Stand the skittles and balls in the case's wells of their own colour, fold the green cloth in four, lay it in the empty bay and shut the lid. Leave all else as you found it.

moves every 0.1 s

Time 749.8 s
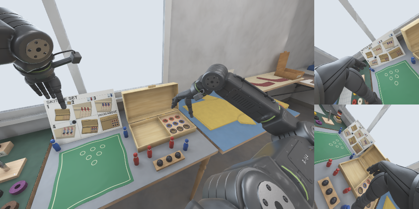C533 R532580360500600500429500571081t513490603i518589604m503590605r489590602l476588586e605570308 L428550333500600500571500429081t513510603i518411604m503410605r489410602l476412586e432508240 E455532

R500499498 L500499498
B501499496
B505495487
B510489474
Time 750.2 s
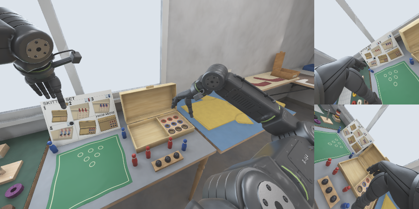C533 R532580361500600500429500571081t513490603i518589604m503590605r489590602l476588586e604570309 L428550333500600500571500429081t513510603i518411604m503410605r489410602l476412586e432509240 E455532

B515483461
B519478450
B522474440
B525471433
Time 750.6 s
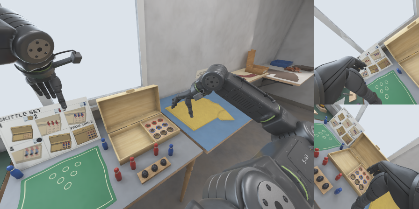C533 R532580361500600500429500571081t513490603i518589604m503590605r489590602l476588586e603570308 L428551333500600500571500429081t513510603i518411604m503410605r489410602l476412586e432509236 E455532

B527469427
B528467424
B527466423
B527467425
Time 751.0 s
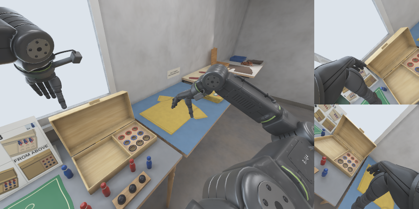C533 R532580360500600500429500571081t513490603i518589604m503590605r489590602l476588586e603570308 L429551333500600500571500429081t513510603i518411604m503410605r489410602l476412586e432508235 E455532

B526470429
B523473435
B520476444
B517480454
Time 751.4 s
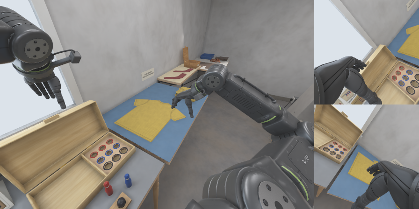C533 R532580360500600500429500571081t513490603i518589604m503590605r489590602l476588586e603570307 L428550332500600500571500429081t513510603i518411604m503410605r489410602l476412586e431508236 E455532

B513485466
B508491478
hold
hold
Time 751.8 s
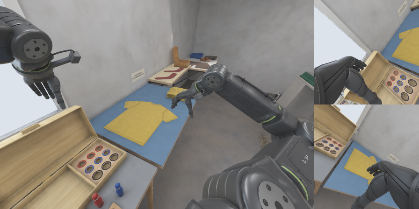C533 R532581359500600500429500570081t513490603i518589604m503590605r489590602l476588586e605570306 L428550332500600499571500429081t513510603i518411604m503410605r489410602l476412586e431508239 E455532

hold
hold
hold
hold
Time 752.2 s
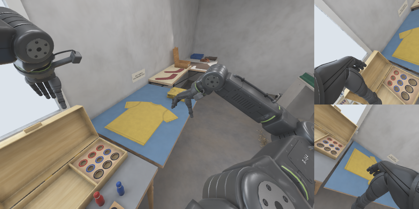C533 R532580360500600500429500571081t513490603i518589604m503590605r489590602l476588586e605570308 L428550333500600500571500429081t513510603i518411604m503410605r489410602l476412586e432508240 E455532

hold
hold
hold
R500501498 L500502498
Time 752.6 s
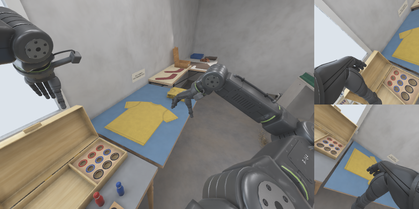C533 R532580360500600500429500571081t513490603i518589604m503590605r489590602l476588586e605570308 L428550332500600500571500429081t513510603i518411604m503410605r489410602l476412586e432508240 E455532

R500509499e500509500 L501509499e501510502
R500518499e500517500 L501518499e501519502
R500526499e500525500 L500526498e500527501
R500529498e500529500 L500529498e500530501
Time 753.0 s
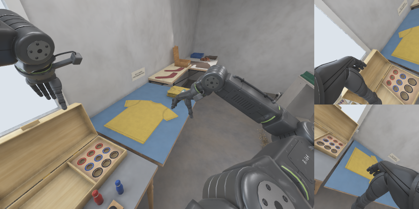C533 R532581360500600500429500571081t513490603i518589604m503590605r489590602l476588586e605569307 L428551333500600500571500429081t513510603i518411604m503410605r489410602l476412586e432507240 E455532

R500527498e500529501 L499527498e501530501
R500520498e499525502 L500521498e502525502
hold
hold
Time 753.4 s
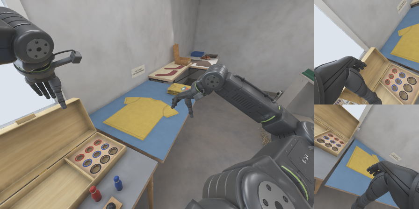C533 R532580360500600500429500571081t513490603i518589604m503590605r489590602l476588586e605570308 L428550333500600500571500429081t513510603i518411604m503410605r489410602l476412586e432508240 E455532

R500501498
hold
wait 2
E504501
E522507
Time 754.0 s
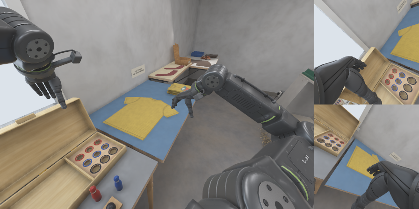C533 R532580360500600500429500571081t513490603i518589604m503590605r489590602l476588586e605570307 L429550333500600500571500429081t513510603i518411604m503410605r489410602l476412586e432508240 E455532

E551516
E586526
E615535
E632540
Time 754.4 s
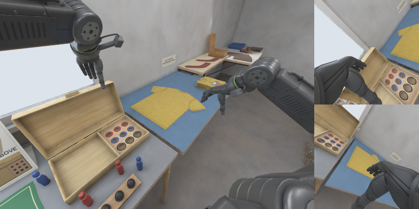C538 R570579347500600500453500588081t513490603i518589604m503590605r489590602l476588586e624568275 L463549351500600500547500411081t513510603i518411604m503410605r489410602l476412586e439506262 E472538

E635541
E624538
E599530
E564519
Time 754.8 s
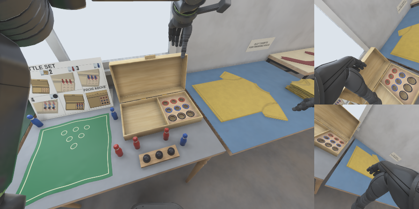C547 R618576303500600500501500600081t513490603i518589604m503590605r489590602l476588586e631565214 L526546358500600500499500400081t513510603i518411604m503410605r489410602l476412586e462503291 E501546

hold
hold
hold
hold
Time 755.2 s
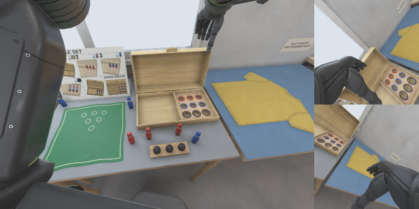C549 R628575284500600500517500599081t513490603i518589604m503590605r489590602l476588586e627564194 L546545353500600500483500402081t513510603i518411604m503410605r489410602l476412586e473503297 E510549

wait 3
Lm500503500
Li498500500m500520498r500513501l500504502
Li496500500m501543484r500537494l502524506
Li496500500m502547463r502553471l505549493
Li497500500m501531463r502542456l506550470
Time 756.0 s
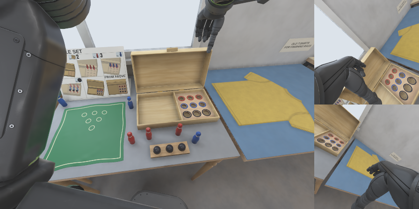C549 R628575284500600500517500599081t513490603i518589604m503590605r489590602l476588586e627564194 L546545353500600500483500401066t513510603i514411604m504452590r489447596l478437591e473503297 E510549

Lm501512476l504530460
Lr501504482l501508473
Lm500501495l500500490
L498500499t500499500i500501500r500499496l500499496
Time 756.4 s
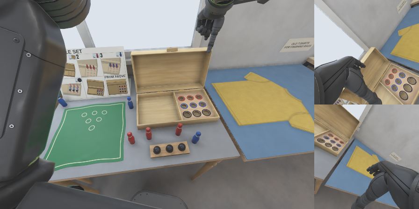C549 R628575284500600500517500599081t513490603i518589604m503590605r489590602l476588586e627564194 L546545353500600500483500401061t513511603i513411604m505463565r492467559l482468554e473503297 E510549

L488504499t500493501i500507501m500500497r500499496
L475510499500501500500t500488501i500512501
L458517498500502500500t500485501i500515501
L445523498500503500500t500487500i500514500
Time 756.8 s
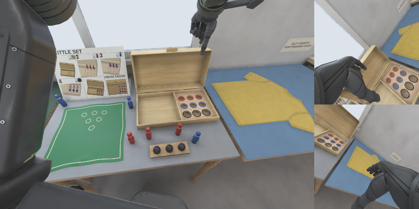C549 R628575284500600500517500599081t513490603i518589604m503590605r489590602l476588586e626564195 L540547354500600500482500402044t513499605i513423605m505463563r492466556l482467551e466501298 E510549

L437527498500503500500t500488500i500512500e437503508
L434529498500503500500t500495500i500505500l501500499
L433529498499503500500t501484498i501515498m500500498r500500498l501500498
L432529497499503500500t500497500i500502500m501500500r500501500l500501500
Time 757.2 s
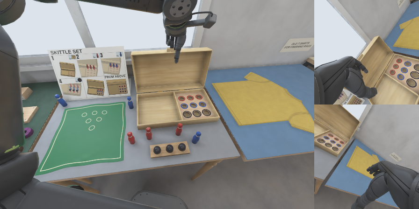C549 R628575284500600500517500599081t513490603i518589604m503590605r489590602l476588586e627564194 L520556353500600501479501402026t513488604i513435605m505463562r492466555l482467550e445503300 E510549

L432529497499503500500t500491499i500509499m500500499r500500499l500501500e438513494
L432529497500503501500t499503501i499495501m500500501r500500501l500500501
R499499499 L433529497500503500500e438527492
L433529497500503500500e435539493
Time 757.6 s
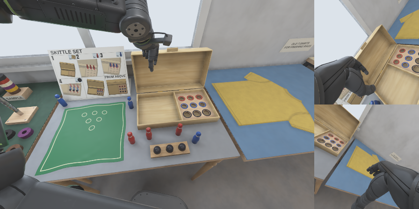C549 R628575284500600500517500599081t513490603i518589604m503590605r489590602l476588586e627564194 L499566353500600501475501403021t513484605i513437605m505463562r492466555l482467550e425508298 E510549

L432530498499503500500t500502500e434547490
L432530498499503501500e437550485
L432530498500503501500e441552479
L432530498500503501500
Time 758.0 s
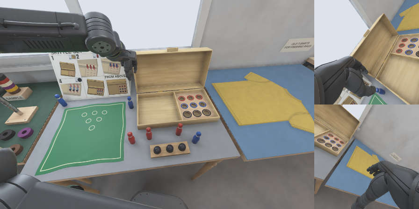C549 R629575284500600500517500599081t513490603i518589604m503590605r489590602l476588586e627564194 L477575352500600500472500404024t512486605i513436605m505463562r492466555l482467550e404523293 E510549

L433530498500503500500e451552468
L433530498500503500500
L433529498500503500500
L434529498
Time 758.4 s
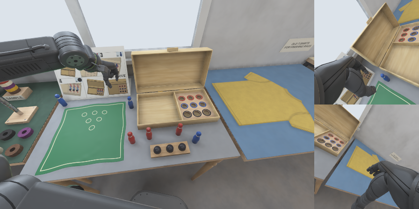C549 R629574284500600500517500599081t513490603i518589604m503590605r489590602l476588586e627564195 L456585352501600500468500405024t512486605i513436605m505463562r492466555l482467550e389540282 E510549

L441526498500502501500
L451521498500502501500
L468514498
L483507498
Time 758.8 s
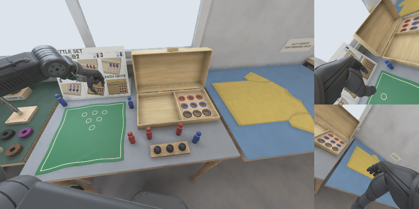C549 R629574284500600500517500599081t513490603i518589604m503590605r489590602l476588586e628564195 L439593352500600500466500406024t512486605i513436605m505463562r492466555l482467550e383549272 E510549

hold
L498500499
hold
hold
hold
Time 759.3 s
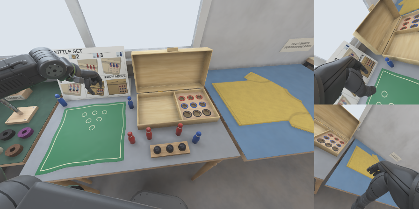C549 R629574284500600500517500599081t513490603i518589604m503590605r489590602l476588586e628564195 L437593352500600500466500406024t512486605i513436605m505463562r492466555l482467550e382550271 E510549

hold
L500499499
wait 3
Ri499500500m500489500r500496501
Ri497500500m500467492r500476499l501487505
Ri496500500m501452473r501449481l504461502
Ri496500500m502460461r502450459l506447481
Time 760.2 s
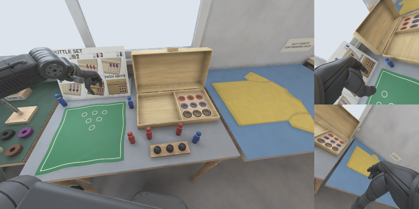C549 R629574284500600500517500599071t513490603i515589604m503557597r488564601l477573591e628564195 L437593352500600500466500406024t512486605i513436605m505463562r492466555l482467550e382550271 E510549

Rm502479466r503470456l505459462
Rl503483464
Rm500499493l501498481
Rr500500496
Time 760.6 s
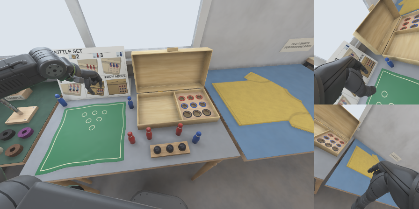C549 R629574284500600500517500599060t513489603i513588604m505537563r491534557l482533553e628564195 L437593352500600500466500406024t512486605i513436605m505463562r492466555l482467550e382550271 E510549

Rl500500498
R500500499r500500499l500500498
R499502500501500501500
R498505501501500503500e499504500
R497508503502501504500e499509501
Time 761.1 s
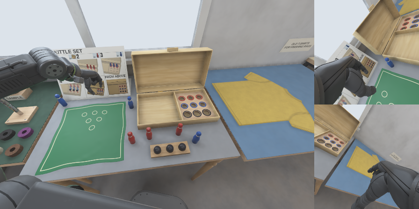C549 R628575285499600500517500599060t513489603i513588604m505537562r492534555l482532551e627564195 L437593352500600500466500406024t512486605i513436605m505463562r492466555l482467550e382550271 E510549

R496511504502501506500e499514503 L500499498
R494514507503500507500e499518505
R491517509503500509500e499521507
R488519513504499510500e498525508
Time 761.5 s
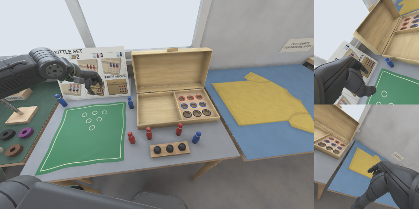C549 R627579287491600503518499598060t513489603i513588604m505537562r492534555l482532551e627570196 L438593351500600500466500406024t512486605i513436605m505463562r492466555l482467550e382550271 E510549

R483520516505498511500e498527512
R479521521505497512500e498529516
R473521525505496513500e498531521
R466520530506494514500e498532526
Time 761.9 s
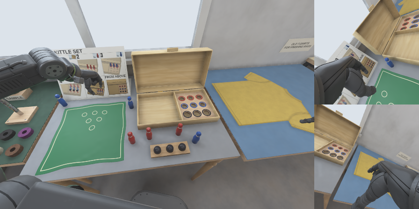C549 R620586294479597507516496599060t513489603i513588604m505537562r492534555l482532551e627579201 L437593351500600500466500406024t512486605i513436605m505463562r492466555l482467550e382550271 E510549

R459518534506492514500e497533531
R451515538507490514500e497532537
R443510541507488513500e496530544
R436506542507486513500e496526549
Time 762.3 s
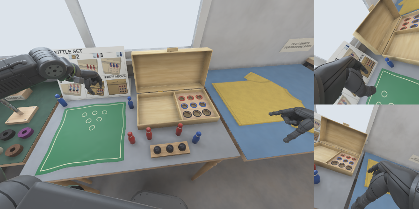C549 R605592305463592510507491599060t513489603i513588604m505537562r492534555l482532551e626588212 L437593351500600500466500406024t512486605i513436605m505463562r492466555l482467550e382550271 E510549

R429500541507484511500e495520555
R423496539506482509500e495514558
R419491536506480506500e495507562
R416488531506479504500e494500564
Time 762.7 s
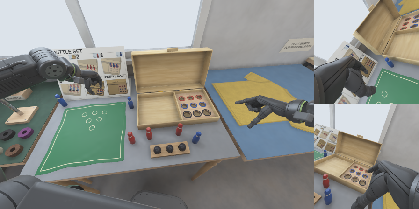C549 R581592318452587508489485598060t513489603i513588604m505537562r492534555l482532551e625594230 L437593351500600500466500406024t512486605i513436605m505463562r492466555l482467550e382550271 E510549

R416487524506479501500e494492563
R418487518506479498500e494484561
R422489511505479494500e494476559
R429491505505480492500e494469555 L500499499
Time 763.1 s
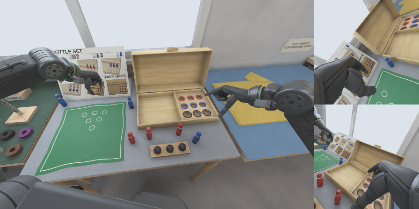C550 R558588325451587502469481593060t513489603i513588604m505537562r492534555l482532551e623590250 L438593351500600500466500406024t512486605i513436605m505463562r492466555l482467550e382550270 E510549

R437495501504482489500e493464551
R445499497504484488500e493460545
R455503495504486486500e493456539
R465507495504488485500e493455533
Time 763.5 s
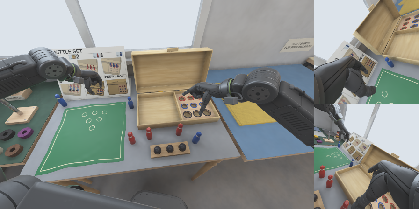C550 R538587326463593497449482584060t513489603i513588604m505537562r492534555l482532551e621577265 L438593351500600500466500406024t512486605i513436605m505463562r492466555l482467550e382550270 E510549

R475509495503490484500e493454528
R484511496503492484500e494456522
R491511497503493485500e494459517
R497510498502495486500e493461514
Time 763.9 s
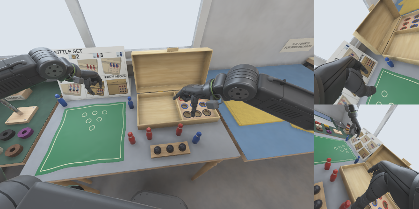C550 R530591324482598498436490576060t513489603i513588604m505537562r492534555l482532551e618563273 L438593351500600500466500406024t512486605i513436605m505463562r492466555l482467550e382550270 E510549

R502509499502497487500e493465510
R504508499502498489500e494469507
R506506500502499490500e495475505
R506505500501499493500e498481502
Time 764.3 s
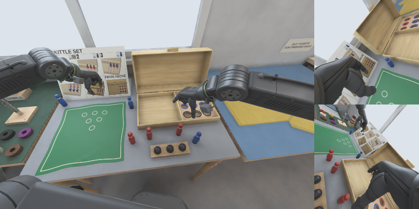C550 R531594325495600499433497574060t513489603i513588604m505537562r492534555l482532551e617553276 L438593351500600500466500406024t512486605i513436605m505463562r492466555l482467550e382550270 E510549

R505502500501500495500e497486502
Re497493502
R502500499
hold
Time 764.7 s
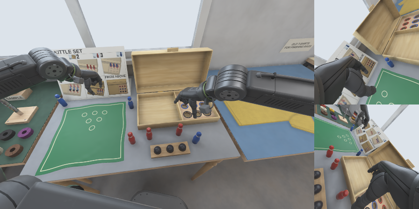C550 R532595325500600500433500574060t513489603i513588604m505537562r492534555l482532551e616550276 L438594351500600500466500406024t512486605i513436605m505463562r492466555l482467550e382550270 E510549

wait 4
R501499498
hold
hold
R501499498
hold
hold
Ri500499500
R500503499t500506501i500494501
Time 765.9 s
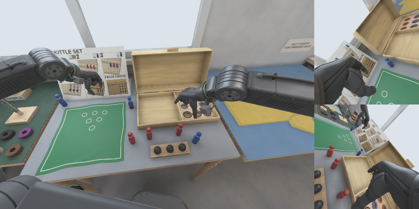C550 R532595325500600500433500574060t513489603i513587605m505537562r492534555l482532551e617550276 L438594351500600500466500406024t512486605i513436605m505463562r492466555l482467550e382550270 E510549

R500507499t500511501i500489501
R500512498t500512501i500490500
R500515498t500513500
R501518498t500512500i500493499
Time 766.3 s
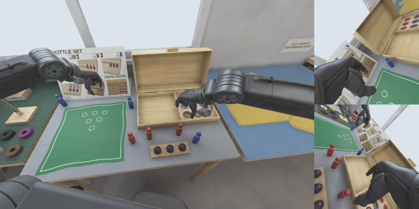C550 R532597325500600500433500574043t513501605i513575606m505537562r492534555l482532551e617551276 L438594351500600500466500406024t512486605i513436605m505463562r492466555l482467550e382550270 E510549

R501521499
R501523499t500510500i500490500m500500499r500500499l500501499
R501524499t500501500i500499500m501500500r500500501
R500524499t500503500i500496500r500500501
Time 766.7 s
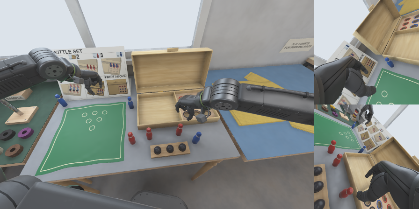C550 R532604325500600500433500574027t513513605i513566606m505537562r492534555l482533550e617555276 L438594351500600500466500406024t512486605i513436605m505463562r492466555l482467550e382550270 E510549

R501524499t501512498i501487498m500500499r500500499
R501524498t500501500i500498500m499500500r500500499
R501523498t500508499i500492499e497509502
R500520499t499495501i499506501m500500501r500500501e498507502
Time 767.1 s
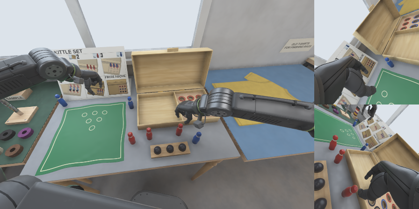C550 R532613324500600500433500574019t513518604i513561605m505537562r492534555l482533550e616560276 L438594351500600500466500406024t512486605i513436605m505463562r492466555l482467550e382550270 E510549

R500518499500500499500e498508502
R500515499e499508501
R501512499i500502500
R501509499
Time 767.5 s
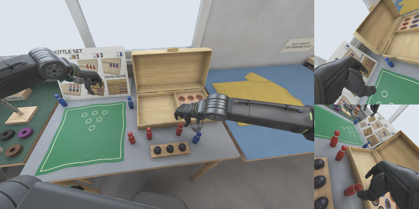C550 R532618325500600500433501574024t512515605i513564606m505537562r492534556l482533550e616562277 L438594351500600500466500406024t512486605i513436605m505463562r492466555l482467550e382550270 E510549

hold
R501503498
hold
hold
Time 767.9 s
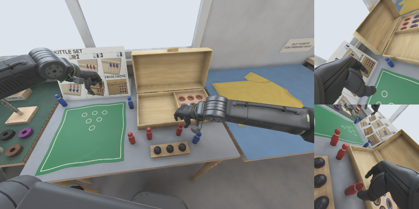C550 R532620324501600500433501574024t512514605i513564606m505537562r492534556l482533550e616563277 L438594351500600500466500406024t512486605i513436605m505463562r492466555l482467550e382550270 E510549

hold
R501505498t500504500i500497500
R501510496t500506500i500494500
R501514496t500506500
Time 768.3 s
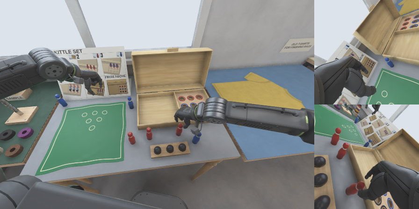C550 R532622324501600500433501574018t512518605i513561606m505537562r492534556l482533550e616564277 L438594351500600500466500406024t512486605i513436605m505463562r492466555l482467550e382550270 E510549

R501515497t500506500i500494500
R501511498t500505500i500494500
Rt500505500i500494500
Rt500505500i500494500
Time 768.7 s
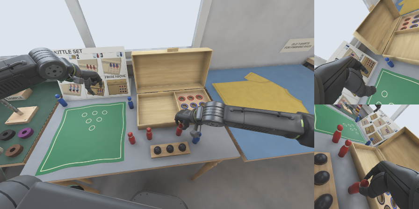C550 R532625324501600500433501574010t512523605i513555606m505537562r492534556l482533550e615566276 L438594351500600500466500406024t512486605i513436605m505463562r492466555l482467550e382550270 E510549

Rt500505500i500493500
Rt500504499i500495499
Rt501508497i502491497m500500498r500500498l501500499
Rm500500497l501500498
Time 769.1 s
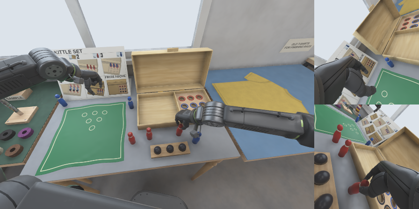C550 R532626324501600500433501574008t512525605i513552606m505537562r492534555l482533549e615566276 L438594351500600500466500406024t512486605i513436605m505463562r492466555l482467550e382550270 E510549

Rt501511497i502490497r500500497
Rm500500497l500500498
Rm500500497r500500498l500500498
hold
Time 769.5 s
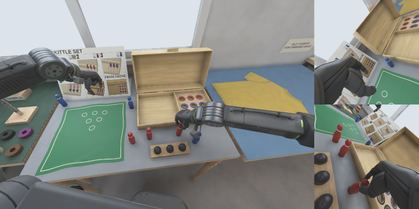C550 R532626324501600500433501574007t513526604i513553606m505537558r492533552l482533546e615566276 L438594351500600500466500406024t512486605i513436605m505463562r492466555l482467550e382550270 E510549

Rm500500497r500500498l500500498
R501493499
R501481499i501489497m500500498r500500498l500501498
R502466502
R505455506
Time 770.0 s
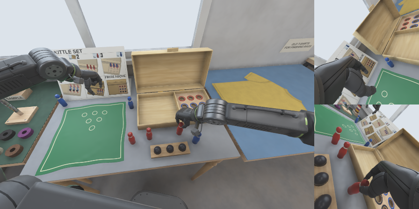C550 R533621324501600500433500574007t513525605i513553606m505537555r492533550l482534544e616564276 L438594351500600500466500406024t512486605i513436605m505463562r492466555l482467550e382550270 E510549

R512456515501502501500m500500499r500501499e505474497
R521468528503506502500e504481496
R529483539504509503500
R536495548505511503500
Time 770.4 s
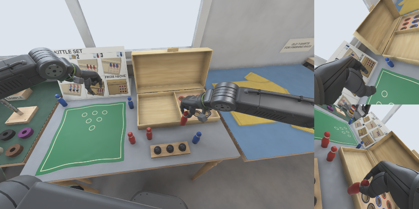C550 R538610332499600502437498577007t513525605i513552606m505537554r492534549l482534544e618557275 L438594351500600500466500406024t512486605i513436605m505463562r492466555l482467550e382550270 E510549

R539503552505512503500
R540506554505512503500r500501499
R540508555505512502500
R540508555506512502500e493506508
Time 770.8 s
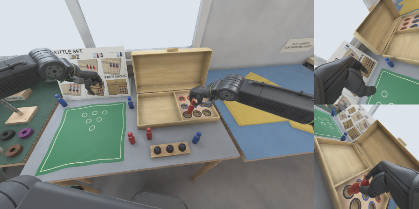C550 R550611349496600507447492585007t513525605i513552606m505537554r492535548l482534544e618559275 L437594351500600500466500406024t512486605i513436605m505463562r492466555l482467550e382550270 E510549

R540508554506512502500e491506510
R540508554506512502500e488507513
R539507552506512502500e486507515
R538507550505511502500
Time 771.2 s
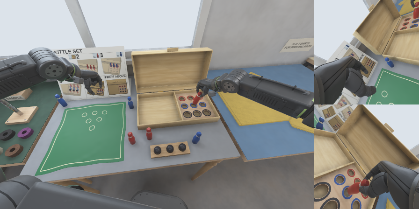C550 R562613367495599513459486590007t513525605i513552606m505537554r492535548l482534544e614561278 L437593351500600500466500406024t512486605i513436605m505463562r492466555l482467550e382550270 E510549

R532507543505510502500
R525508534504508502500
R518508524503506501500
R512508515502504500500
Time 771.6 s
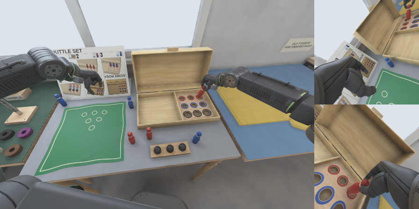C550 R571616380494598517468482593007t513525605i513552606m505537554r492535548l482534544e610563282 L437593351500600500466500406024t512486605i513436605m505463562r492466555l482467550e382550270 E510549

R507506509
R505504505501502500500
R503502502501501500500
hold
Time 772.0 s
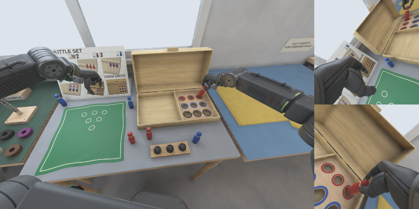C550 R573617382494598518470481593007t513525605i513552606m505537554r492535548l482534544e608565284 L437593351500600500466500406024t512486605i513436605m505463562r492466555l482467550e382550270 E510549

hold
R500499499
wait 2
R497502497501500498500
R494504495502500497500
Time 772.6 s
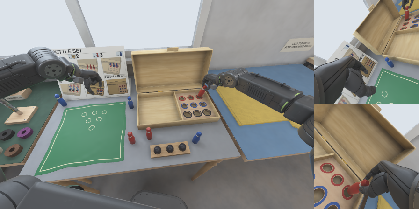C550 R573618383495598519470481593007t513525605i513552606m505537554r492535548l482534544e608565284 L437593351500600500466500406024t512486605i513436605m505463562r492466555l482467550e382550270 E510549

R495506495
R497505495
R500504495499500499500
R501503496497500499500
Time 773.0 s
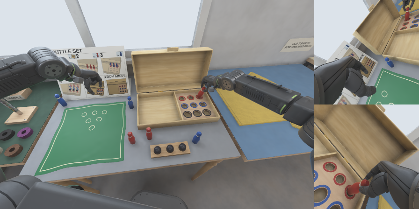C550 R572619381497598520470480593007t513525605i513552606m505537554r492535548l482534544e608565283 L437593351500600500466500406024t512486605i513436605m505463562r492466555l482467550e382550270 E510549

R500502500493500497500
R498502505489500496500
R497504509487500496500
R496506510488500496500
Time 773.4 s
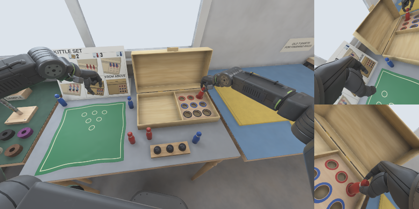C550 R572621383501599510469491595007t513525605i513552606m505537554r492535548l482534544e604564287 L437593351500600500466500406024t512486605i513436605m505463562r492466555l482467550e382550270 E510549

R497506507491500497500
R498505504
hold
hold
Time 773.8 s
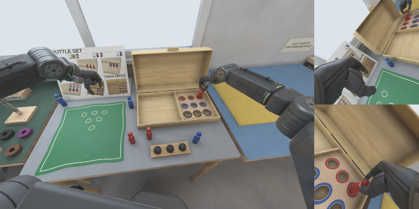C550 R571623384503600502469499595007t513525605i513552606m505537554r492535548l482534544e598565291 L438593351500600500466500406024t512486605i513436605m505463562r492466555l482467550e382550270 E510549

hold
hold
R500499499t501507499i501492498
R500498499t500502499i500497499
Rt500499500i500501500
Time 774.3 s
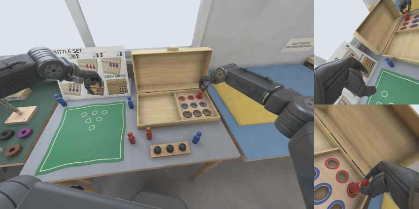C550 R571623385503600502469499595008t513525605i513553606m505537554r492535548l482534544e598565291 L437593351500600500466500406024t512486605i513436605m505463562r492466555l482467550e382550270 E510549

R500497498
R500497498t500499500i500502500
R501495498t500498500i500502500
R500487498t500494500i500507500m500500501r500500501l500500501
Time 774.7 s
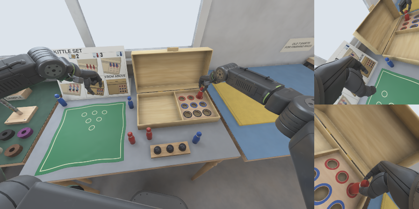C550 R571622385503600502469499595011t512523605i513555606m505537554r492535548l482534544e598565291 L437593351500600500466500406024t512486605i513436605m505463562r492466555l482467550e382550270 E510549

R498478496t500490500i500510500m500500502r500498502l500500502e504487498
R490477489500498500500i500509499m500500506r500499505l500499503e508484496
R480481481500496501500t500495499i500505499m500499506
R468489470500493501500t500499500m500500505l500500502
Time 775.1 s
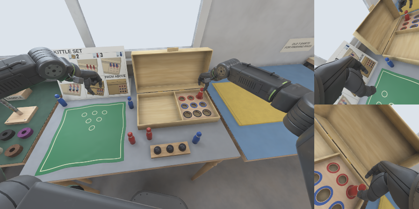C550 R568616382503600502468499595024t512514605i513565605m505536559r492534552l482534547e600561290 L437593351500600500466500406024t512486605i513436605m505463562r492466555l482467550e382550270 E510549

R458495462500491501500m500500503r500500502l500500501
R452499456499490501500r500500502l500500501
R449500454499489501500l500500501
R448500453499489501500l501499502e505496496
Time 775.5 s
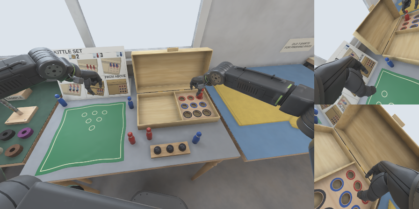C550 R556615372502600503459499591024t512514605i513565605m505536562r492534554l482534548e605559287 L437593351500600500466500406024t512486605i513436605m505463562r492466555l482467550e382550270 E510549

R448500453499489501500r500500501e501495499 Le501501503
R448500452499489501500
R448501452499488501500
R448501453499488501500
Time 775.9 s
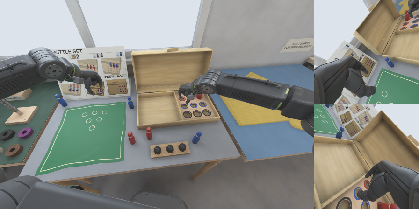C550 R537615355501600502447499585024t512514605i513565605m505536562r492534556l482533550e605558287 L438593351500600500466500406024t512486605i513436605m505463562r492466555l482467550e382551270 E510549

R448501453499488501500
R448501453499489501500
R448501453499489501500e483500512
R449500454499489501500e478502514
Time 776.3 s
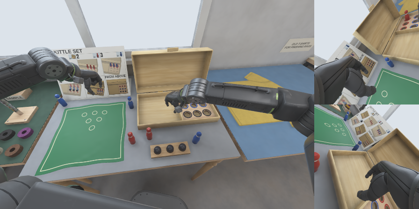C550 R520616341501600502437499578024t512514605i513565605m505536562r492534556l482533550e602559289 L438593351500600500466500406024t512486605i513436605m505463562r492466555l482467550e382551270 E510549

R450500454499489501500e475502515
R452500456499489501500
R455501459499490501500
R463502466499492500500
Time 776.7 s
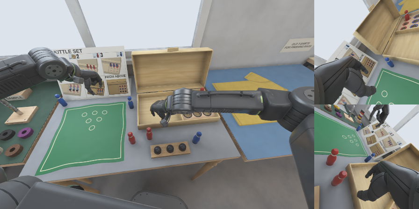C550 R504616327500600501428499570024t512514605i513565605m505536562r492534556l482533550e594560294 L438593351500600500466500406024t512486605i513436605m505463562r492466555l482467550e382551270 E510549

R471503473499494500500
R480503481500496500500
R487503487500497501500
R493502491
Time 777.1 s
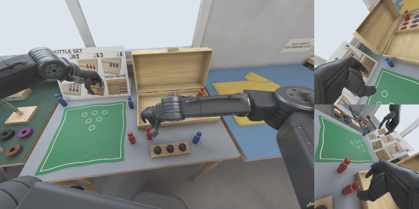C550 R496617320500600500424500565024t512514605i513565605m505536562r492534556l482533550e588562296 L438593351500600500466500406024t512486605i513436605m505463562r492466555l482467550e383551270 E510549

hold
R499500497500499500500
R500500498
hold
hold
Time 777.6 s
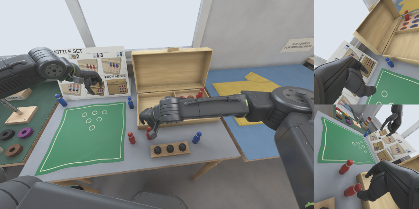C550 R495618318500600500424500564024t512514605i513565605m505536562r492534556l482533550e588562297 L438593351500600500466500406024t512486605i513436605m505463562r492466555l482467550e383551270 E510549

R502507498t501506500i500496500
R503515498
R503521498t500506500i500495500
R502521498t500505499i500496500
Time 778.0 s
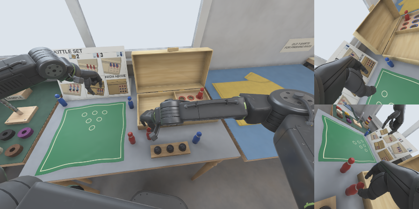C550 R495620318500600500424500564018t513519605i513562605m505536562r492534556l482533550e588565296 L438593351500600500466500406024t512486605i513436605m505463562r492466555l482467550e383551270 E510549

R501515498t500505500i500496500
R501508498t500505500i500496500
Ri500496500
Rt500504500i500496500
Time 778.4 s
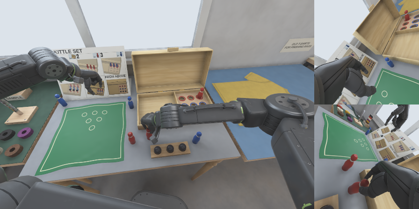C550 R496625318500600500424500564009t513525605i513556605m505536562r492534556l482533550e588567296 L438593351500600500466500406024t512486605i513436605m505463562r492466555l482467550e382551270 E510549

Rt500505500i500496500
Rt500501500i500499500
Rt500505498i500495498m500500499r500500499
Rt500507497i501492497m500500497r500500497l500500498
Ri501493498
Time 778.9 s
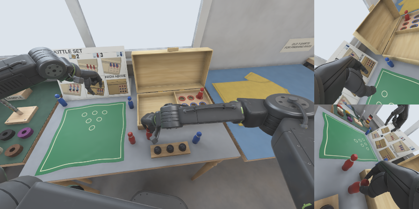C550 R496625318500600500424500564007t513526604i513555605m506537561r492534555l482533549e588567296 L438593351500600500466500406024t512486605i513436605m505463562r492466555l482467550e382551270 E510549

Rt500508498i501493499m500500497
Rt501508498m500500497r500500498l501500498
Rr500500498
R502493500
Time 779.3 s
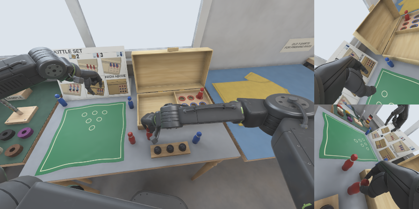C550 R496625318500600500424500564007t513527604i513555605m506537557r492534552l483533546e588567296 L438593351500600500466500406024t512486605i513436605m505463562r492466555l482467550e382551270 E510549

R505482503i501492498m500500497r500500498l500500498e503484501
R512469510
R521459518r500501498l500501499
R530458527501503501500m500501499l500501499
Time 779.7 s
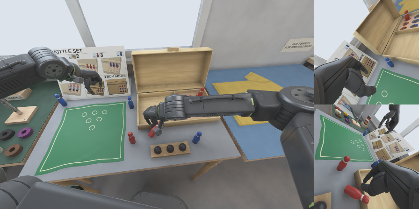C550 R500615322500600500424500565000t514534602i514547604m506537554r492534550l482533545e591561296 L438593351500600500466500406024t512486605i513436605m505463562r492466555l482467550e383551270 E510549

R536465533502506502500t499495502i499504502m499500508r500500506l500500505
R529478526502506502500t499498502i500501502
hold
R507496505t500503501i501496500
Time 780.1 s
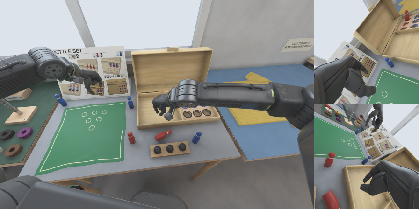C550 R508608330498600502427497569000t513531604i514549606m505537562r492534556l482533550e597556292 L438593351500600500466500406024t512486605i513436605m505463562r492466555l482467550e382551270 E510549

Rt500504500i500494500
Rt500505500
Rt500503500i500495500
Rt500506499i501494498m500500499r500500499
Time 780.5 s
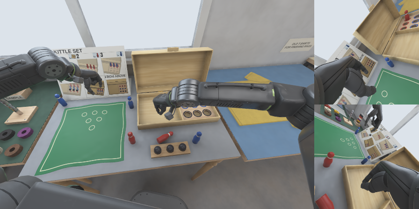C550 R508608330498600502427497569000t513534605i514545606m505537562r492534556l482533550e598555292 L438593351500600500466500406024t512486605i513436605m505463562r492466555l482467550e382551270 E510549

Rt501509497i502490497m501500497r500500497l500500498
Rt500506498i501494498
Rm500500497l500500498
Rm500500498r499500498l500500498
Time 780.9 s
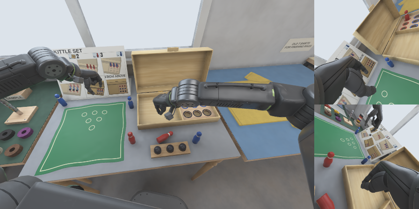C550 R508608330498600502427497569000t512534605i514542605m505537559r492534553l482533548e598555292 L438593351500600500466500406024t512486605i513436605m505463562r492466555l482467550e382551270 E510549

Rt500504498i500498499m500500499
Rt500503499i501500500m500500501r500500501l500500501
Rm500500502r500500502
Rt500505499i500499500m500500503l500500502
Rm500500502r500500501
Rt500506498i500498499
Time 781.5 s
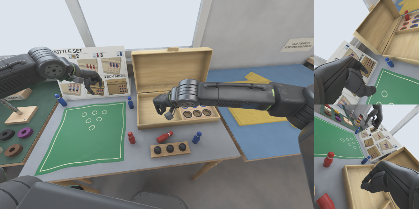C550 R508608330498600502427497569000t512534605i514543606m505537561r492534554l482533549e598555292 L438593351500600500466500406024t512486605i513436605m505463562r492466555l482467550e382551270 E510549

Rt501506498i501496499m500500499r500500499l501500499
Ri501495498m500500498
R502500498
R505506497498502502500t500498500i500501500
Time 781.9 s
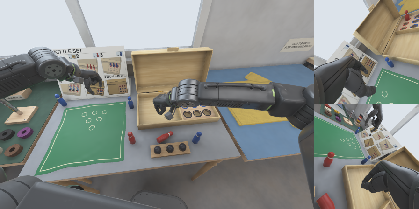C550 R508608330498600502428497569000t512535604i514544606m505537560r492534553l482533548e598555292 L438593351500600500466500406024t512486605i513436605m505463562r492466555l482467550e382551270 E510549

R510513495497504503500t500487500i499512501m500500502r500500501l500500501
R515522492495507506500t500481500i499518500m500500503r500500502
R520528490493508507500i498517500
R523532488492509508500i499510499l500500502
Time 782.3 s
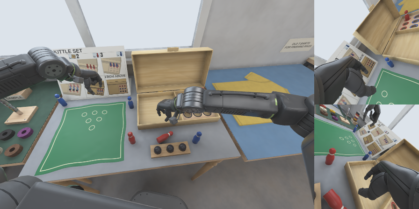C550 R513616328492600497433497574018t512518605i513561606m505537562r492534555l482533549e602560289 L438593351500600500466500406024t512486605i513436605m505463562r492466555l482467550e382551270 E510549

R523533488492509508500r500500501
R522532488492509508500t500499500l500500501
R521530489493509507500
R517525491494508506500t500501500i500499500
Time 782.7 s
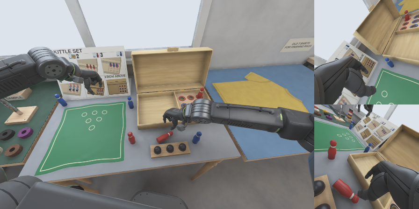C550 R519626324483598489441498581021t512516605i513563605m505537562r492534556l482533550e609568283 L438593351500600500466500406024t512486605i513436605m505463562r492466555l482467550e382551270 E510549

R514519493495506504500
R510514495496504503500
R508510496497503502500
R505507497498502502500e503501497
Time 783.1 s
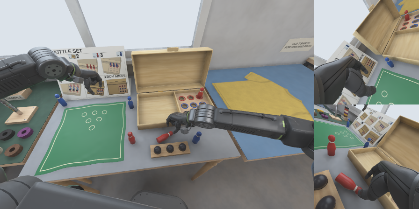C550 R522631323479597486445500583020t512517605i513562605m505537562r492534556l482533550e611572279 L438593351500600500466500406024t512486605i513436605m505463562r492466555l482467550e382551270 E510549

R504504497
hold
hold
hold
R500501499
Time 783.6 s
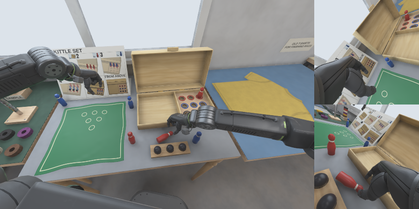C550 R523631323478596485445500584020t512517605i513562605m505537562r492534556l482533550e612572278 L438593351500600500466500406024t512486605i513436605m505463562r492466555l482467550e382551270 E510549

R499507498
R497513497
R496518496
R495520496500500501500
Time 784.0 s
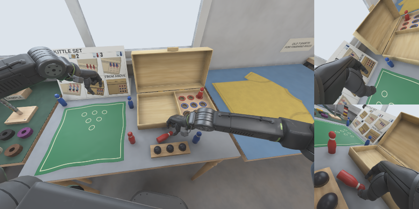C550 R522634322478596485445500584020t512517605i513562605m505537562r492534556l482533550e611574279 L438593351500600500466500406024t512486605i513436605m505463562r492466555l482467550e382551270 E510549

R495521496
R496520496
R498514497
hold
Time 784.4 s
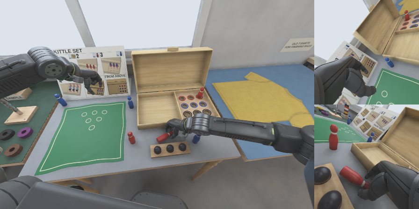C550 R520641321477596485445500584020t512517605i513562605m505537562r492534556l482533550e610578278 L438593351500600500466500406024t512486605i513436605m505463562r492466555l482467550e382551270 E510549

R500503498
hold
hold
hold
Rt500505500i500495500
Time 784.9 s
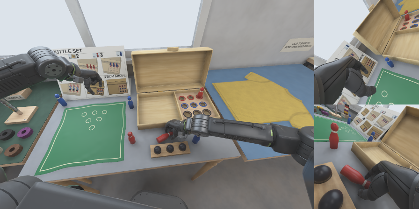C550 R520642321477596485445500584020t512517605i513562605m505537562r492534556l482533550e609579278 L438593351500600500466500406024t512486605i513436605m505463562r492466555l482467550e382551270 E510549

hold
Rt500505500i500495500
Rt500505500i500495500
Rt500504500i500495500
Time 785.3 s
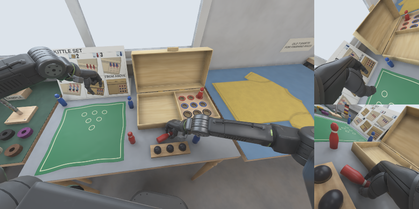C550 R520642321477596485445500584012t513523605i513556605m505537562r492534556l482533550e609579278 L438593351500600500466500406024t512486605i513436605m505463562r492466555l482467550e382551270 E510549

Rt500504500i500495500
Rt500504500i500495500
Rt500504500i500495500
Rt500501500i500498500
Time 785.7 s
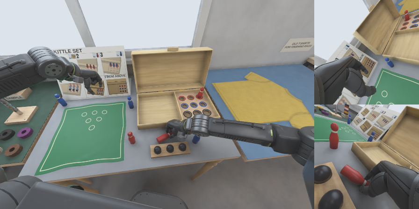C550 R520642321477596485445500584006t513526605i513552606m505537562r492534556l482533550e609579278 L438593351500600500466500406024t512486605i513436605m505463562r492466555l482467550e382551270 E510549

Rt500505498i501494498m500500499r500500499l500500499
Rm500500497r500500498l500500498
Rt500508498i501493498r500500497
Rm500500497l501500498
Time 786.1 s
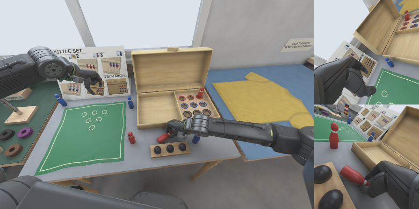C550 R520642321477596485445500584004t512527604i513550605m505537560r492534554l482533549e609579278 L438593351500600500466500406024t512486605i513436605m505463562r492466555l482467550e382551270 E510549

Rt501507499m500500497r500500498l501500498
Rr500501498
hold
R500498499
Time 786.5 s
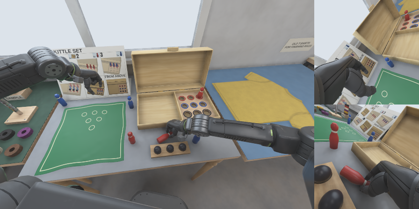C550 R520642321477596485445500584004t512527605i513550606m505537557r492534551l483533547e609579278 L438593351500600500466500406024t512486605i513436605m505463562r492466555l482467550e382551270 E510549

R499492498m500500499r500501499l500501499
R497485497
R496480496
R495477495
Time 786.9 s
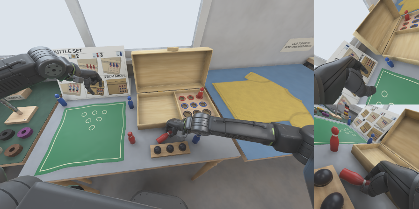C550 R519638321477596485445500584004t512527605i513550606m506537557r492535551l482534546e610578279 L438593351500600500466500406024t512486605i513436605m505463562r492466555l482467550e382551270 E510549

R496476496t501505499i501495499e499487505
R496476496t501504499e500486505
R497476496
R497475496m500500501
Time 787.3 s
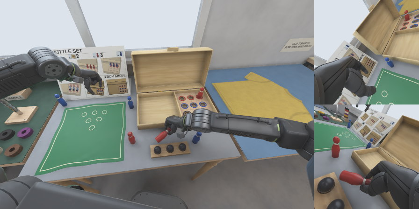C550 R518631320477596485445500584001t513529604i514548605m506537556r492535550l482534546e610574280 L438593351500600500466500406024t512486605i513436605m505463562r492466555l482467550e382551270 E510549

R497473496
R498471497
R498472497
R499474498
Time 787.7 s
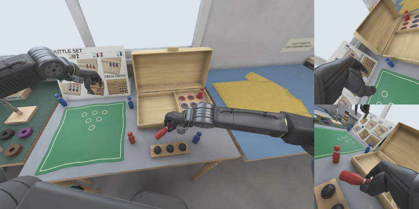C550 R517622319477596485445500584001t513529604i514548606m506537557r492535550l482534546e611569281 L438593351500600500466500406024t512486605i513436605m505463562r492466555l482467550e382551270 E510549

R499479498
R499483499
R500489498
R500493499
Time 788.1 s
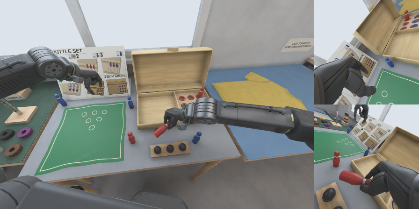C550 R516616319477596485445500584001t513529604i514548606m506537557r492535550l482534546e611566281 L438593351500600500466500406024t512486605i513436605m505463562r492466555l482467550e382551270 E510549

R501496499
hold
hold
hold
R504499505504499497500
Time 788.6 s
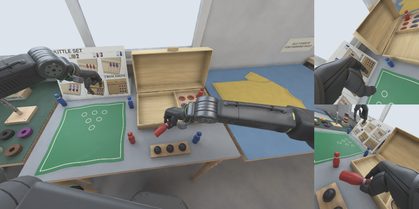C550 R516615319477596485445500584001t513529604i514548606m506537557r492535550l482534546e611566281 L438593351500600500466500406024t512486605i513436605m505463562r492466555l482467550e382551270 E510549

R507498512509499494500
R511497520514498491500e498493503
R514496525517498489500e497490504
R515496528519497488500
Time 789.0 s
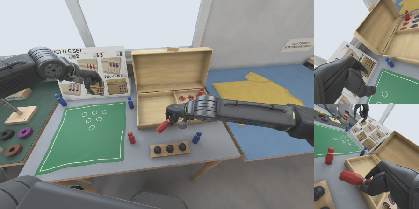C550 R520615325485599497444494582001t513529604i514548606m506537557r492535550l482534546e610564282 L438593351500600500466500406024t512486605i513436605m505463562r492466555l482467550e382551270 E510549

R516495530520497487500
R516496530521497487500
R516496530521497487500
R516496530521497487500
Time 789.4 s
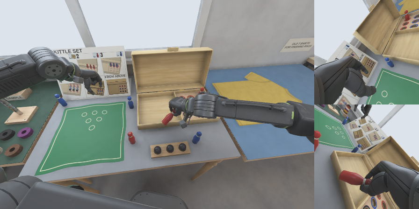C550 R525614335499598519439484578001t513529604i514548606m506537557r492535550l482534546e610563283 L438593351500600500466500406024t512486605i513436605m505463562r492466555l482467550e382551270 E510549

R516497530521498487500t501505498i501494498
R516497530521498487500
R516497530521497487500
R517497530521497487500t500505499m500500499e497502502
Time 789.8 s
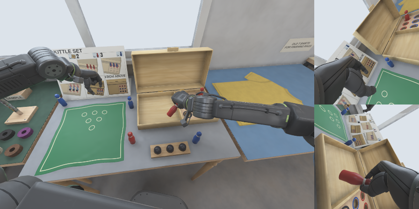C550 R530613346512590541434476572001t514529604i514548605m506537557r492535550l482534546e609564283 L438593351500600500466500406024t512486605i513436605m505463562r492466555l482467550e382551270 E510549

R517498530521497487500e497503502
R517498530521498487500e498506501
R517498530520497487500i500496499
R516498529520497487500
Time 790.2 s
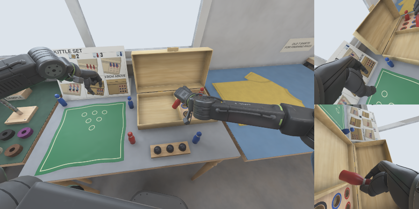C550 R535612356522578559429471564000t513529604i514547605m506537556r492535550l482534546e608566283 L438593351500600500466500406024t512486605i513436605m505463562r492466555l482467550e382551270 E510549

R515499527521497487500
R513501523521498487500
R511503519520498488500
R511506520517498489500
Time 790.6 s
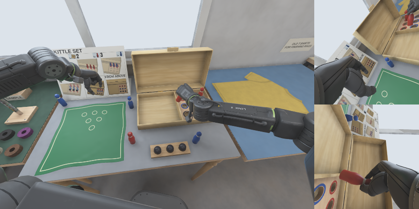C550 R540612366530557577422469554000t513529604i513547605m506537556r492535550l482534546e607571283 L438593351500600500466500406024t512486605i513436605m505463562r492466555l482467550e382551270 E510549

R513510523513498492500
R515517526509499494500e491516502
R515523526505499497500e489516503
R512521521e490513503
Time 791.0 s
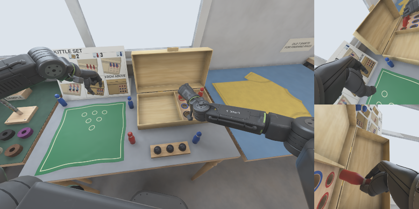C550 R544616375533545583419469549000t513529604i513547605m506537556r492535550l482534546e605576283 L438593351500600500466500406024t512486605i513436605m505463562r492466555l482467550e382551270 E510549

R509515514e493510502
R505509507501500500500e495506502
hold
hold
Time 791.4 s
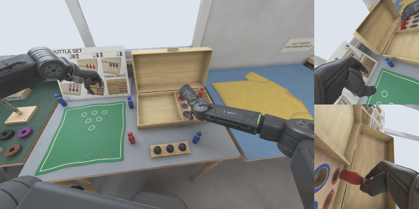C550 R547620379533544584419468549000t513529604i513547605m506537556r492535550l482534546e603579284 L438593351500600500466500406024t512486605i513436605m505463562r492466555l482467550e382551270 E510549

hold
hold
R502499500499493500500
R503499501499487500500
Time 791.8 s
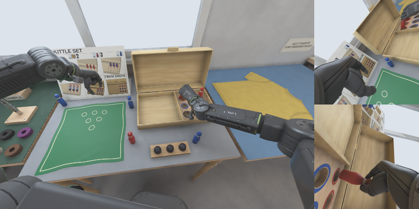C550 R547620379530544585417469546000t513529604i513547605m506537556r492535550l482534546e603578284 L438593351500600500466500406024t512486605i513436605m505463562r492466555l482467550e382551270 E510549

R504499502498483499500
R504499501498482499500
R503499501498482499500
R503500501498482500500m500500501
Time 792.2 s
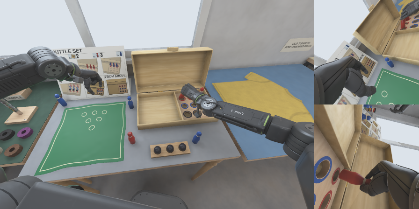C550 R547620380513545588409470529000t513529604i513547605m506537556r492535550l482534546e606579281 L438593351500600500466500406024t512486605i513436605m505463562r492466555l482467550e382551270 E510549

R502500501498482500500
R503500501498482499500
R504500501498482499500
R505500501498483499500
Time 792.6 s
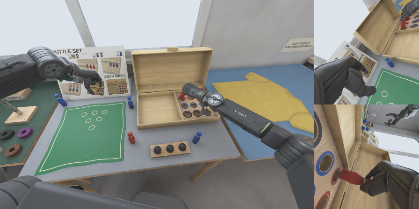C550 R547620381496547588405472511000t513530604i513547605m506537556r492535550l482534546e605588277 L437593351500600500466500406024t512486605i513436605m505463562r492466555l482467550e382551270 E510549

R504500500498486500500
R502500500499489500500
hold
R500499499500496500500
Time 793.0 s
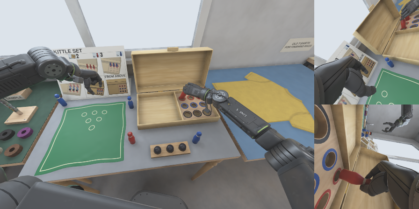C550 R547621381486549586404472500000t513530604i513547605m506537556r492535550l482534546e602594276 L438593351500600500466500406024t512486605i513436605m505463562r492466555l482467550e382551270 E510549

hold
hold
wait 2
R502502500
R503504501500500501500
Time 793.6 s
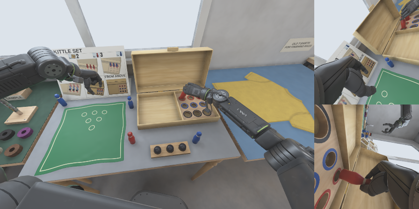C550 R547621381485549586404472499000t513530604i513547605m506537556r492535550l482534546e602594276 L438593351500600500466500406024t512486605i513436605m505463562r492466555l482467550e382551270 E510549

R504506501
R503506501
R503505501502500499500
R503503501503500497500
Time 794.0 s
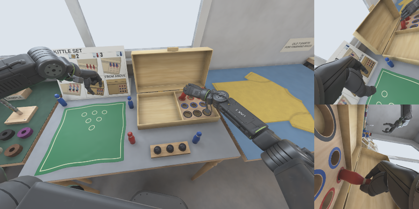C550 R548623382485549586404471499000t513530604i513547605m506537556r492535550l482534546e600596276 L438593351500600500466500406024t512486605i513436605m505463562r492466555l482467550e382551270 E510549

R501502499506500494500
R497502496508500491500
R494504493509500490500
R494506492508500490500
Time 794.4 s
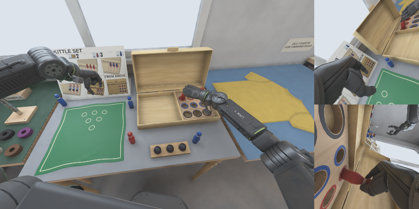C550 R547624382488543590402480497000t513530604i513548605m506537556r492535550l482534546e600597275 L438593351500600500466500406024t512486605i513436605m505463562r492466555l482467550e382551270 E510549

R495506493506500493500
R496505495
hold
R499501498
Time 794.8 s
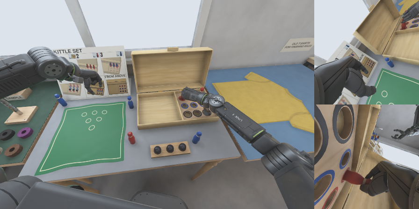C550 R546626380491539592401486496000t513530604i513548605m506537556r492535550l482534546e600598274 L438593351500600500466500406024t512486605i513436605m505463562r492466555l482467550e382551270 E510549

hold
hold
hold
Rt499502499i500498499
R501498499t501500500i500499500
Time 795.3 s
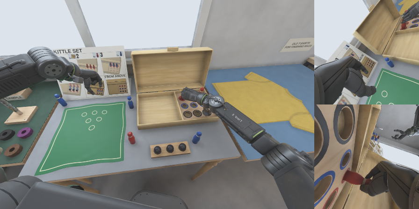C550 R546626380491539592401486496001t513529604i513548605m506537556r492535550l482534546e600598274 L438593351500600500466500406024t512486605i513436605m505463562r492466555l482467550e382551270 E510549

Rt500499500i500501500
R501497499t500498500i500502500
R500497499t500498500i500502500
R500497499t500497500i500503500
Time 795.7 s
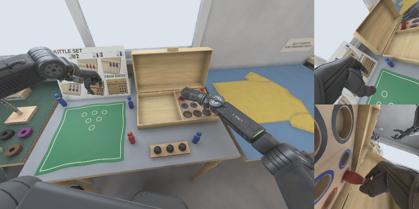C550 R546625380491539592401486496004t513527604i513550605m506537557r492535550l482534546e601597274 L438593351500600500466500406024t512486605i513436605m505463562r492466555l482467550e382551270 E510549

R500497499t500492500i499509500m500500502r500500502l500500501
Rt499487500i499514500r500499503
R501497499m500501503r500498503
R500495498m500500502r500499503l500500501
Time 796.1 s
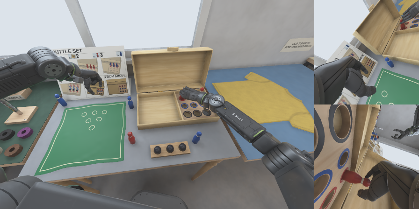C550 R546625381491539592401486496022t512515604i512563606m506537559r492534553l482534547e601597275 L438593351500600500466500406024t512486605i513436605m505463562r492466555l482467550e382551270 E510549

R498485496i500503500m500499503l500500501
R495473493l500500501
R487465487499500500500l500499503
R478463480498501501500
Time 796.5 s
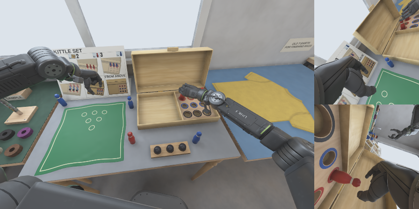C550 R543617378491539592401486497024t512514604i512564606m506536562r492534555l482533549e605591276 L437593351500600500466500406024t512486605i513436605m505463562r492466555l482467550e382551270 E510549

R471470475494501502500
R476481476489504503500
R481491476485507504500
R479498473481509504500
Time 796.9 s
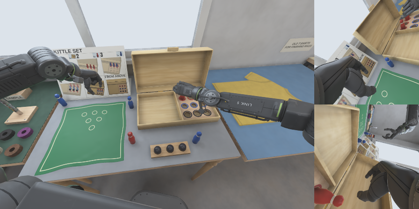C550 R534610371493549587402482502025t512513604i512565606m506536562r492534555l482533550e608563284 L438593351500600500466500406024t512486605i513436605m505463562r492466555l482467550e382551270 E510549

R472501466479511503500
R465502462478511503500e458433522
R462503459478511503500e455444519
R460503458478511503500e457458515
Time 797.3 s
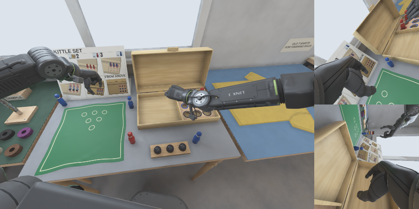C550 R524611360499565576403480516025t512513604i512565606m506536562r492534555l482533550e597541291 L438593351500600500466500406024t512486605i513436605m505463562r492466555l482467550e382551270 E510549

R459503458478511503500e456466513
R458503458478511504500
R457502458478511504500e460481510
R456502458478511505500e468492509
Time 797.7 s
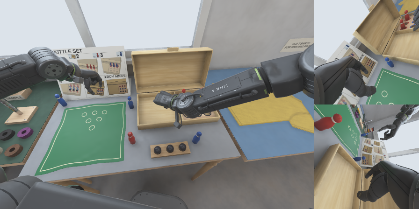C550 R509613345505583555408482535025t512513604i512565606m506536562r492534555l482533550e584532295 L438593351500600500466500406024t512486605i513436605m505463562r492466555l482467550e382551270 E510549

R456502458478510505500e474502509
R456502458478510505500e479512510
R456503458478510505500e482521511
R457503458478510505500e483526511
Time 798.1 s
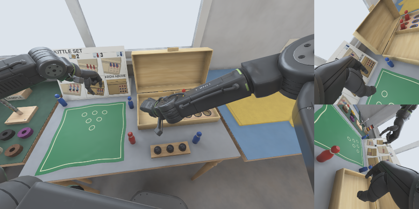C550 R494615331505594533414487549025t512513604i512565606m506536562r492534555l482533550e576534298 L438593351500600500466500406024t512486605i513436605m505463562r492466555l482467550e383551270 E510549

R458503459479510505500e478522510
R460502461480509505500
R463502464481509505500
R469503469484507504500
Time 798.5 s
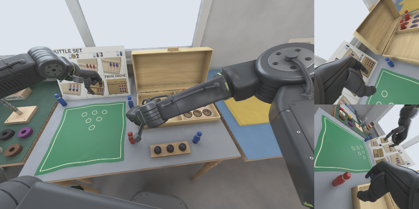C550 R481615319502599511420495560025t512513604i512565606m506536562r492534555l482533550e569539301 L438593351500600500466500406024t512486605i513436605m505463562r492466555l482467550e383551270 E510549

R476504476488506503500
R484504483492504502500
R489504489494503502500e493514503
R494503493e500516503
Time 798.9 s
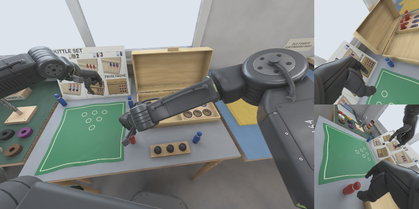C550 R476617313500600501423500564025t512513604i512565606m506536562r492534555l482533550e563543302 L438593351500600500466500406024t512486605i513436605m505463562r492466555l482467550e383551270 E510549

R497502495e500514502
Re500509501
hold
hold
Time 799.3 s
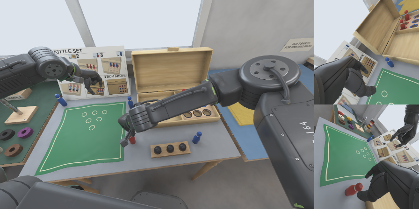C550 R475618312500600500423500564025t512513604i512565606m506536562r492534555l482533550e564546302 L438593351500600500466500406024t512486605i513436605m505463562r492466555l482467550e383551270 E510549

hold
R502507500t500504500i500496500
R502514500t500505500i500494500
R502520501t500505500i500494500
R501520500t500505500i500494500
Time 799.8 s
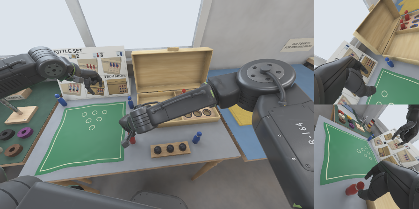C550 R475620313500600500423500564019t512517604i513560606m506536562r492534555l482533550e564549303 L438593351500600500466500406024t512486605i513436605m505463562r492466555l482467550e383551270 E510549

R501515500t500504500i500494500
Rt500504500i500494500
Rt500504500i500494500
R501500498t500504500i501494500
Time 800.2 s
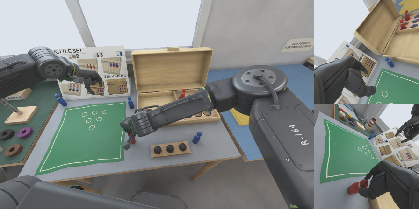C550 R475625313500600500423500564011t512521605i513554606m506536562r492534555l482533550e563552303 L438593351500600500466500406024t512486605i513436605m505463562r492466555l482467550e383551270 E510549

Rt500505500i501493500
Rt501503499i501495498
Rt501508498i501491497m500500498r500500498l500500498
Ri501492497m500500497l501500498
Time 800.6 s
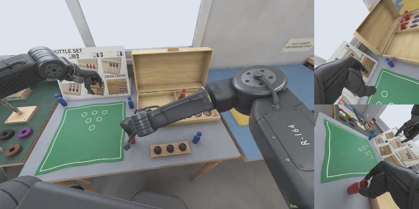C550 R475625313500600500423500564009t513522605i513550606m506536562r492534555l482533550e563552303 L438593351500600500466500406024t512486605i513436605m505463562r492466555l482467550e383551270 E510549

Rt500511498i501491498r500500497
Rm500500497l501500498
Rt501509498m500500497r500500498
hold
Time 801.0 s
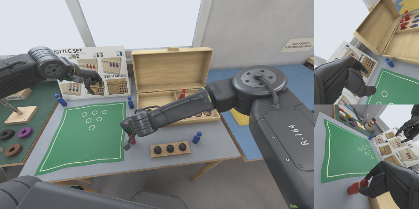C550 R475625313500600500423500564008t512524605i513551606m506536558r492534552l483533547e563552303 L438593351500600500466500406024t512486605i513436605m505463562r492466555l482467550e383551270 E510549

Rt501504499i501495498m500500499
R501499499t499500500i500501500m500500502r500500501l500500501
R501498499t500499500m500500502
Rt500499500i500502500
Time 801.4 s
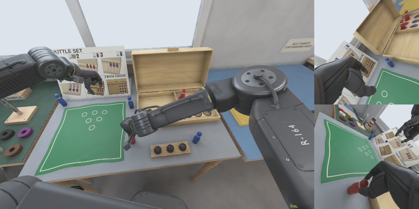C550 R475625313500600500423500564010t512522605i513552606m506536558r492534552l482533548e564552303 L438593351500600500466500406024t512486605i513436605m505463562r492466555l482467550e383551270 E510549

R501497499t500498500i500502500
Rt500497500i500503500
R501497499t500493499i499509499m500500501r500500501l500500501
Rt500490500i499512499m500500502r500500502
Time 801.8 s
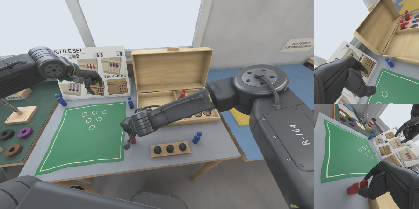C550 R475624313500600500423500564015t512519605i513556606m506536559r492534553l482533548e564552303 L438593351500600500466500406024t512486605i513436605m505463562r492466555l482467550e383551270 E510549

R501496499t500494500i500509499l500500502
R501492499t500498500m499500502
R500489499m499500502r499500501
R500487499
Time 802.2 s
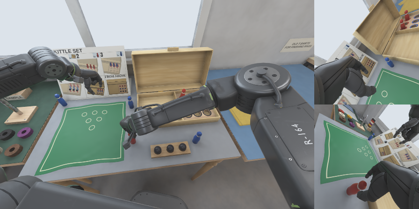C550 R475622313500600500423500564025t512513605i513565605m505536561r492534554l482533550e564550303 L438593351500600500466500406024t512486605i513436605m505463562r492466555l482467550e383551270 E510549

R501488499
R501488499r500500501
R501489499
hold
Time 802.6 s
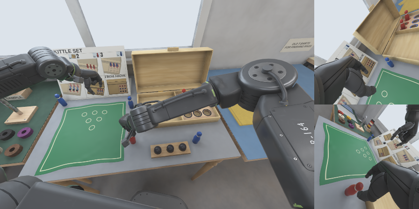C550 R475619313500600500423500564025t512514604i513565605m505536562r492533555l482533550e564548302 L438593351500600500466500406024t512486605i513436605m505463562r492466555l482467550e383551270 E510549

R501495498
hold
hold
hold
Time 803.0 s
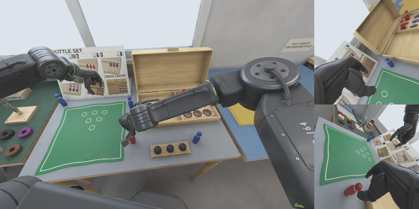C550 R475618313500600500423500564025t512514604i513565605m505536562r492533556l482533550e565547302 L438593351500600500466500406024t512486605i513436605m505463562r492466555l482467550e383551270 E510549

R501507499t500503500i500498500
R501514499t500505500i500495500
R501520498t500505500e496512501
R501520498t500505500i500495500
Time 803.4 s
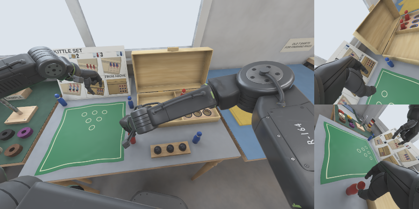C550 R475622313500600500423500564018t512518605i513561605m505536562r492533556l482533550e564549302 L438593351500600500466500406024t512486605i513436605m505463562r492466555l482467550e383550270 E510549

R501515499t500504500i500495500
R501508499t500504500
Rt500504500i500495500
Rt500504500i500495500
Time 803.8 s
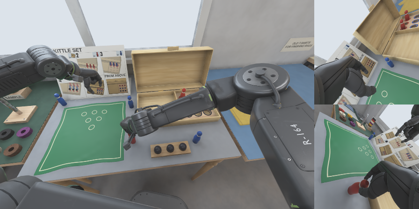C550 R476624313500600500423500564011t512522605i513556605m505536562r492533556l482533550e564551303 L438592351500600500466500406024t512486605i513436605m505463562r492466555l482467550e383550270 E510549

Rt500504500i500495500
Rt500504500i500495500
Rt500501500i500498500
Rt501506498i501494498m500500499r500500499l500500499
Rt501508497i501493497m500500497r500500497l500500498
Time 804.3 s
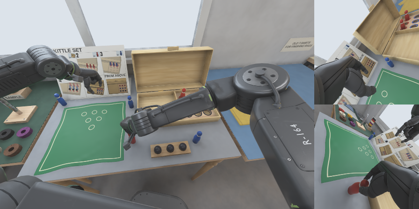C550 R476624313500600500423500564008t513524605i513553605m505536562r492533555l482533550e564551303 L438592351500600500466500406024t512486605i513436605m505463562r492466555l482467550e383550270 E510549

Rt501510497i501491497
Ri501492498m500500497l501500498
Rt500508498m500500497r500500498l501501498
R501492499r500500498
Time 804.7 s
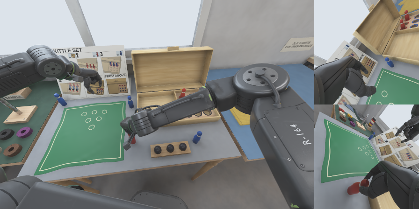C550 R476624313500600500423500564007t513525604i513553605m505537558r492533552l482533547e564551303 L438592351500600500466500406024t512486605i513436605m505463562r492466555l482467550e383550270 E510549

R501479499
R504464501m500500497r500500498l500500498
R509452505
R519451513500502500500e521465492
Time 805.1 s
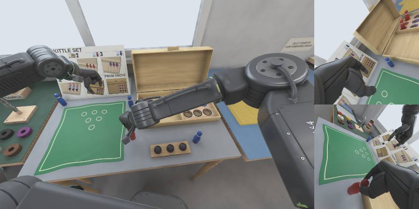C550 R477613314500600500423500564007t512525604i513553605m505537555r492533550l482534545e566545302 L438592351500600500466500406024t512486605i513436605m505463562r492466555l482467550e383550270 E510549

R532460524501505501500e532472490
R544473533502508502500m500501499r500501499l500501499e540481488
R551483538503509502500e544490487
R555488541503510502500e544495486
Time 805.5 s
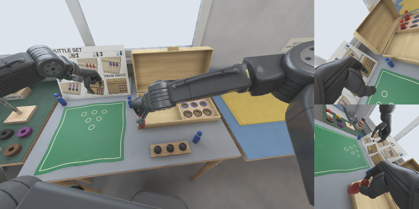C550 R490604325498600502429497570008t512525604i513553605m505537554r492534549l482535544e577537298 L438592351500600500466500406024t512486605i513436605m505463562r492466555l482467550e383550270 E510549

R556491542503509502500e542497485
R556492543503509502500t501508499r500501499e539499484
R556492542503509502500e535500484
R556492542504510502500e532501484
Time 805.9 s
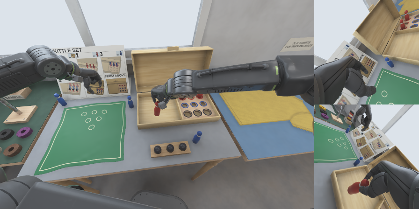C550 R508601339496600506437493577008t512525605i513553605m505538554r492535548l482535544e591537293 L438592351500600500466500406024t512486605i513436605m505463562r492466555l482467550e382551270 E510549

R556491542504510502500e528501485
R556492543504509502500e525503486
R557492542503509502500e522504487
R556492542503509502500e518504489
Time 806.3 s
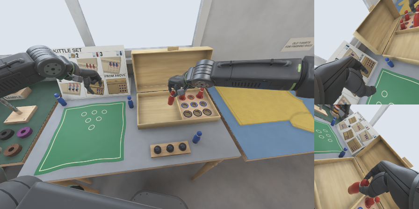C550 R525599353494599510445489583008t512525605i513553605m505538554r492535548l482535544e599537288 L438592351500600500466500406024t512486605i513436605m505463562r492466555l482467550e382551270 E510549

R557492542503510502500e514503491
R556492543504510501500
R556491543504510502500
R555494542504510502500
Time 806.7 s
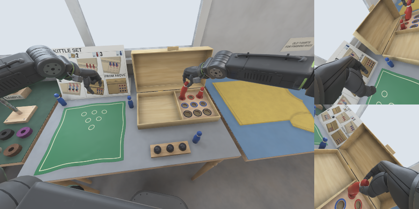C550 R543597368493599514455485588008t512525605i513553605m505538554r492535548l482535544e604539286 L438592351500600500466500406024t512486605i513436605m505463562r492466555l482467550e382551270 E510549

R554500540504510502500
R547513534503509502500
R536529526
R523541516e495526508
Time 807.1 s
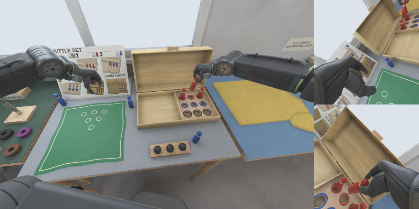C550 R556600378492598516462482591008t512525605i513553605m505538554r492535548l482535544e605545286 L437592351500600500466500406024t512486605i513436605m505463562r492466555l482467550e382551270 E510549

R512548508e493525508
R505542503
R502530500
R501518499
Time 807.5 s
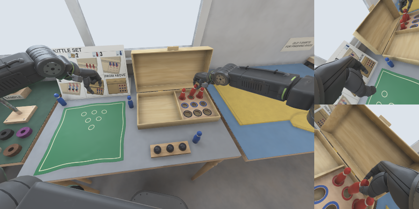C550 R559614380492598517463482591008t512525605i513553605m505538554r492535548l482535544e603551288 L438592351500600500466500406024t512486605i513436605m505463562r492466555l482467550e382551270 E510549

R500510498
Rt502509498
hold
hold
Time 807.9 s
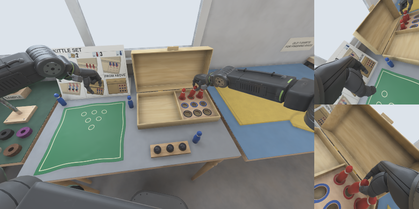C550 R559616380493598517463481591007t513525605i513553605m505538554r492535548l482535544e603553288 L437592351500600500466500406024t512486605i513436605m505463562r492466555l482467550e382551270 E510549

hold
R499503497503501498500
R498506496504501497500
R498508495504500497500
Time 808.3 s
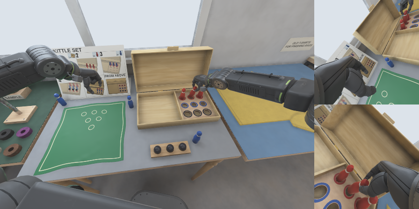C550 R559617380495598520464480591007t513525605i513553605m505538554r492535548l482535544e603553288 L437592351500600500466500406024t512486605i513436605m505463562r492466555l482467550e382551270 E510549

R499507495
R500505495500500499500
R501503496497500499500
R500502500493500497500
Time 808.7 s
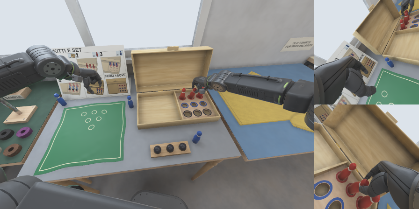C550 R559619379496598519463481591007t513525605i513553605m505538554r492535548l482535544e603553288 L437592351500600500466500406024t512486605i513436605m505463562r492466555l482467550e382551270 E510549

R499501505489500495500t500508498
R497503509487500494500
R495505510488500495500e472505516
R495506507492500497500e478506512
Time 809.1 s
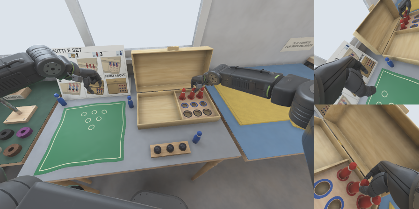C550 R558621381502600507462494592007t513525605i513553605m505538554r492535548l482535544e597553292 L438592351500600500466500406024t512486605i513436605m505463562r492466555l482467550e382551270 E510549

R497505503e485504509
Re493504505
R500500499
R501499499500500500500
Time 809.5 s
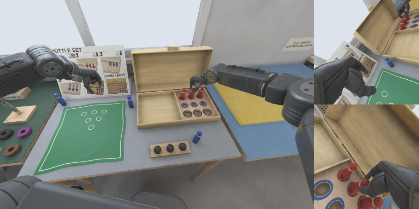C550 R558622382503600504462498593007t513525605i513553605m505538554r492535548l482535544e593554294 L438592351500600500466500406024t512486605i513436605m505463562r492466555l482467550e382551270 E510549

hold
hold
hold
Rt500504499i500496499
Rt501500500i500499500
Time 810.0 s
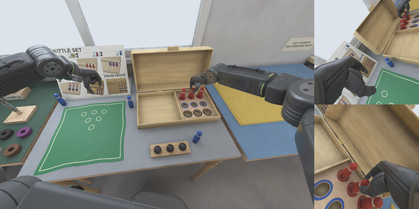C550 R558622382503600504462498593008t513525605i513553606m505538554r492535548l482535544e593554294 L438592351500600500466500406024t512486605i513436605m505463562r492466555l482467550e382551270 E510549

R500498499t500499500i500501500
Rt500498500i500502500
R500497498t500498500i500502500
R501495498t500497500i500503500
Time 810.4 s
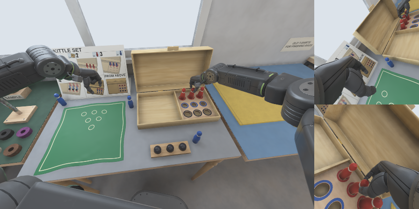C550 R557622383503600504462498593011t513523605i513555606m505538554r492535548l482535544e593554294 L438592351500600500466500406024t512486605i513436605m505463562r492466555l482467550e382551270 E510549

R501486498t500492500i500508500m500500502r500500502l500499502
R501477496t500491500i500509500m500501504r500500503l500499503
R500476486500498500500t500493499m500499506r500499503
R498482473499496500500m500499506r500498503l500500502
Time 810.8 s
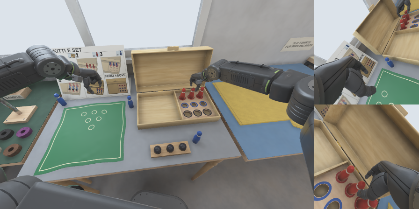C550 R558616382503600504462498592024t513515605i513564606m505538557r492535551l482534547e595551293 L438592351500600500466500406024t512486605i513436605m505463562r492466555l482467550e382551270 E510549

R497490455499494501500r500498503e529478479
R496496442499493501500m500500503l500500501e533477474
R495499432499492501500r500500502l500500501e535478470
R495501427498491501500r500501502l501499502e535485468
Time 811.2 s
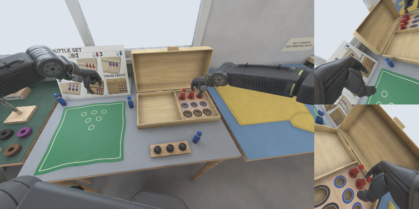C550 R557614369502600504457498590025t513514604i513565606m505537562r492533554l482534548e605543286 L438592351500600500466500406024t512486605i513436605m505463562r492466555l482467550e382551270 E510549

R494501426498490501500l501499502e534490466
R494502425497490501500e533495465
R494502426497490501500e530497465
R494501426497491501500
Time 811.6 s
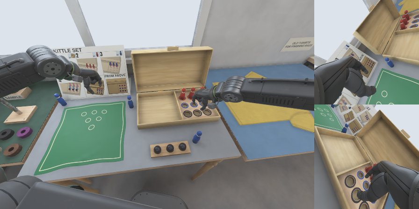C550 R555614343501600502447499585025t513514604i513565606m505537562r492534555l482533550e616541274 L437592351500600500466500406024t512486605i513436605m505463562r492466555l482467550e382551270 E510549

R494501429498491501500e529511463
R494501433498491501500
R495503444498492501500
R496505455498494501500
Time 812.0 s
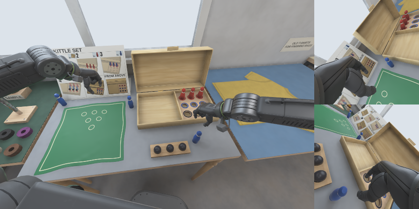C550 R553615322500600501439499579025t513514604i513565606m505537562r492534555l482533550e625544263 L437592351500600500466500406024t512486605i513436605m505463562r492466555l482467550e382551271 E510549

R498505469
R498504479499497501500
R499503487
hold
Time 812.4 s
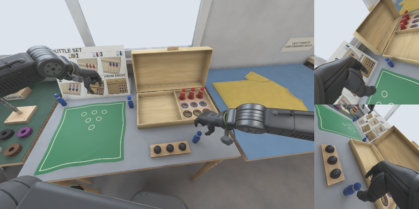C550 R552616314500600500436500577025t513514604i513565606m505537562r492534555l482533550e627546259 L438592351500600500466500406024t512486605i513436605m505463562r492466555l482467550e382551271 E510549

R500501496
hold
hold
hold
R500507499t500505500i500494499
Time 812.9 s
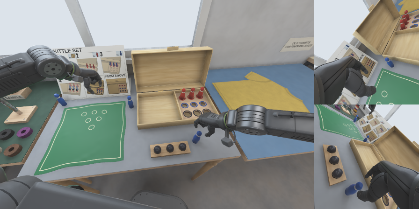C550 R552617313499600500436500577025t513514604i513565606m505537562r492534555l482533550e627547259 L438592351500600500466500406024t512486605i513436605m505463562r492466555l482467550e382551271 E510549

R499514500
R499520500i500494500
R499520500t500503500i500496500
R500515499t500503500i500496500
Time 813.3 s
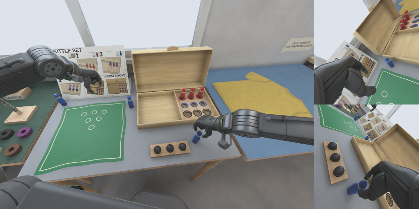C550 R552622313499600499436500576017t513518604i513559605m505537562r492534555l482533550e627550260 L438592351500600500466500406024t512486605i513436605m505463562r492466555l482467550e382551271 E510549

Rt500503500i500495500
Rt500503500
Rt500504500i500496500
Ri500495500
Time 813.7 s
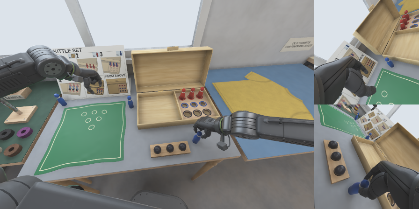C550 R552624313499600500436500576010t513522604i513554605m505537562r492534555l482533550e627551261 L438592351500600500466500406024t512486605i513436605m505463562r492466555l482467550e382551271 E510549

Rt499504500i500495500
Rt500499500i500499500
Rt500504499i500496498m500500499r500500499
Rt501507498i501494497m500500497r500500497l500500498
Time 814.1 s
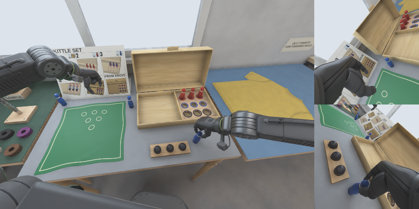C550 R552624313499600500436500577009t513523604i513551605m505537562r492534555l482533550e627551261 L438592351500600500466500406024t512486605i513436605m505463562r492466555l482467550e382551271 E510549

Rt501508498i501493498
Rm500500497
Rm500500497r500500498l500500498
R501494502r500500498
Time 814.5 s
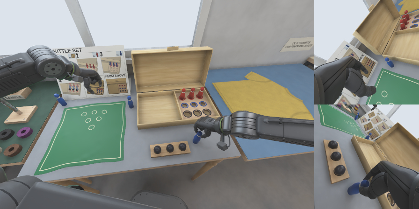C550 R552624313499600500436500577008t513524604i513551605m505537558r492534552l482533547e627551261 L438592351500600500466500406024t512486605i513436605m505463562r492466555l482467550e382551271 E510549

R504484509i501493498m500500497r500500498l500500498
R509474519t501508499r500500498l500501498
R514465530m500500498
R518464540501502500500e496482503
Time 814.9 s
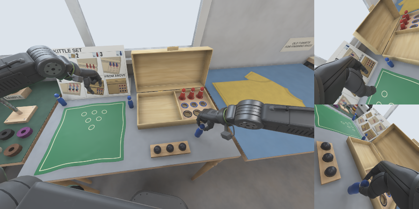C550 R555616320500600500436500577008t513524605i513551605m505537556r492534550l482534545e626546261 L438592351500600500466500406024t512486605i513436605m505463562r492466555l482467550e382551271 E510549

R520467547503505501500m500500498r499501499l500501499
R523475552505509502500
R525485555507512504500
R527493558508514504500
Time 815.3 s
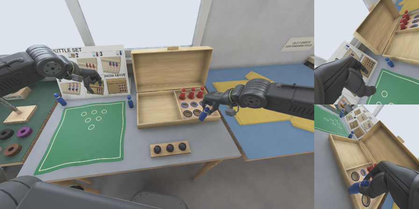C550 R561608335498600503442496581008t513524605i513551605m505537554r491534549l482535544e625543263 L438591351500600500466500406024t512486605i513436605m505463562r492466555l482467550e382550271 E510549

R527500559508515504500t500507498r500501499e490506519
R527504557509514504500e488509522
R525507553509514504500e488510521
R522511546508512503500
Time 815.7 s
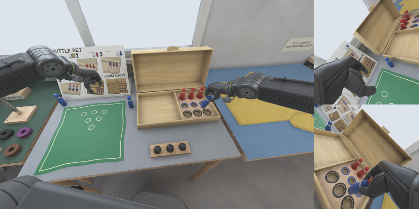C550 R570610356494599514457485589008t513524604i513551605m505537554r491535548l482535544e621546269 L437592351500600500466500406024t512486605i513436605m505463562r492466555l482467550e382551270 E510549

R519516539505509502500
R514518530503505501500
R509516520
R506511512
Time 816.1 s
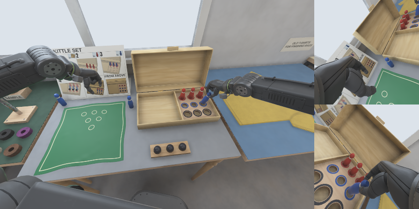C550 R573614365493598517462482591008t513524604i513551605m505537554r491535548l482535544e618550274 L437592351500600500466500406024t512486605i513436605m505463562r492466555l482467550e382551270 E510549

R504507505501501500500
R502504502
hold
hold
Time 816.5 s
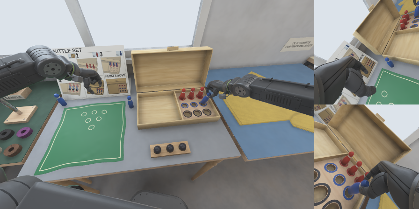C550 R574616367493598517463481591008t513524604i513551605m505537554r491535548l482535544e617551275 L437592351500600500466500406024t512486605i513436605m505463562r492466555l482467550e382551270 E510549

hold
hold
R499502497502500499500
R498505495504500498500
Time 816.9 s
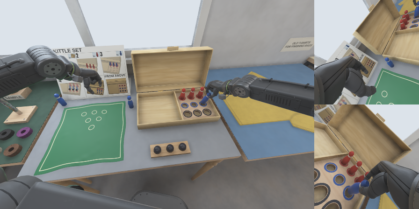C550 R574617367494598518463481591008t513524604i513551605m505537554r491535548l482535544e617551275 L437592351500600500466500406024t512486605i513436605m505463562r492466555l482467550e382551270 E510549

R498507495e501501498
R499506495
R500504495499500499500t502508498
R501502496497500498500
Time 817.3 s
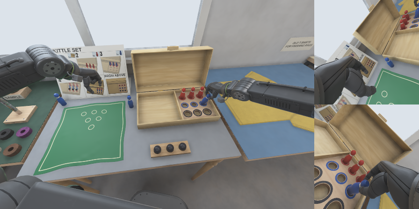C550 R574618366495598520463480591008t513524604i513551605m505537554r491535548l482535544e617551275 L437591351500600500466500406024t512486605i513436605m505463562r492466555l482467550e382550270 E510549

R500502500493500497500
R498502505489500495500
R496504509487500495500
R495505510488500495500
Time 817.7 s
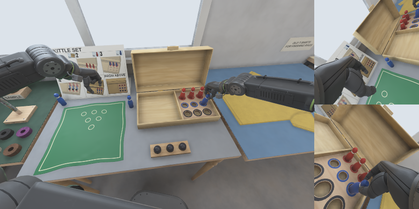C550 R574620367500600509462492592008t514524604i513551605m505537554r491535548l482535544e613549279 L437591351500600500466500406024t512486605i513436605m505463562r492466555l482467550e382550270 E510549

R495506507491500497500
R497504504
R499502501
hold
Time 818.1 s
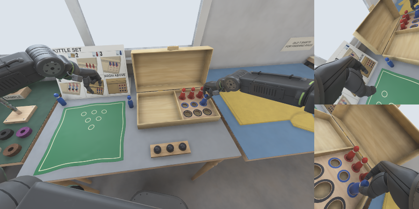C550 R573621369502600503462498592008t514524604i513551605m505537554r491535548l482535544e610550283 L437591351500600500466500406024t512486605i513436605m505463562r492466555l482467550e382551270 E510549

hold
hold
Rt500504499i500497499 L508506504500502500500
R500499499t500499500i500499500 L517513509500504500500
R500498499i500501500 L528522516500507500500
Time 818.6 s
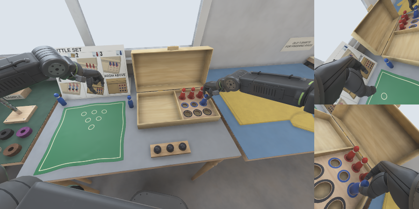C550 R573621369502600503462498593009t514523605i513552606m505537554r491535548l482535544e610550283 L440594353500600500464500407024t512486605i513436605m505463562r492466555l482467550e383550272 E510549

Rt500498500i500501500 L537529520500508500500
R501497499t500498500i500502500 L542533523500509500500
R501495499t500497500i500503500 L544534524500510500500e529489546
R501485498t500492500i500510500m500499502r500499502l500499502 L542534523501510499500e532492545
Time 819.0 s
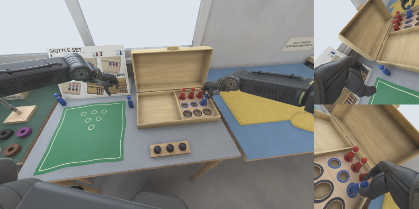C550 R573621369502600503462498593012t514521605i513554606m505537554r491535548l482535544e609550283 L451603360499600499456499410024t512486605i513436605m505463562r492466555l482467550e390546285 E510549

R503474494i500510500m500499504r500499504l500499503 L540531521501510499500e532496541
R512468482500503500500t499495500m500500505r500499503l500500503 L533528517501508499500
R522468469500507500500m500500505l500500502 L525522513501506500500
R533469457500510501500m500500505r500500502e532477457 L517516509501504500500
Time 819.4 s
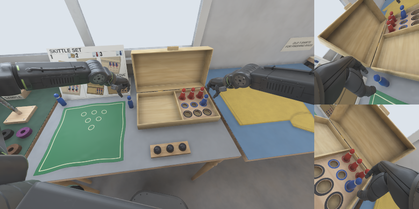C550 R576613365502600503465498594023t513514605i513564606m505536559r491534552l481534547e614545277 L462613366500600499447499415024t512486605i513436605m505463562r492466555l482467550e399545296 E510549

R538471449499512501500l500500501e536486448 L511511505
R541472445499513501500l500500501e537497442 L507507502
R543473443498513501500r500500502e535503437 L504505501
R543473443499513501500e530505435
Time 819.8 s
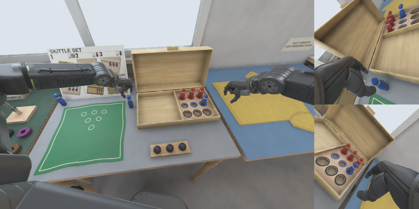C550 R588604349502600503478498597024t513514605i513564606m505536562r492534553l481534548e626542260 L465616368500600500446500416024t512486605i513436605m505463562r492466555l482467550e401546299 E510549

R543472443499513501500r500500502l501500501
R543473443499513501500
R542474444498512501500
R536477451498511501500l500499501
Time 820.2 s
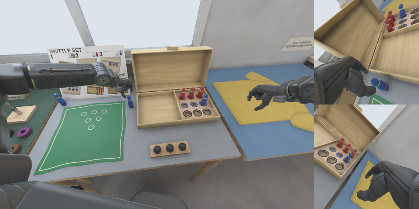C550 R604593329500600502494498600024t513514605i513564606m505536562r492534555l482534549e633545238 L465616368500600500446500416024t512486605i513436605m505463562r492466555l482467550e402547300 E510549

R529481460498509500500
R518488475
hold
R503498495
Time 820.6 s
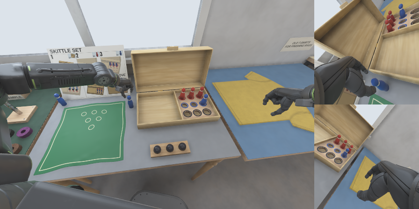C550 R610590322500600501500499600024t513514605i513564606m505536562r492534555l482533550e635550227 L465616368500600500446500416024t512486605i513436605m505463562r492466555l482467550e402547300 E510549

hold
hold
R500499498
L499503499t500494500i500505500
L499510498
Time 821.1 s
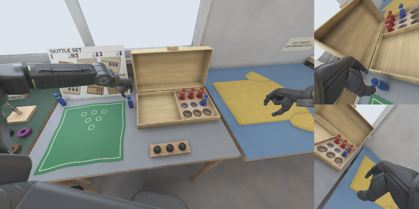C550 R610590321501600500500500600024t513514605i513564606m505536562r492534555l482533550e635550226 L465617368500600500446500416020t513484605i513438605m505463562r492466555l482467550e402547300 E510549

L498517498i500505500
L498521498t500495500i500505500
L499518499t500496500i500505500
L499511499t500496500i500505500
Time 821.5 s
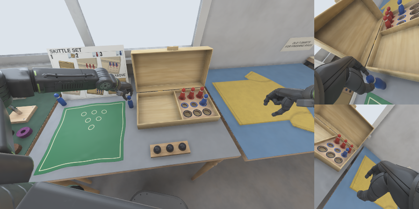C550 R610590321501600500500500600024t513514605i513564606m505536562r492534555l482533550e635550226 L465623368500600500446500416012t513478605i513443606m505463562r492466555l482467550e402549301 E510549

Lt500496500i500506500
Lt500496500i500506500
Lt500497500i500502500
Lt500495498i500505498m500500499l500500499
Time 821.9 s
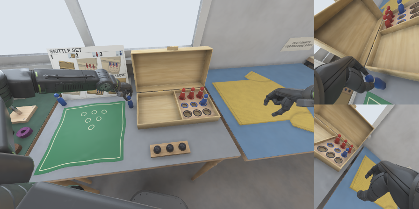C550 R610590321501600500500500600024t513514605i513564606m505536562r492534555l482533550e635550226 L465624368500600500446500416009t513476605i513446606m505463562r492466555l482467550e402550301 E510549

Lt500492497i501508497m500500497r500500497l500500498
L500500499
Lt501491498i502509498m500500497l501500498
Li501508498m500500497r500500498l501500498
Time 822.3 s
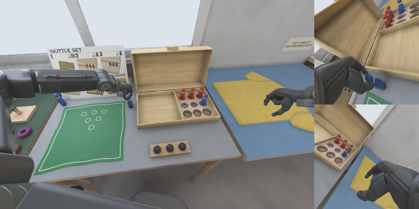C550 R610590321501600500500500600024t513514605i513564606m505536562r492534555l482533550e635550226 L465624368500600500446500416007t512475604i513447605m505463559r492466553l482467548e402550301 E510549

L500499499500501500500r500500498
Lt501492498m500500497r500500498l500500498
hold
Lm500500497r500500498l500500498
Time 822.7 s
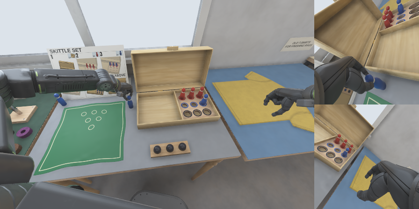C550 R610590321501600500500500600024t513514605i513564606m505536562r492534555l482533550e635550226 L465624368500600500445500417007t513475604i513447605m505463556r492466551l482467546e402550301 E510549

L499497499
L499486499
L501472499
L507458499e499483497
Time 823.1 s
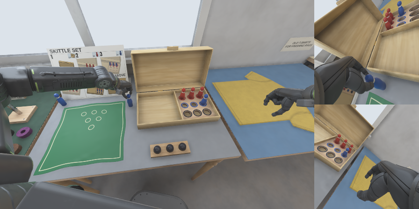C550 R610590321501600500500500600024t513514605i513564606m505536562r492534555l482533550e635550226 L465620368500600500445500417007t513475604i513447605m505463554r492467549l482467545e402549300 E510549

L515451498e504478500
L532459498501500499500
L549472497503500498500
L561486497503501497500
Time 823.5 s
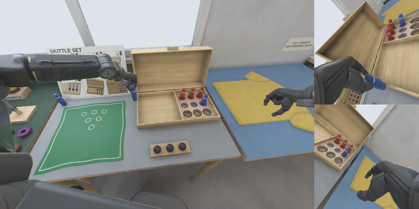C550 R610590321501600500500500600024t513514605i513564606m505536562r492534555l482533550e635550227 L476607368501600502445502417007t513475604i513447605m505463554r492467549l482467545e405543302 E510549

L568494497504501497500e540494528
L570498496504501497500e546496529
L571499496504501497500
L571500496504501497500
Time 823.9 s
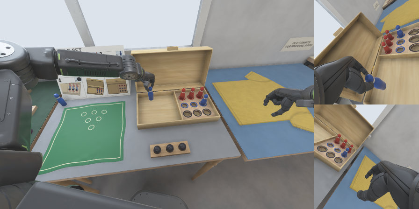C550 R610590321501600500500500600024t513514605i513564606m505536562r492534555l482533550e634550226 L496606367503600505444506417007t513475604i513447605m505463554r492467549l482467545e418541311 E510549

L571500496504501497500
L571500496504500497500e554506520
L570500497504500497500e557506517
L570500497504501497500e559508514
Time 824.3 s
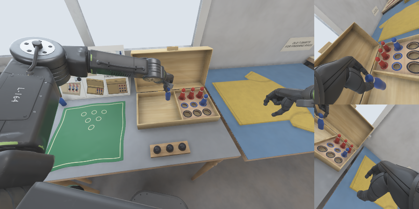C550 R610590321501600500500500600024t513514605i513564606m505536562r492534555l482533550e634550226 L522606367506599509444511418007t513475604i513447605m505463554r492467549l482467545e435543318 E510549

L570500497504501497500e560509510
L570499497504501497500e561509506
L569500496504501497500e562510502
L562502497504500497500
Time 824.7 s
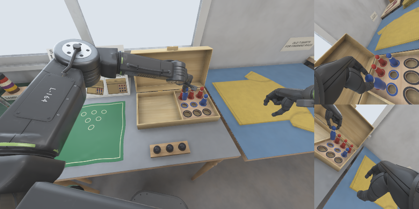C550 R610590321501600500500500600024t513514605i513564606m505536562r492534555l482533550e634550226 L544606366509599513443516419007t513475604i513447605m505463554r492467549l482467545e455545320 E510549

L552507497503500497500
L536516498
L522523499
L511523500502500499500
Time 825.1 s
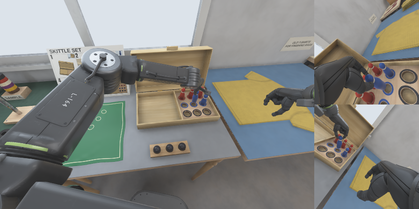C550 R610590321501600500500500600024t513514605i513564606m505536562r492534555l482533550e634550226 L556612366511598515444518419007t513475604i513447605m505463554r492467549l482467545e468550320 E510549

L504518500
L502511499
L500506499
hold
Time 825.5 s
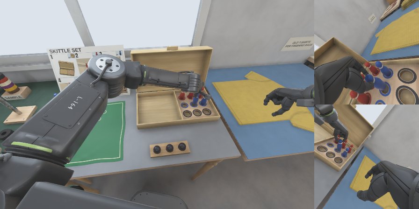C550 R610590321501600500500500600024t513514605i513564606m505536562r492534555l482533550e634550226 L558615366511598516444519420007t513475604i513447605m505463554r492467549l482467545e470554319 E510549

hold
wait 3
L498499499
L497499499
hold
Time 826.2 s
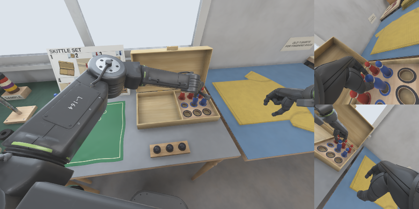C550 R610590321501600500500500600024t513514605i513564606m505536562r492534555l482533550e634550226 L557616366511598516444519420007t513475604i513447605m505463554r492467549l482467545e470554319 E510549

hold
hold
hold
L498502498501500499500
L497505497502500499500
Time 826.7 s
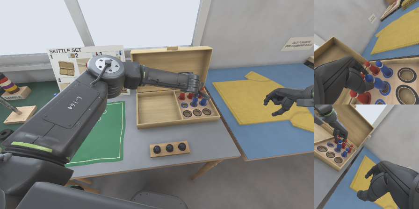C550 R610590321501600500500500600024t513514605i513564606m505536562r492534555l482533550e634550226 L557616366512598516444520420007t513475604i513447605m505463554r492467549l482467545e469555319 E510549

L497507496
L497506496e501502500
L497504496500500501500
L498502497498500502500
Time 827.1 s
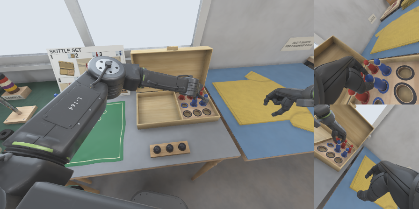C550 R610590321501600500500500600024t513514605i513564606m505536562r492534555l482533550e634550226 L557618365512598517444521420007t513475604i513447605m505463554r492467549l482467545e469555320 E510549

L500502501494500505500
L502502505490500507500
L505503508489500508500
L506505508489500507500
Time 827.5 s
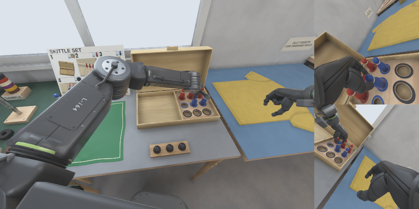C550 R610590321501600500500500600024t513514605i513564606m505536562r492534555l482533550e634550226 L557620367504600507443508418007t513475604i513447605m505463554r492467549l482467545e473555319 E510549

L505506506
L502505504496500502500e511514496
hold
L499501500
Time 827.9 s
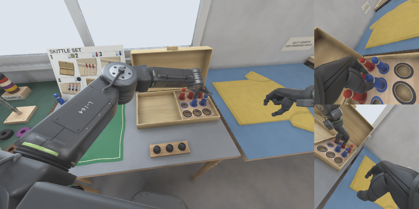C550 R610590321501600500500500600024t513514605i513564606m505536562r492534555l482533550e634550226 L558621368501600502443502418007t513475604i513447605m505463554r492467549l482467545e477558317 E510549

hold
hold
hold
Lt501496499i501504499
L499498499t499500500i500501500e500504499
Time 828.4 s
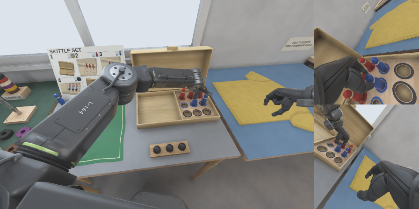C550 R610590321501600500500500600024t513514605i513564606m505536562r492534555l482533550e634550226 L559622368501600502443503418008t513476604i513447606m505463554r492467549l482467545e478559317 E510549

L499497499t500501500i500499500e499507499
Lt500502500i500498500e499507499
L498497499t500502500i500498500
L498495499t500503500i500497500e499507500
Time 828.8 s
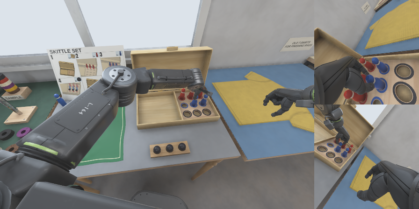C550 R610590321501600500500500600024t513514605i513564606m505536562r492534555l482533550e634550226 L559621368501600502443502418011t512478605i513445606m505463554r492467549l482467545e477561317 E510549

L497486499t500508500i500492500m500501502r500500502l500500501e495504501
L494477499i500491500m500500504r500500503
L482476499500498500500m500500505l500500503
L468481500500496500500m500500505l500500503
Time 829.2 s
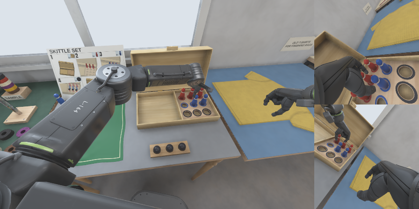C550 R610590321500600500500500600024t513514605i513564606m505536562r492534555l482533550e634550226 L556615368501600502444503417023t512485605i513436606m505464558r492467552l482467547e474560318 E510549

L451489500500494500500m500500504r500500502
L440495501500493500500m500500503e445491508
L432499501499492500500r500500502l500500501e440492505
L428500501499492500500l500500501e437492501
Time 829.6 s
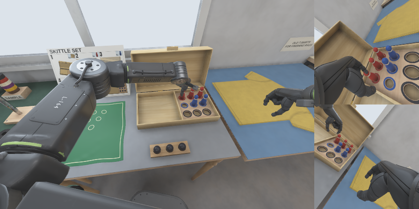C550 R610590321500600500500500600024t513514605i513564606m505536562r492534555l482533550e634550226 L538614369501600503450503413024t512486605i513435606m505464562r492467554l482467549e457557321 E510549

L427500500499491500500l500500501
L426500500499491500500r500500501
L426500500499491501500
L426500501499491501500e443497486
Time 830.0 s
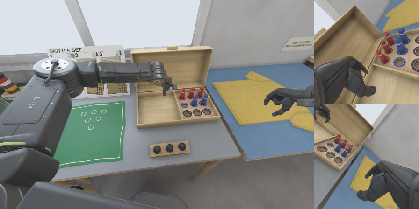C550 R610590321500600500500500600024t513514605i513564606m505536562r492534555l482533550e634550226 L515613369501600503459503409024t512486605i513435606m505464562r492467555l482467549e437555319 E510549

L426501501499491500500e445497483
L426501501499491500500e446497479
L426501501499491500500e449499477
L426500501499492501500e450499474
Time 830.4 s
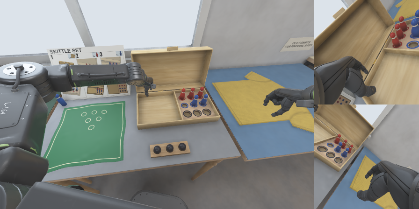C550 R610590321500600500500500600024t513514605i513564606m505536562r492534555l482533550e634550226 L491614370501600502468502405024t512486605i513435606m505464562r492467555l482467549e419555313 E510549

L427500501499491501500e453500472
L427500501500491501500e456500470
L427500501500491500500e459500469
L427500501500491500500e462500468
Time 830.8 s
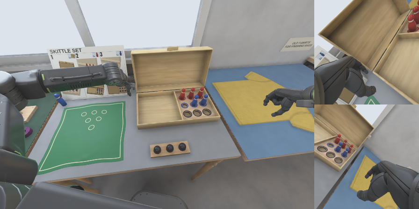C550 R610590321500600500500500600024t513514605i513564606m505536562r492534555l482533550e635550226 L468614370501600502477502403024t512486605i513435606m505464562r492467555l482467549e404555303 E510549

L427500501499491500500e466500467
L427501501499491500500e469501468
L428501501499491501500e473501468
L428501501500491501500e476501469
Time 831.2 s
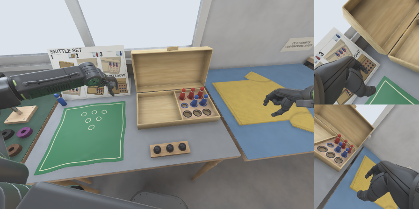C550 R610590321501600500500500600024t513514605i513564606m505536562r492534555l482533550e635550226 L444614371500600501487501401024t512486605i513435606m505464562r492467555l482467549e394555292 E510549

L428500501500491501500e479501471
L428500501500491500500e482501474
L427500501500491500500e484501475
L427499501500491500500e487500478
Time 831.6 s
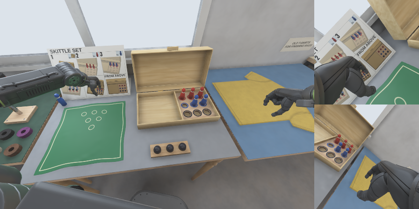C550 R610590321501600500500500600024t513514605i513564606m505536562r492534555l482533550e635550227 L421615372500600501497501400024t512486605i513435606m505464562r492467555l482467549e388555283 E510549

L427499501500491500500
L428500501500491501500
L428500500500491501500
L428500501500491501500
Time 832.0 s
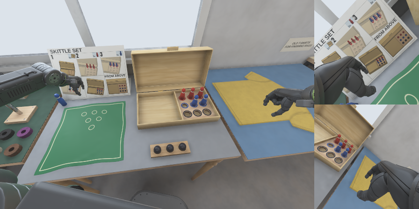C550 R610590321501600500500500600024t513514605i513564606m505536562r492534555l482533550e635550227 L401615372500600500506500400024t512486605i513435606m505464562r492467555l482467549e385556277 E510549

L428499501500491500500
L428500501500491500500
L432500501500492501500
L437500500500492501500
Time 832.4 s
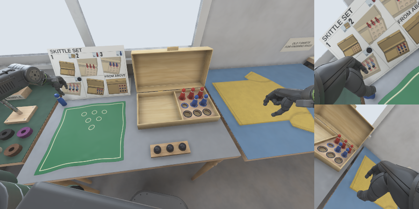C550 R610590321501600500500500600024t513514605i513564606m505536562r492534555l482533550e635550227 L375615373501600500516500401024t512486605i513435606m505464562r492467555l482467549e384557276 E510549

L447501500500494501500
L457502500500495501500
L470503500500496501500
L481503500
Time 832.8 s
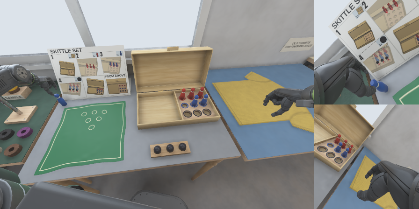C550 R610590321501600500500500600024t513514605i513564606m505536562r492534555l482533550e635550227 L362616373500600500522499402024t512486605i513435606m505464562r492467555l482467549e386558280 E510549

L489502500
L494501500
L497500499
hold
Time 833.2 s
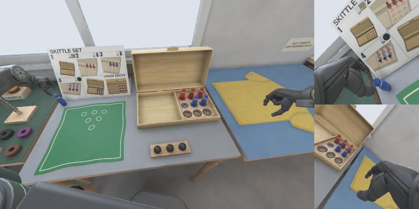C550 R610590321501600500500500600024t513514605i513564606m505536562r492534555l482533550e635550227 L359617373500600500523500403024t512486605i513435606m505464562r492467555l482467549e387558281 E510549

hold
hold
hold
L502499499
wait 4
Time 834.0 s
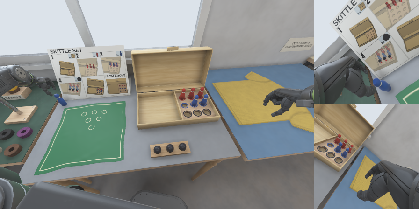C550 R610590321501600500500500600024t513514605i513564606m505536562r492534555l482533550e635550227 L360617373500600500523500403024t512486605i513435606m505464562r492467555l482467549e387558281 E510549

L504506496t500495500i500506500
L507513495
L506519495t500495500i500506500
L505520496t500496500i500507500
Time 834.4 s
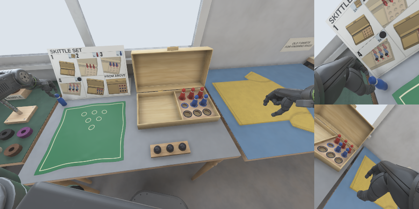C550 R610590321501600500500500600024t513514605i513564606m505536562r492534555l482533550e635550227 L361621372500600500523500403016t512481605i513441606m505464562r492467555l482467549e386559280 E510549

L502515498t500496500i500507500
Lt500496500i500507500
Lt500495500i500507500
Lt500495500i501507500
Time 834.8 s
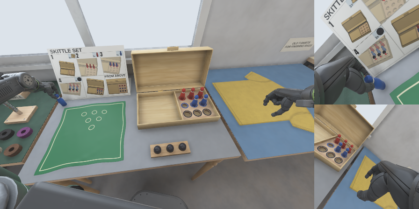C550 R610590321501600500500500600024t513514605i513564606m505536562r492534555l482533550e635550227 L361624372500600500523500403009t512477605i513448606m505464562r492467555l482467549e387560280 E510549

Lt500498499i501505498
Lt501494498i502509497m500500499r500499499l501500499
Lt501492497i501509496m500500497r500500497l501500498
Lt501490498
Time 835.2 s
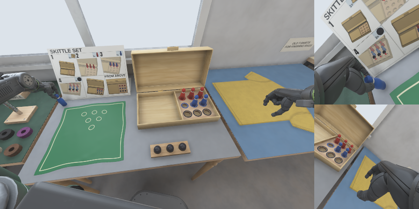C550 R610590321501600500500500600024t513514605i513564606m505536562r492534555l482533550e635550227 L361624372500600500523500403008t513478604i513450605m505463560r492466553l483467548e387560280 E510549

Li501508498m500500497l500500498
Lm500500497r500500498l500500498
hold
Li501509497m500500497r500500498l500500498
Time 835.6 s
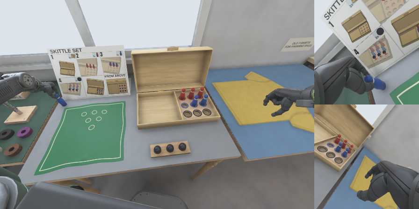C550 R610590321501600500500500600024t513514605i513564606m505536562r492534555l482533550e635550227 L361624372500600500523500403008t513477605i513449606m506463557r492467551l482467546e387560281 E510549

L505493498t501494499i501507498r499499498
L513483498t501495499i501506498r499499499l500499499
L526472497m500500501l500499500
L541464497
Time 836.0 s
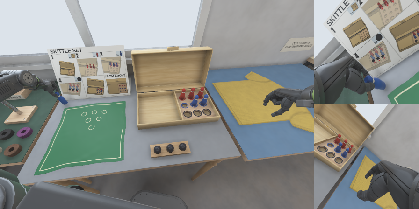C550 R610590321501600500500500600024t513514605i513564606m505536562r492534555l482533550e635550226 L365620372500600500523500403008t513477605i513450606m506463556r491466550l482466545e386559278 E510549

L553465496501502500500r500499501l500500501
L561471496502506499500
L566480496502509499500t501493498i501507498
Re499500501 L569488495502511499500t501492498i501508498m500500499r500500499e498495496
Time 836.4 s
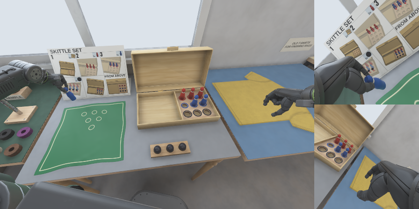C549 R610590321501600500500500600024t513514605i513564606m505536562r492534555l482533550e635550227 L385610371500600502517502401008t513477605i513450606m506463557r492465551l482466546e383556273 E510549

L572494495502512499500t500491498l501500499e500496501
L573496495503512499500i501509497m500499498r500499498e501497506
L574498495502512499500l500499498e504498510
L574498495502511499500t501492498e506499514
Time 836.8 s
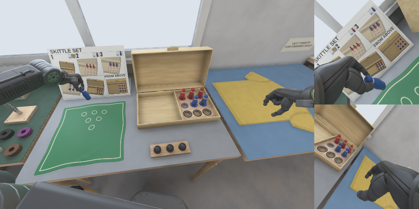C550 R610590321501600500500500600024t513514605i513564606m505536562r492534555l482533550e635550227 L409609370501600504504504400008t512477605i513450606m506462555r492464549l482465544e383555274 E510549

L574498495502511499500m500500499r500500499e508499518
L573498495502511498500e510499521
L573498495502511498500e513497524
L573498495503511499500e515497527
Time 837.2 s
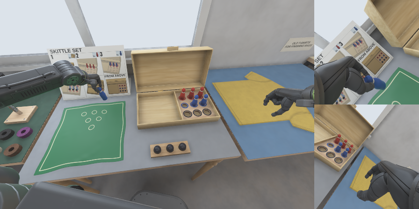C550 R610590321501600500500500600024t513514605i513564606m505536562r492534555l482533550e635550227 L429609369502600506494506400008t513477605i513450606m506462554r492465548l482465544e386555280 E510549

L573498495503510499500e518497530
L573498495503510499500e521498532
L573499495502511499500e524499534
L572498495502511499500e528499535
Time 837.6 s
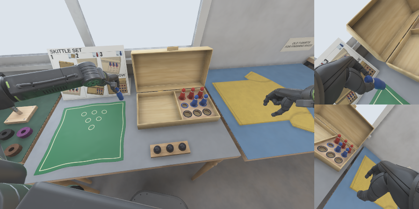C550 R610590321501600500500500600024t513514605i513564606m505536562r492534555l482533550e635550227 L456608368503600509481510402008t513477605i513450606m506462554r492465548l482465544e392554290 E510549

L572498495502511499500t501493498i501507498e530499535
L572498495503511499500i501506498m500500501r500500501e535501536
L572498495503510499500t501494499i501505499l501501501e539500536
L572498495503510499500m500501502r500501502l501501502e540502534
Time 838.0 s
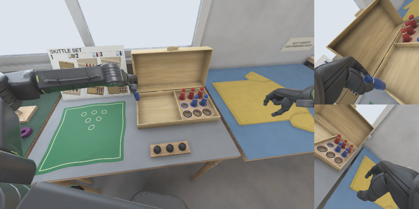C550 R610590321501600500500500600024t513514605i513564606m505536562r492534555l482533550e635550226 L479608367505599511469512406009t513477604i513449606m506462555r492465549l482466544e403554301 E510549

L572498495502510499500e545500533
L572498495502511499500e547502531
L572498495503511499500e548503528
L572498495503511499500e553502526
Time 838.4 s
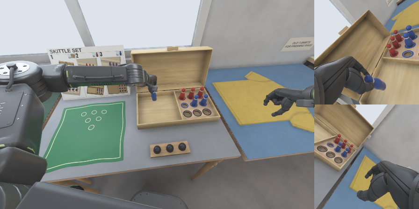C550 R610590321501600500500500600024t513514605i513564606m505536562r492534555l482533550e634550226 L503607366507599513459515410008t513477605i513449606m506463556r492465550l482466546e417554312 E510549

L572498495503511499500e554503523
L572498495503511498500t501493499i501508498e555503520
L569501495503511498500t501493498i501509497e555505516
L564506495503510499500t501492498m500499499r500499499l500500499
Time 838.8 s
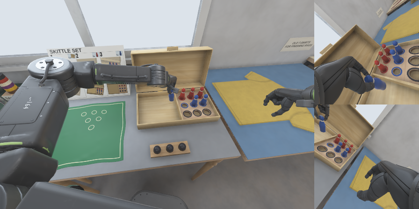C550 R610590321501600500500500600024t513514605i513564606m505536562r492534555l482533550e634550226 L526608365510598515448518416008t513477605i513450606m506463556r492465550l482466546e435555319 E510549

L556513496502508499500i501509497
L548520497m500499498r500499498l500499499
L535522497l500499499
L523518498
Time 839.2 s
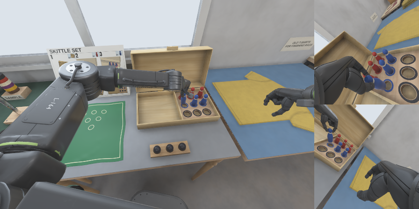C550 R610590321501600500500500600024t513514605i513564606m505536562r492534555l482533550e634550226 L540612364511598515444518419008t513477605i513450606m506462555r492464549l482465544e449559321 E510549

L512512499
L505507499t500494499i501506498
L502504499t500495499i501505499m500501501r500500501l500501501
Lt500494499m500501502
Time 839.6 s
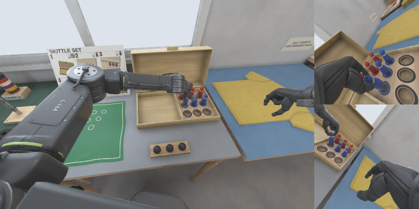C550 R610590321501600500500500600024t513514605i513564606m505536562r492534555l482533550e634550226 L544616364511598515444519419009t513477605i513449606m506463555r492464549l482466544e453562321 E510549

Lr500501502
Li501506498l501500501
hold
hold
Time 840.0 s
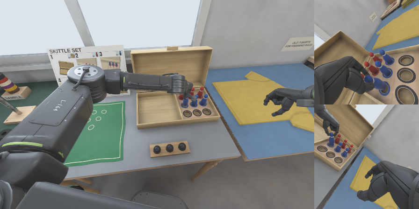C550 R610590321501600500500500600024t513514605i513564606m505536562r492534555l482533550e634550226 L544616364511598515444519419008t513477605i513449606m506463556r492465551l482466546e453562321 E510549

hold
hold
L497499499
hold
hold
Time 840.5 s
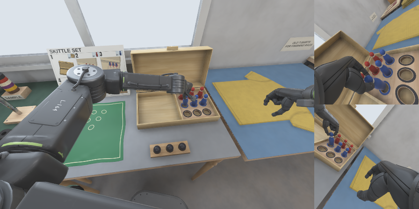C550 R610590321501600500500500600024t513514605i513564606m505536562r492534555l482533550e634550226 L543616364511598515444519419008t513477605i513449606m506463556r492465551l482466546e453562321 E510549

hold
hold
L500502499501500502500
L501504498502500503500
L501506497502500503500
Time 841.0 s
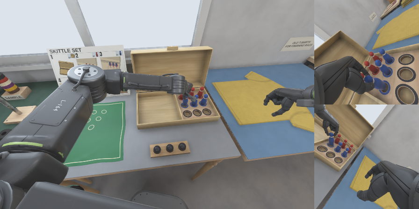C550 R610590321501600500500500600024t513514605i513564606m505536562r492534555l482533550e634550226 L544617364510598516444519420008t513477605i513449606m506463556r492465551l482466546e453562321 E510549

L499506497
L498505496500500502500
L497503497498500503500e504497500
L500502500494500505500e511492500
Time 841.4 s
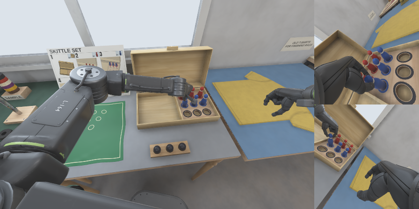C550 R610590321501600500500500600024t513514605i513564606m505536562r492534555l482533550e634550226 L543619363507598516443517420008t513477605i513449606m506463556r492465551l482466546e454562321 E510549

L503502505490500507500
L505504508489500508500
L506505509489500507500
L504505507493500505500
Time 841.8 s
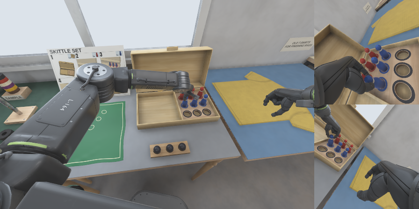C550 R610590321501600500500500600024t513514605i513564606m505536562r492534555l482533550e634550226 L545621365499600505442504418008t513477605i513450606m506463556r492465551l482466546e461561321 E510549

L503504504
Lt501494499m500500501
hold
L499500499
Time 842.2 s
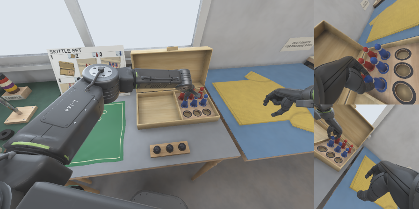C550 R610590321501600500500500600024t513514605i513564606m505536562r492534555l482533550e634550226 L545622366497600502442500418008t513477605i513450606m506463557r492465551l482466546e464561320 E510549

hold
hold
hold
R488505496500495500500t500498500i500503500 Lt501495499i500504499
R475510494500490500500t500494500i500506500 L498498499t500498500i500501500
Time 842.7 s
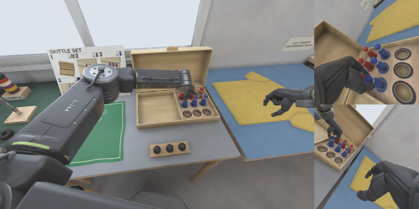C550 R609591321501600500499500600024t513514605i513565606m505536562r492534555l482533550e634550226 L545622366497600502442500418008t513477605i513449606m506463557r492465551l482466546e464561320 E510549

R461518490500484500500 Lt500501500i500499500
R450522488500480500500 L499497499t500502500i500499500
R444525486500477500500 L499497499t500502500i500498500
R442527485500475501500 L499495499t500503500i500498500
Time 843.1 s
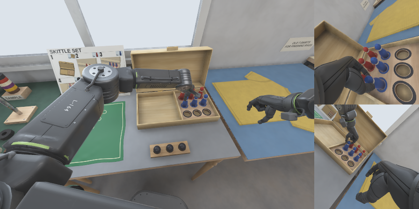C550 R596597318501600500479500598032t513509605i513570606m505536562r492534555l482533550e634551228 L545622366497600502442500418011t513479605i513448606m506463557r492465551l482466546e464561320 E510549

R441527485500475501500 L498485499t500505500i500493500m500500501r500500501l500500501
R440528485500474501500 L494475499t500509499i500488499m500500502r500500502
R440528485500474501500 L479471497500499500500t500506499l500500502e479481503
R440528485500474501500 L462474495499497499500t500503499m499500504r500500502e463480503
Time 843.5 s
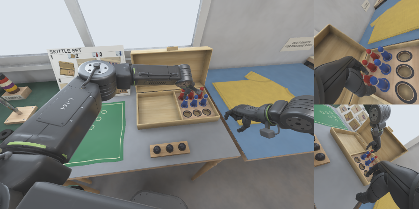C550 R577606313501600501453500588032t513508605i513570606m505536562r492534555l482533550e633550235 L544616366497600502442500418023t513486604i513437605m506463559r492465552l482466547e461558321 E510549

R440528485500475501500e492495541 L446479492499496499500
R439527485500475501500e488496547 L435481490499495499500t500499500i499500500r500500502l500500501
R440527485499475500500e486496551 L429483489499495500500m500500501l500500501
R441527484499475500500e482501553 L427483489499495500500
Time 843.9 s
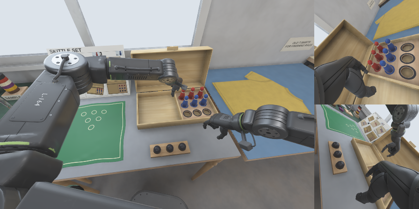C550 R558615309500600500430500572032t513508605i513570606m505536562r492534555l482533550e631549249 L526609364498600502447500415024t513486604i513435605m505463562r492465554l482466548e442552320 E510549

R443526485500476501500e478505553 L427484489499495500500r500501501l500500501
R447525486500478501500 L426484489499495500500
R455522488500481501500 L426484488499495500500
R465519491500485500500 L426484488499495499500l500501501
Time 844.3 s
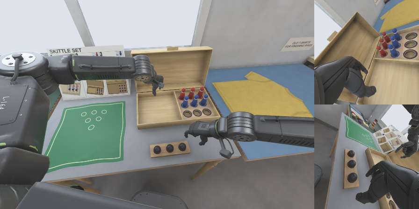C550 R542624305500600500414500552032t513508605i513570606m505536562r492534555l482533550e624551265 L502604360498600501451500413024t513486604i512435605m505463562r492466555l482466549e421549313 E510549

R476515493500490501500 L427484488499495499500
R485511495500493500500 L427484489499495500500
R491507497 L427484489499495500500e449497456
R495504498 L427484489499495500500
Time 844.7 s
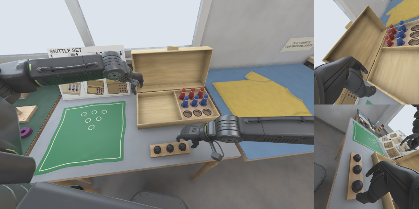C550 R535628303500600500410500543032t513508605i513570606m505536562r492534555l482533550e620553271 L479599357499600501456501410024t513486604i512435605m505463562r492466555l482467550e402549300 E510549

L427484489499495500500
L428484489499495500500
L428484489499495500500
L430484489499495500500
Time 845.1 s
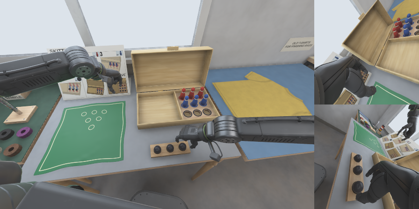C550 R535628303500600500410500543032t513508605i513570606m505536562r492534555l482533550e620553272 L456594354500600500461500408024t513486604i512435605m505463562r492466555l482467550e389550284 E510549

L439486490500495500500
L451489492500496500500
L469493495
L484496497
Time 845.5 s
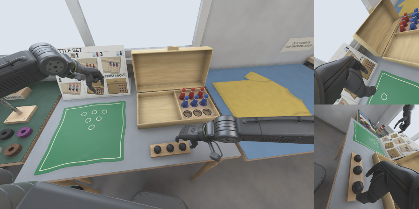C550 R535628303500600500410500543032t513508605i513570606m505536562r492534555l482533550e620553272 L440590352501600500465501406024t513486604i512435605m505463562r492466555l482467550e383552272 E510549

hold
hold
hold
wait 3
L502499499
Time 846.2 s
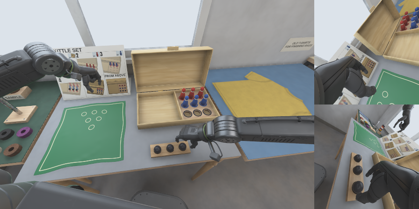C550 R535628303500600500410500543032t513508605i513570606m505536562r492534555l482533550e620553272 L438590351500600500466500406024t513486604i512435605m505463562r492466555l482467550e382553271 E510549

hold
L502499498
hold
hold
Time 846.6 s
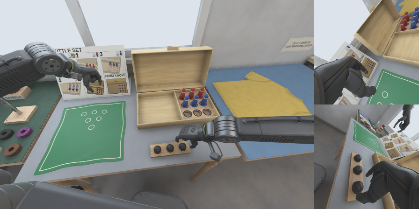C550 R535628303500600500410500543032t513508605i513570606m505536562r492534555l482533550e620553272 L438590351500600500466500406024t513486604i512435605m505463562r492466555l482467550e382552271 E510549

L501500499
R500500499t500504500i500498500
R499507500t500506500i500496500
R498515502t500506500i500496500
R498522502t500505500i500495500
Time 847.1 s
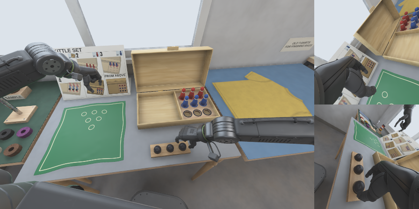C550 R534630304500600500410500543026t513513605i513567606m505536562r492534555l482533550e620555272 L438590351500600500466500406024t513486604i512435605m505463562r492466555l482467550e382553271 E510549

R499524501t500504500i500495500
R500518500t500504500i500495500
Rt500504500i500494500
Rt500504500i500494500
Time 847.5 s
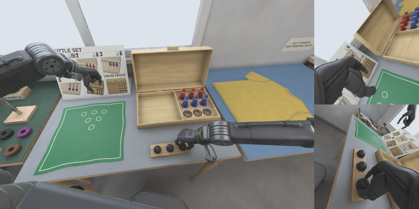C550 R534637304500600499410500543019t513517605i513561606m505536562r492534555l482533550e619559274 L438590351500600500466500406024t513486604i512435605m505463562r492466555l482467550e382552271 E510549

Rt500500499i500499500
Rt500505499i500495499
Rt501510498i501491498m500500498r500500498l501500498
Rt501512498i501487497m500500497
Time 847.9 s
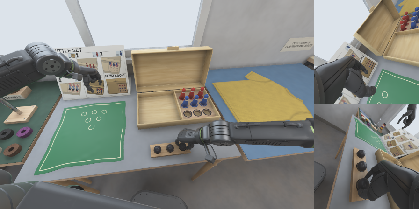C550 R534637304500600500410500543017t513518604i513560606m505536561r492534555l482533549e619559274 L438590351500600500466500406024t513486604i512435605m505463562r492466555l482467550e382553271 E510549

Rr500500497
Rt500512498i501487497m500500497l501500498
Rm500500497r500500498
R503495502t501513497r500500498l500500498
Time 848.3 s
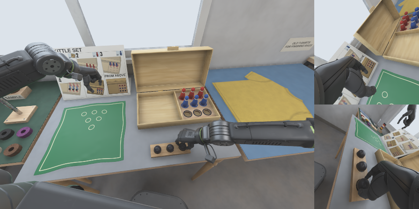C550 R534637304500600500410500543017t512519605i512559605m505536558r492534552l483533547e619559274 L438590351500600500466500406024t513486604i512435605m505463562r492466555l482467550e383553271 E510549

R508485507m500500497r500500498l500500498
R515475517500501501500
R524469528500503500500m500500497r500500498l500500498e505472492
R532471538500507500500
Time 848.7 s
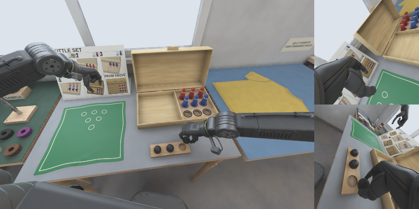C550 R539629310500600500410500544017t513519604i512559605m505536554r492534550l482533545e620553272 L438590351500600500466500406024t513486604i512435605m505463562r492466555l482467550e382552271 E510549

R538477545501513500500
R542484550501516500500t500512497m500501499r500501498l500501499
R545489553501518500500
R547491554500518500500
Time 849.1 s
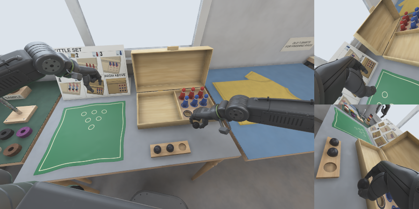C550 R552624327500600500419500559017t512519604i512559605m505537553r492535548l482534544e622549269 L438590351500600500466500406024t513486604i512435605m505463562r492466555l482467550e382552271 E510549

R548493555500518500500e499502502
R546495553501518500500e495503508
R543501549501517500500e493505511
R537509543501514500500
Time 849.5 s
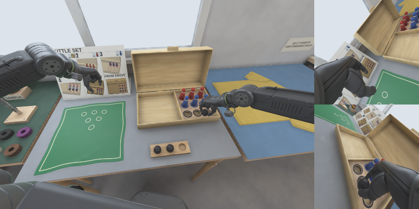C550 R567623344499600500432500573017t512519604i512559605m505537553r492535548l482534543e621550270 L438590351500600500466500406024t513486604i512435605m505463562r492466555l482467550e382553271 E510549

R532519537
R525522529501505499500
R517520519
R510513510
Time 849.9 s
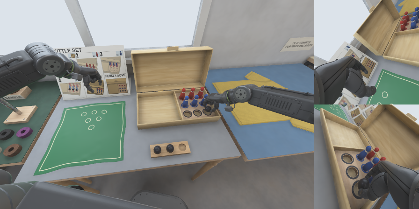C550 R574629353499600500436500577017t512519604i512559605m505537553r492535548l482534543e618556273 L438590351500600500466500406024t513486604i512435605m505463562r492466555l482467550e382552271 E510549

R505508504
R502504502
hold
L500499499
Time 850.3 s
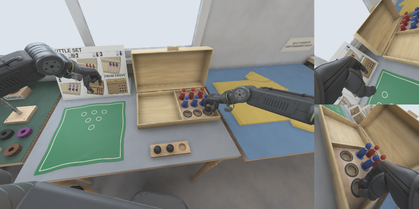C550 R575631354500600500436499577017t512519604i512559605m505537553r492535548l482534543e618558274 L438590351500600500466500406024t513486604i512435605m505463562r492466555l482467550e382553271 E510549

R501500499
hold
hold
R500504498
R499508499
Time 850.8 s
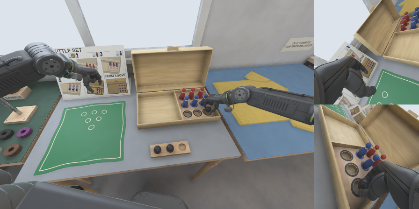C550 R575632354500600501436500577017t512519604i512559605m505537553r492535548l482534543e618558274 L438590351500600500466500406024t513486604i512435605m505463562r492466555l482467550e382553271 E510549

R499512499
R500512499
hold
hold
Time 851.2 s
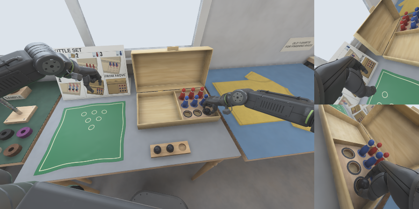C550 R575635354500600500436500577017t512519604i512559605m505537553r492535548l482534543e617560275 L438590351500600500466500406024t513486604i512435605m505463562r492466555l482467550e382553271 E510549

R500501499
hold
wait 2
R500499499t500506499i501494499
R500498499t500501500i500500501
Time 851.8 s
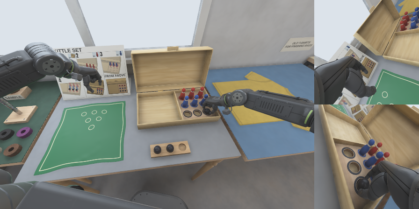C550 R575636354500600500436500577018t512518604i512559605m505537553r492535548l482534543e617560275 L438590351500600500466500406024t513486604i512435605m505463562r492466555l482467550e382553271 E510549

Rt500499500i500501500
R500495498t500498500i500501500
R497486496t500498500i500502499
R491474491t500497500i500503500e504482497
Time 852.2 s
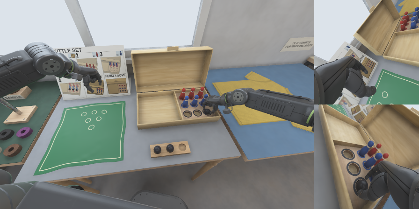C550 R575633354500600500436500577021t512516604i512562605m505537553r492535548l482534543e617560275 L438590351500600500466500406024t513486604i512435605m505463562r492466555l482467550e382553271 E510549

R480469480500497500500t500494500i500507500m500499503r500500502l500499502e505475494
R469470470500494500500t500495500m500499506r500499505l500499504e506474492
R459481460499491500500m500499506e504480494
R453491454499489500500t501499500m500500505e502484496
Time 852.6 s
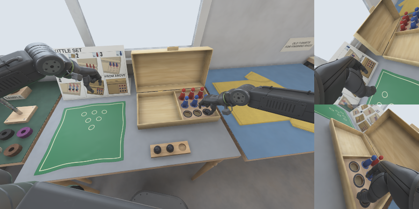C550 R565625345500600501432500573028t512511604i512568606m505536559r492534552l482533547e619552272 L438590351500600500466500406024t513486604i512435605m505463562r492466555l482467550e382553271 E510549

R449498450499487500500m500501504r500500502l500500501e499488500
R447501449499487501500r500500502l500500501
R446502448499487501500l501500501
R446503448499487501500m500500501r500500502l501500502
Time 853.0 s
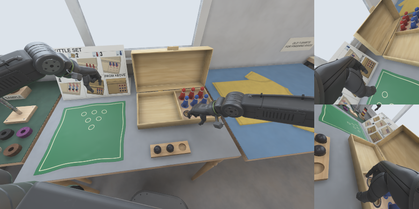C550 R548625329500600500422500563029t513511604i512568606m505537562r492534554l482533548e619548273 L438590351500600500466500406024t513486604i512435605m505463562r492466555l482467550e382552271 E510549

R446503447500487500500
R446503448500487500500
R449502450500487501500l500500501
R452502454500488501500
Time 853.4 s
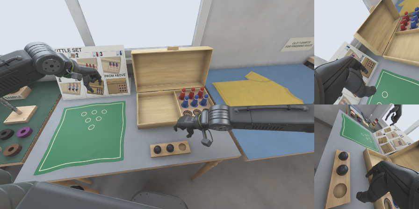C550 R531626313500600500414500551029t513511604i512568606m505537562r492534555l482533550e616551277 L438590351500600500466500406024t513486604i512435605m505463562r492466555l482467550e382552271 E510549

R461503462500490501500
R470505470500493501500e485510516
R479505479499495501500e487508512
R487504486
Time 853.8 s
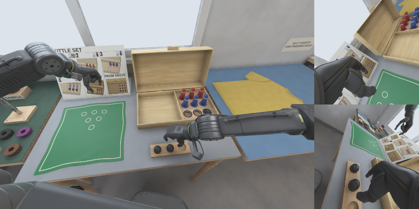C550 R521628304500600500410500544029t513511604i512568606m505537562r492534555l482533550e611555282 L438590351500600500466500406024t513486604i512435605m505463562r492466555l482467550e383553271 E510549

R493503491500498500500
R496502494
R498501496500499500500
hold
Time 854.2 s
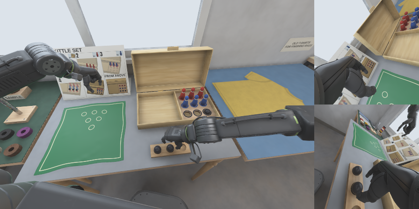C550 R520628302500600500410500543029t513511604i512568606m505537562r492534555l482533550e610557283 L438590351500600500466500406024t513486604i512435605m505463562r492466555l482467550e382553271 E510549

hold
hold
R501508500t500505500i501495500
R502516500
R502523499t500505500i500495500
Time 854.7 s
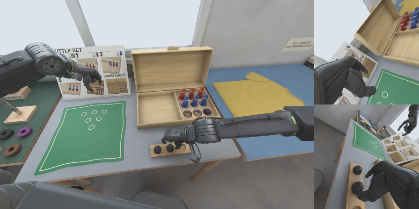C550 R520630302500600500409500542024t513514604i513564606m505537562r492534555l482533550e610558283 L438590351500600500466500406024t513486604i512435605m505463562r492466555l482467550e383553271 E510549

R501524499t500504500i500494500
R501517499t500504500i500494500
Rt500504500i500494500
Rt500499500i500498500
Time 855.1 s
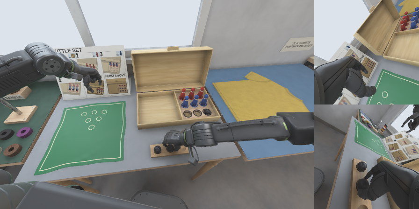C550 R520636302500600499409500542019t513517605i513560606m505537562r492534555l482533550e609563283 L438590351500600500466500406024t513486604i512435605m505463562r492466555l482467550e382553271 E510549

R501501499t500504499i500494498m500500499
Rt500509498i501490497m500500497r500500498l500500498
Rt501514497i502488497
Rm500500497r500500497l501500498
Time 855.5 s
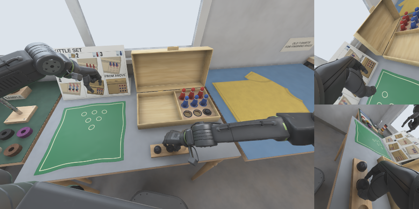C550 R520637302500600500409500542018t513517604i513558605m505537560r492534554l482533549e609563283 L438590351500600500466500406024t513486604i512435605m505463562r492466555l482467550e383553271 E510549

Rm500500497l501500498
Rr500500498
Rt501512498i501488497m500500497r500500498l500500498
R503494503
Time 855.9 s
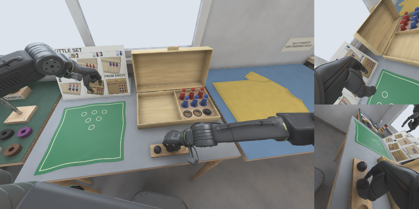C550 R520637302500600500409500542017t513518604i513558605m505537557r492533552l483533547e609563283 L438590351500600500466500406024t513486604i512435605m505463562r492466555l482467550e383553271 E510549

R508483509m500500497r500500498l500500498
R517474519500501500500
R525469529500504500500m500500498r500500498l500501498
R533472539500509500500e511462489
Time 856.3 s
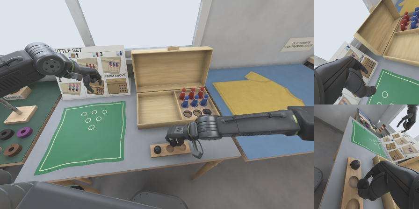C550 R524630308500600500410500544017t513518604i513558605m506537554r492533550l482533545e611556282 L438590351500600500466500406024t513486604i512435605m505463562r492466555l482467550e383553271 E510549

R539478546500514500500e512469487
R544484551501517500500m500501499r500501499l500501499e508479489
R546489554501518500500
R547492555501518500500
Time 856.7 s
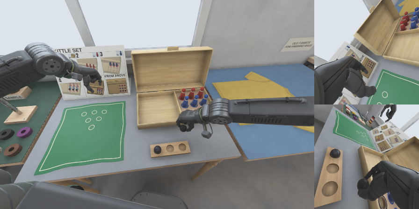C550 R537625323500600500418500558018t513518604i513558605m505538553r492534548l482535543e615547278 L438590351500600500466500406024t513486604i512435605m505463562r492466555l482467550e382553271 E510549

R547493556501518500500
R546496554501517500500r499501499
R543500550501516500500
R538509543501513499500e494509508
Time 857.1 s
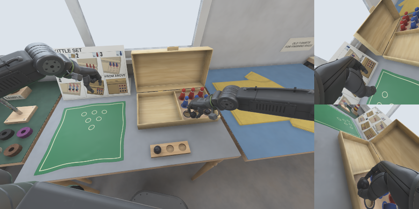C550 R551623341500600500431500572018t513518604i513558605m505538553r492535548l482535543e615548277 L438590351500600500466500406024t513486604i512435605m505463562r492466555l482467550e382553271 E510549

R532519536500509499500e492513510
R524522528
R516519518
R509512510501501500500
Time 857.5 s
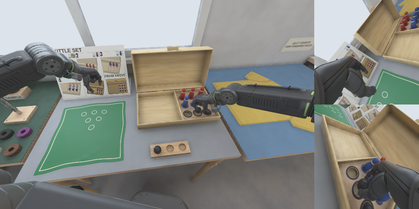C550 R560629352500600499437501577018t513518604i513558605m505538553r491535547l482535543e613552279 L438590351500600500466500406024t513486604i512435605m505463562r492466555l482467550e382553271 E510549

R505506504
R503503501
hold
hold
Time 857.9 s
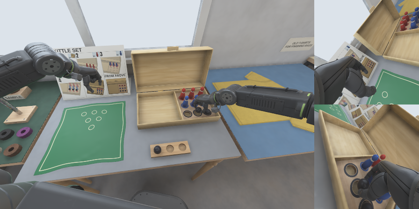C550 R561631353500600500437500578018t513518604i513558605m505538553r491535547l482535543e613553280 L438590351500600500466500406024t513486604i512435605m505463562r492466555l482467550e382553271 E510549

R500500499
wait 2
R500504498
R500508497
R501512497
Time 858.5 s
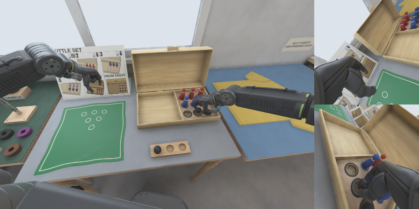C550 R561632353500600500437500578018t513518604i513558605m505538553r491535547l482535543e613554280 L438590351500600500466500406024t513486604i512435605m505463562r492466555l482467550e382553271 E510549

R501513498
hold
R500505499
hold
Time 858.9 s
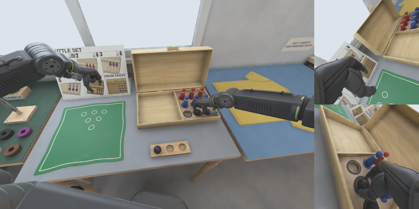C550 R562635353500600500437500578018t513518604i513558605m505538553r491535547l482535543e612556280 L438590351500600500466500406024t513486604i512435605m505463562r492466555l482467550e382553271 E510549

hold
hold
Rt501509498i500491498r500501499
R500498499t500503500i500497500r500501500
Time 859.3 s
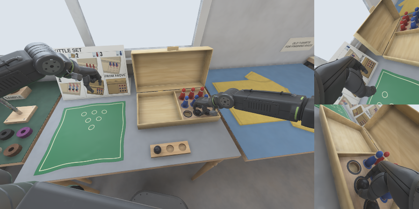C550 R561636353500600500437500578018t513518604i512558605m505538553r491535547l482535543e612556280 L438590351500600500466500406024t513486604i512435605m505463562r492466555l482467550e382553271 E510549

Rt500499500i500501500r500499500
R500495498t500499500i501501500r500499500
R497485495t500498500i501502500
R492474490t500498500i500502500
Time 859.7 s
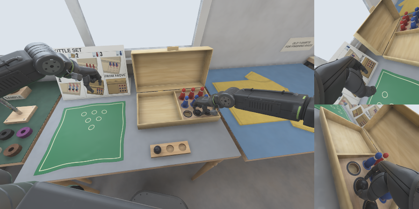C550 R561633352500600500437500578021t513516605i513560605m505538553r492535547l482535543e613555280 L438590351500600500466500406024t513486604i512435605m505463562r492466555l482467550e382553271 E510549

R480469480500498500500t500495500i500506500m500499502r500500501l500500501
R468471469500496500500i500506500m500499505r500499505e501475497
R457480459500494500500i500505500r500500504l500498504e498480500
R451490453500493500500m500500505r500500503l500499503e497488502
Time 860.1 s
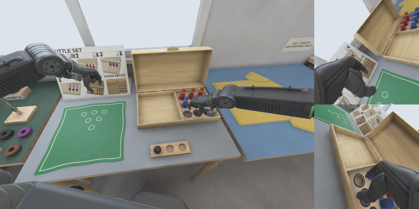C550 R551625343500600501434500575028t513512605i513567605m505537557r492534551l482534546e614548279 L438590351500600500466500406024t513486604i512435605m505463562r492466555l482467550e382553271 E510549

R448498450500492500500m500500505r500500502e495499505
R447501449499492500500l500500501
R447502449499492501500m500500503r500500502l500500501
R447502449500492501500l500500501
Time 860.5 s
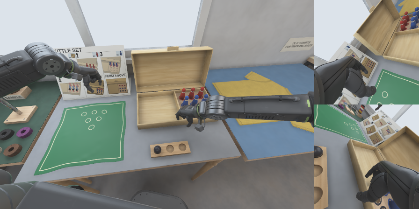C550 R536625329501600500428500570028t513511605i513567606m505537562r492534553l481533547e612549281 L438590351500600500466500406024t513486604i512435605m505463562r492466555l482467550e382553271 E510549

R447502449500492501500r500500502l500500501
R447502449500492501500l501500501
R449502451500492501500r500500502l501500501e475517521
R453502455500493501500l501500501
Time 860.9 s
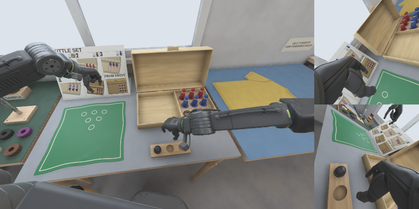C550 R517626311500600500422500562028t513511605i513567606m505537562r492534555l482533549e606555286 L438590351500600500466500406024t513486604i512435605m505463562r492466555l482467550e382553271 E510549

R461503462500494500500l500500501
R469504470500495500500
R479505479
R487504485500498501500
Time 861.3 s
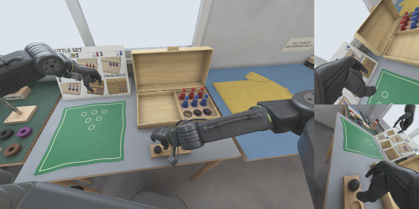C550 R507628302501600500419500558028t513511605i513567606m505537562r492534556l482533549e598560292 L438590351500600500466500406024t513486604i512435605m505463562r492466555l482467550e383552271 E510549

R492503491
R496501494
R498500497500499500500
hold
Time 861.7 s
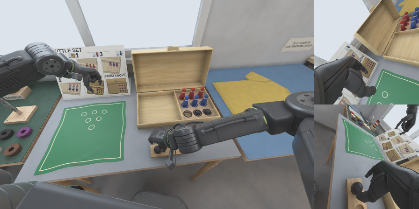C550 R505628300500600500418500558028t513511605i513567606m505537562r492534556l482533549e597562292 L438590351500600500466500406024t513486604i512435605m505463562r492466555l482467550e383552271 E510549

hold
R501500499
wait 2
R502508500t500505500i500495500l500499501
R503517501
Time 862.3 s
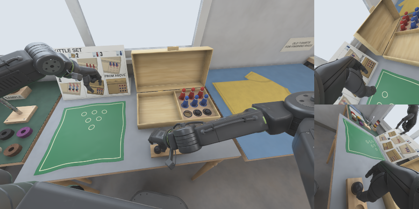C550 R505629300500600500418500557025t513513605i513565606m505537562r492534556l482533550e597562292 L438590351500600500466500406024t513486604i512435605m505463562r492466555l482467550e383552271 E510549

R503523501t500505500i500495500
R503524500t500504500i500494500
R502517499t500504500i500495500
R501509499t500504500i500494500
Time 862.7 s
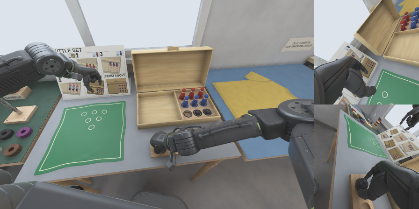C550 R506636301500600500418500557019t513517605i513560606m506537562r492534556l482532550e597567291 L438590351500600500466500406024t513486604i512435605m505463562r492466555l482467550e383552271 E510549

Rt500501500i500498500
Rt500505499i500494498m500500499r500500499l501500499
Rt500510498i501489497m500500497r500500497l501500498
Rt501513497i502487497
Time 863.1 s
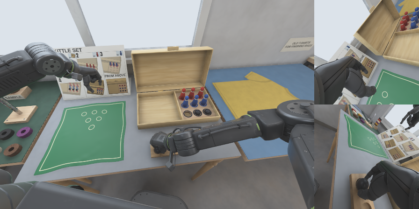C550 R506637301500600500418500557018t512517605i513558605m506537561r492534554l482532549e597568291 L438590351500600500466500406024t513486604i512435605m505463562r492466555l482467550e383553271 E510549

Rm500500497l501500498
Rt501513497m500500497r500500498l501500498
Rr500500498
Rm500500497r500500498l500500498
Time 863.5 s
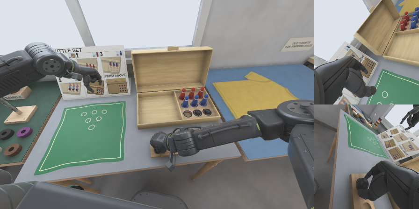C550 R506637301500600500418500557017t512518604i513558606m506537557r492534552l483532547e597568291 L438590351500600500466500406024t513486604i512435605m505463562r492466555l482467550e383553271 E510549

R503495503e501491501
R508485508m500500497r500500498l500500498e505480500
R516475518500501500500
R526469529500503500500
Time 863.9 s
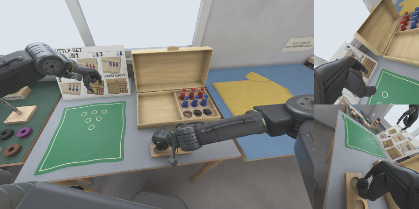C550 R509632304500600500418500558017t512518604i513558606m506537554r492534550l482533545e598563291 L438590351500600500466500406024t513486604i512435605m505463562r492466555l482467550e383552271 E510549

R535470539500506500500t502512498m500501498r500501498l500501499
R541477547500509501500
R544484551500510501500e519472485
R545489553500511500500
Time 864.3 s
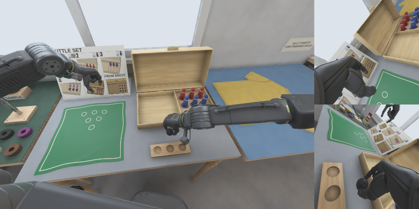C550 R521625320500600500424500565018t513518605i513558606m506538553r492535548l482533544e606553287 L438590351500600500466500406024t513486604i512435605m505463562r492466555l482467550e382553271 E510549

R546491553500511500500r500501499l500501499
R546493553500511500500
R545496552501511500500
R544501550501511500500
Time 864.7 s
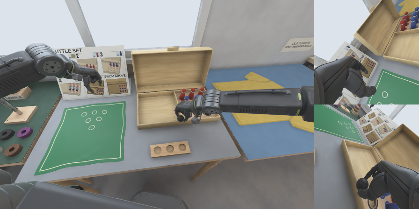C550 R534624335500600499431500572018t513518605i513558606m506538552r492535548l482534543e609548284 L438591351500600500466500406024t513486604i512435605m505463562r492466555l482467550e382553271 E510549

R539509545501509500500
R533518537e494508506
R524521527
R516517518
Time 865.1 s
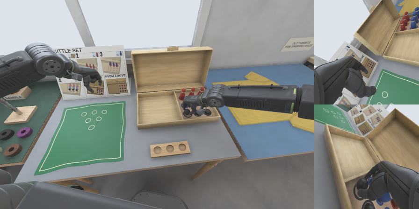C550 R546629349499600499437500578018t513518605i513558606m506538552r492535548l482534543e608549284 L438590351500600500466500406024t513486604i512435605m505463562r492466555l482467550e382552271 E510549

R510511510
R506506505
hold
hold
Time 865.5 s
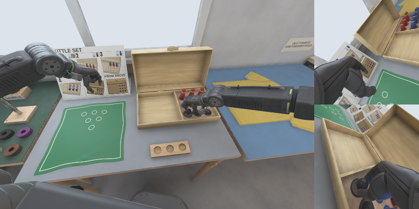C550 R548631351500600500437500578018t513518605i513558606m506538552r492535548l482534543e607551285 L438590351500600500466500406024t513486604i512435605m505463562r492466555l482467550e382553271 E510549

hold
R500500499500501500500
hold
hold
hold
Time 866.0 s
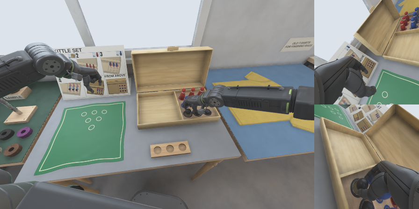C550 R548631351500600500438500578018t513518605i513558606m506538552r492535548l482534543e607551285 L438590351500600500466500406024t513486604i512435605m505463562r492466555l482467550e382553271 E510549

R501503498
R501508497
R501511497
R500512497
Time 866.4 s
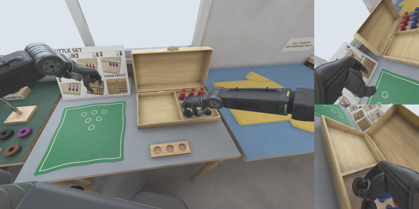C550 R548634351500600500438500578018t513518605i513558606m506538552r492535548l482534543e607552285 L438590351500600500466500406024t513486604i512435605m505463562r492466555l482467550e382553271 E510549

R500509498
hold
hold
hold
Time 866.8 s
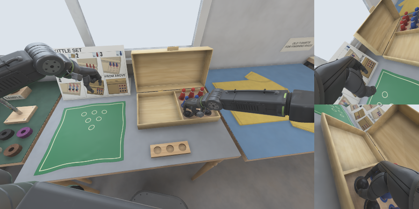C550 R548636351500600500438500578018t513518605i513558606m506538552r492535548l482534543e607554286 L438590351500600500466500406024t513486604i512435605m505463562r492466555l482467550e382553271 E510549

R501499499t501509498i501491498 L510508499500499500500t500501500i500499500
Rt500503499i500497499 L520519500500497500500
R501498499t500499500i500501500 L533532501500496500500
R501496499t500499500i500501500 L542541501500494500500
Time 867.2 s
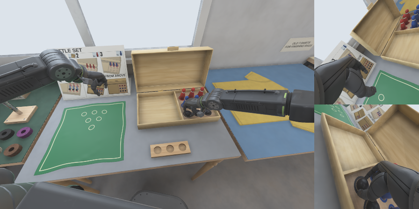C550 R548635351500600500438500578020t513516604i513560606m506538552r492535548l482534543e607554286 L444597352500600500469500405025t513487604i512434605m505463562r492466555l482467550e384553274 E510549

R501485498t500498500i500502500 L548547501500494500500e520501538
R501475496500501500500t500498500i500502500 L550549501500494500500
R501474494500506500500t500495500i500506500m500500502r500500501l500500501 L550549500500494500500
R501480493500512500500t500497500m500499505r500500503l501498502e504486495 L549548500500494500500
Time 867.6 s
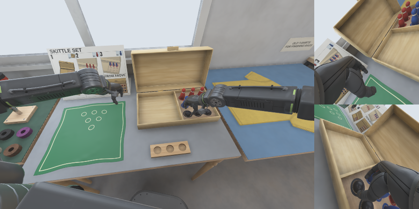C550 R548629350500600500440500580025t513513604i513564606m506538553r492535548l482534543e608550284 L460613353500600499476499403025t513487604i512434605m505463562r492466555l482467550e391554287 E510549

R501488492500518500500m500498506r500499503l500499504 L543541500500494500500
R502492492500522500500m500499506r500499506 L534533500
R502494491500524500500m500500505l500500502 L522520500
R502494491500525500500l500500501
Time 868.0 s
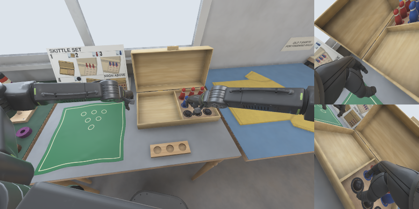C550 R548626347500600499461500592026t513512604i513566606m506536561r492534554l482533547e610549282 L470623353500600499480499402025t513487604i512434605m505463562r492466555l482467550e399557298 E510549

R502494490500525500500i499500500l500500501
R502494491500524500500m500500501r500500501l500500501
R502495491500524500500t500501500l500500501e497502503 L500499499500499500500
R502495491500523499500l501500502
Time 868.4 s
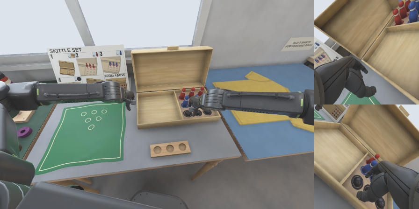C550 R549624345500600499484501599027t513512604i512566606m506536562r492534555l482533548e611551282 L471623353500600499480499402025t513487604i512434605m505463562r492466555l482467550e400558299 E510549

R502496492500521499500
R502497493500516500500
R501498495500511500500l500500501
hold
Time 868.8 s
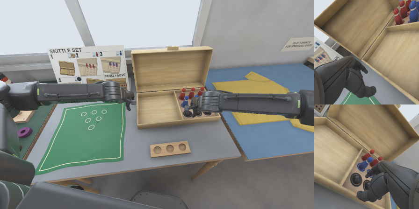C550 R550624343500600499504501600026t513513604i512566606m506536562r492534555l483533550e610551283 L471623353500600499481499402025t513487604i512434605m505463562r492466555l482467550e400558299 E510549

hold
hold
hold
B500501501
B498507505
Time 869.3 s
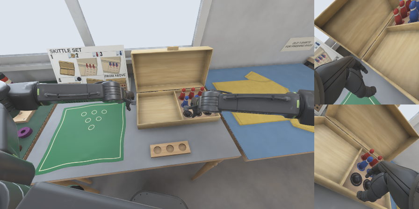C550 R550624343500600499506501600026t513513604i512566606m506536562r492534555l482533550e609551283 L471623353500600499481499402025t513487604i512434605m505463562r492466555l482467550e400558299 E510549

R500499499 B494518513
B489530523
B485542531
B482551538
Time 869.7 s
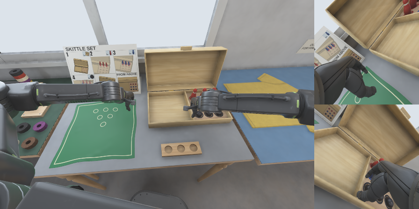C550 R548624343500600499506501600026t513513604i512566606m506536562r492534555l482533550e603551284 L470623353499600499481499402025t513487604i512434605m505463562r492466555l482467550e394558296 E510549

B480556542
B479558544
B479558544
B480555542
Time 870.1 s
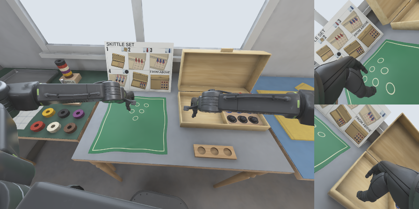C550 R550623343500600499506501600026t513513604i512566606m506536562r492534555l482533550e610551283 L471623353500600499481499402025t513487604i512434605m505463562r492466555l482467550e400558298 E510549

B483548537
B486539530
B490529522
B495516512
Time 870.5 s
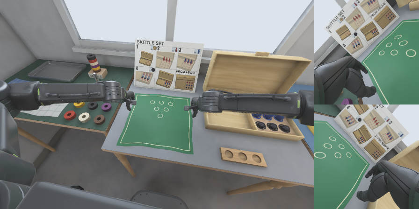C550 R551623343501600499506501600026t513513604i512566606m506536562r492534555l482533550e611551283 L472623353500600499481499402025t513487604i512434605m505463562r492466555l482467550e402558299 E510549

hold
hold
hold
hold
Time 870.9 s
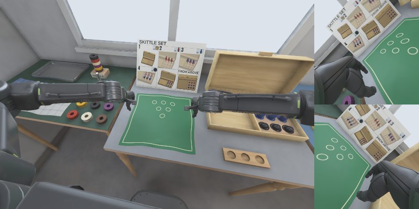C550 R550624343500600499506501600026t513513604i512566606m506536562r492534555l482533550e609551283 L471623353499600499481499402025t513487604i512434605m505463562r492466555l482467550e400558299 E510549

hold
hold
L500500499
hold
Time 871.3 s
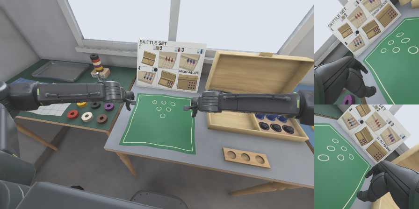C550 R550623343500600499506501600026t513513604i512566606m506536562r492534555l482533550e610551283 L471623353500600499481499402025t513487604i512434605m505463562r492466555l482467550e400558299 E510549

hold
hold
hold
R501510498t500502500i501497500 L501510498t500498500i500502500
R502521497t500507499i501493499m500500499r500500499l500500499 L502521498t500495500i501505500m500500499r500500499l501500499
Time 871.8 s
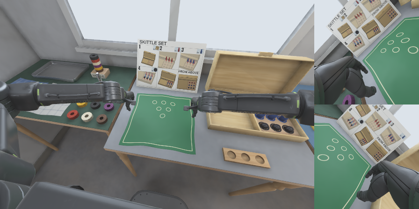C550 R550624343500600499506501600025t513513604i512566606m506536562r492534555l482533550e609552283 L471624353500600499481499402025t513487604i512435605m505463562r492466555l482467550e400558299 E510549

R503535497t499502500i500497500m499500500r500499500l500499500 L502535497t500498500i500502500m500500501r499500500l501500500
R503541497i500501500 L503541497t500494499i500506499m500500499r500500499l500500499
R502538497m500500501e494523504 L502538497t500501500i500499500m500500501r500500501l500500501
R501529497t500499500i500501500e494516504 L501529498
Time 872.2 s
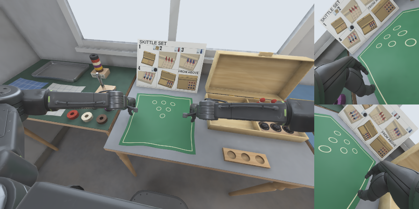C550 R550634342500600499506501600021t512516604i513563605m505536562r492533555l482532550e608559284 L471634352500600499481499402018t513482604i513439605m505463562r492466555l482467549e402564300 E510549

R500520498l500501500 L500520498
R500514498 L500513498
L500507499
hold
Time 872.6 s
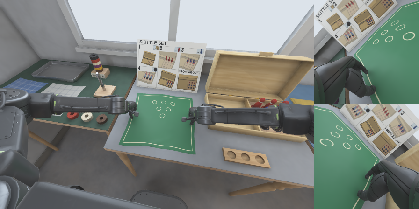C550 R550641342500600499506501600022t512515604i513563605m505536562r492533555l482533550e607562285 L472641352500600499481499402022t513484604i513437605m505463563r492466556l482467550e403567301 E510549

L500502499
hold
hold
Rt500502500i500498500 L500501499500500500500t500498500i500502500
Rt500505500i500495500 L500501499501500500500t500496500i500504500
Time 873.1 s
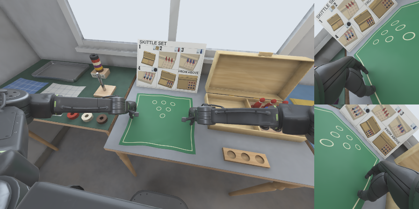C549 R550641342500600500506500600021t512516604i513563605m505536562r492533555l482533550e607562285 L472641353500600500481500402021t513484604i513437605m505463563r492466556l482467550e403567301 E510549

hold
Rt500504500i500495500 Lt500496500i500504500
Rt500504500i500495500 Lt500496500i500505500
Ri500495500
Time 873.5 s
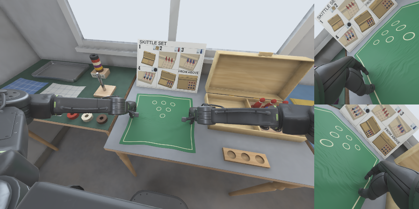C549 R550641342500600500506500600015t513521604i513560606m505536562r492533555l482533550e607562285 L472641353500600500481500402016t513480604i513440605m505463563r492466556l482467550e403567301 E510549

Rt500504500i500494500 Lt500496500i500505500
Rt500504500i500494500 Lt500496500i500505500
Rt500504500i500493500 Li500505500
Rt500504500i501493500 Lt500496500i500506500
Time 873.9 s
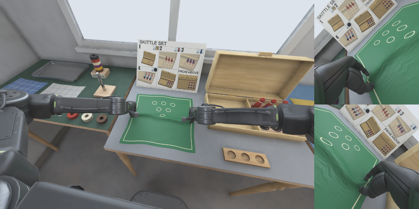C550 R550641343500600500506500600008t513525604i512555606m505536562r492533555l482533550e607562285 L472641353500600501481501402011t513477604i513444606m505463563r492466556l482467550e403567301 E510549

Rt500504500i501492499 Lt500496500i500506500
Rt500504500i501492499 Li500506500
Rt500504500i501493500 Lt500496500i501507500
Rt500504500i501495500 Lt500496500i501507499
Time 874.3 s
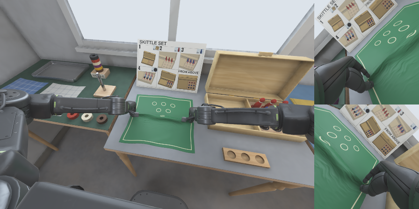C550 R550641343500600500506500600000t513529605i513548606m505536562r492533555l482533550e607562285 L472641353500600501481501402004t513473604i513450606m505463563r492466556l482467550e403567301 E510549

Rt500505500i501494499 Lt500496500i501508499
R501501499t500505500i501493498 Lt500496500i501507499
R501497499t500505500 L500497499t500495500
R501491499t500506500 L500490499t500495500i501505499
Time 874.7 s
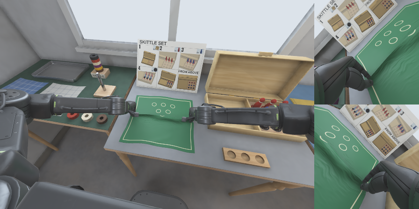C550 R551641342500600499506501600000t513532605i514544606m505536562r492533555l482533550e607562285 L472641352500600500481500402000t513470605i514456606m505463563r492466556l482467550e403567301 E510549

R500481499t500507499 L500480500t500494500e498489500
R500473499t500509499 L500473499t500493500i501505499e496484499
R500476498t500507498i500497499 L500477498t500492499i501506498
Rt501514495i502489496m500500498r500501499l500500499 L500486498t500491499i500505499
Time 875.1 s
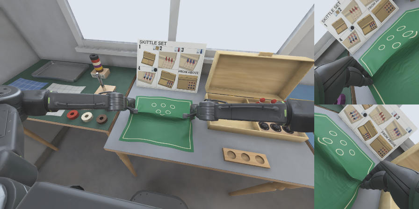C550 R550634342500600499506501600000t512535606i513546606m505536563r492533555l482533550e609558284 L471634352500600500481500402000t513468606i514456606m505463563r492466556l482467550e402563300 E510549

Rt502521492i503480492m500500497r500500497l500500498 Lt501488496i501510497m500500499r500500499l500500499
Rt503523491i504478491l501500498 Lt502481492i503516493m500500497r500500497l500500498
Rm500500497l501500498 Lt503475490i505523489l501500498
Rm500500497r500500498l501500498 Lm500500497l501500498
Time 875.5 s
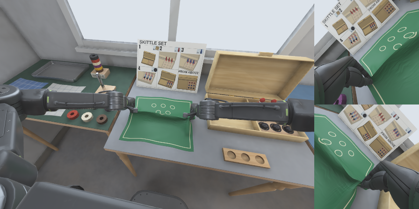C550 R550633342500600499506501600000t513535606i514544606m505537559r492533553l483533548e609557283 L472634352500600500481500402000t512466606i514456606m505463560r492466553l482467549e402563300 E510549

R500496500r500500498 L500496500i504522490m500500497r500500498l501500498
R501486505m500500497r500500498l500500498 L501486505r500500498
R502474512r500500498l500500498 L502474512m500500497r500500498l500500498
R503462519m500500497r500500498 L503462519r500500498l500500498
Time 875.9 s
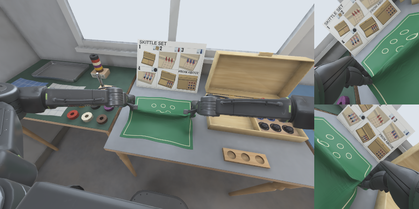C550 R551629344500600499506501600000t512535606i514544606m505537556r492533550l482533545e609555284 L472629355500600500481500402000t512466606i514457606m505463557r492467551l482467546e402561300 E510549

R504454524r499501498l500500498e496474502 L504454523m500500497r500500498
R504450527m500501498e495472502 L504449527r500500498l500500498
R504449530l500501499e491472504 L504449530m500500498r500499498
R504450533m500501499r500501499l500501499 L504450533m500499498l500499498
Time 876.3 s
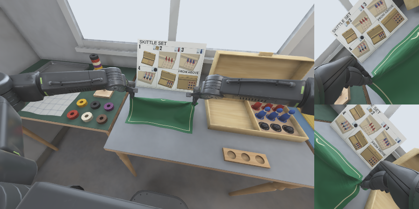C550 R552613353500600499506501600000t512535606i514544606m505538553r491534548l482534544e608547284 L473613364500600500481500402000t511466606i514457606m505463554r492466549l482467544e404555302 E510549

R505452535 L505452535e516478512
R505453536r500501499l500501499 L506452536r499499499
R505458532r500501499 L505457533l500499499
R503472518 L503472518
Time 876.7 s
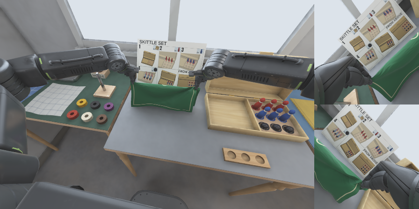C550 R553599365500600499506501600000t512535606i514544606m505538553r492535547l482535543e603540286 L474599375500600500481500402000t511466606i514457606m505462553r491465548l482466543e409548305 E510549

R500490499r500501499 L500490500r500499499
R497510480 L498510480
R496525465 L496524466
R495534458e515509490 L495533457r500499500
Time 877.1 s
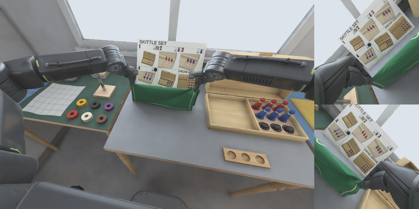C550 R553602359500600499506501600000t512535606i514544606m505538553r492536547l482535543e605541285 L474602369500600500481500402000t511466606i514457606m505462553r492464547l482465543e407549304 E510549

R495538455 L495537454
R494539455 L494539454
R495540454 L494540455e485514487
R494541455 L495541456
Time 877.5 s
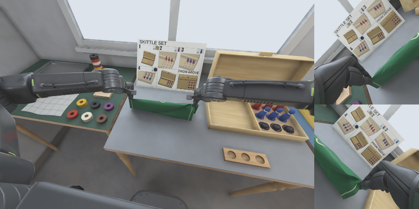C550 R551614345500600500506500600000t512535606i514544606m505538553r492536547l482535543e609545282 L472614355500600501481501402000t511466606i514457606m505462553r492464547l482465543e401554299 E510549

R495541456 L495542456
R495542457 L495542457
R495542457e505526497 L495542457
R494540455 L494539455
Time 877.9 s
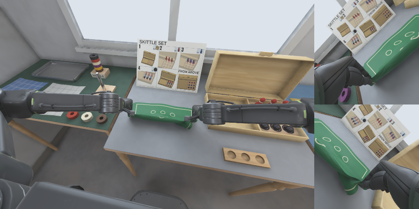C550 R549626333500600500506500600000t512535606i514544606m505538553r492536547l482535543e612553281 L470626343500600500481500402000t511466606i514457606m505462553r492464547l482465543e397560295 E510549

R494536454 L494535454
R494528457 L495528456
R496520463e502516496 L496520463e494510491
R497512475 L498512475e497505495
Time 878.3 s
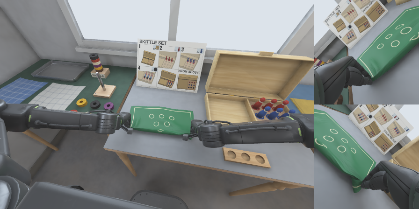C550 R547637319500600500506500600000t512535606i514544606m505538553r492536547l482535543e613561279 L469637329500600500481500402000t511466606i514457606m505462553r492464547l482465543e395565292 E510549

Le499500499
hold
hold
L500499499
hold
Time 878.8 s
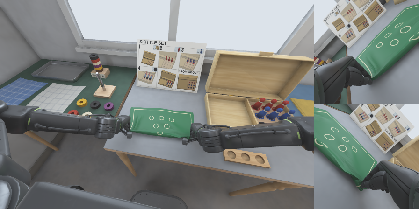C550 R547638317500600499506501600000t512535606i514544606m505538553r492536547l482535543e613562279 L468638327500600500481500402000t511466606i514457606m505462553r492464547l482465543e394565291 E510549

R500499498t502517494i503485494m500500501r500500501l500500501 L500499498t503481493i503516493m500500501l500500501
R500499496t501498499i500503499m500499504r500500503 L500499496t502501499i500497500m500501504r500502502l500500502
R500499494t500478500i499522501m500500505r500498507l501499504 L499499494t502521500i499477501m500500505r500501505l501502506
R500498492t501476499i499526499m500499507r500499505l501498506 L499498493t502525499i499473499m500501507r500502507l500501504
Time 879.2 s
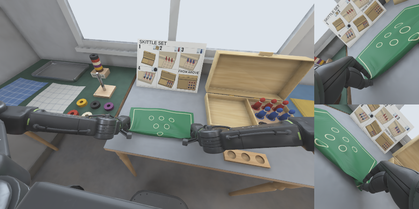C550 R547638316500600499506501600007t512526606i513554606m505537557r492535551l482534545e614562279 L468638326500600500481500402008t512475606i513446607m505463557r492465550l482466546e394566291 E510549

R499498492t500474499i499526499m500498504 L499498492t501526498i499474498m500502504
R499498492t500486499i500512499m500499503r500500502 L499498492t500513498i499488498m500501503r500501504l500500501
R499499493m500500502 L499498492t500505499i500496500m500500503l500500501
R499498492r500500502l500500501 L499498492m500499502
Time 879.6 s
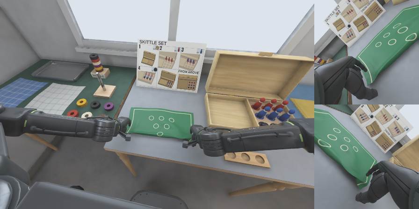C550 R547637314500600499506501600034t512507605i513572605m505536561r492534554l482533549e614562278 L468637324500600500481500402034t513493604i513428605m505464561r492466555l482467548e393566290 E510549

R499492491500498500500i500499500 L500492491500502500500l500500501
R499482490500495500500r500500501 L499482490500506500500l501501502
R497474492500492500500r500499501e507482494 L502474489500509500500
R493471495500489500500e504478497 L507471490500511500500
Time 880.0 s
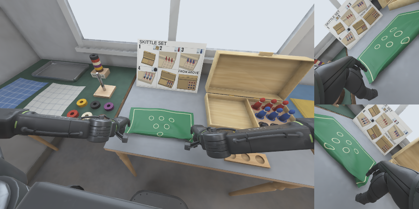C550 R546632311500600499500501600035t512507605i513572605m505536562r492534555l482533550e616560277 L468632321500600500475500403035t513493604i513428605m505463562r492466556l482467550e391564287 E510549

R490476500500486500500e502479500 L511476491500514500500
R489484506500483500500e500483500 L513484494500517500500e499492499
R486491512500480500500e498485503 L515491497500520500500
R483496518500478501500 L519496498500522500500
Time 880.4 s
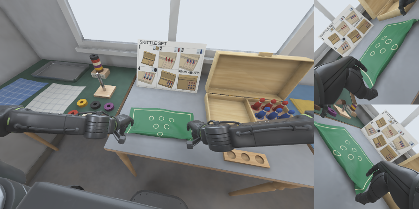C550 R542628313501600499481501598035t512507605i513572605m505536562r492534556l482533550e616554277 L472627319500600500457500410035t513493604i513428605m505463562r492466556l482468550e390561286 E510549

R480498522500477501500 L522498499500523500500
R478499524500476501500 L525499499500524500500
R478499524500476500500 L526499499500524500500
R478499525500476500500 L526499500500524500500
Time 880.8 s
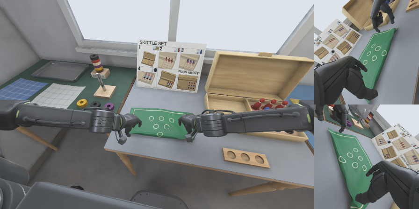C550 R535628321501600499456502590035t512507605i513572605m505536562r492534556l482533550e612551281 L480627319499600500435499424035t513493604i513428605m505463562r492466556l482468550e393560290 E510549

R477499524501476500500e476483519 L526499500500524500500
R477499524501476501500e474481519 L526499499500524499500
R478499524500476501500e472482519 L526499499500524499500
R478498525500476501500e469483519 L526499499500524500500
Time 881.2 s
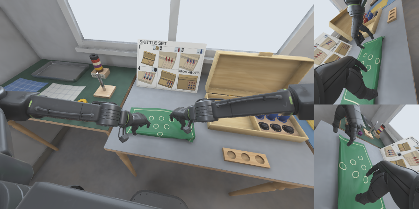C550 R528627329501600498433502574035t512507605i513572605m505536562r492534556l482533550e604545287 L488627319499600500417499445035t513493604i513428605m505463562r492466556l482468550e398559296 E510549

R478498525500476501500e466483519 L526499500500524500500
R478499525501476501500e464487519 L527499500500524500500
R478498526501477500500e470500517 L527499499499524500500
R477498527502477500500e480519514 L527499499500524500500
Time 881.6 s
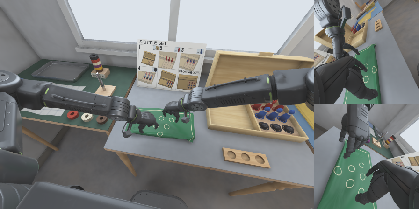C550 R521627337502600499416502554035t512507605i513572605m505536562r492534556l482533550e593541293 L497627319499600500405499469035t513493604i513428605m505463562r492466556l482468550e406555303 E510549

R477498525501476501500e487537512 L526499499500524500500
R477498523501476501500 L526499499500524500500
R480499520500478501500 L524499500500521500500
R483499516500481501500 L520499499500518500500
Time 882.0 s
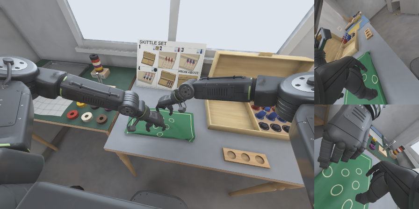C550 R513627345502600499405502532035t512507605i513572605m505536562r492534556l482533550e588552296 L505627319498600500400498494035t513493604i513428605m505463562r492466556l482468550e415549310 E510549

R488499511500487501500 L514499499500512499500e518495509
L508499498500507499500
R498499501501497501500
hold
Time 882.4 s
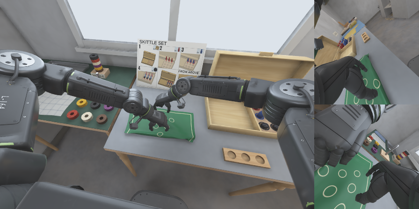C550 R511627347501600499403501523035t512507605i513572605m505536562r492534556l482533550e585557298 L507627319499600500400499503035t513493604i513428605m505463562r492466556l482468550e420548312 E510549

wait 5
R500499499 L500500499
hold
hold
R499502499 L500502499
R497512503 L498512504
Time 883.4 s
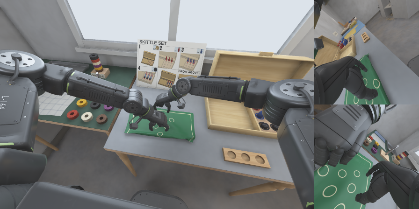C550 R511627348501600500403501523035t512507605i513572605m505536562r492534556l482533550e586558298 L507627319499600500400499503035t513493604i513428605m505463562r492466556l482468550e420548312 E510549

R494525506 L497524508
R493534507 L497533510
R494536506 L498536508
R496529503e484520503 L499529504
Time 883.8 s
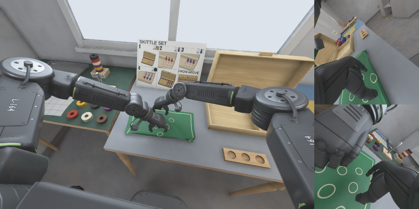C550 R509636350501600499403501523035t512507605i513572605m505536562r492534556l482533550e581565298 L506636322499600499400499503035t513493604i513428605m505463562r492466556l482468550e421554313 E510549

R498520501e491513500 L500520501501500500500
R500511499 L500511499
hold
Ri500498500
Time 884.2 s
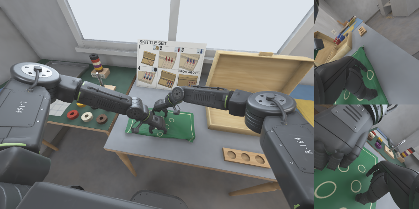C550 R508641351500600500403501523035t512507605i512572605m505536562r492534556l482533550e579568299 L506641323499600500400499503035t512493604i513428605m505463562r492466556l482468550e422557314 E510549

R501502499500500499500t501506500i501493500m500500499r500500499l500500499
Rt501511499i501487499m500500497r500500497l500500498
Rt501514499i501485499
Rt501510499i501488499m500500497l501500498
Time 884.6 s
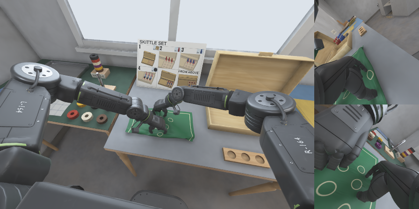C550 R509641351501600500403501523023t513514604i513563605m505536560r492534553l482533548e579568299 L506641323499600500400499503035t512493604i513428605m505463562r492466556l482468550e423557314 E510549

Rt501514498i502486498m500500497r500500498l501501498 Lt501495500i500505500
R501501499500500500500t501516497i502485497r500500498 L500502499500500501500
Rt500515497i501486497m500500497r500500498l500500498 Lt501495500i500505500
Rt500513497i501489497r500500498l500500498 Lt500496500i500505500
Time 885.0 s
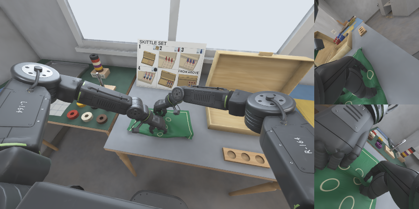C550 R509641351501600500403501523005t514526603i515550603m505536557r492534551l483534546e579568299 L506641323499600500400499503030t512489604i512430605m505463562r492466556l482468550e423557314 E510549

Rt500510497i500491497m500500497r500500498 Lt500496500i500505500
Ri501491497r500500498l500500498 Lt500496500i500505500
Rt501509497i501491497m500501498r500501498 Lt500496500i501505500
Rt501509497l500501499 Lt500496500i501505500
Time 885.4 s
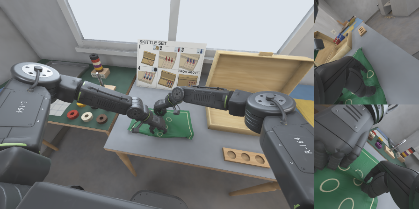C550 R509641351501600500403501523000t513531602i514546603m506537553r492534548l482534544e579568299 L506641323499600500400499503025t513485604i512431605m505463562r492466556l482468550e423557314 E510549

Rt501510497i502490497m500501499l500501499 Li501505500
Rr499501499 Lt500497500i500505500
Ri502489496l500501499 Lt500497500i500505500
Rt501511496 Lt500497500
Rt501512496i501488495r500501499 Lt500496500i501505500
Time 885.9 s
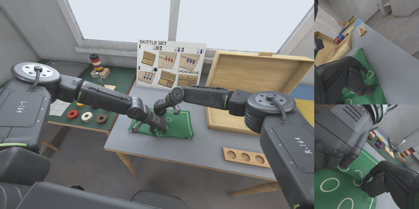C550 R509641351501600500403501523000t513532602i514546603m506538553r491535547l482535543e579568299 L506641323499600500400499503020t512481604i512434605m505463562r492466556l482468550e423557314 E510549

hold
Lt500496500i501505500
Lt500496500
Lt500496500i500505500
Lt500496500
Lt500496500i500505500
L500502499t500496500i500505500
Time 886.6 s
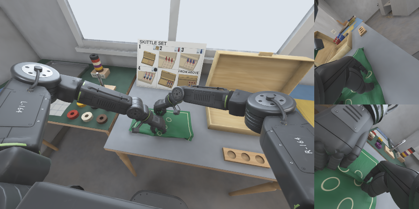C550 R509641351501600500403501523000t513532603i514546603m506538553r492536547l482535542e579568299 L506641323499600500400499503014t512477605i512436605m505463562r492466556l482468550e423557314 E510549

Lt501496500i501506500
Lt501495500
Lt501495500i501506500
Lt500495500i500506500
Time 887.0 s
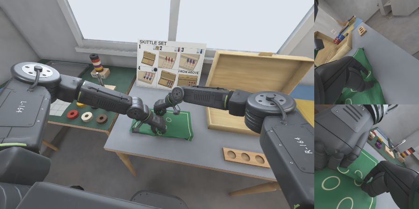C550 R509641351501600500403501523000t513532603i514546603m506538553r492536547l482535542e579568299 L506641323499600500400499503009t512472605i512439606m505464562r492466556l482468550e423557314 E510549

Lt500495500i500506500
Lt500495500i500507500
Lt501494499i501508499
Lt501493499i501509499
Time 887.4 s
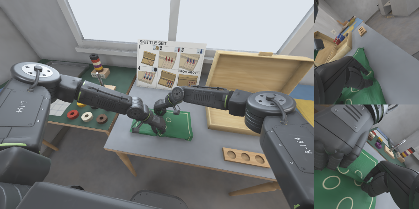C550 R509641351501600500403501523000t513532603i514546603m506538553r492536547l482535542e579568299 L507641323499600500400499503003t512469605i512442606m505464562r492466556l482468550e423557314 E510549

Lt501493499i501504499
hold
R501499499 L499500499t500494499
R501494499 L499495499t500493499
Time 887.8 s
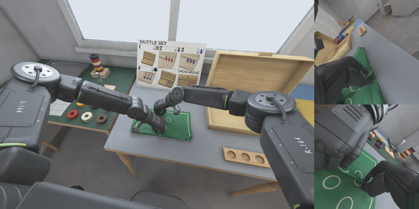C550 R509641351501600500403501523000t513532603i514546603m506538553r492536547l482535542e579568299 L506641323499600500400499503000t512464605i513443606m505463562r492466556l482468550e423556314 E510549

R501485499 L500485498t501495499i501506499
R500471499 L501471498t502489496i502513497m500500498r500500498l500499499
R500460498 L501460498t502485493i502518494m500500497l500500498
R500453498e506472501 L500453498t502484492i502517494r500500497l501500498
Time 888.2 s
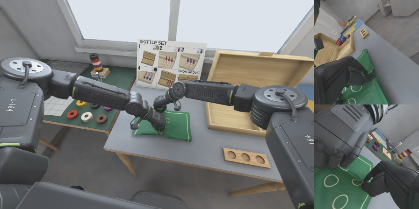C550 R509632350501600500403501523000t513533602i514546603m506538553r492536547l482535542e581563299 L506632323498600500400498503000t512460604i513448605m505463560r492466554l482467549e421553313 E510549

R500457498e505473500 L500458498m500500497l501500498
R500471499 L501472498r500500498l501500498
Lm500500497r500500498l500500498
Rt502512496 L501495499r500500498l500500498
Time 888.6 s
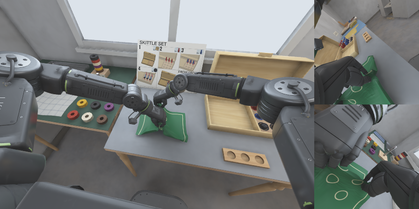C550 R509624350501600500403501523000t513533602i514546603m506538553r492536547l482535542e582557299 L506624323498600500400498503000t512461604i513448605m505463557r492467552l483467546e418548312 E510549

Lm500500497r500500498l500500498
Ri503487495 Lr500500498
R501498498 L500498499m500500498r500500498l500499498
R501488499 L500488500m500500498r500499498
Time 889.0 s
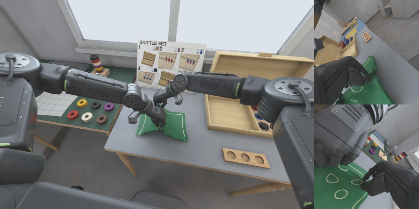C550 R509624350501600500403501523000t514533603i517545604m506538553r492536547l482535542e583557299 L506624323498600500400498503000t512461604i513448605m505463555r492467550l482467545e418548311 E510549

R501476501t501513495i499486494 L500476501
R500461507 L500462506m500499498l500499499
R500452512 L499453512r500499499
R500449521503501500500i499486494e490479502 L498449522502500499500
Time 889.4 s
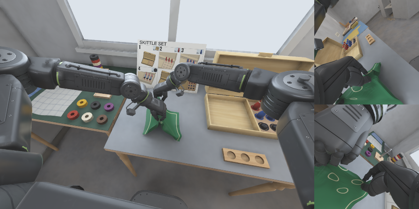C550 R509612353501600500403501523000t513533603i517545604m506538553r492536547l482535542e583553299 L506612326498600500400498503000t512461604i513448605m505462552r492465548l482465543e416544310 E510549

R500451529505503500500 L496451530505500498500
R500457538508505500500 L495457538508500498500r499499499e498490496
R500463543509507500500t502515494 L495464543509499497500e500492498
R500472541509507500500i500486493 L495472542509499497500
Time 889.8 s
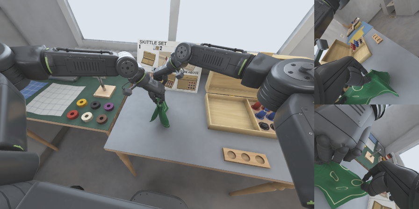C550 R508598366501600508404499528000t513532603i517544605m506538553r492536547l482535542e577546300 L504598338501600508400501502000t512461604i513448605m505462552r491465547l482465543e414540308 E510549

R500479535508505500500 L496479536507499498500r500499500
R500487523506503500500 L497487524505499499500
R501493512
L500497504
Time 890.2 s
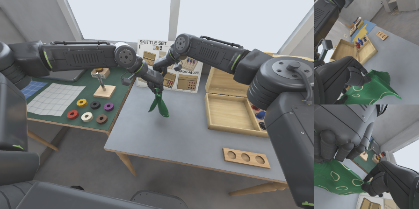C550 R508594374502599513405497532000t511532603i514545604m506538553r492536547l482535542e572546301 L503594346502599513400502501000t512461604i513448605m505462552r492464547l482465543e415540308 E510549

L501499500
hold
hold
hold
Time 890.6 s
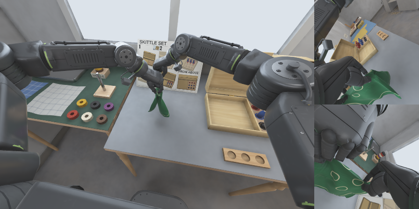C550 R508593374502599514405497532000t511532603i514545604m506538553r492536547l482535542e571546301 L503593347502599514400502501000t512461604i513448605m505462552r492464547l482465543e415540308 E510549

hold
hold
hold
hold
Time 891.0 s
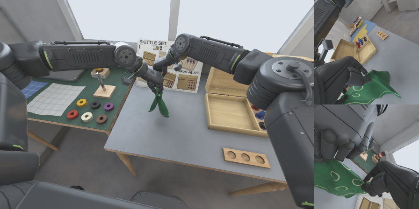C550 R508594374502599514405497532000t511532603i514545604m506538553r492536547l482535542e572546301 L503594347502599514400502501000t512461604i513448605m505462552r492464547l482465543e415540308 E510549

hold
B501494500
B502483500
B504469501
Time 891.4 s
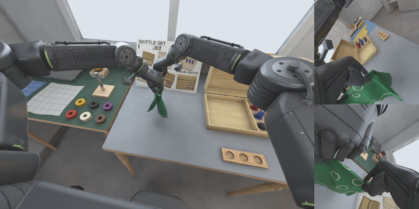C550 R509594374502599514405498532000t511532603i514545604m506538553r492536547l482535542e572546301 L504594347503599513400503501000t512461604i513448605m505462552r492464547l482465543e416540308 E510549

B505456501
B506447500
B507441500
B508440500
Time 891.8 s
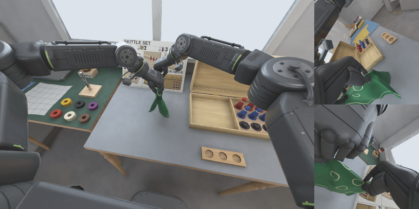C550 R509593374501599514405497532000t511532603i514545604m506538553r492536547l482535542e568546301 L504593347502599514400502501000t512461604i513448605m505462552r492464547l482465543e412540309 E510549

B507442501
B506448501
B505456501
B504468500
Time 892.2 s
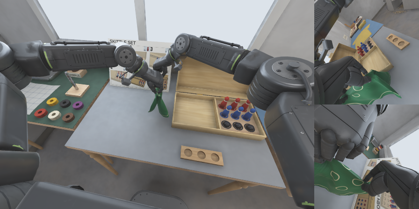C550 R508593374501599514405497532000t511532603i514545604m506538553r492536547l482535542e568546301 L503594347502599514400502501000t512461604i513448605m505462552r492464547l482465543e412540308 E510549

B502482500
hold
hold
hold
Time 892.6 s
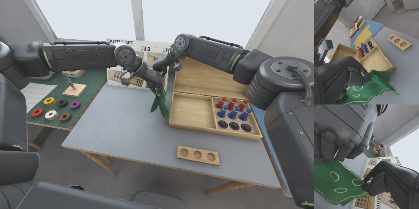C550 R508594374502599514405497532000t511532603i514545604m506538553r492536547l482535542e572546301 L503594347502599514400502501000t512461604i513448605m505462552r492464547l482465543e415540308 E510549

hold
hold
hold
hold
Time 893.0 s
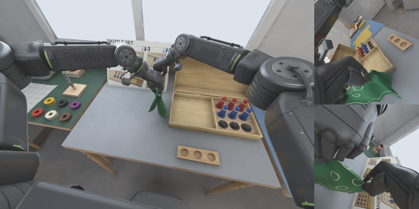C550 R508594374501599514405497532000t511532603i514545604m506538553r492536547l482535542e571546301 L503594347502599514400502501000t512461604i513448605m505462552r492464547l482465543e415540308 E510549

hold
hold
R513502496 L513502496
R526504494 L526504494
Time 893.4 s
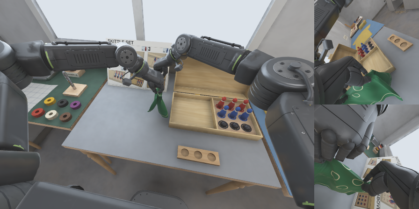C550 R510594374502599514405497532000t511532603i514545604m506538553r492536547l482535542e573546301 L505594347502599514400502501000t512461604i513448605m505462552r492464547l482465543e416540308 E510549

R540506491500501499500 L540506492500501500500
R547507490 L547507490e537496517
R550508489 L550508489e543495517
R551509489 L551508489
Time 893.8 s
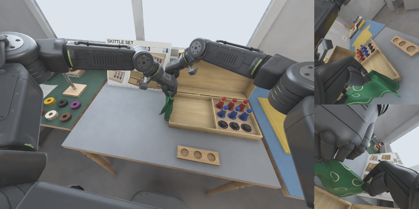C550 R524597371503599514405498533000t511532603i514545604m506538553r492536547l482535542e584547298 L519597344502599513400502502000t512461604i513448605m505462552r492464547l482465543e426539313 E510549

R551511489e536506484 L551511489
R550514489e532508486 L550514489
R548519490e529510485 L548520490
R545524490 L546524490
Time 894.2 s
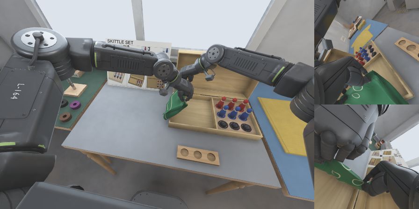C550 R538601369503599514405498533000t511532603i514545604m506538553r492536547l482535542e595549292 L533601341502599513400502502000t512461604i513448605m505462552r492464547l482465543e440538318 E510549

R543529491 L543528491
R540532491 L540532491
R538534492 L538535492e544518504
R536536492 L536537492
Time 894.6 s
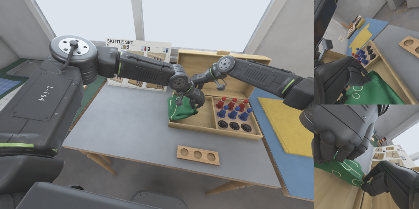C550 R553612366502599514405498533000t511532603i514545604m506538553r492536547l482535542e603555288 L548612339502599513400502502000t512461604i513448605m505462552r492464547l482465543e454543320 E510549

R534539492 L534539492
R532541493 L532541492
R530542493 L530542493
R528542494e502524495 L528543494
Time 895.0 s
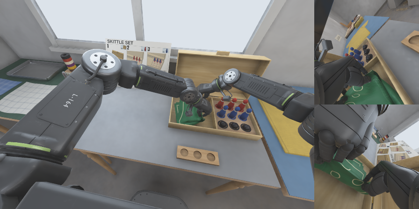C550 R564626364502599514405498532000t511532603i514545604m506538553r492536547l482535542e606563285 L559626337502599513400502502000t512461604i513448605m505462552r492464547l482465543e467551320 E510549

R526539494e500521497 L525539494
R521532494 L521533495
R514521496 L513522496
hold
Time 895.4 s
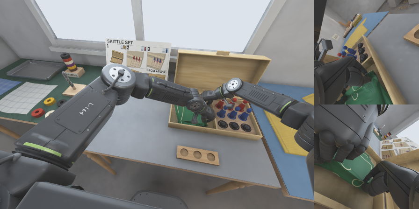C550 R570635363502599514405498533000t511532603i514545604m506538553r492536547l482535542e607569283 L566635336502599513400502502000t512461604i513448605m505462552r492464547l482465543e475560318 E510549

hold
hold
hold
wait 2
R498499499 L498499499
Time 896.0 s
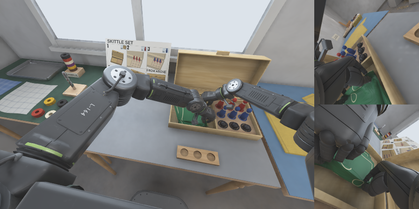C550 R571636363503599514405498533000t511532603i514545604m506538553r492536547l482535542e607569283 L566636336502599513400502502000t512461604i513448605m505462552r492464547l482465543e476561317 E510549

R497499499
hold
L498499499
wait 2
R500498499t503513496i502488495m500500501r500500501l500500501 L500498499t502487494i503514495m500500501
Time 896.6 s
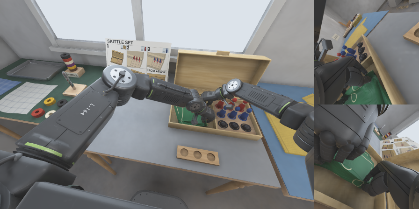C550 R571636363503599514405498533000t511532603i514545604m506538553r492536547l482535542e607569283 L566636336502599513400502502000t512461604i513448605m505462552r492464547l482465543e476561317 E510549

R502498499t502503499i500498499m500499504l500500502 L502498498t501500499i501506498m500501504r500501503l500500501e500508499
R503498499t502492501i499510501m500499508r500499505l501498505 L503498498t500514501i500497500m500501507r500503505l500501504e501511499
R503498498t502488501i499514501m500500506r500498507l501498506 L503498498t500519501i499493501r500501504l501502506e500511499
R503498498t501486501i498515500m500500503l500499503 L503498498t500520500i499492501e502511499
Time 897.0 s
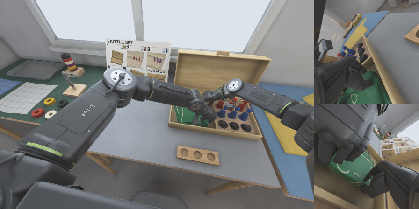C550 R572636363503599514405498533009t513524604i513555605m506537559r492534553l482533548e607569283 L567636336502599513400502502008t513474605i513444605m505463559r492466552l482467547e476563317 E510549

R503496498t500492500i499507500m500500502r500499504l500500501 L503496498t500511500m500500502r500500502l500501503e501510499
R502487498t500498500l500500501 L502487498t500503500i500499500m500500502e498505500
R501477498l500499502 L500477499r500500502l500500501
R500469499m500500502 L496469499m500500502r500500502
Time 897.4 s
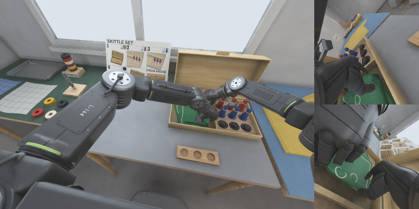C550 R573632362503599514405498533015t513520604i512559605m506536561r492533555l482533549e608568282 L568632335502599514400502502015t513480605i513441606m506463561r492466554l482467549e475564317 E510549

R500465500500501501500 L491464500
R501467501499505503500 L480459502
R502470502497510506500 L468455504r500500501
R504471504495515509500 L454455506
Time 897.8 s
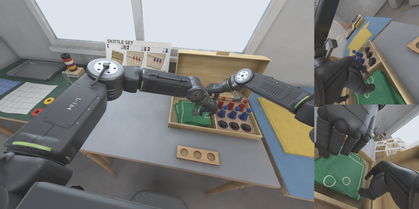C550 R573622363500599512408495539015t513520604i512559605m506536562r492533555l482533550e611563281 L561619337503599514400502502015t513480605i513441606m506463562r492466555l482467550e468557319 E510549

R505469505494518511500 L446459505500499500500e447471505
R506467505494519512500 L445468504499493500500
R507466505494520512500e506486494 L448478502497485500500
R507465506495520512500 L448485501496479500500
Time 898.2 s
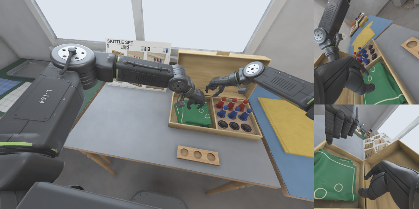C550 R575611365488599506420487558015t513520604i512559605m506536562r492533555l482533550e613560279 L545609338502599513400503493015t513480605i513441606m506463562r492466555l482467550e451548320 E510549

R508465506495520512500 L445489501496477499500
R509465506494520512500 L441490501496476499500
R510464506494520512500 L438492501496475499500
R509466506494520512500 L436492501496475499500e447494483
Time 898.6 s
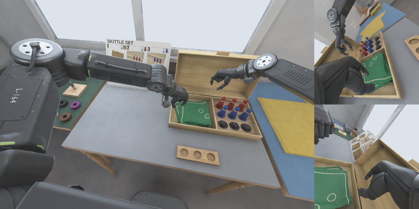C550 R578600367476597504437482575015t513520604i512559605m506536562r492533555l482533550e615555277 L526606339500600509406503466015t513480605i513441606m506463562r492466555l482467550e435544317 E510549

R510468506494520512500 L436492501496475499500e448496480
R510470506495520512500 L436492501496476499500e447496476
R511470506495520512500 L436492500495476500500
R512469506495520512500e503485495 L436492501495475500500
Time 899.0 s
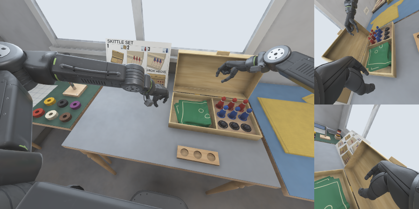C550 R581590370464593504458480588015t513520604i512559605m506536562r492533555l482533550e617551275 L506603339500600505418503442015t513480605i513441606m506463562r492466555l482467550e417542310 E510549

R512469506494519512500 L438493500496476500500
R513469506494519512500 L446494500497479500500
R513468506494520512500 L457496500497483500500
R513469506494520511500 L472497500
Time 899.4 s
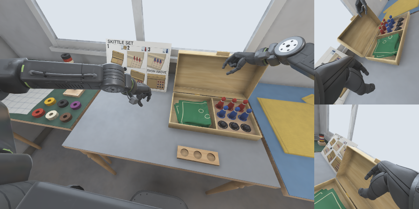C550 R586581372453588507481482596015t513520604i512559605m506536562r492533555l482533550e618547273 L490602339500600501433501425015t513480605i513441606m506463562r492466555l482467550e404543301 E510549

R513470507494520511500
R512473508494520512500
R511476509495520512500 L498500499500499500500
R510477515495520512500
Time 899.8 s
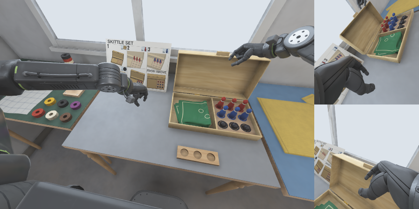C550 R589572375444582513505488599015t513520604i512559605m506536562r492533555l482533550e618543272 L487601339500600500435500424015t513480605i513441606m506463562r492466555l482467550e401544299 E510549

R510479522495520512500e485488515
R509482534494520511500e472490528
R508488542494519511500
R506493542495517509500 L500499500
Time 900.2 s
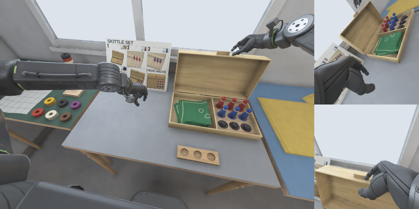C550 R592566385438576519524496597015t513520604i512559605m506536562r492533555l482533550e611539279 L487601339500600500436500423015t513480605i513441606m506463562r492466555l482467550e401544299 E510549

R503497536497514508500
R501499522 L500499499
R500500510
hold
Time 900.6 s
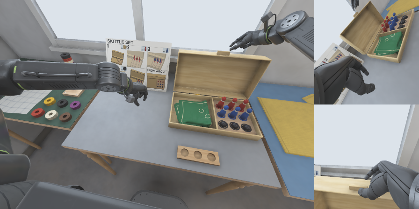C550 R593566394435572524536501593015t513520604i512559605m506536562r492533555l482533550e602541287 L487601339500600500436500423015t513480605i513441606m506463562r492466555l482467550e401544298 E510549

R500499499500501500500
hold
hold
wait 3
R500500496
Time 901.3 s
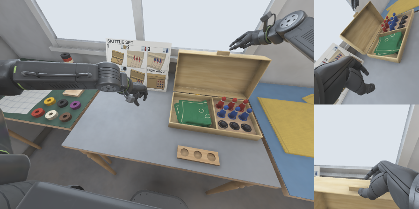C550 R593566395436572525537501593015t513520604i512559605m506536562r492533555l482533550e601541288 L487601339500600500436500423015t513480605i513441606m506463562r492466555l482467550e401544298 E510549

L501499499
hold
hold
L500500499
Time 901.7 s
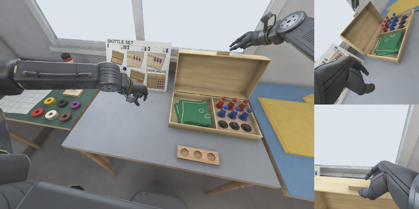C550 R593566394436572525537501593015t513520604i512559605m506536562r492533555l482533550e602541287 L488601339500600500436500423015t513480605i513441606m506463562r492466555l482467550e401544299 E510549

hold
hold
L511504506501502500500t500495500i500506500
L524508515501503500500
L540514525502505500500t500495500i500506500e541499532
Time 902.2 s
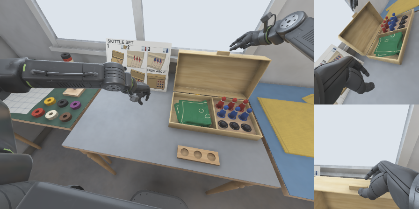C550 R593566394436572525537501593015t513520604i512559605m506536562r492533555l482533550e602541287 L492602343500600501434501425009t513476605i513446606m506463562r492466555l482467550e404544301 E510549

L551517532503506500500t500495500i501506500
L558520535504507500500t500495500i501506500
L561521537504507500500t500495500i501506500
L561521537504508500500t500495500i501506500
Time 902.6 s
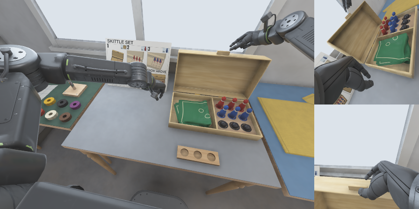C550 R593566394436572525537501593015t513520604i512559605m506536562r492533555l482533550e602541287 L509609354499600504429502430000t513471605i514453606m506463562r492466555l482467550e421545312 E510549

L561521538505508499500t500495500i501506499e567516525
L561522537505508499500t499495500i500505499
L560525537505508499500t500495500
L556532535504506499500t500495498i500505498
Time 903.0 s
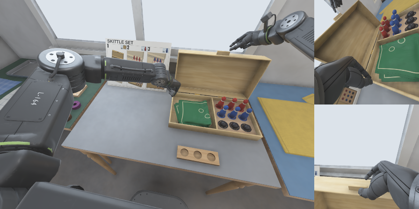C550 R593566394436572525537501593015t513520604i512559605m506536562r492533555l482533550e602541287 L529617367500600507422504437000t513466605i514456606m506463562r492466555l482467550e442550320 E510549

L550540532503504499500t501488495i502513495m500500498r500500498l500500499
L539544526m500500497l501500498
L528545520t501495498i501505498r500500497
L517539514t501496499m500500497l501500498
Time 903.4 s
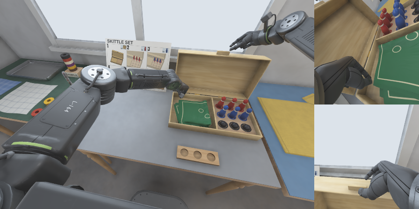C550 R593566394436572525537501593015t513520604i512559605m506536562r492533555l482533550e602541287 L540629375500600508421505439000t512466604i514458605m506463559r492466553l483467548e461562320 E510549

L509532508m500500497r500500498l500500498
L503524504i501504499r500500498
L500518501m500500499r500499498l500499499
Lr500499499
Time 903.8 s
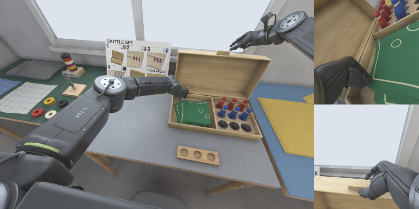C550 R593566394436572525537501593015t513520604i512559605m506536562r492533555l482533550e602541287 L543639377501600509421506439000t512466605i514457605m506463557r492466551l482467546e467570318 E510549

hold
Lt501490496i502511495
Lt502483493i503518492m500500499r500500499l500500499
Lt503482492i503519491m500500498r500500498
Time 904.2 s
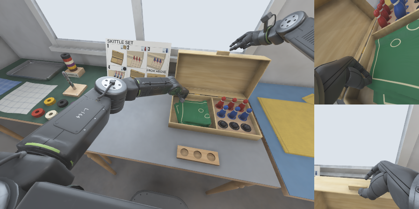C550 R593566394436572525537501593015t513520604i512559605m506536562r492533555l482533550e602541287 L543639378501600510421506439000t511464604i515459605m506463556r492465550l482466546e468571318 E510549

Ll500500498
L498501499t504483493m500500498r500500498
Lm500499498r500499498
Lt506483493l500499499e502499499
L496501498
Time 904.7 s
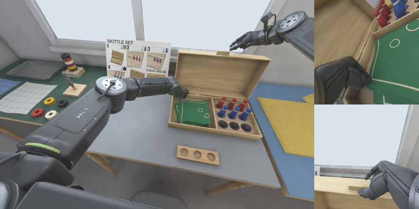C550 R593566394435572525537501593015t513520604i512559605m506536562r492533555l482533550e602541287 L543639378501600510421506439000t508464603i515460604m506462553r492465548l482466543e468571318 E510549

L494501497r499499499
L492501495m500500499
L490501494
L488501493
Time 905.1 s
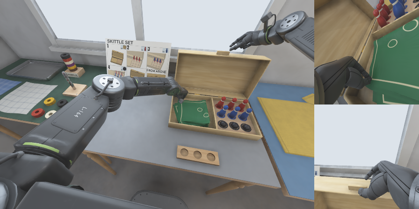C550 R593566394435572525537501593015t513520604i512559605m506536562r492533555l482533550e602541287 L542639377501600510421507439000t508463603i515460604m506462553r491464547l482465543e466569319 E510549

L488501492
L487501492
L488501493
L489500494
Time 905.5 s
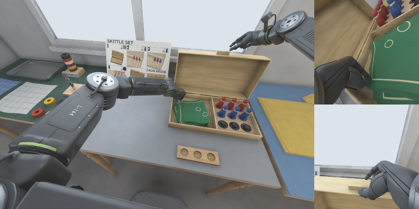C550 R593566394435572525537501593015t513520604i512559605m506536562r492533555l482533550e602541287 L538639375501600510421507439000t508463603i514460604m506462552r491464547l482465543e461568319 E510549

L492501495
hold
hold
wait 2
L497501496
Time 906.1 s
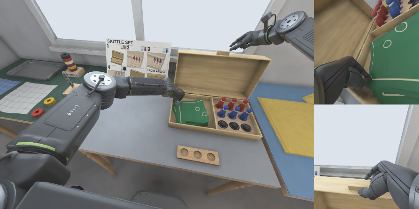C550 R593566394435572525537501593015t513520604i512559605m506536562r492533555l482533550e602541287 L537639374501600510421507439000t508463603i514460604m506462552r491464547l482465543e459568320 E510549

L496501494
L496501492
L496500492
L496498493
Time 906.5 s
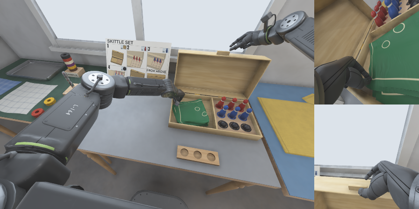C550 R593566394435572525537501593015t513520604i512559605m506536562r492533555l482533550e602541287 L537639373501600510421507439000t508463603i515460604m506462552r491464547l482465543e458567320 E510549

L497494494
L497484494e495488502
L498474493i503517491e492483502
L495465490e486476502
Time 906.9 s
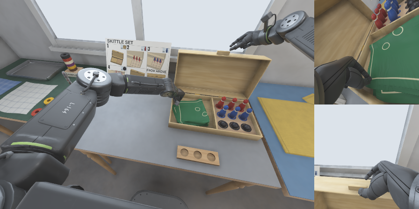C550 R593566394435572525537501593015t513520604i512559605m506536562r492533555l482533550e602541287 L536635371501600510421506439000t508463603i515461604m506462552r491464547l482465543e456564320 E510549

L490461487e482473502
L481461482499498500500e471473500
Re496501503 L470464478498496500500i501507496e463475498
R498499498 L459467473497495500500t506489496e452477494
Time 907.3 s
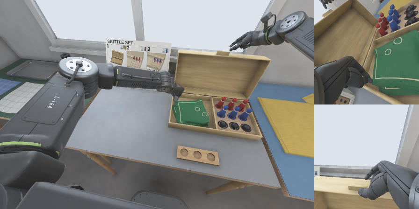C550 R593566394435572525537501593015t513520604i512559605m506536562r492533555l482533550e602541287 L533625367501600510422506438000t508457601i516469601m506462552r491464547l482465543e447556320 E510549

L451470469497494500500t506493498i501503499m500500499r500499499l500499499e447477490
L446472466496493500500t504502503i499495502m500499499r500499498
L444473465496493500500t504507504i499491503m500500502r500501501l500500501
L443473464496493500500i499491502m500501505r500502504l501502504
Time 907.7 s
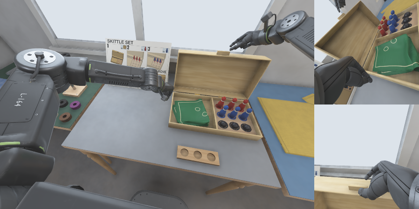C550 R593566394435572525537501593015t513520604i512559605m506536562r492533555l482533550e602540287 L518615358501600507426505433000t507458602i516466602m506461552r491463546l481464542e429548316 E510549

L443473464496493500500i500492501m500502507r500502506l501502505
L443473465496493501500i500493501m500501507r500501506l501502505
L445474466496493501500
L452478470496494501500t505497500i501499500m500500501l500500501e456491467
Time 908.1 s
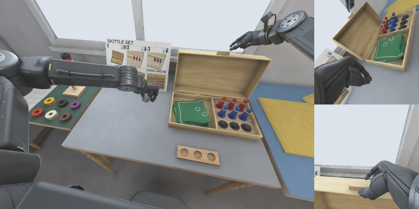C550 R593566394435572525537501593015t513520604i512559605m506536562r492533555l482533550e602540287 L500607347500600504432503427000t507462604i516463602m506463559r491466553l482467548e411545306 E510549

L462483475m500500499r500500499l500499499e467493472
L476489484m500500498r500500498
L488494491498499501500t504499500l500500498
Lm500500498
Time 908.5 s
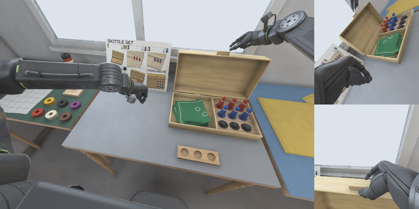C550 R593566394436572525537501593015t513520604i512559605m506536562r492533555l482533550e602541287 L488601340500600501435501424000t507460604i517463602m506463559r491466552l482466547e402543299 E510549

Li500499500r500500499
hold
hold
R494505500t500504500i500496500 Lt503500500i500499501m500501499
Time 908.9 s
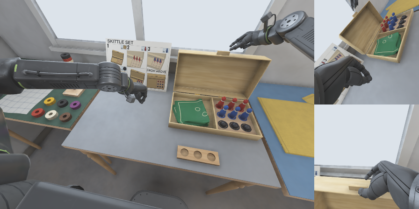C550 R593566394436572525537501593015t513520604i512559605m506536562r492533555l482533550e602540287 L488601339499600500435499424000t508460604i517462602m506462558r491466551l482467546e402543299 E510549

R488512502 Li501499501l501499500
R483518504t500504500i500495500
R483518505t500504500i501495500
R488513503i501495500
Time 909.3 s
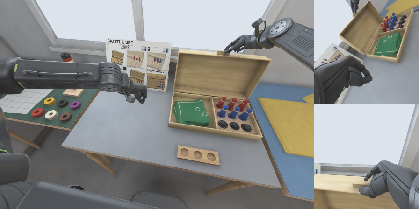C550 R588571396436572525537501593007t513525604i513553605m506536562r492533555l482533550e601542288 L488601339499600500435499424000t508460603i518462602m505463558r491466551l482466546e402543299 E510549

Rt500504500i501495500 L500500499
Rt500504500i500495500
Rt500504500i500495500
Rt500504500i499500500
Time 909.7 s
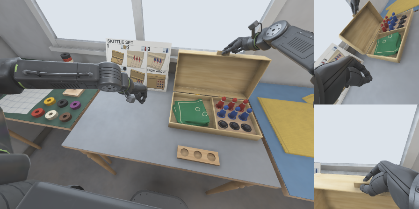C550 R587572397436572525537501593001t513530604i513549606m506536562r492533555l482533550e601543289 L488601339499600500435499424000t508460603i518462602m505463558r491466551l482466546e402543299 E510549

Rt500504500
Rt500504500
Rt500503499i501493498
Rt500506497i502488496m500500498r500501498l501501499
Rt501510496i503484495m500500497r500500497l501500498 Lt502500501
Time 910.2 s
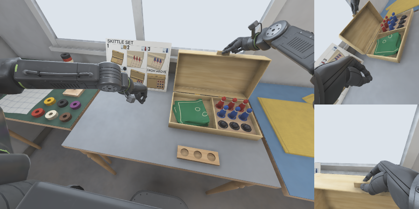C550 R587572397436572525537501593000t513531604i513548605m506537562r492534554l482533549e601543289 L488601339499600500435499424000t508460603i518462602m505463558r491466551l482466546e402543299 E510549

Ri502486495
Ri502488496m500500497r500500498l501500498 Lt502500500
R498498493502499500500t501511496m500500497r500500498l501500498 Li501498501
R497496485504498500500r500500498 Lt502500500
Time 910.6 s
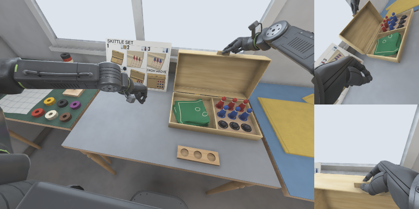C550 R587572396435572525536500593000t513532604i514548606m506537558r492534552l483533547e601543288 L488601339499600500435499424000t508460603i518462603m505463558r491466551l482466546e402543299 E510549

R495494473508496499500t501510496m500500497r500500498l500500498
R493493460512494499500
R491494448516492498500i502487495m500500497r500500498l500500498
R489496438518491497500e547497442
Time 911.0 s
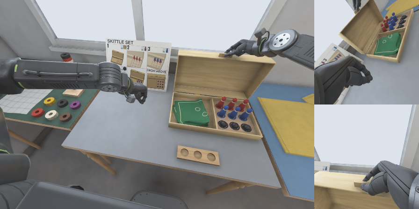C550 R585570384435570531531487594000t513532604i514548606m506537555r492533550l482533545e614540276 L488601339499600500435499424000t508460604i518462603m505463558r491466551l482466546e402543299 E510549

R488501433520490496500e542501441
R487506431520490495500m500501498r500501499l500501499e537507440 Li500499500
R486512431520490495500e532516442
R486517432520490494500
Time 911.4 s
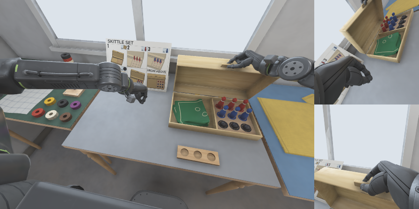C550 R582573364436566540520464591000t513531604i514547605m506538553r492534548l482534544e627541257 L488601340499600500435499424000t508460604i518462602m505463558r491466551l482466546e402543299 E510549

R486523434521490493500
R486529437520491492500t501512496i501490496r499501499l500501499e518549448 Le501500501
R487534440520492491500e513552450 Le500500501
R489538443520492490500e507541454
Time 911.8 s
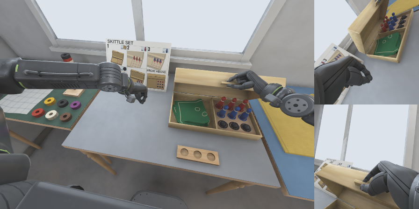C550 R578582345437561548508443582000t514530604i514545605m506538553r491535548l482535543e633554240 L488601340499600500435499424000t508460604i518462602m505463558r491466551l482466546e402543299 E510549

R489542447520493489500
R488547450520492488500
R489551455519493489500i501492497r500501499
R491553460519494489500
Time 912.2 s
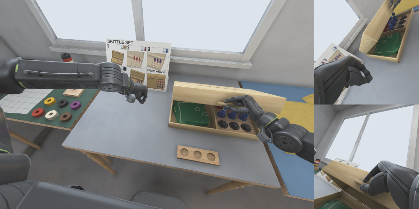C550 R576595331440557556496428569000t513529605i514545605m506538553r491535547l482535543e634561229 L488601340499600500435499424000t508460604i518462602m505463558r491466551l482466546e402543299 E510549

R492553466518495489500
R493552471517496489500
R494549477515497489500
R495545482513498490500
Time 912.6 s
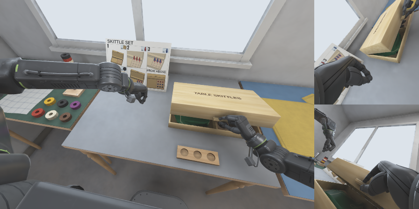C550 R574614321445552565482416552000t512529605i514545605m506538553r491536547l482535543e634566230 L488601340499600500435499424000t508460604i518462602m505463558r491466551l482466546e402543299 E510549

R496538486511498492500e496516517
R497530490509499494500
R498522493507499495500
R498515495505500496500
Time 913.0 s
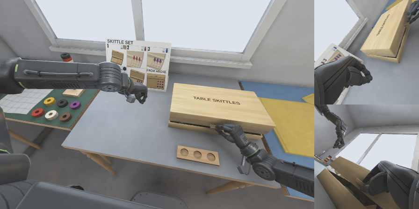C550 R573624318447548570476413542001t512528605i514546605m506538553r491536547l482535543e632571235 L488601339499600500435499424000t508460604i518462602m505463558r491466551l482466546e402543299 E510549

R499511496503500497500t503515495i501493498
R499507497
R499505499501500498500t503516494
R500504501t498509497i501493497
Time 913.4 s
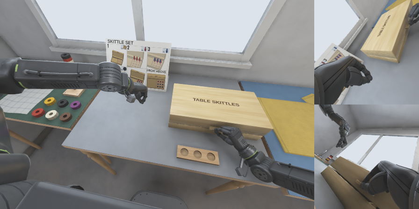C549 R573626318448548571474412540000t515533604i514543604m506538553r491536547l482535543e632573237 L488601340499600500435499424000t508460604i518462602m505463558r491466551l482466546e402543300 E510549

R500504501501500499500t499509497
R500503501501500499500
R500502500t499510496i501493497
R500502501501500499500
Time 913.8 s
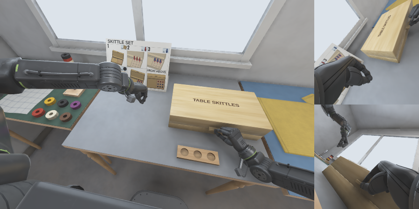C549 R573627318449547571473412539000t515534604i514542604m506538553r491536547l482535543e632574238 L488601340499600500435499424000t508460604i518462602m505463558r491466551l482466546e402543300 E510549

R500501501
hold
hold
Rt499505499i501496499 Lt501502500i500498501
R500500500t500501500i500499500 Lt501511502i500490503m500500502r500500502l500500501
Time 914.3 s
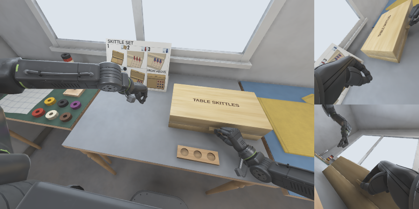C549 R573628318449547572473412538000t515534603i514543604m506538553r491536547l482535543e632574238 L488601340499600500435499424000t508460604i518462602m505463558r491466551l482466546e402543300 E510549

R501500500t500499500i500501500 Lt501520502i499480503m500501503r500501504
R502498498t500498500i500501500 Lt501522501i499477502m500500505l500500501
R507493491t500497500i500502500 Lt501515500i498484500l500500501
R513485481t500497500i500503500 Lt501507499i498493500r500500501l500500501
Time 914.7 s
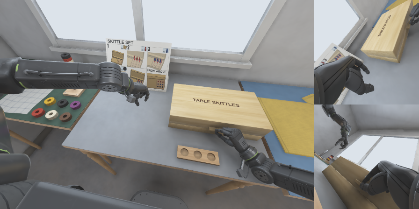C550 R574627317449547572473412539000t516532604i514545605m506538553r491536547l482535543e632573236 L488601340499600500435499424016t509480605i517440605m505464562r492467555l482466547e402543299 E510549

R519471473t499490500i499510500m500499504r500500502l500500502 Lt502503499l500500501
R521457468t498488501i499514501r500499503l500499503 Lt502500500i498500501l500500501
R520446470m500499507r500498506l500498505 Li498501500
R517442473t498494500i499507500m499500504r500499503
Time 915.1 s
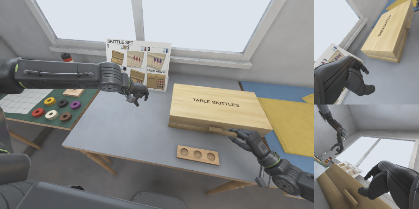C549 R581613307449548572473412539015t514520605i513558605m506536558r492534551l482533546e634564223 L488601340499600500435499424019t511483605i514439605m505463563r492466555l482466549e402543300 E510549

R513448479m499500505l500500503 Li499501500
R510457484t499498500i500502500r500500502l501500501 Lt501500500i499500500
R506473490i500501500m500500502l501500501
Rm500500501l500500501
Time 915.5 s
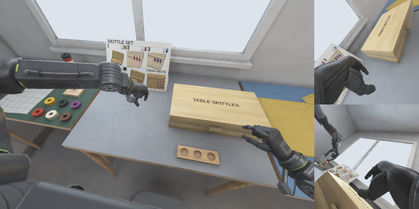C549 R584601302449548572473412539018t513518604i513561605m505536562r492534553l482533549e633555209 L488601340499600500435499424019t512482605i513439605m505463563r492466555l482466549e402543300 E510549

R501494498r500500502l500500501
Rm500500501l500500501
hold
Rr500500501
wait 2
R499500500
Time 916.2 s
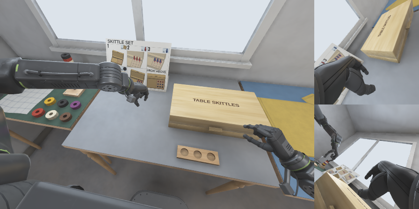C549 R585600302449547572473412539018t513518605i513561605m505536562r492534555l482533550e633555208 L488601340499600500435499424019t512482605i513439605m505463563r492466555l482466549e402543300 E510549

hold
hold
R499499500
hold
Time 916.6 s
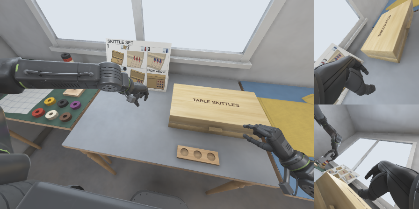C549 R585600303449547572473412539018t513518605i513561605m505536562r492534555l482533550e633555208 L488601340499600500435499424019t512482605i513439605m505463563r492466555l482466549e402543300 E510549

hold
hold
hold
hold
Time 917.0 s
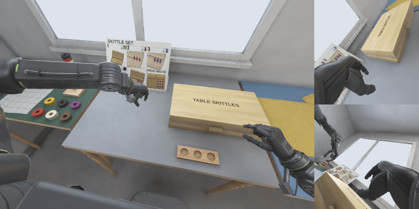C549 R585600303449547572473412539018t513518605i513561605m505536562r492534555l482533550e633555208 L488601340499600500435499424019t512482605i513439605m505463563r492466555l482466549e402543300 E510549

done
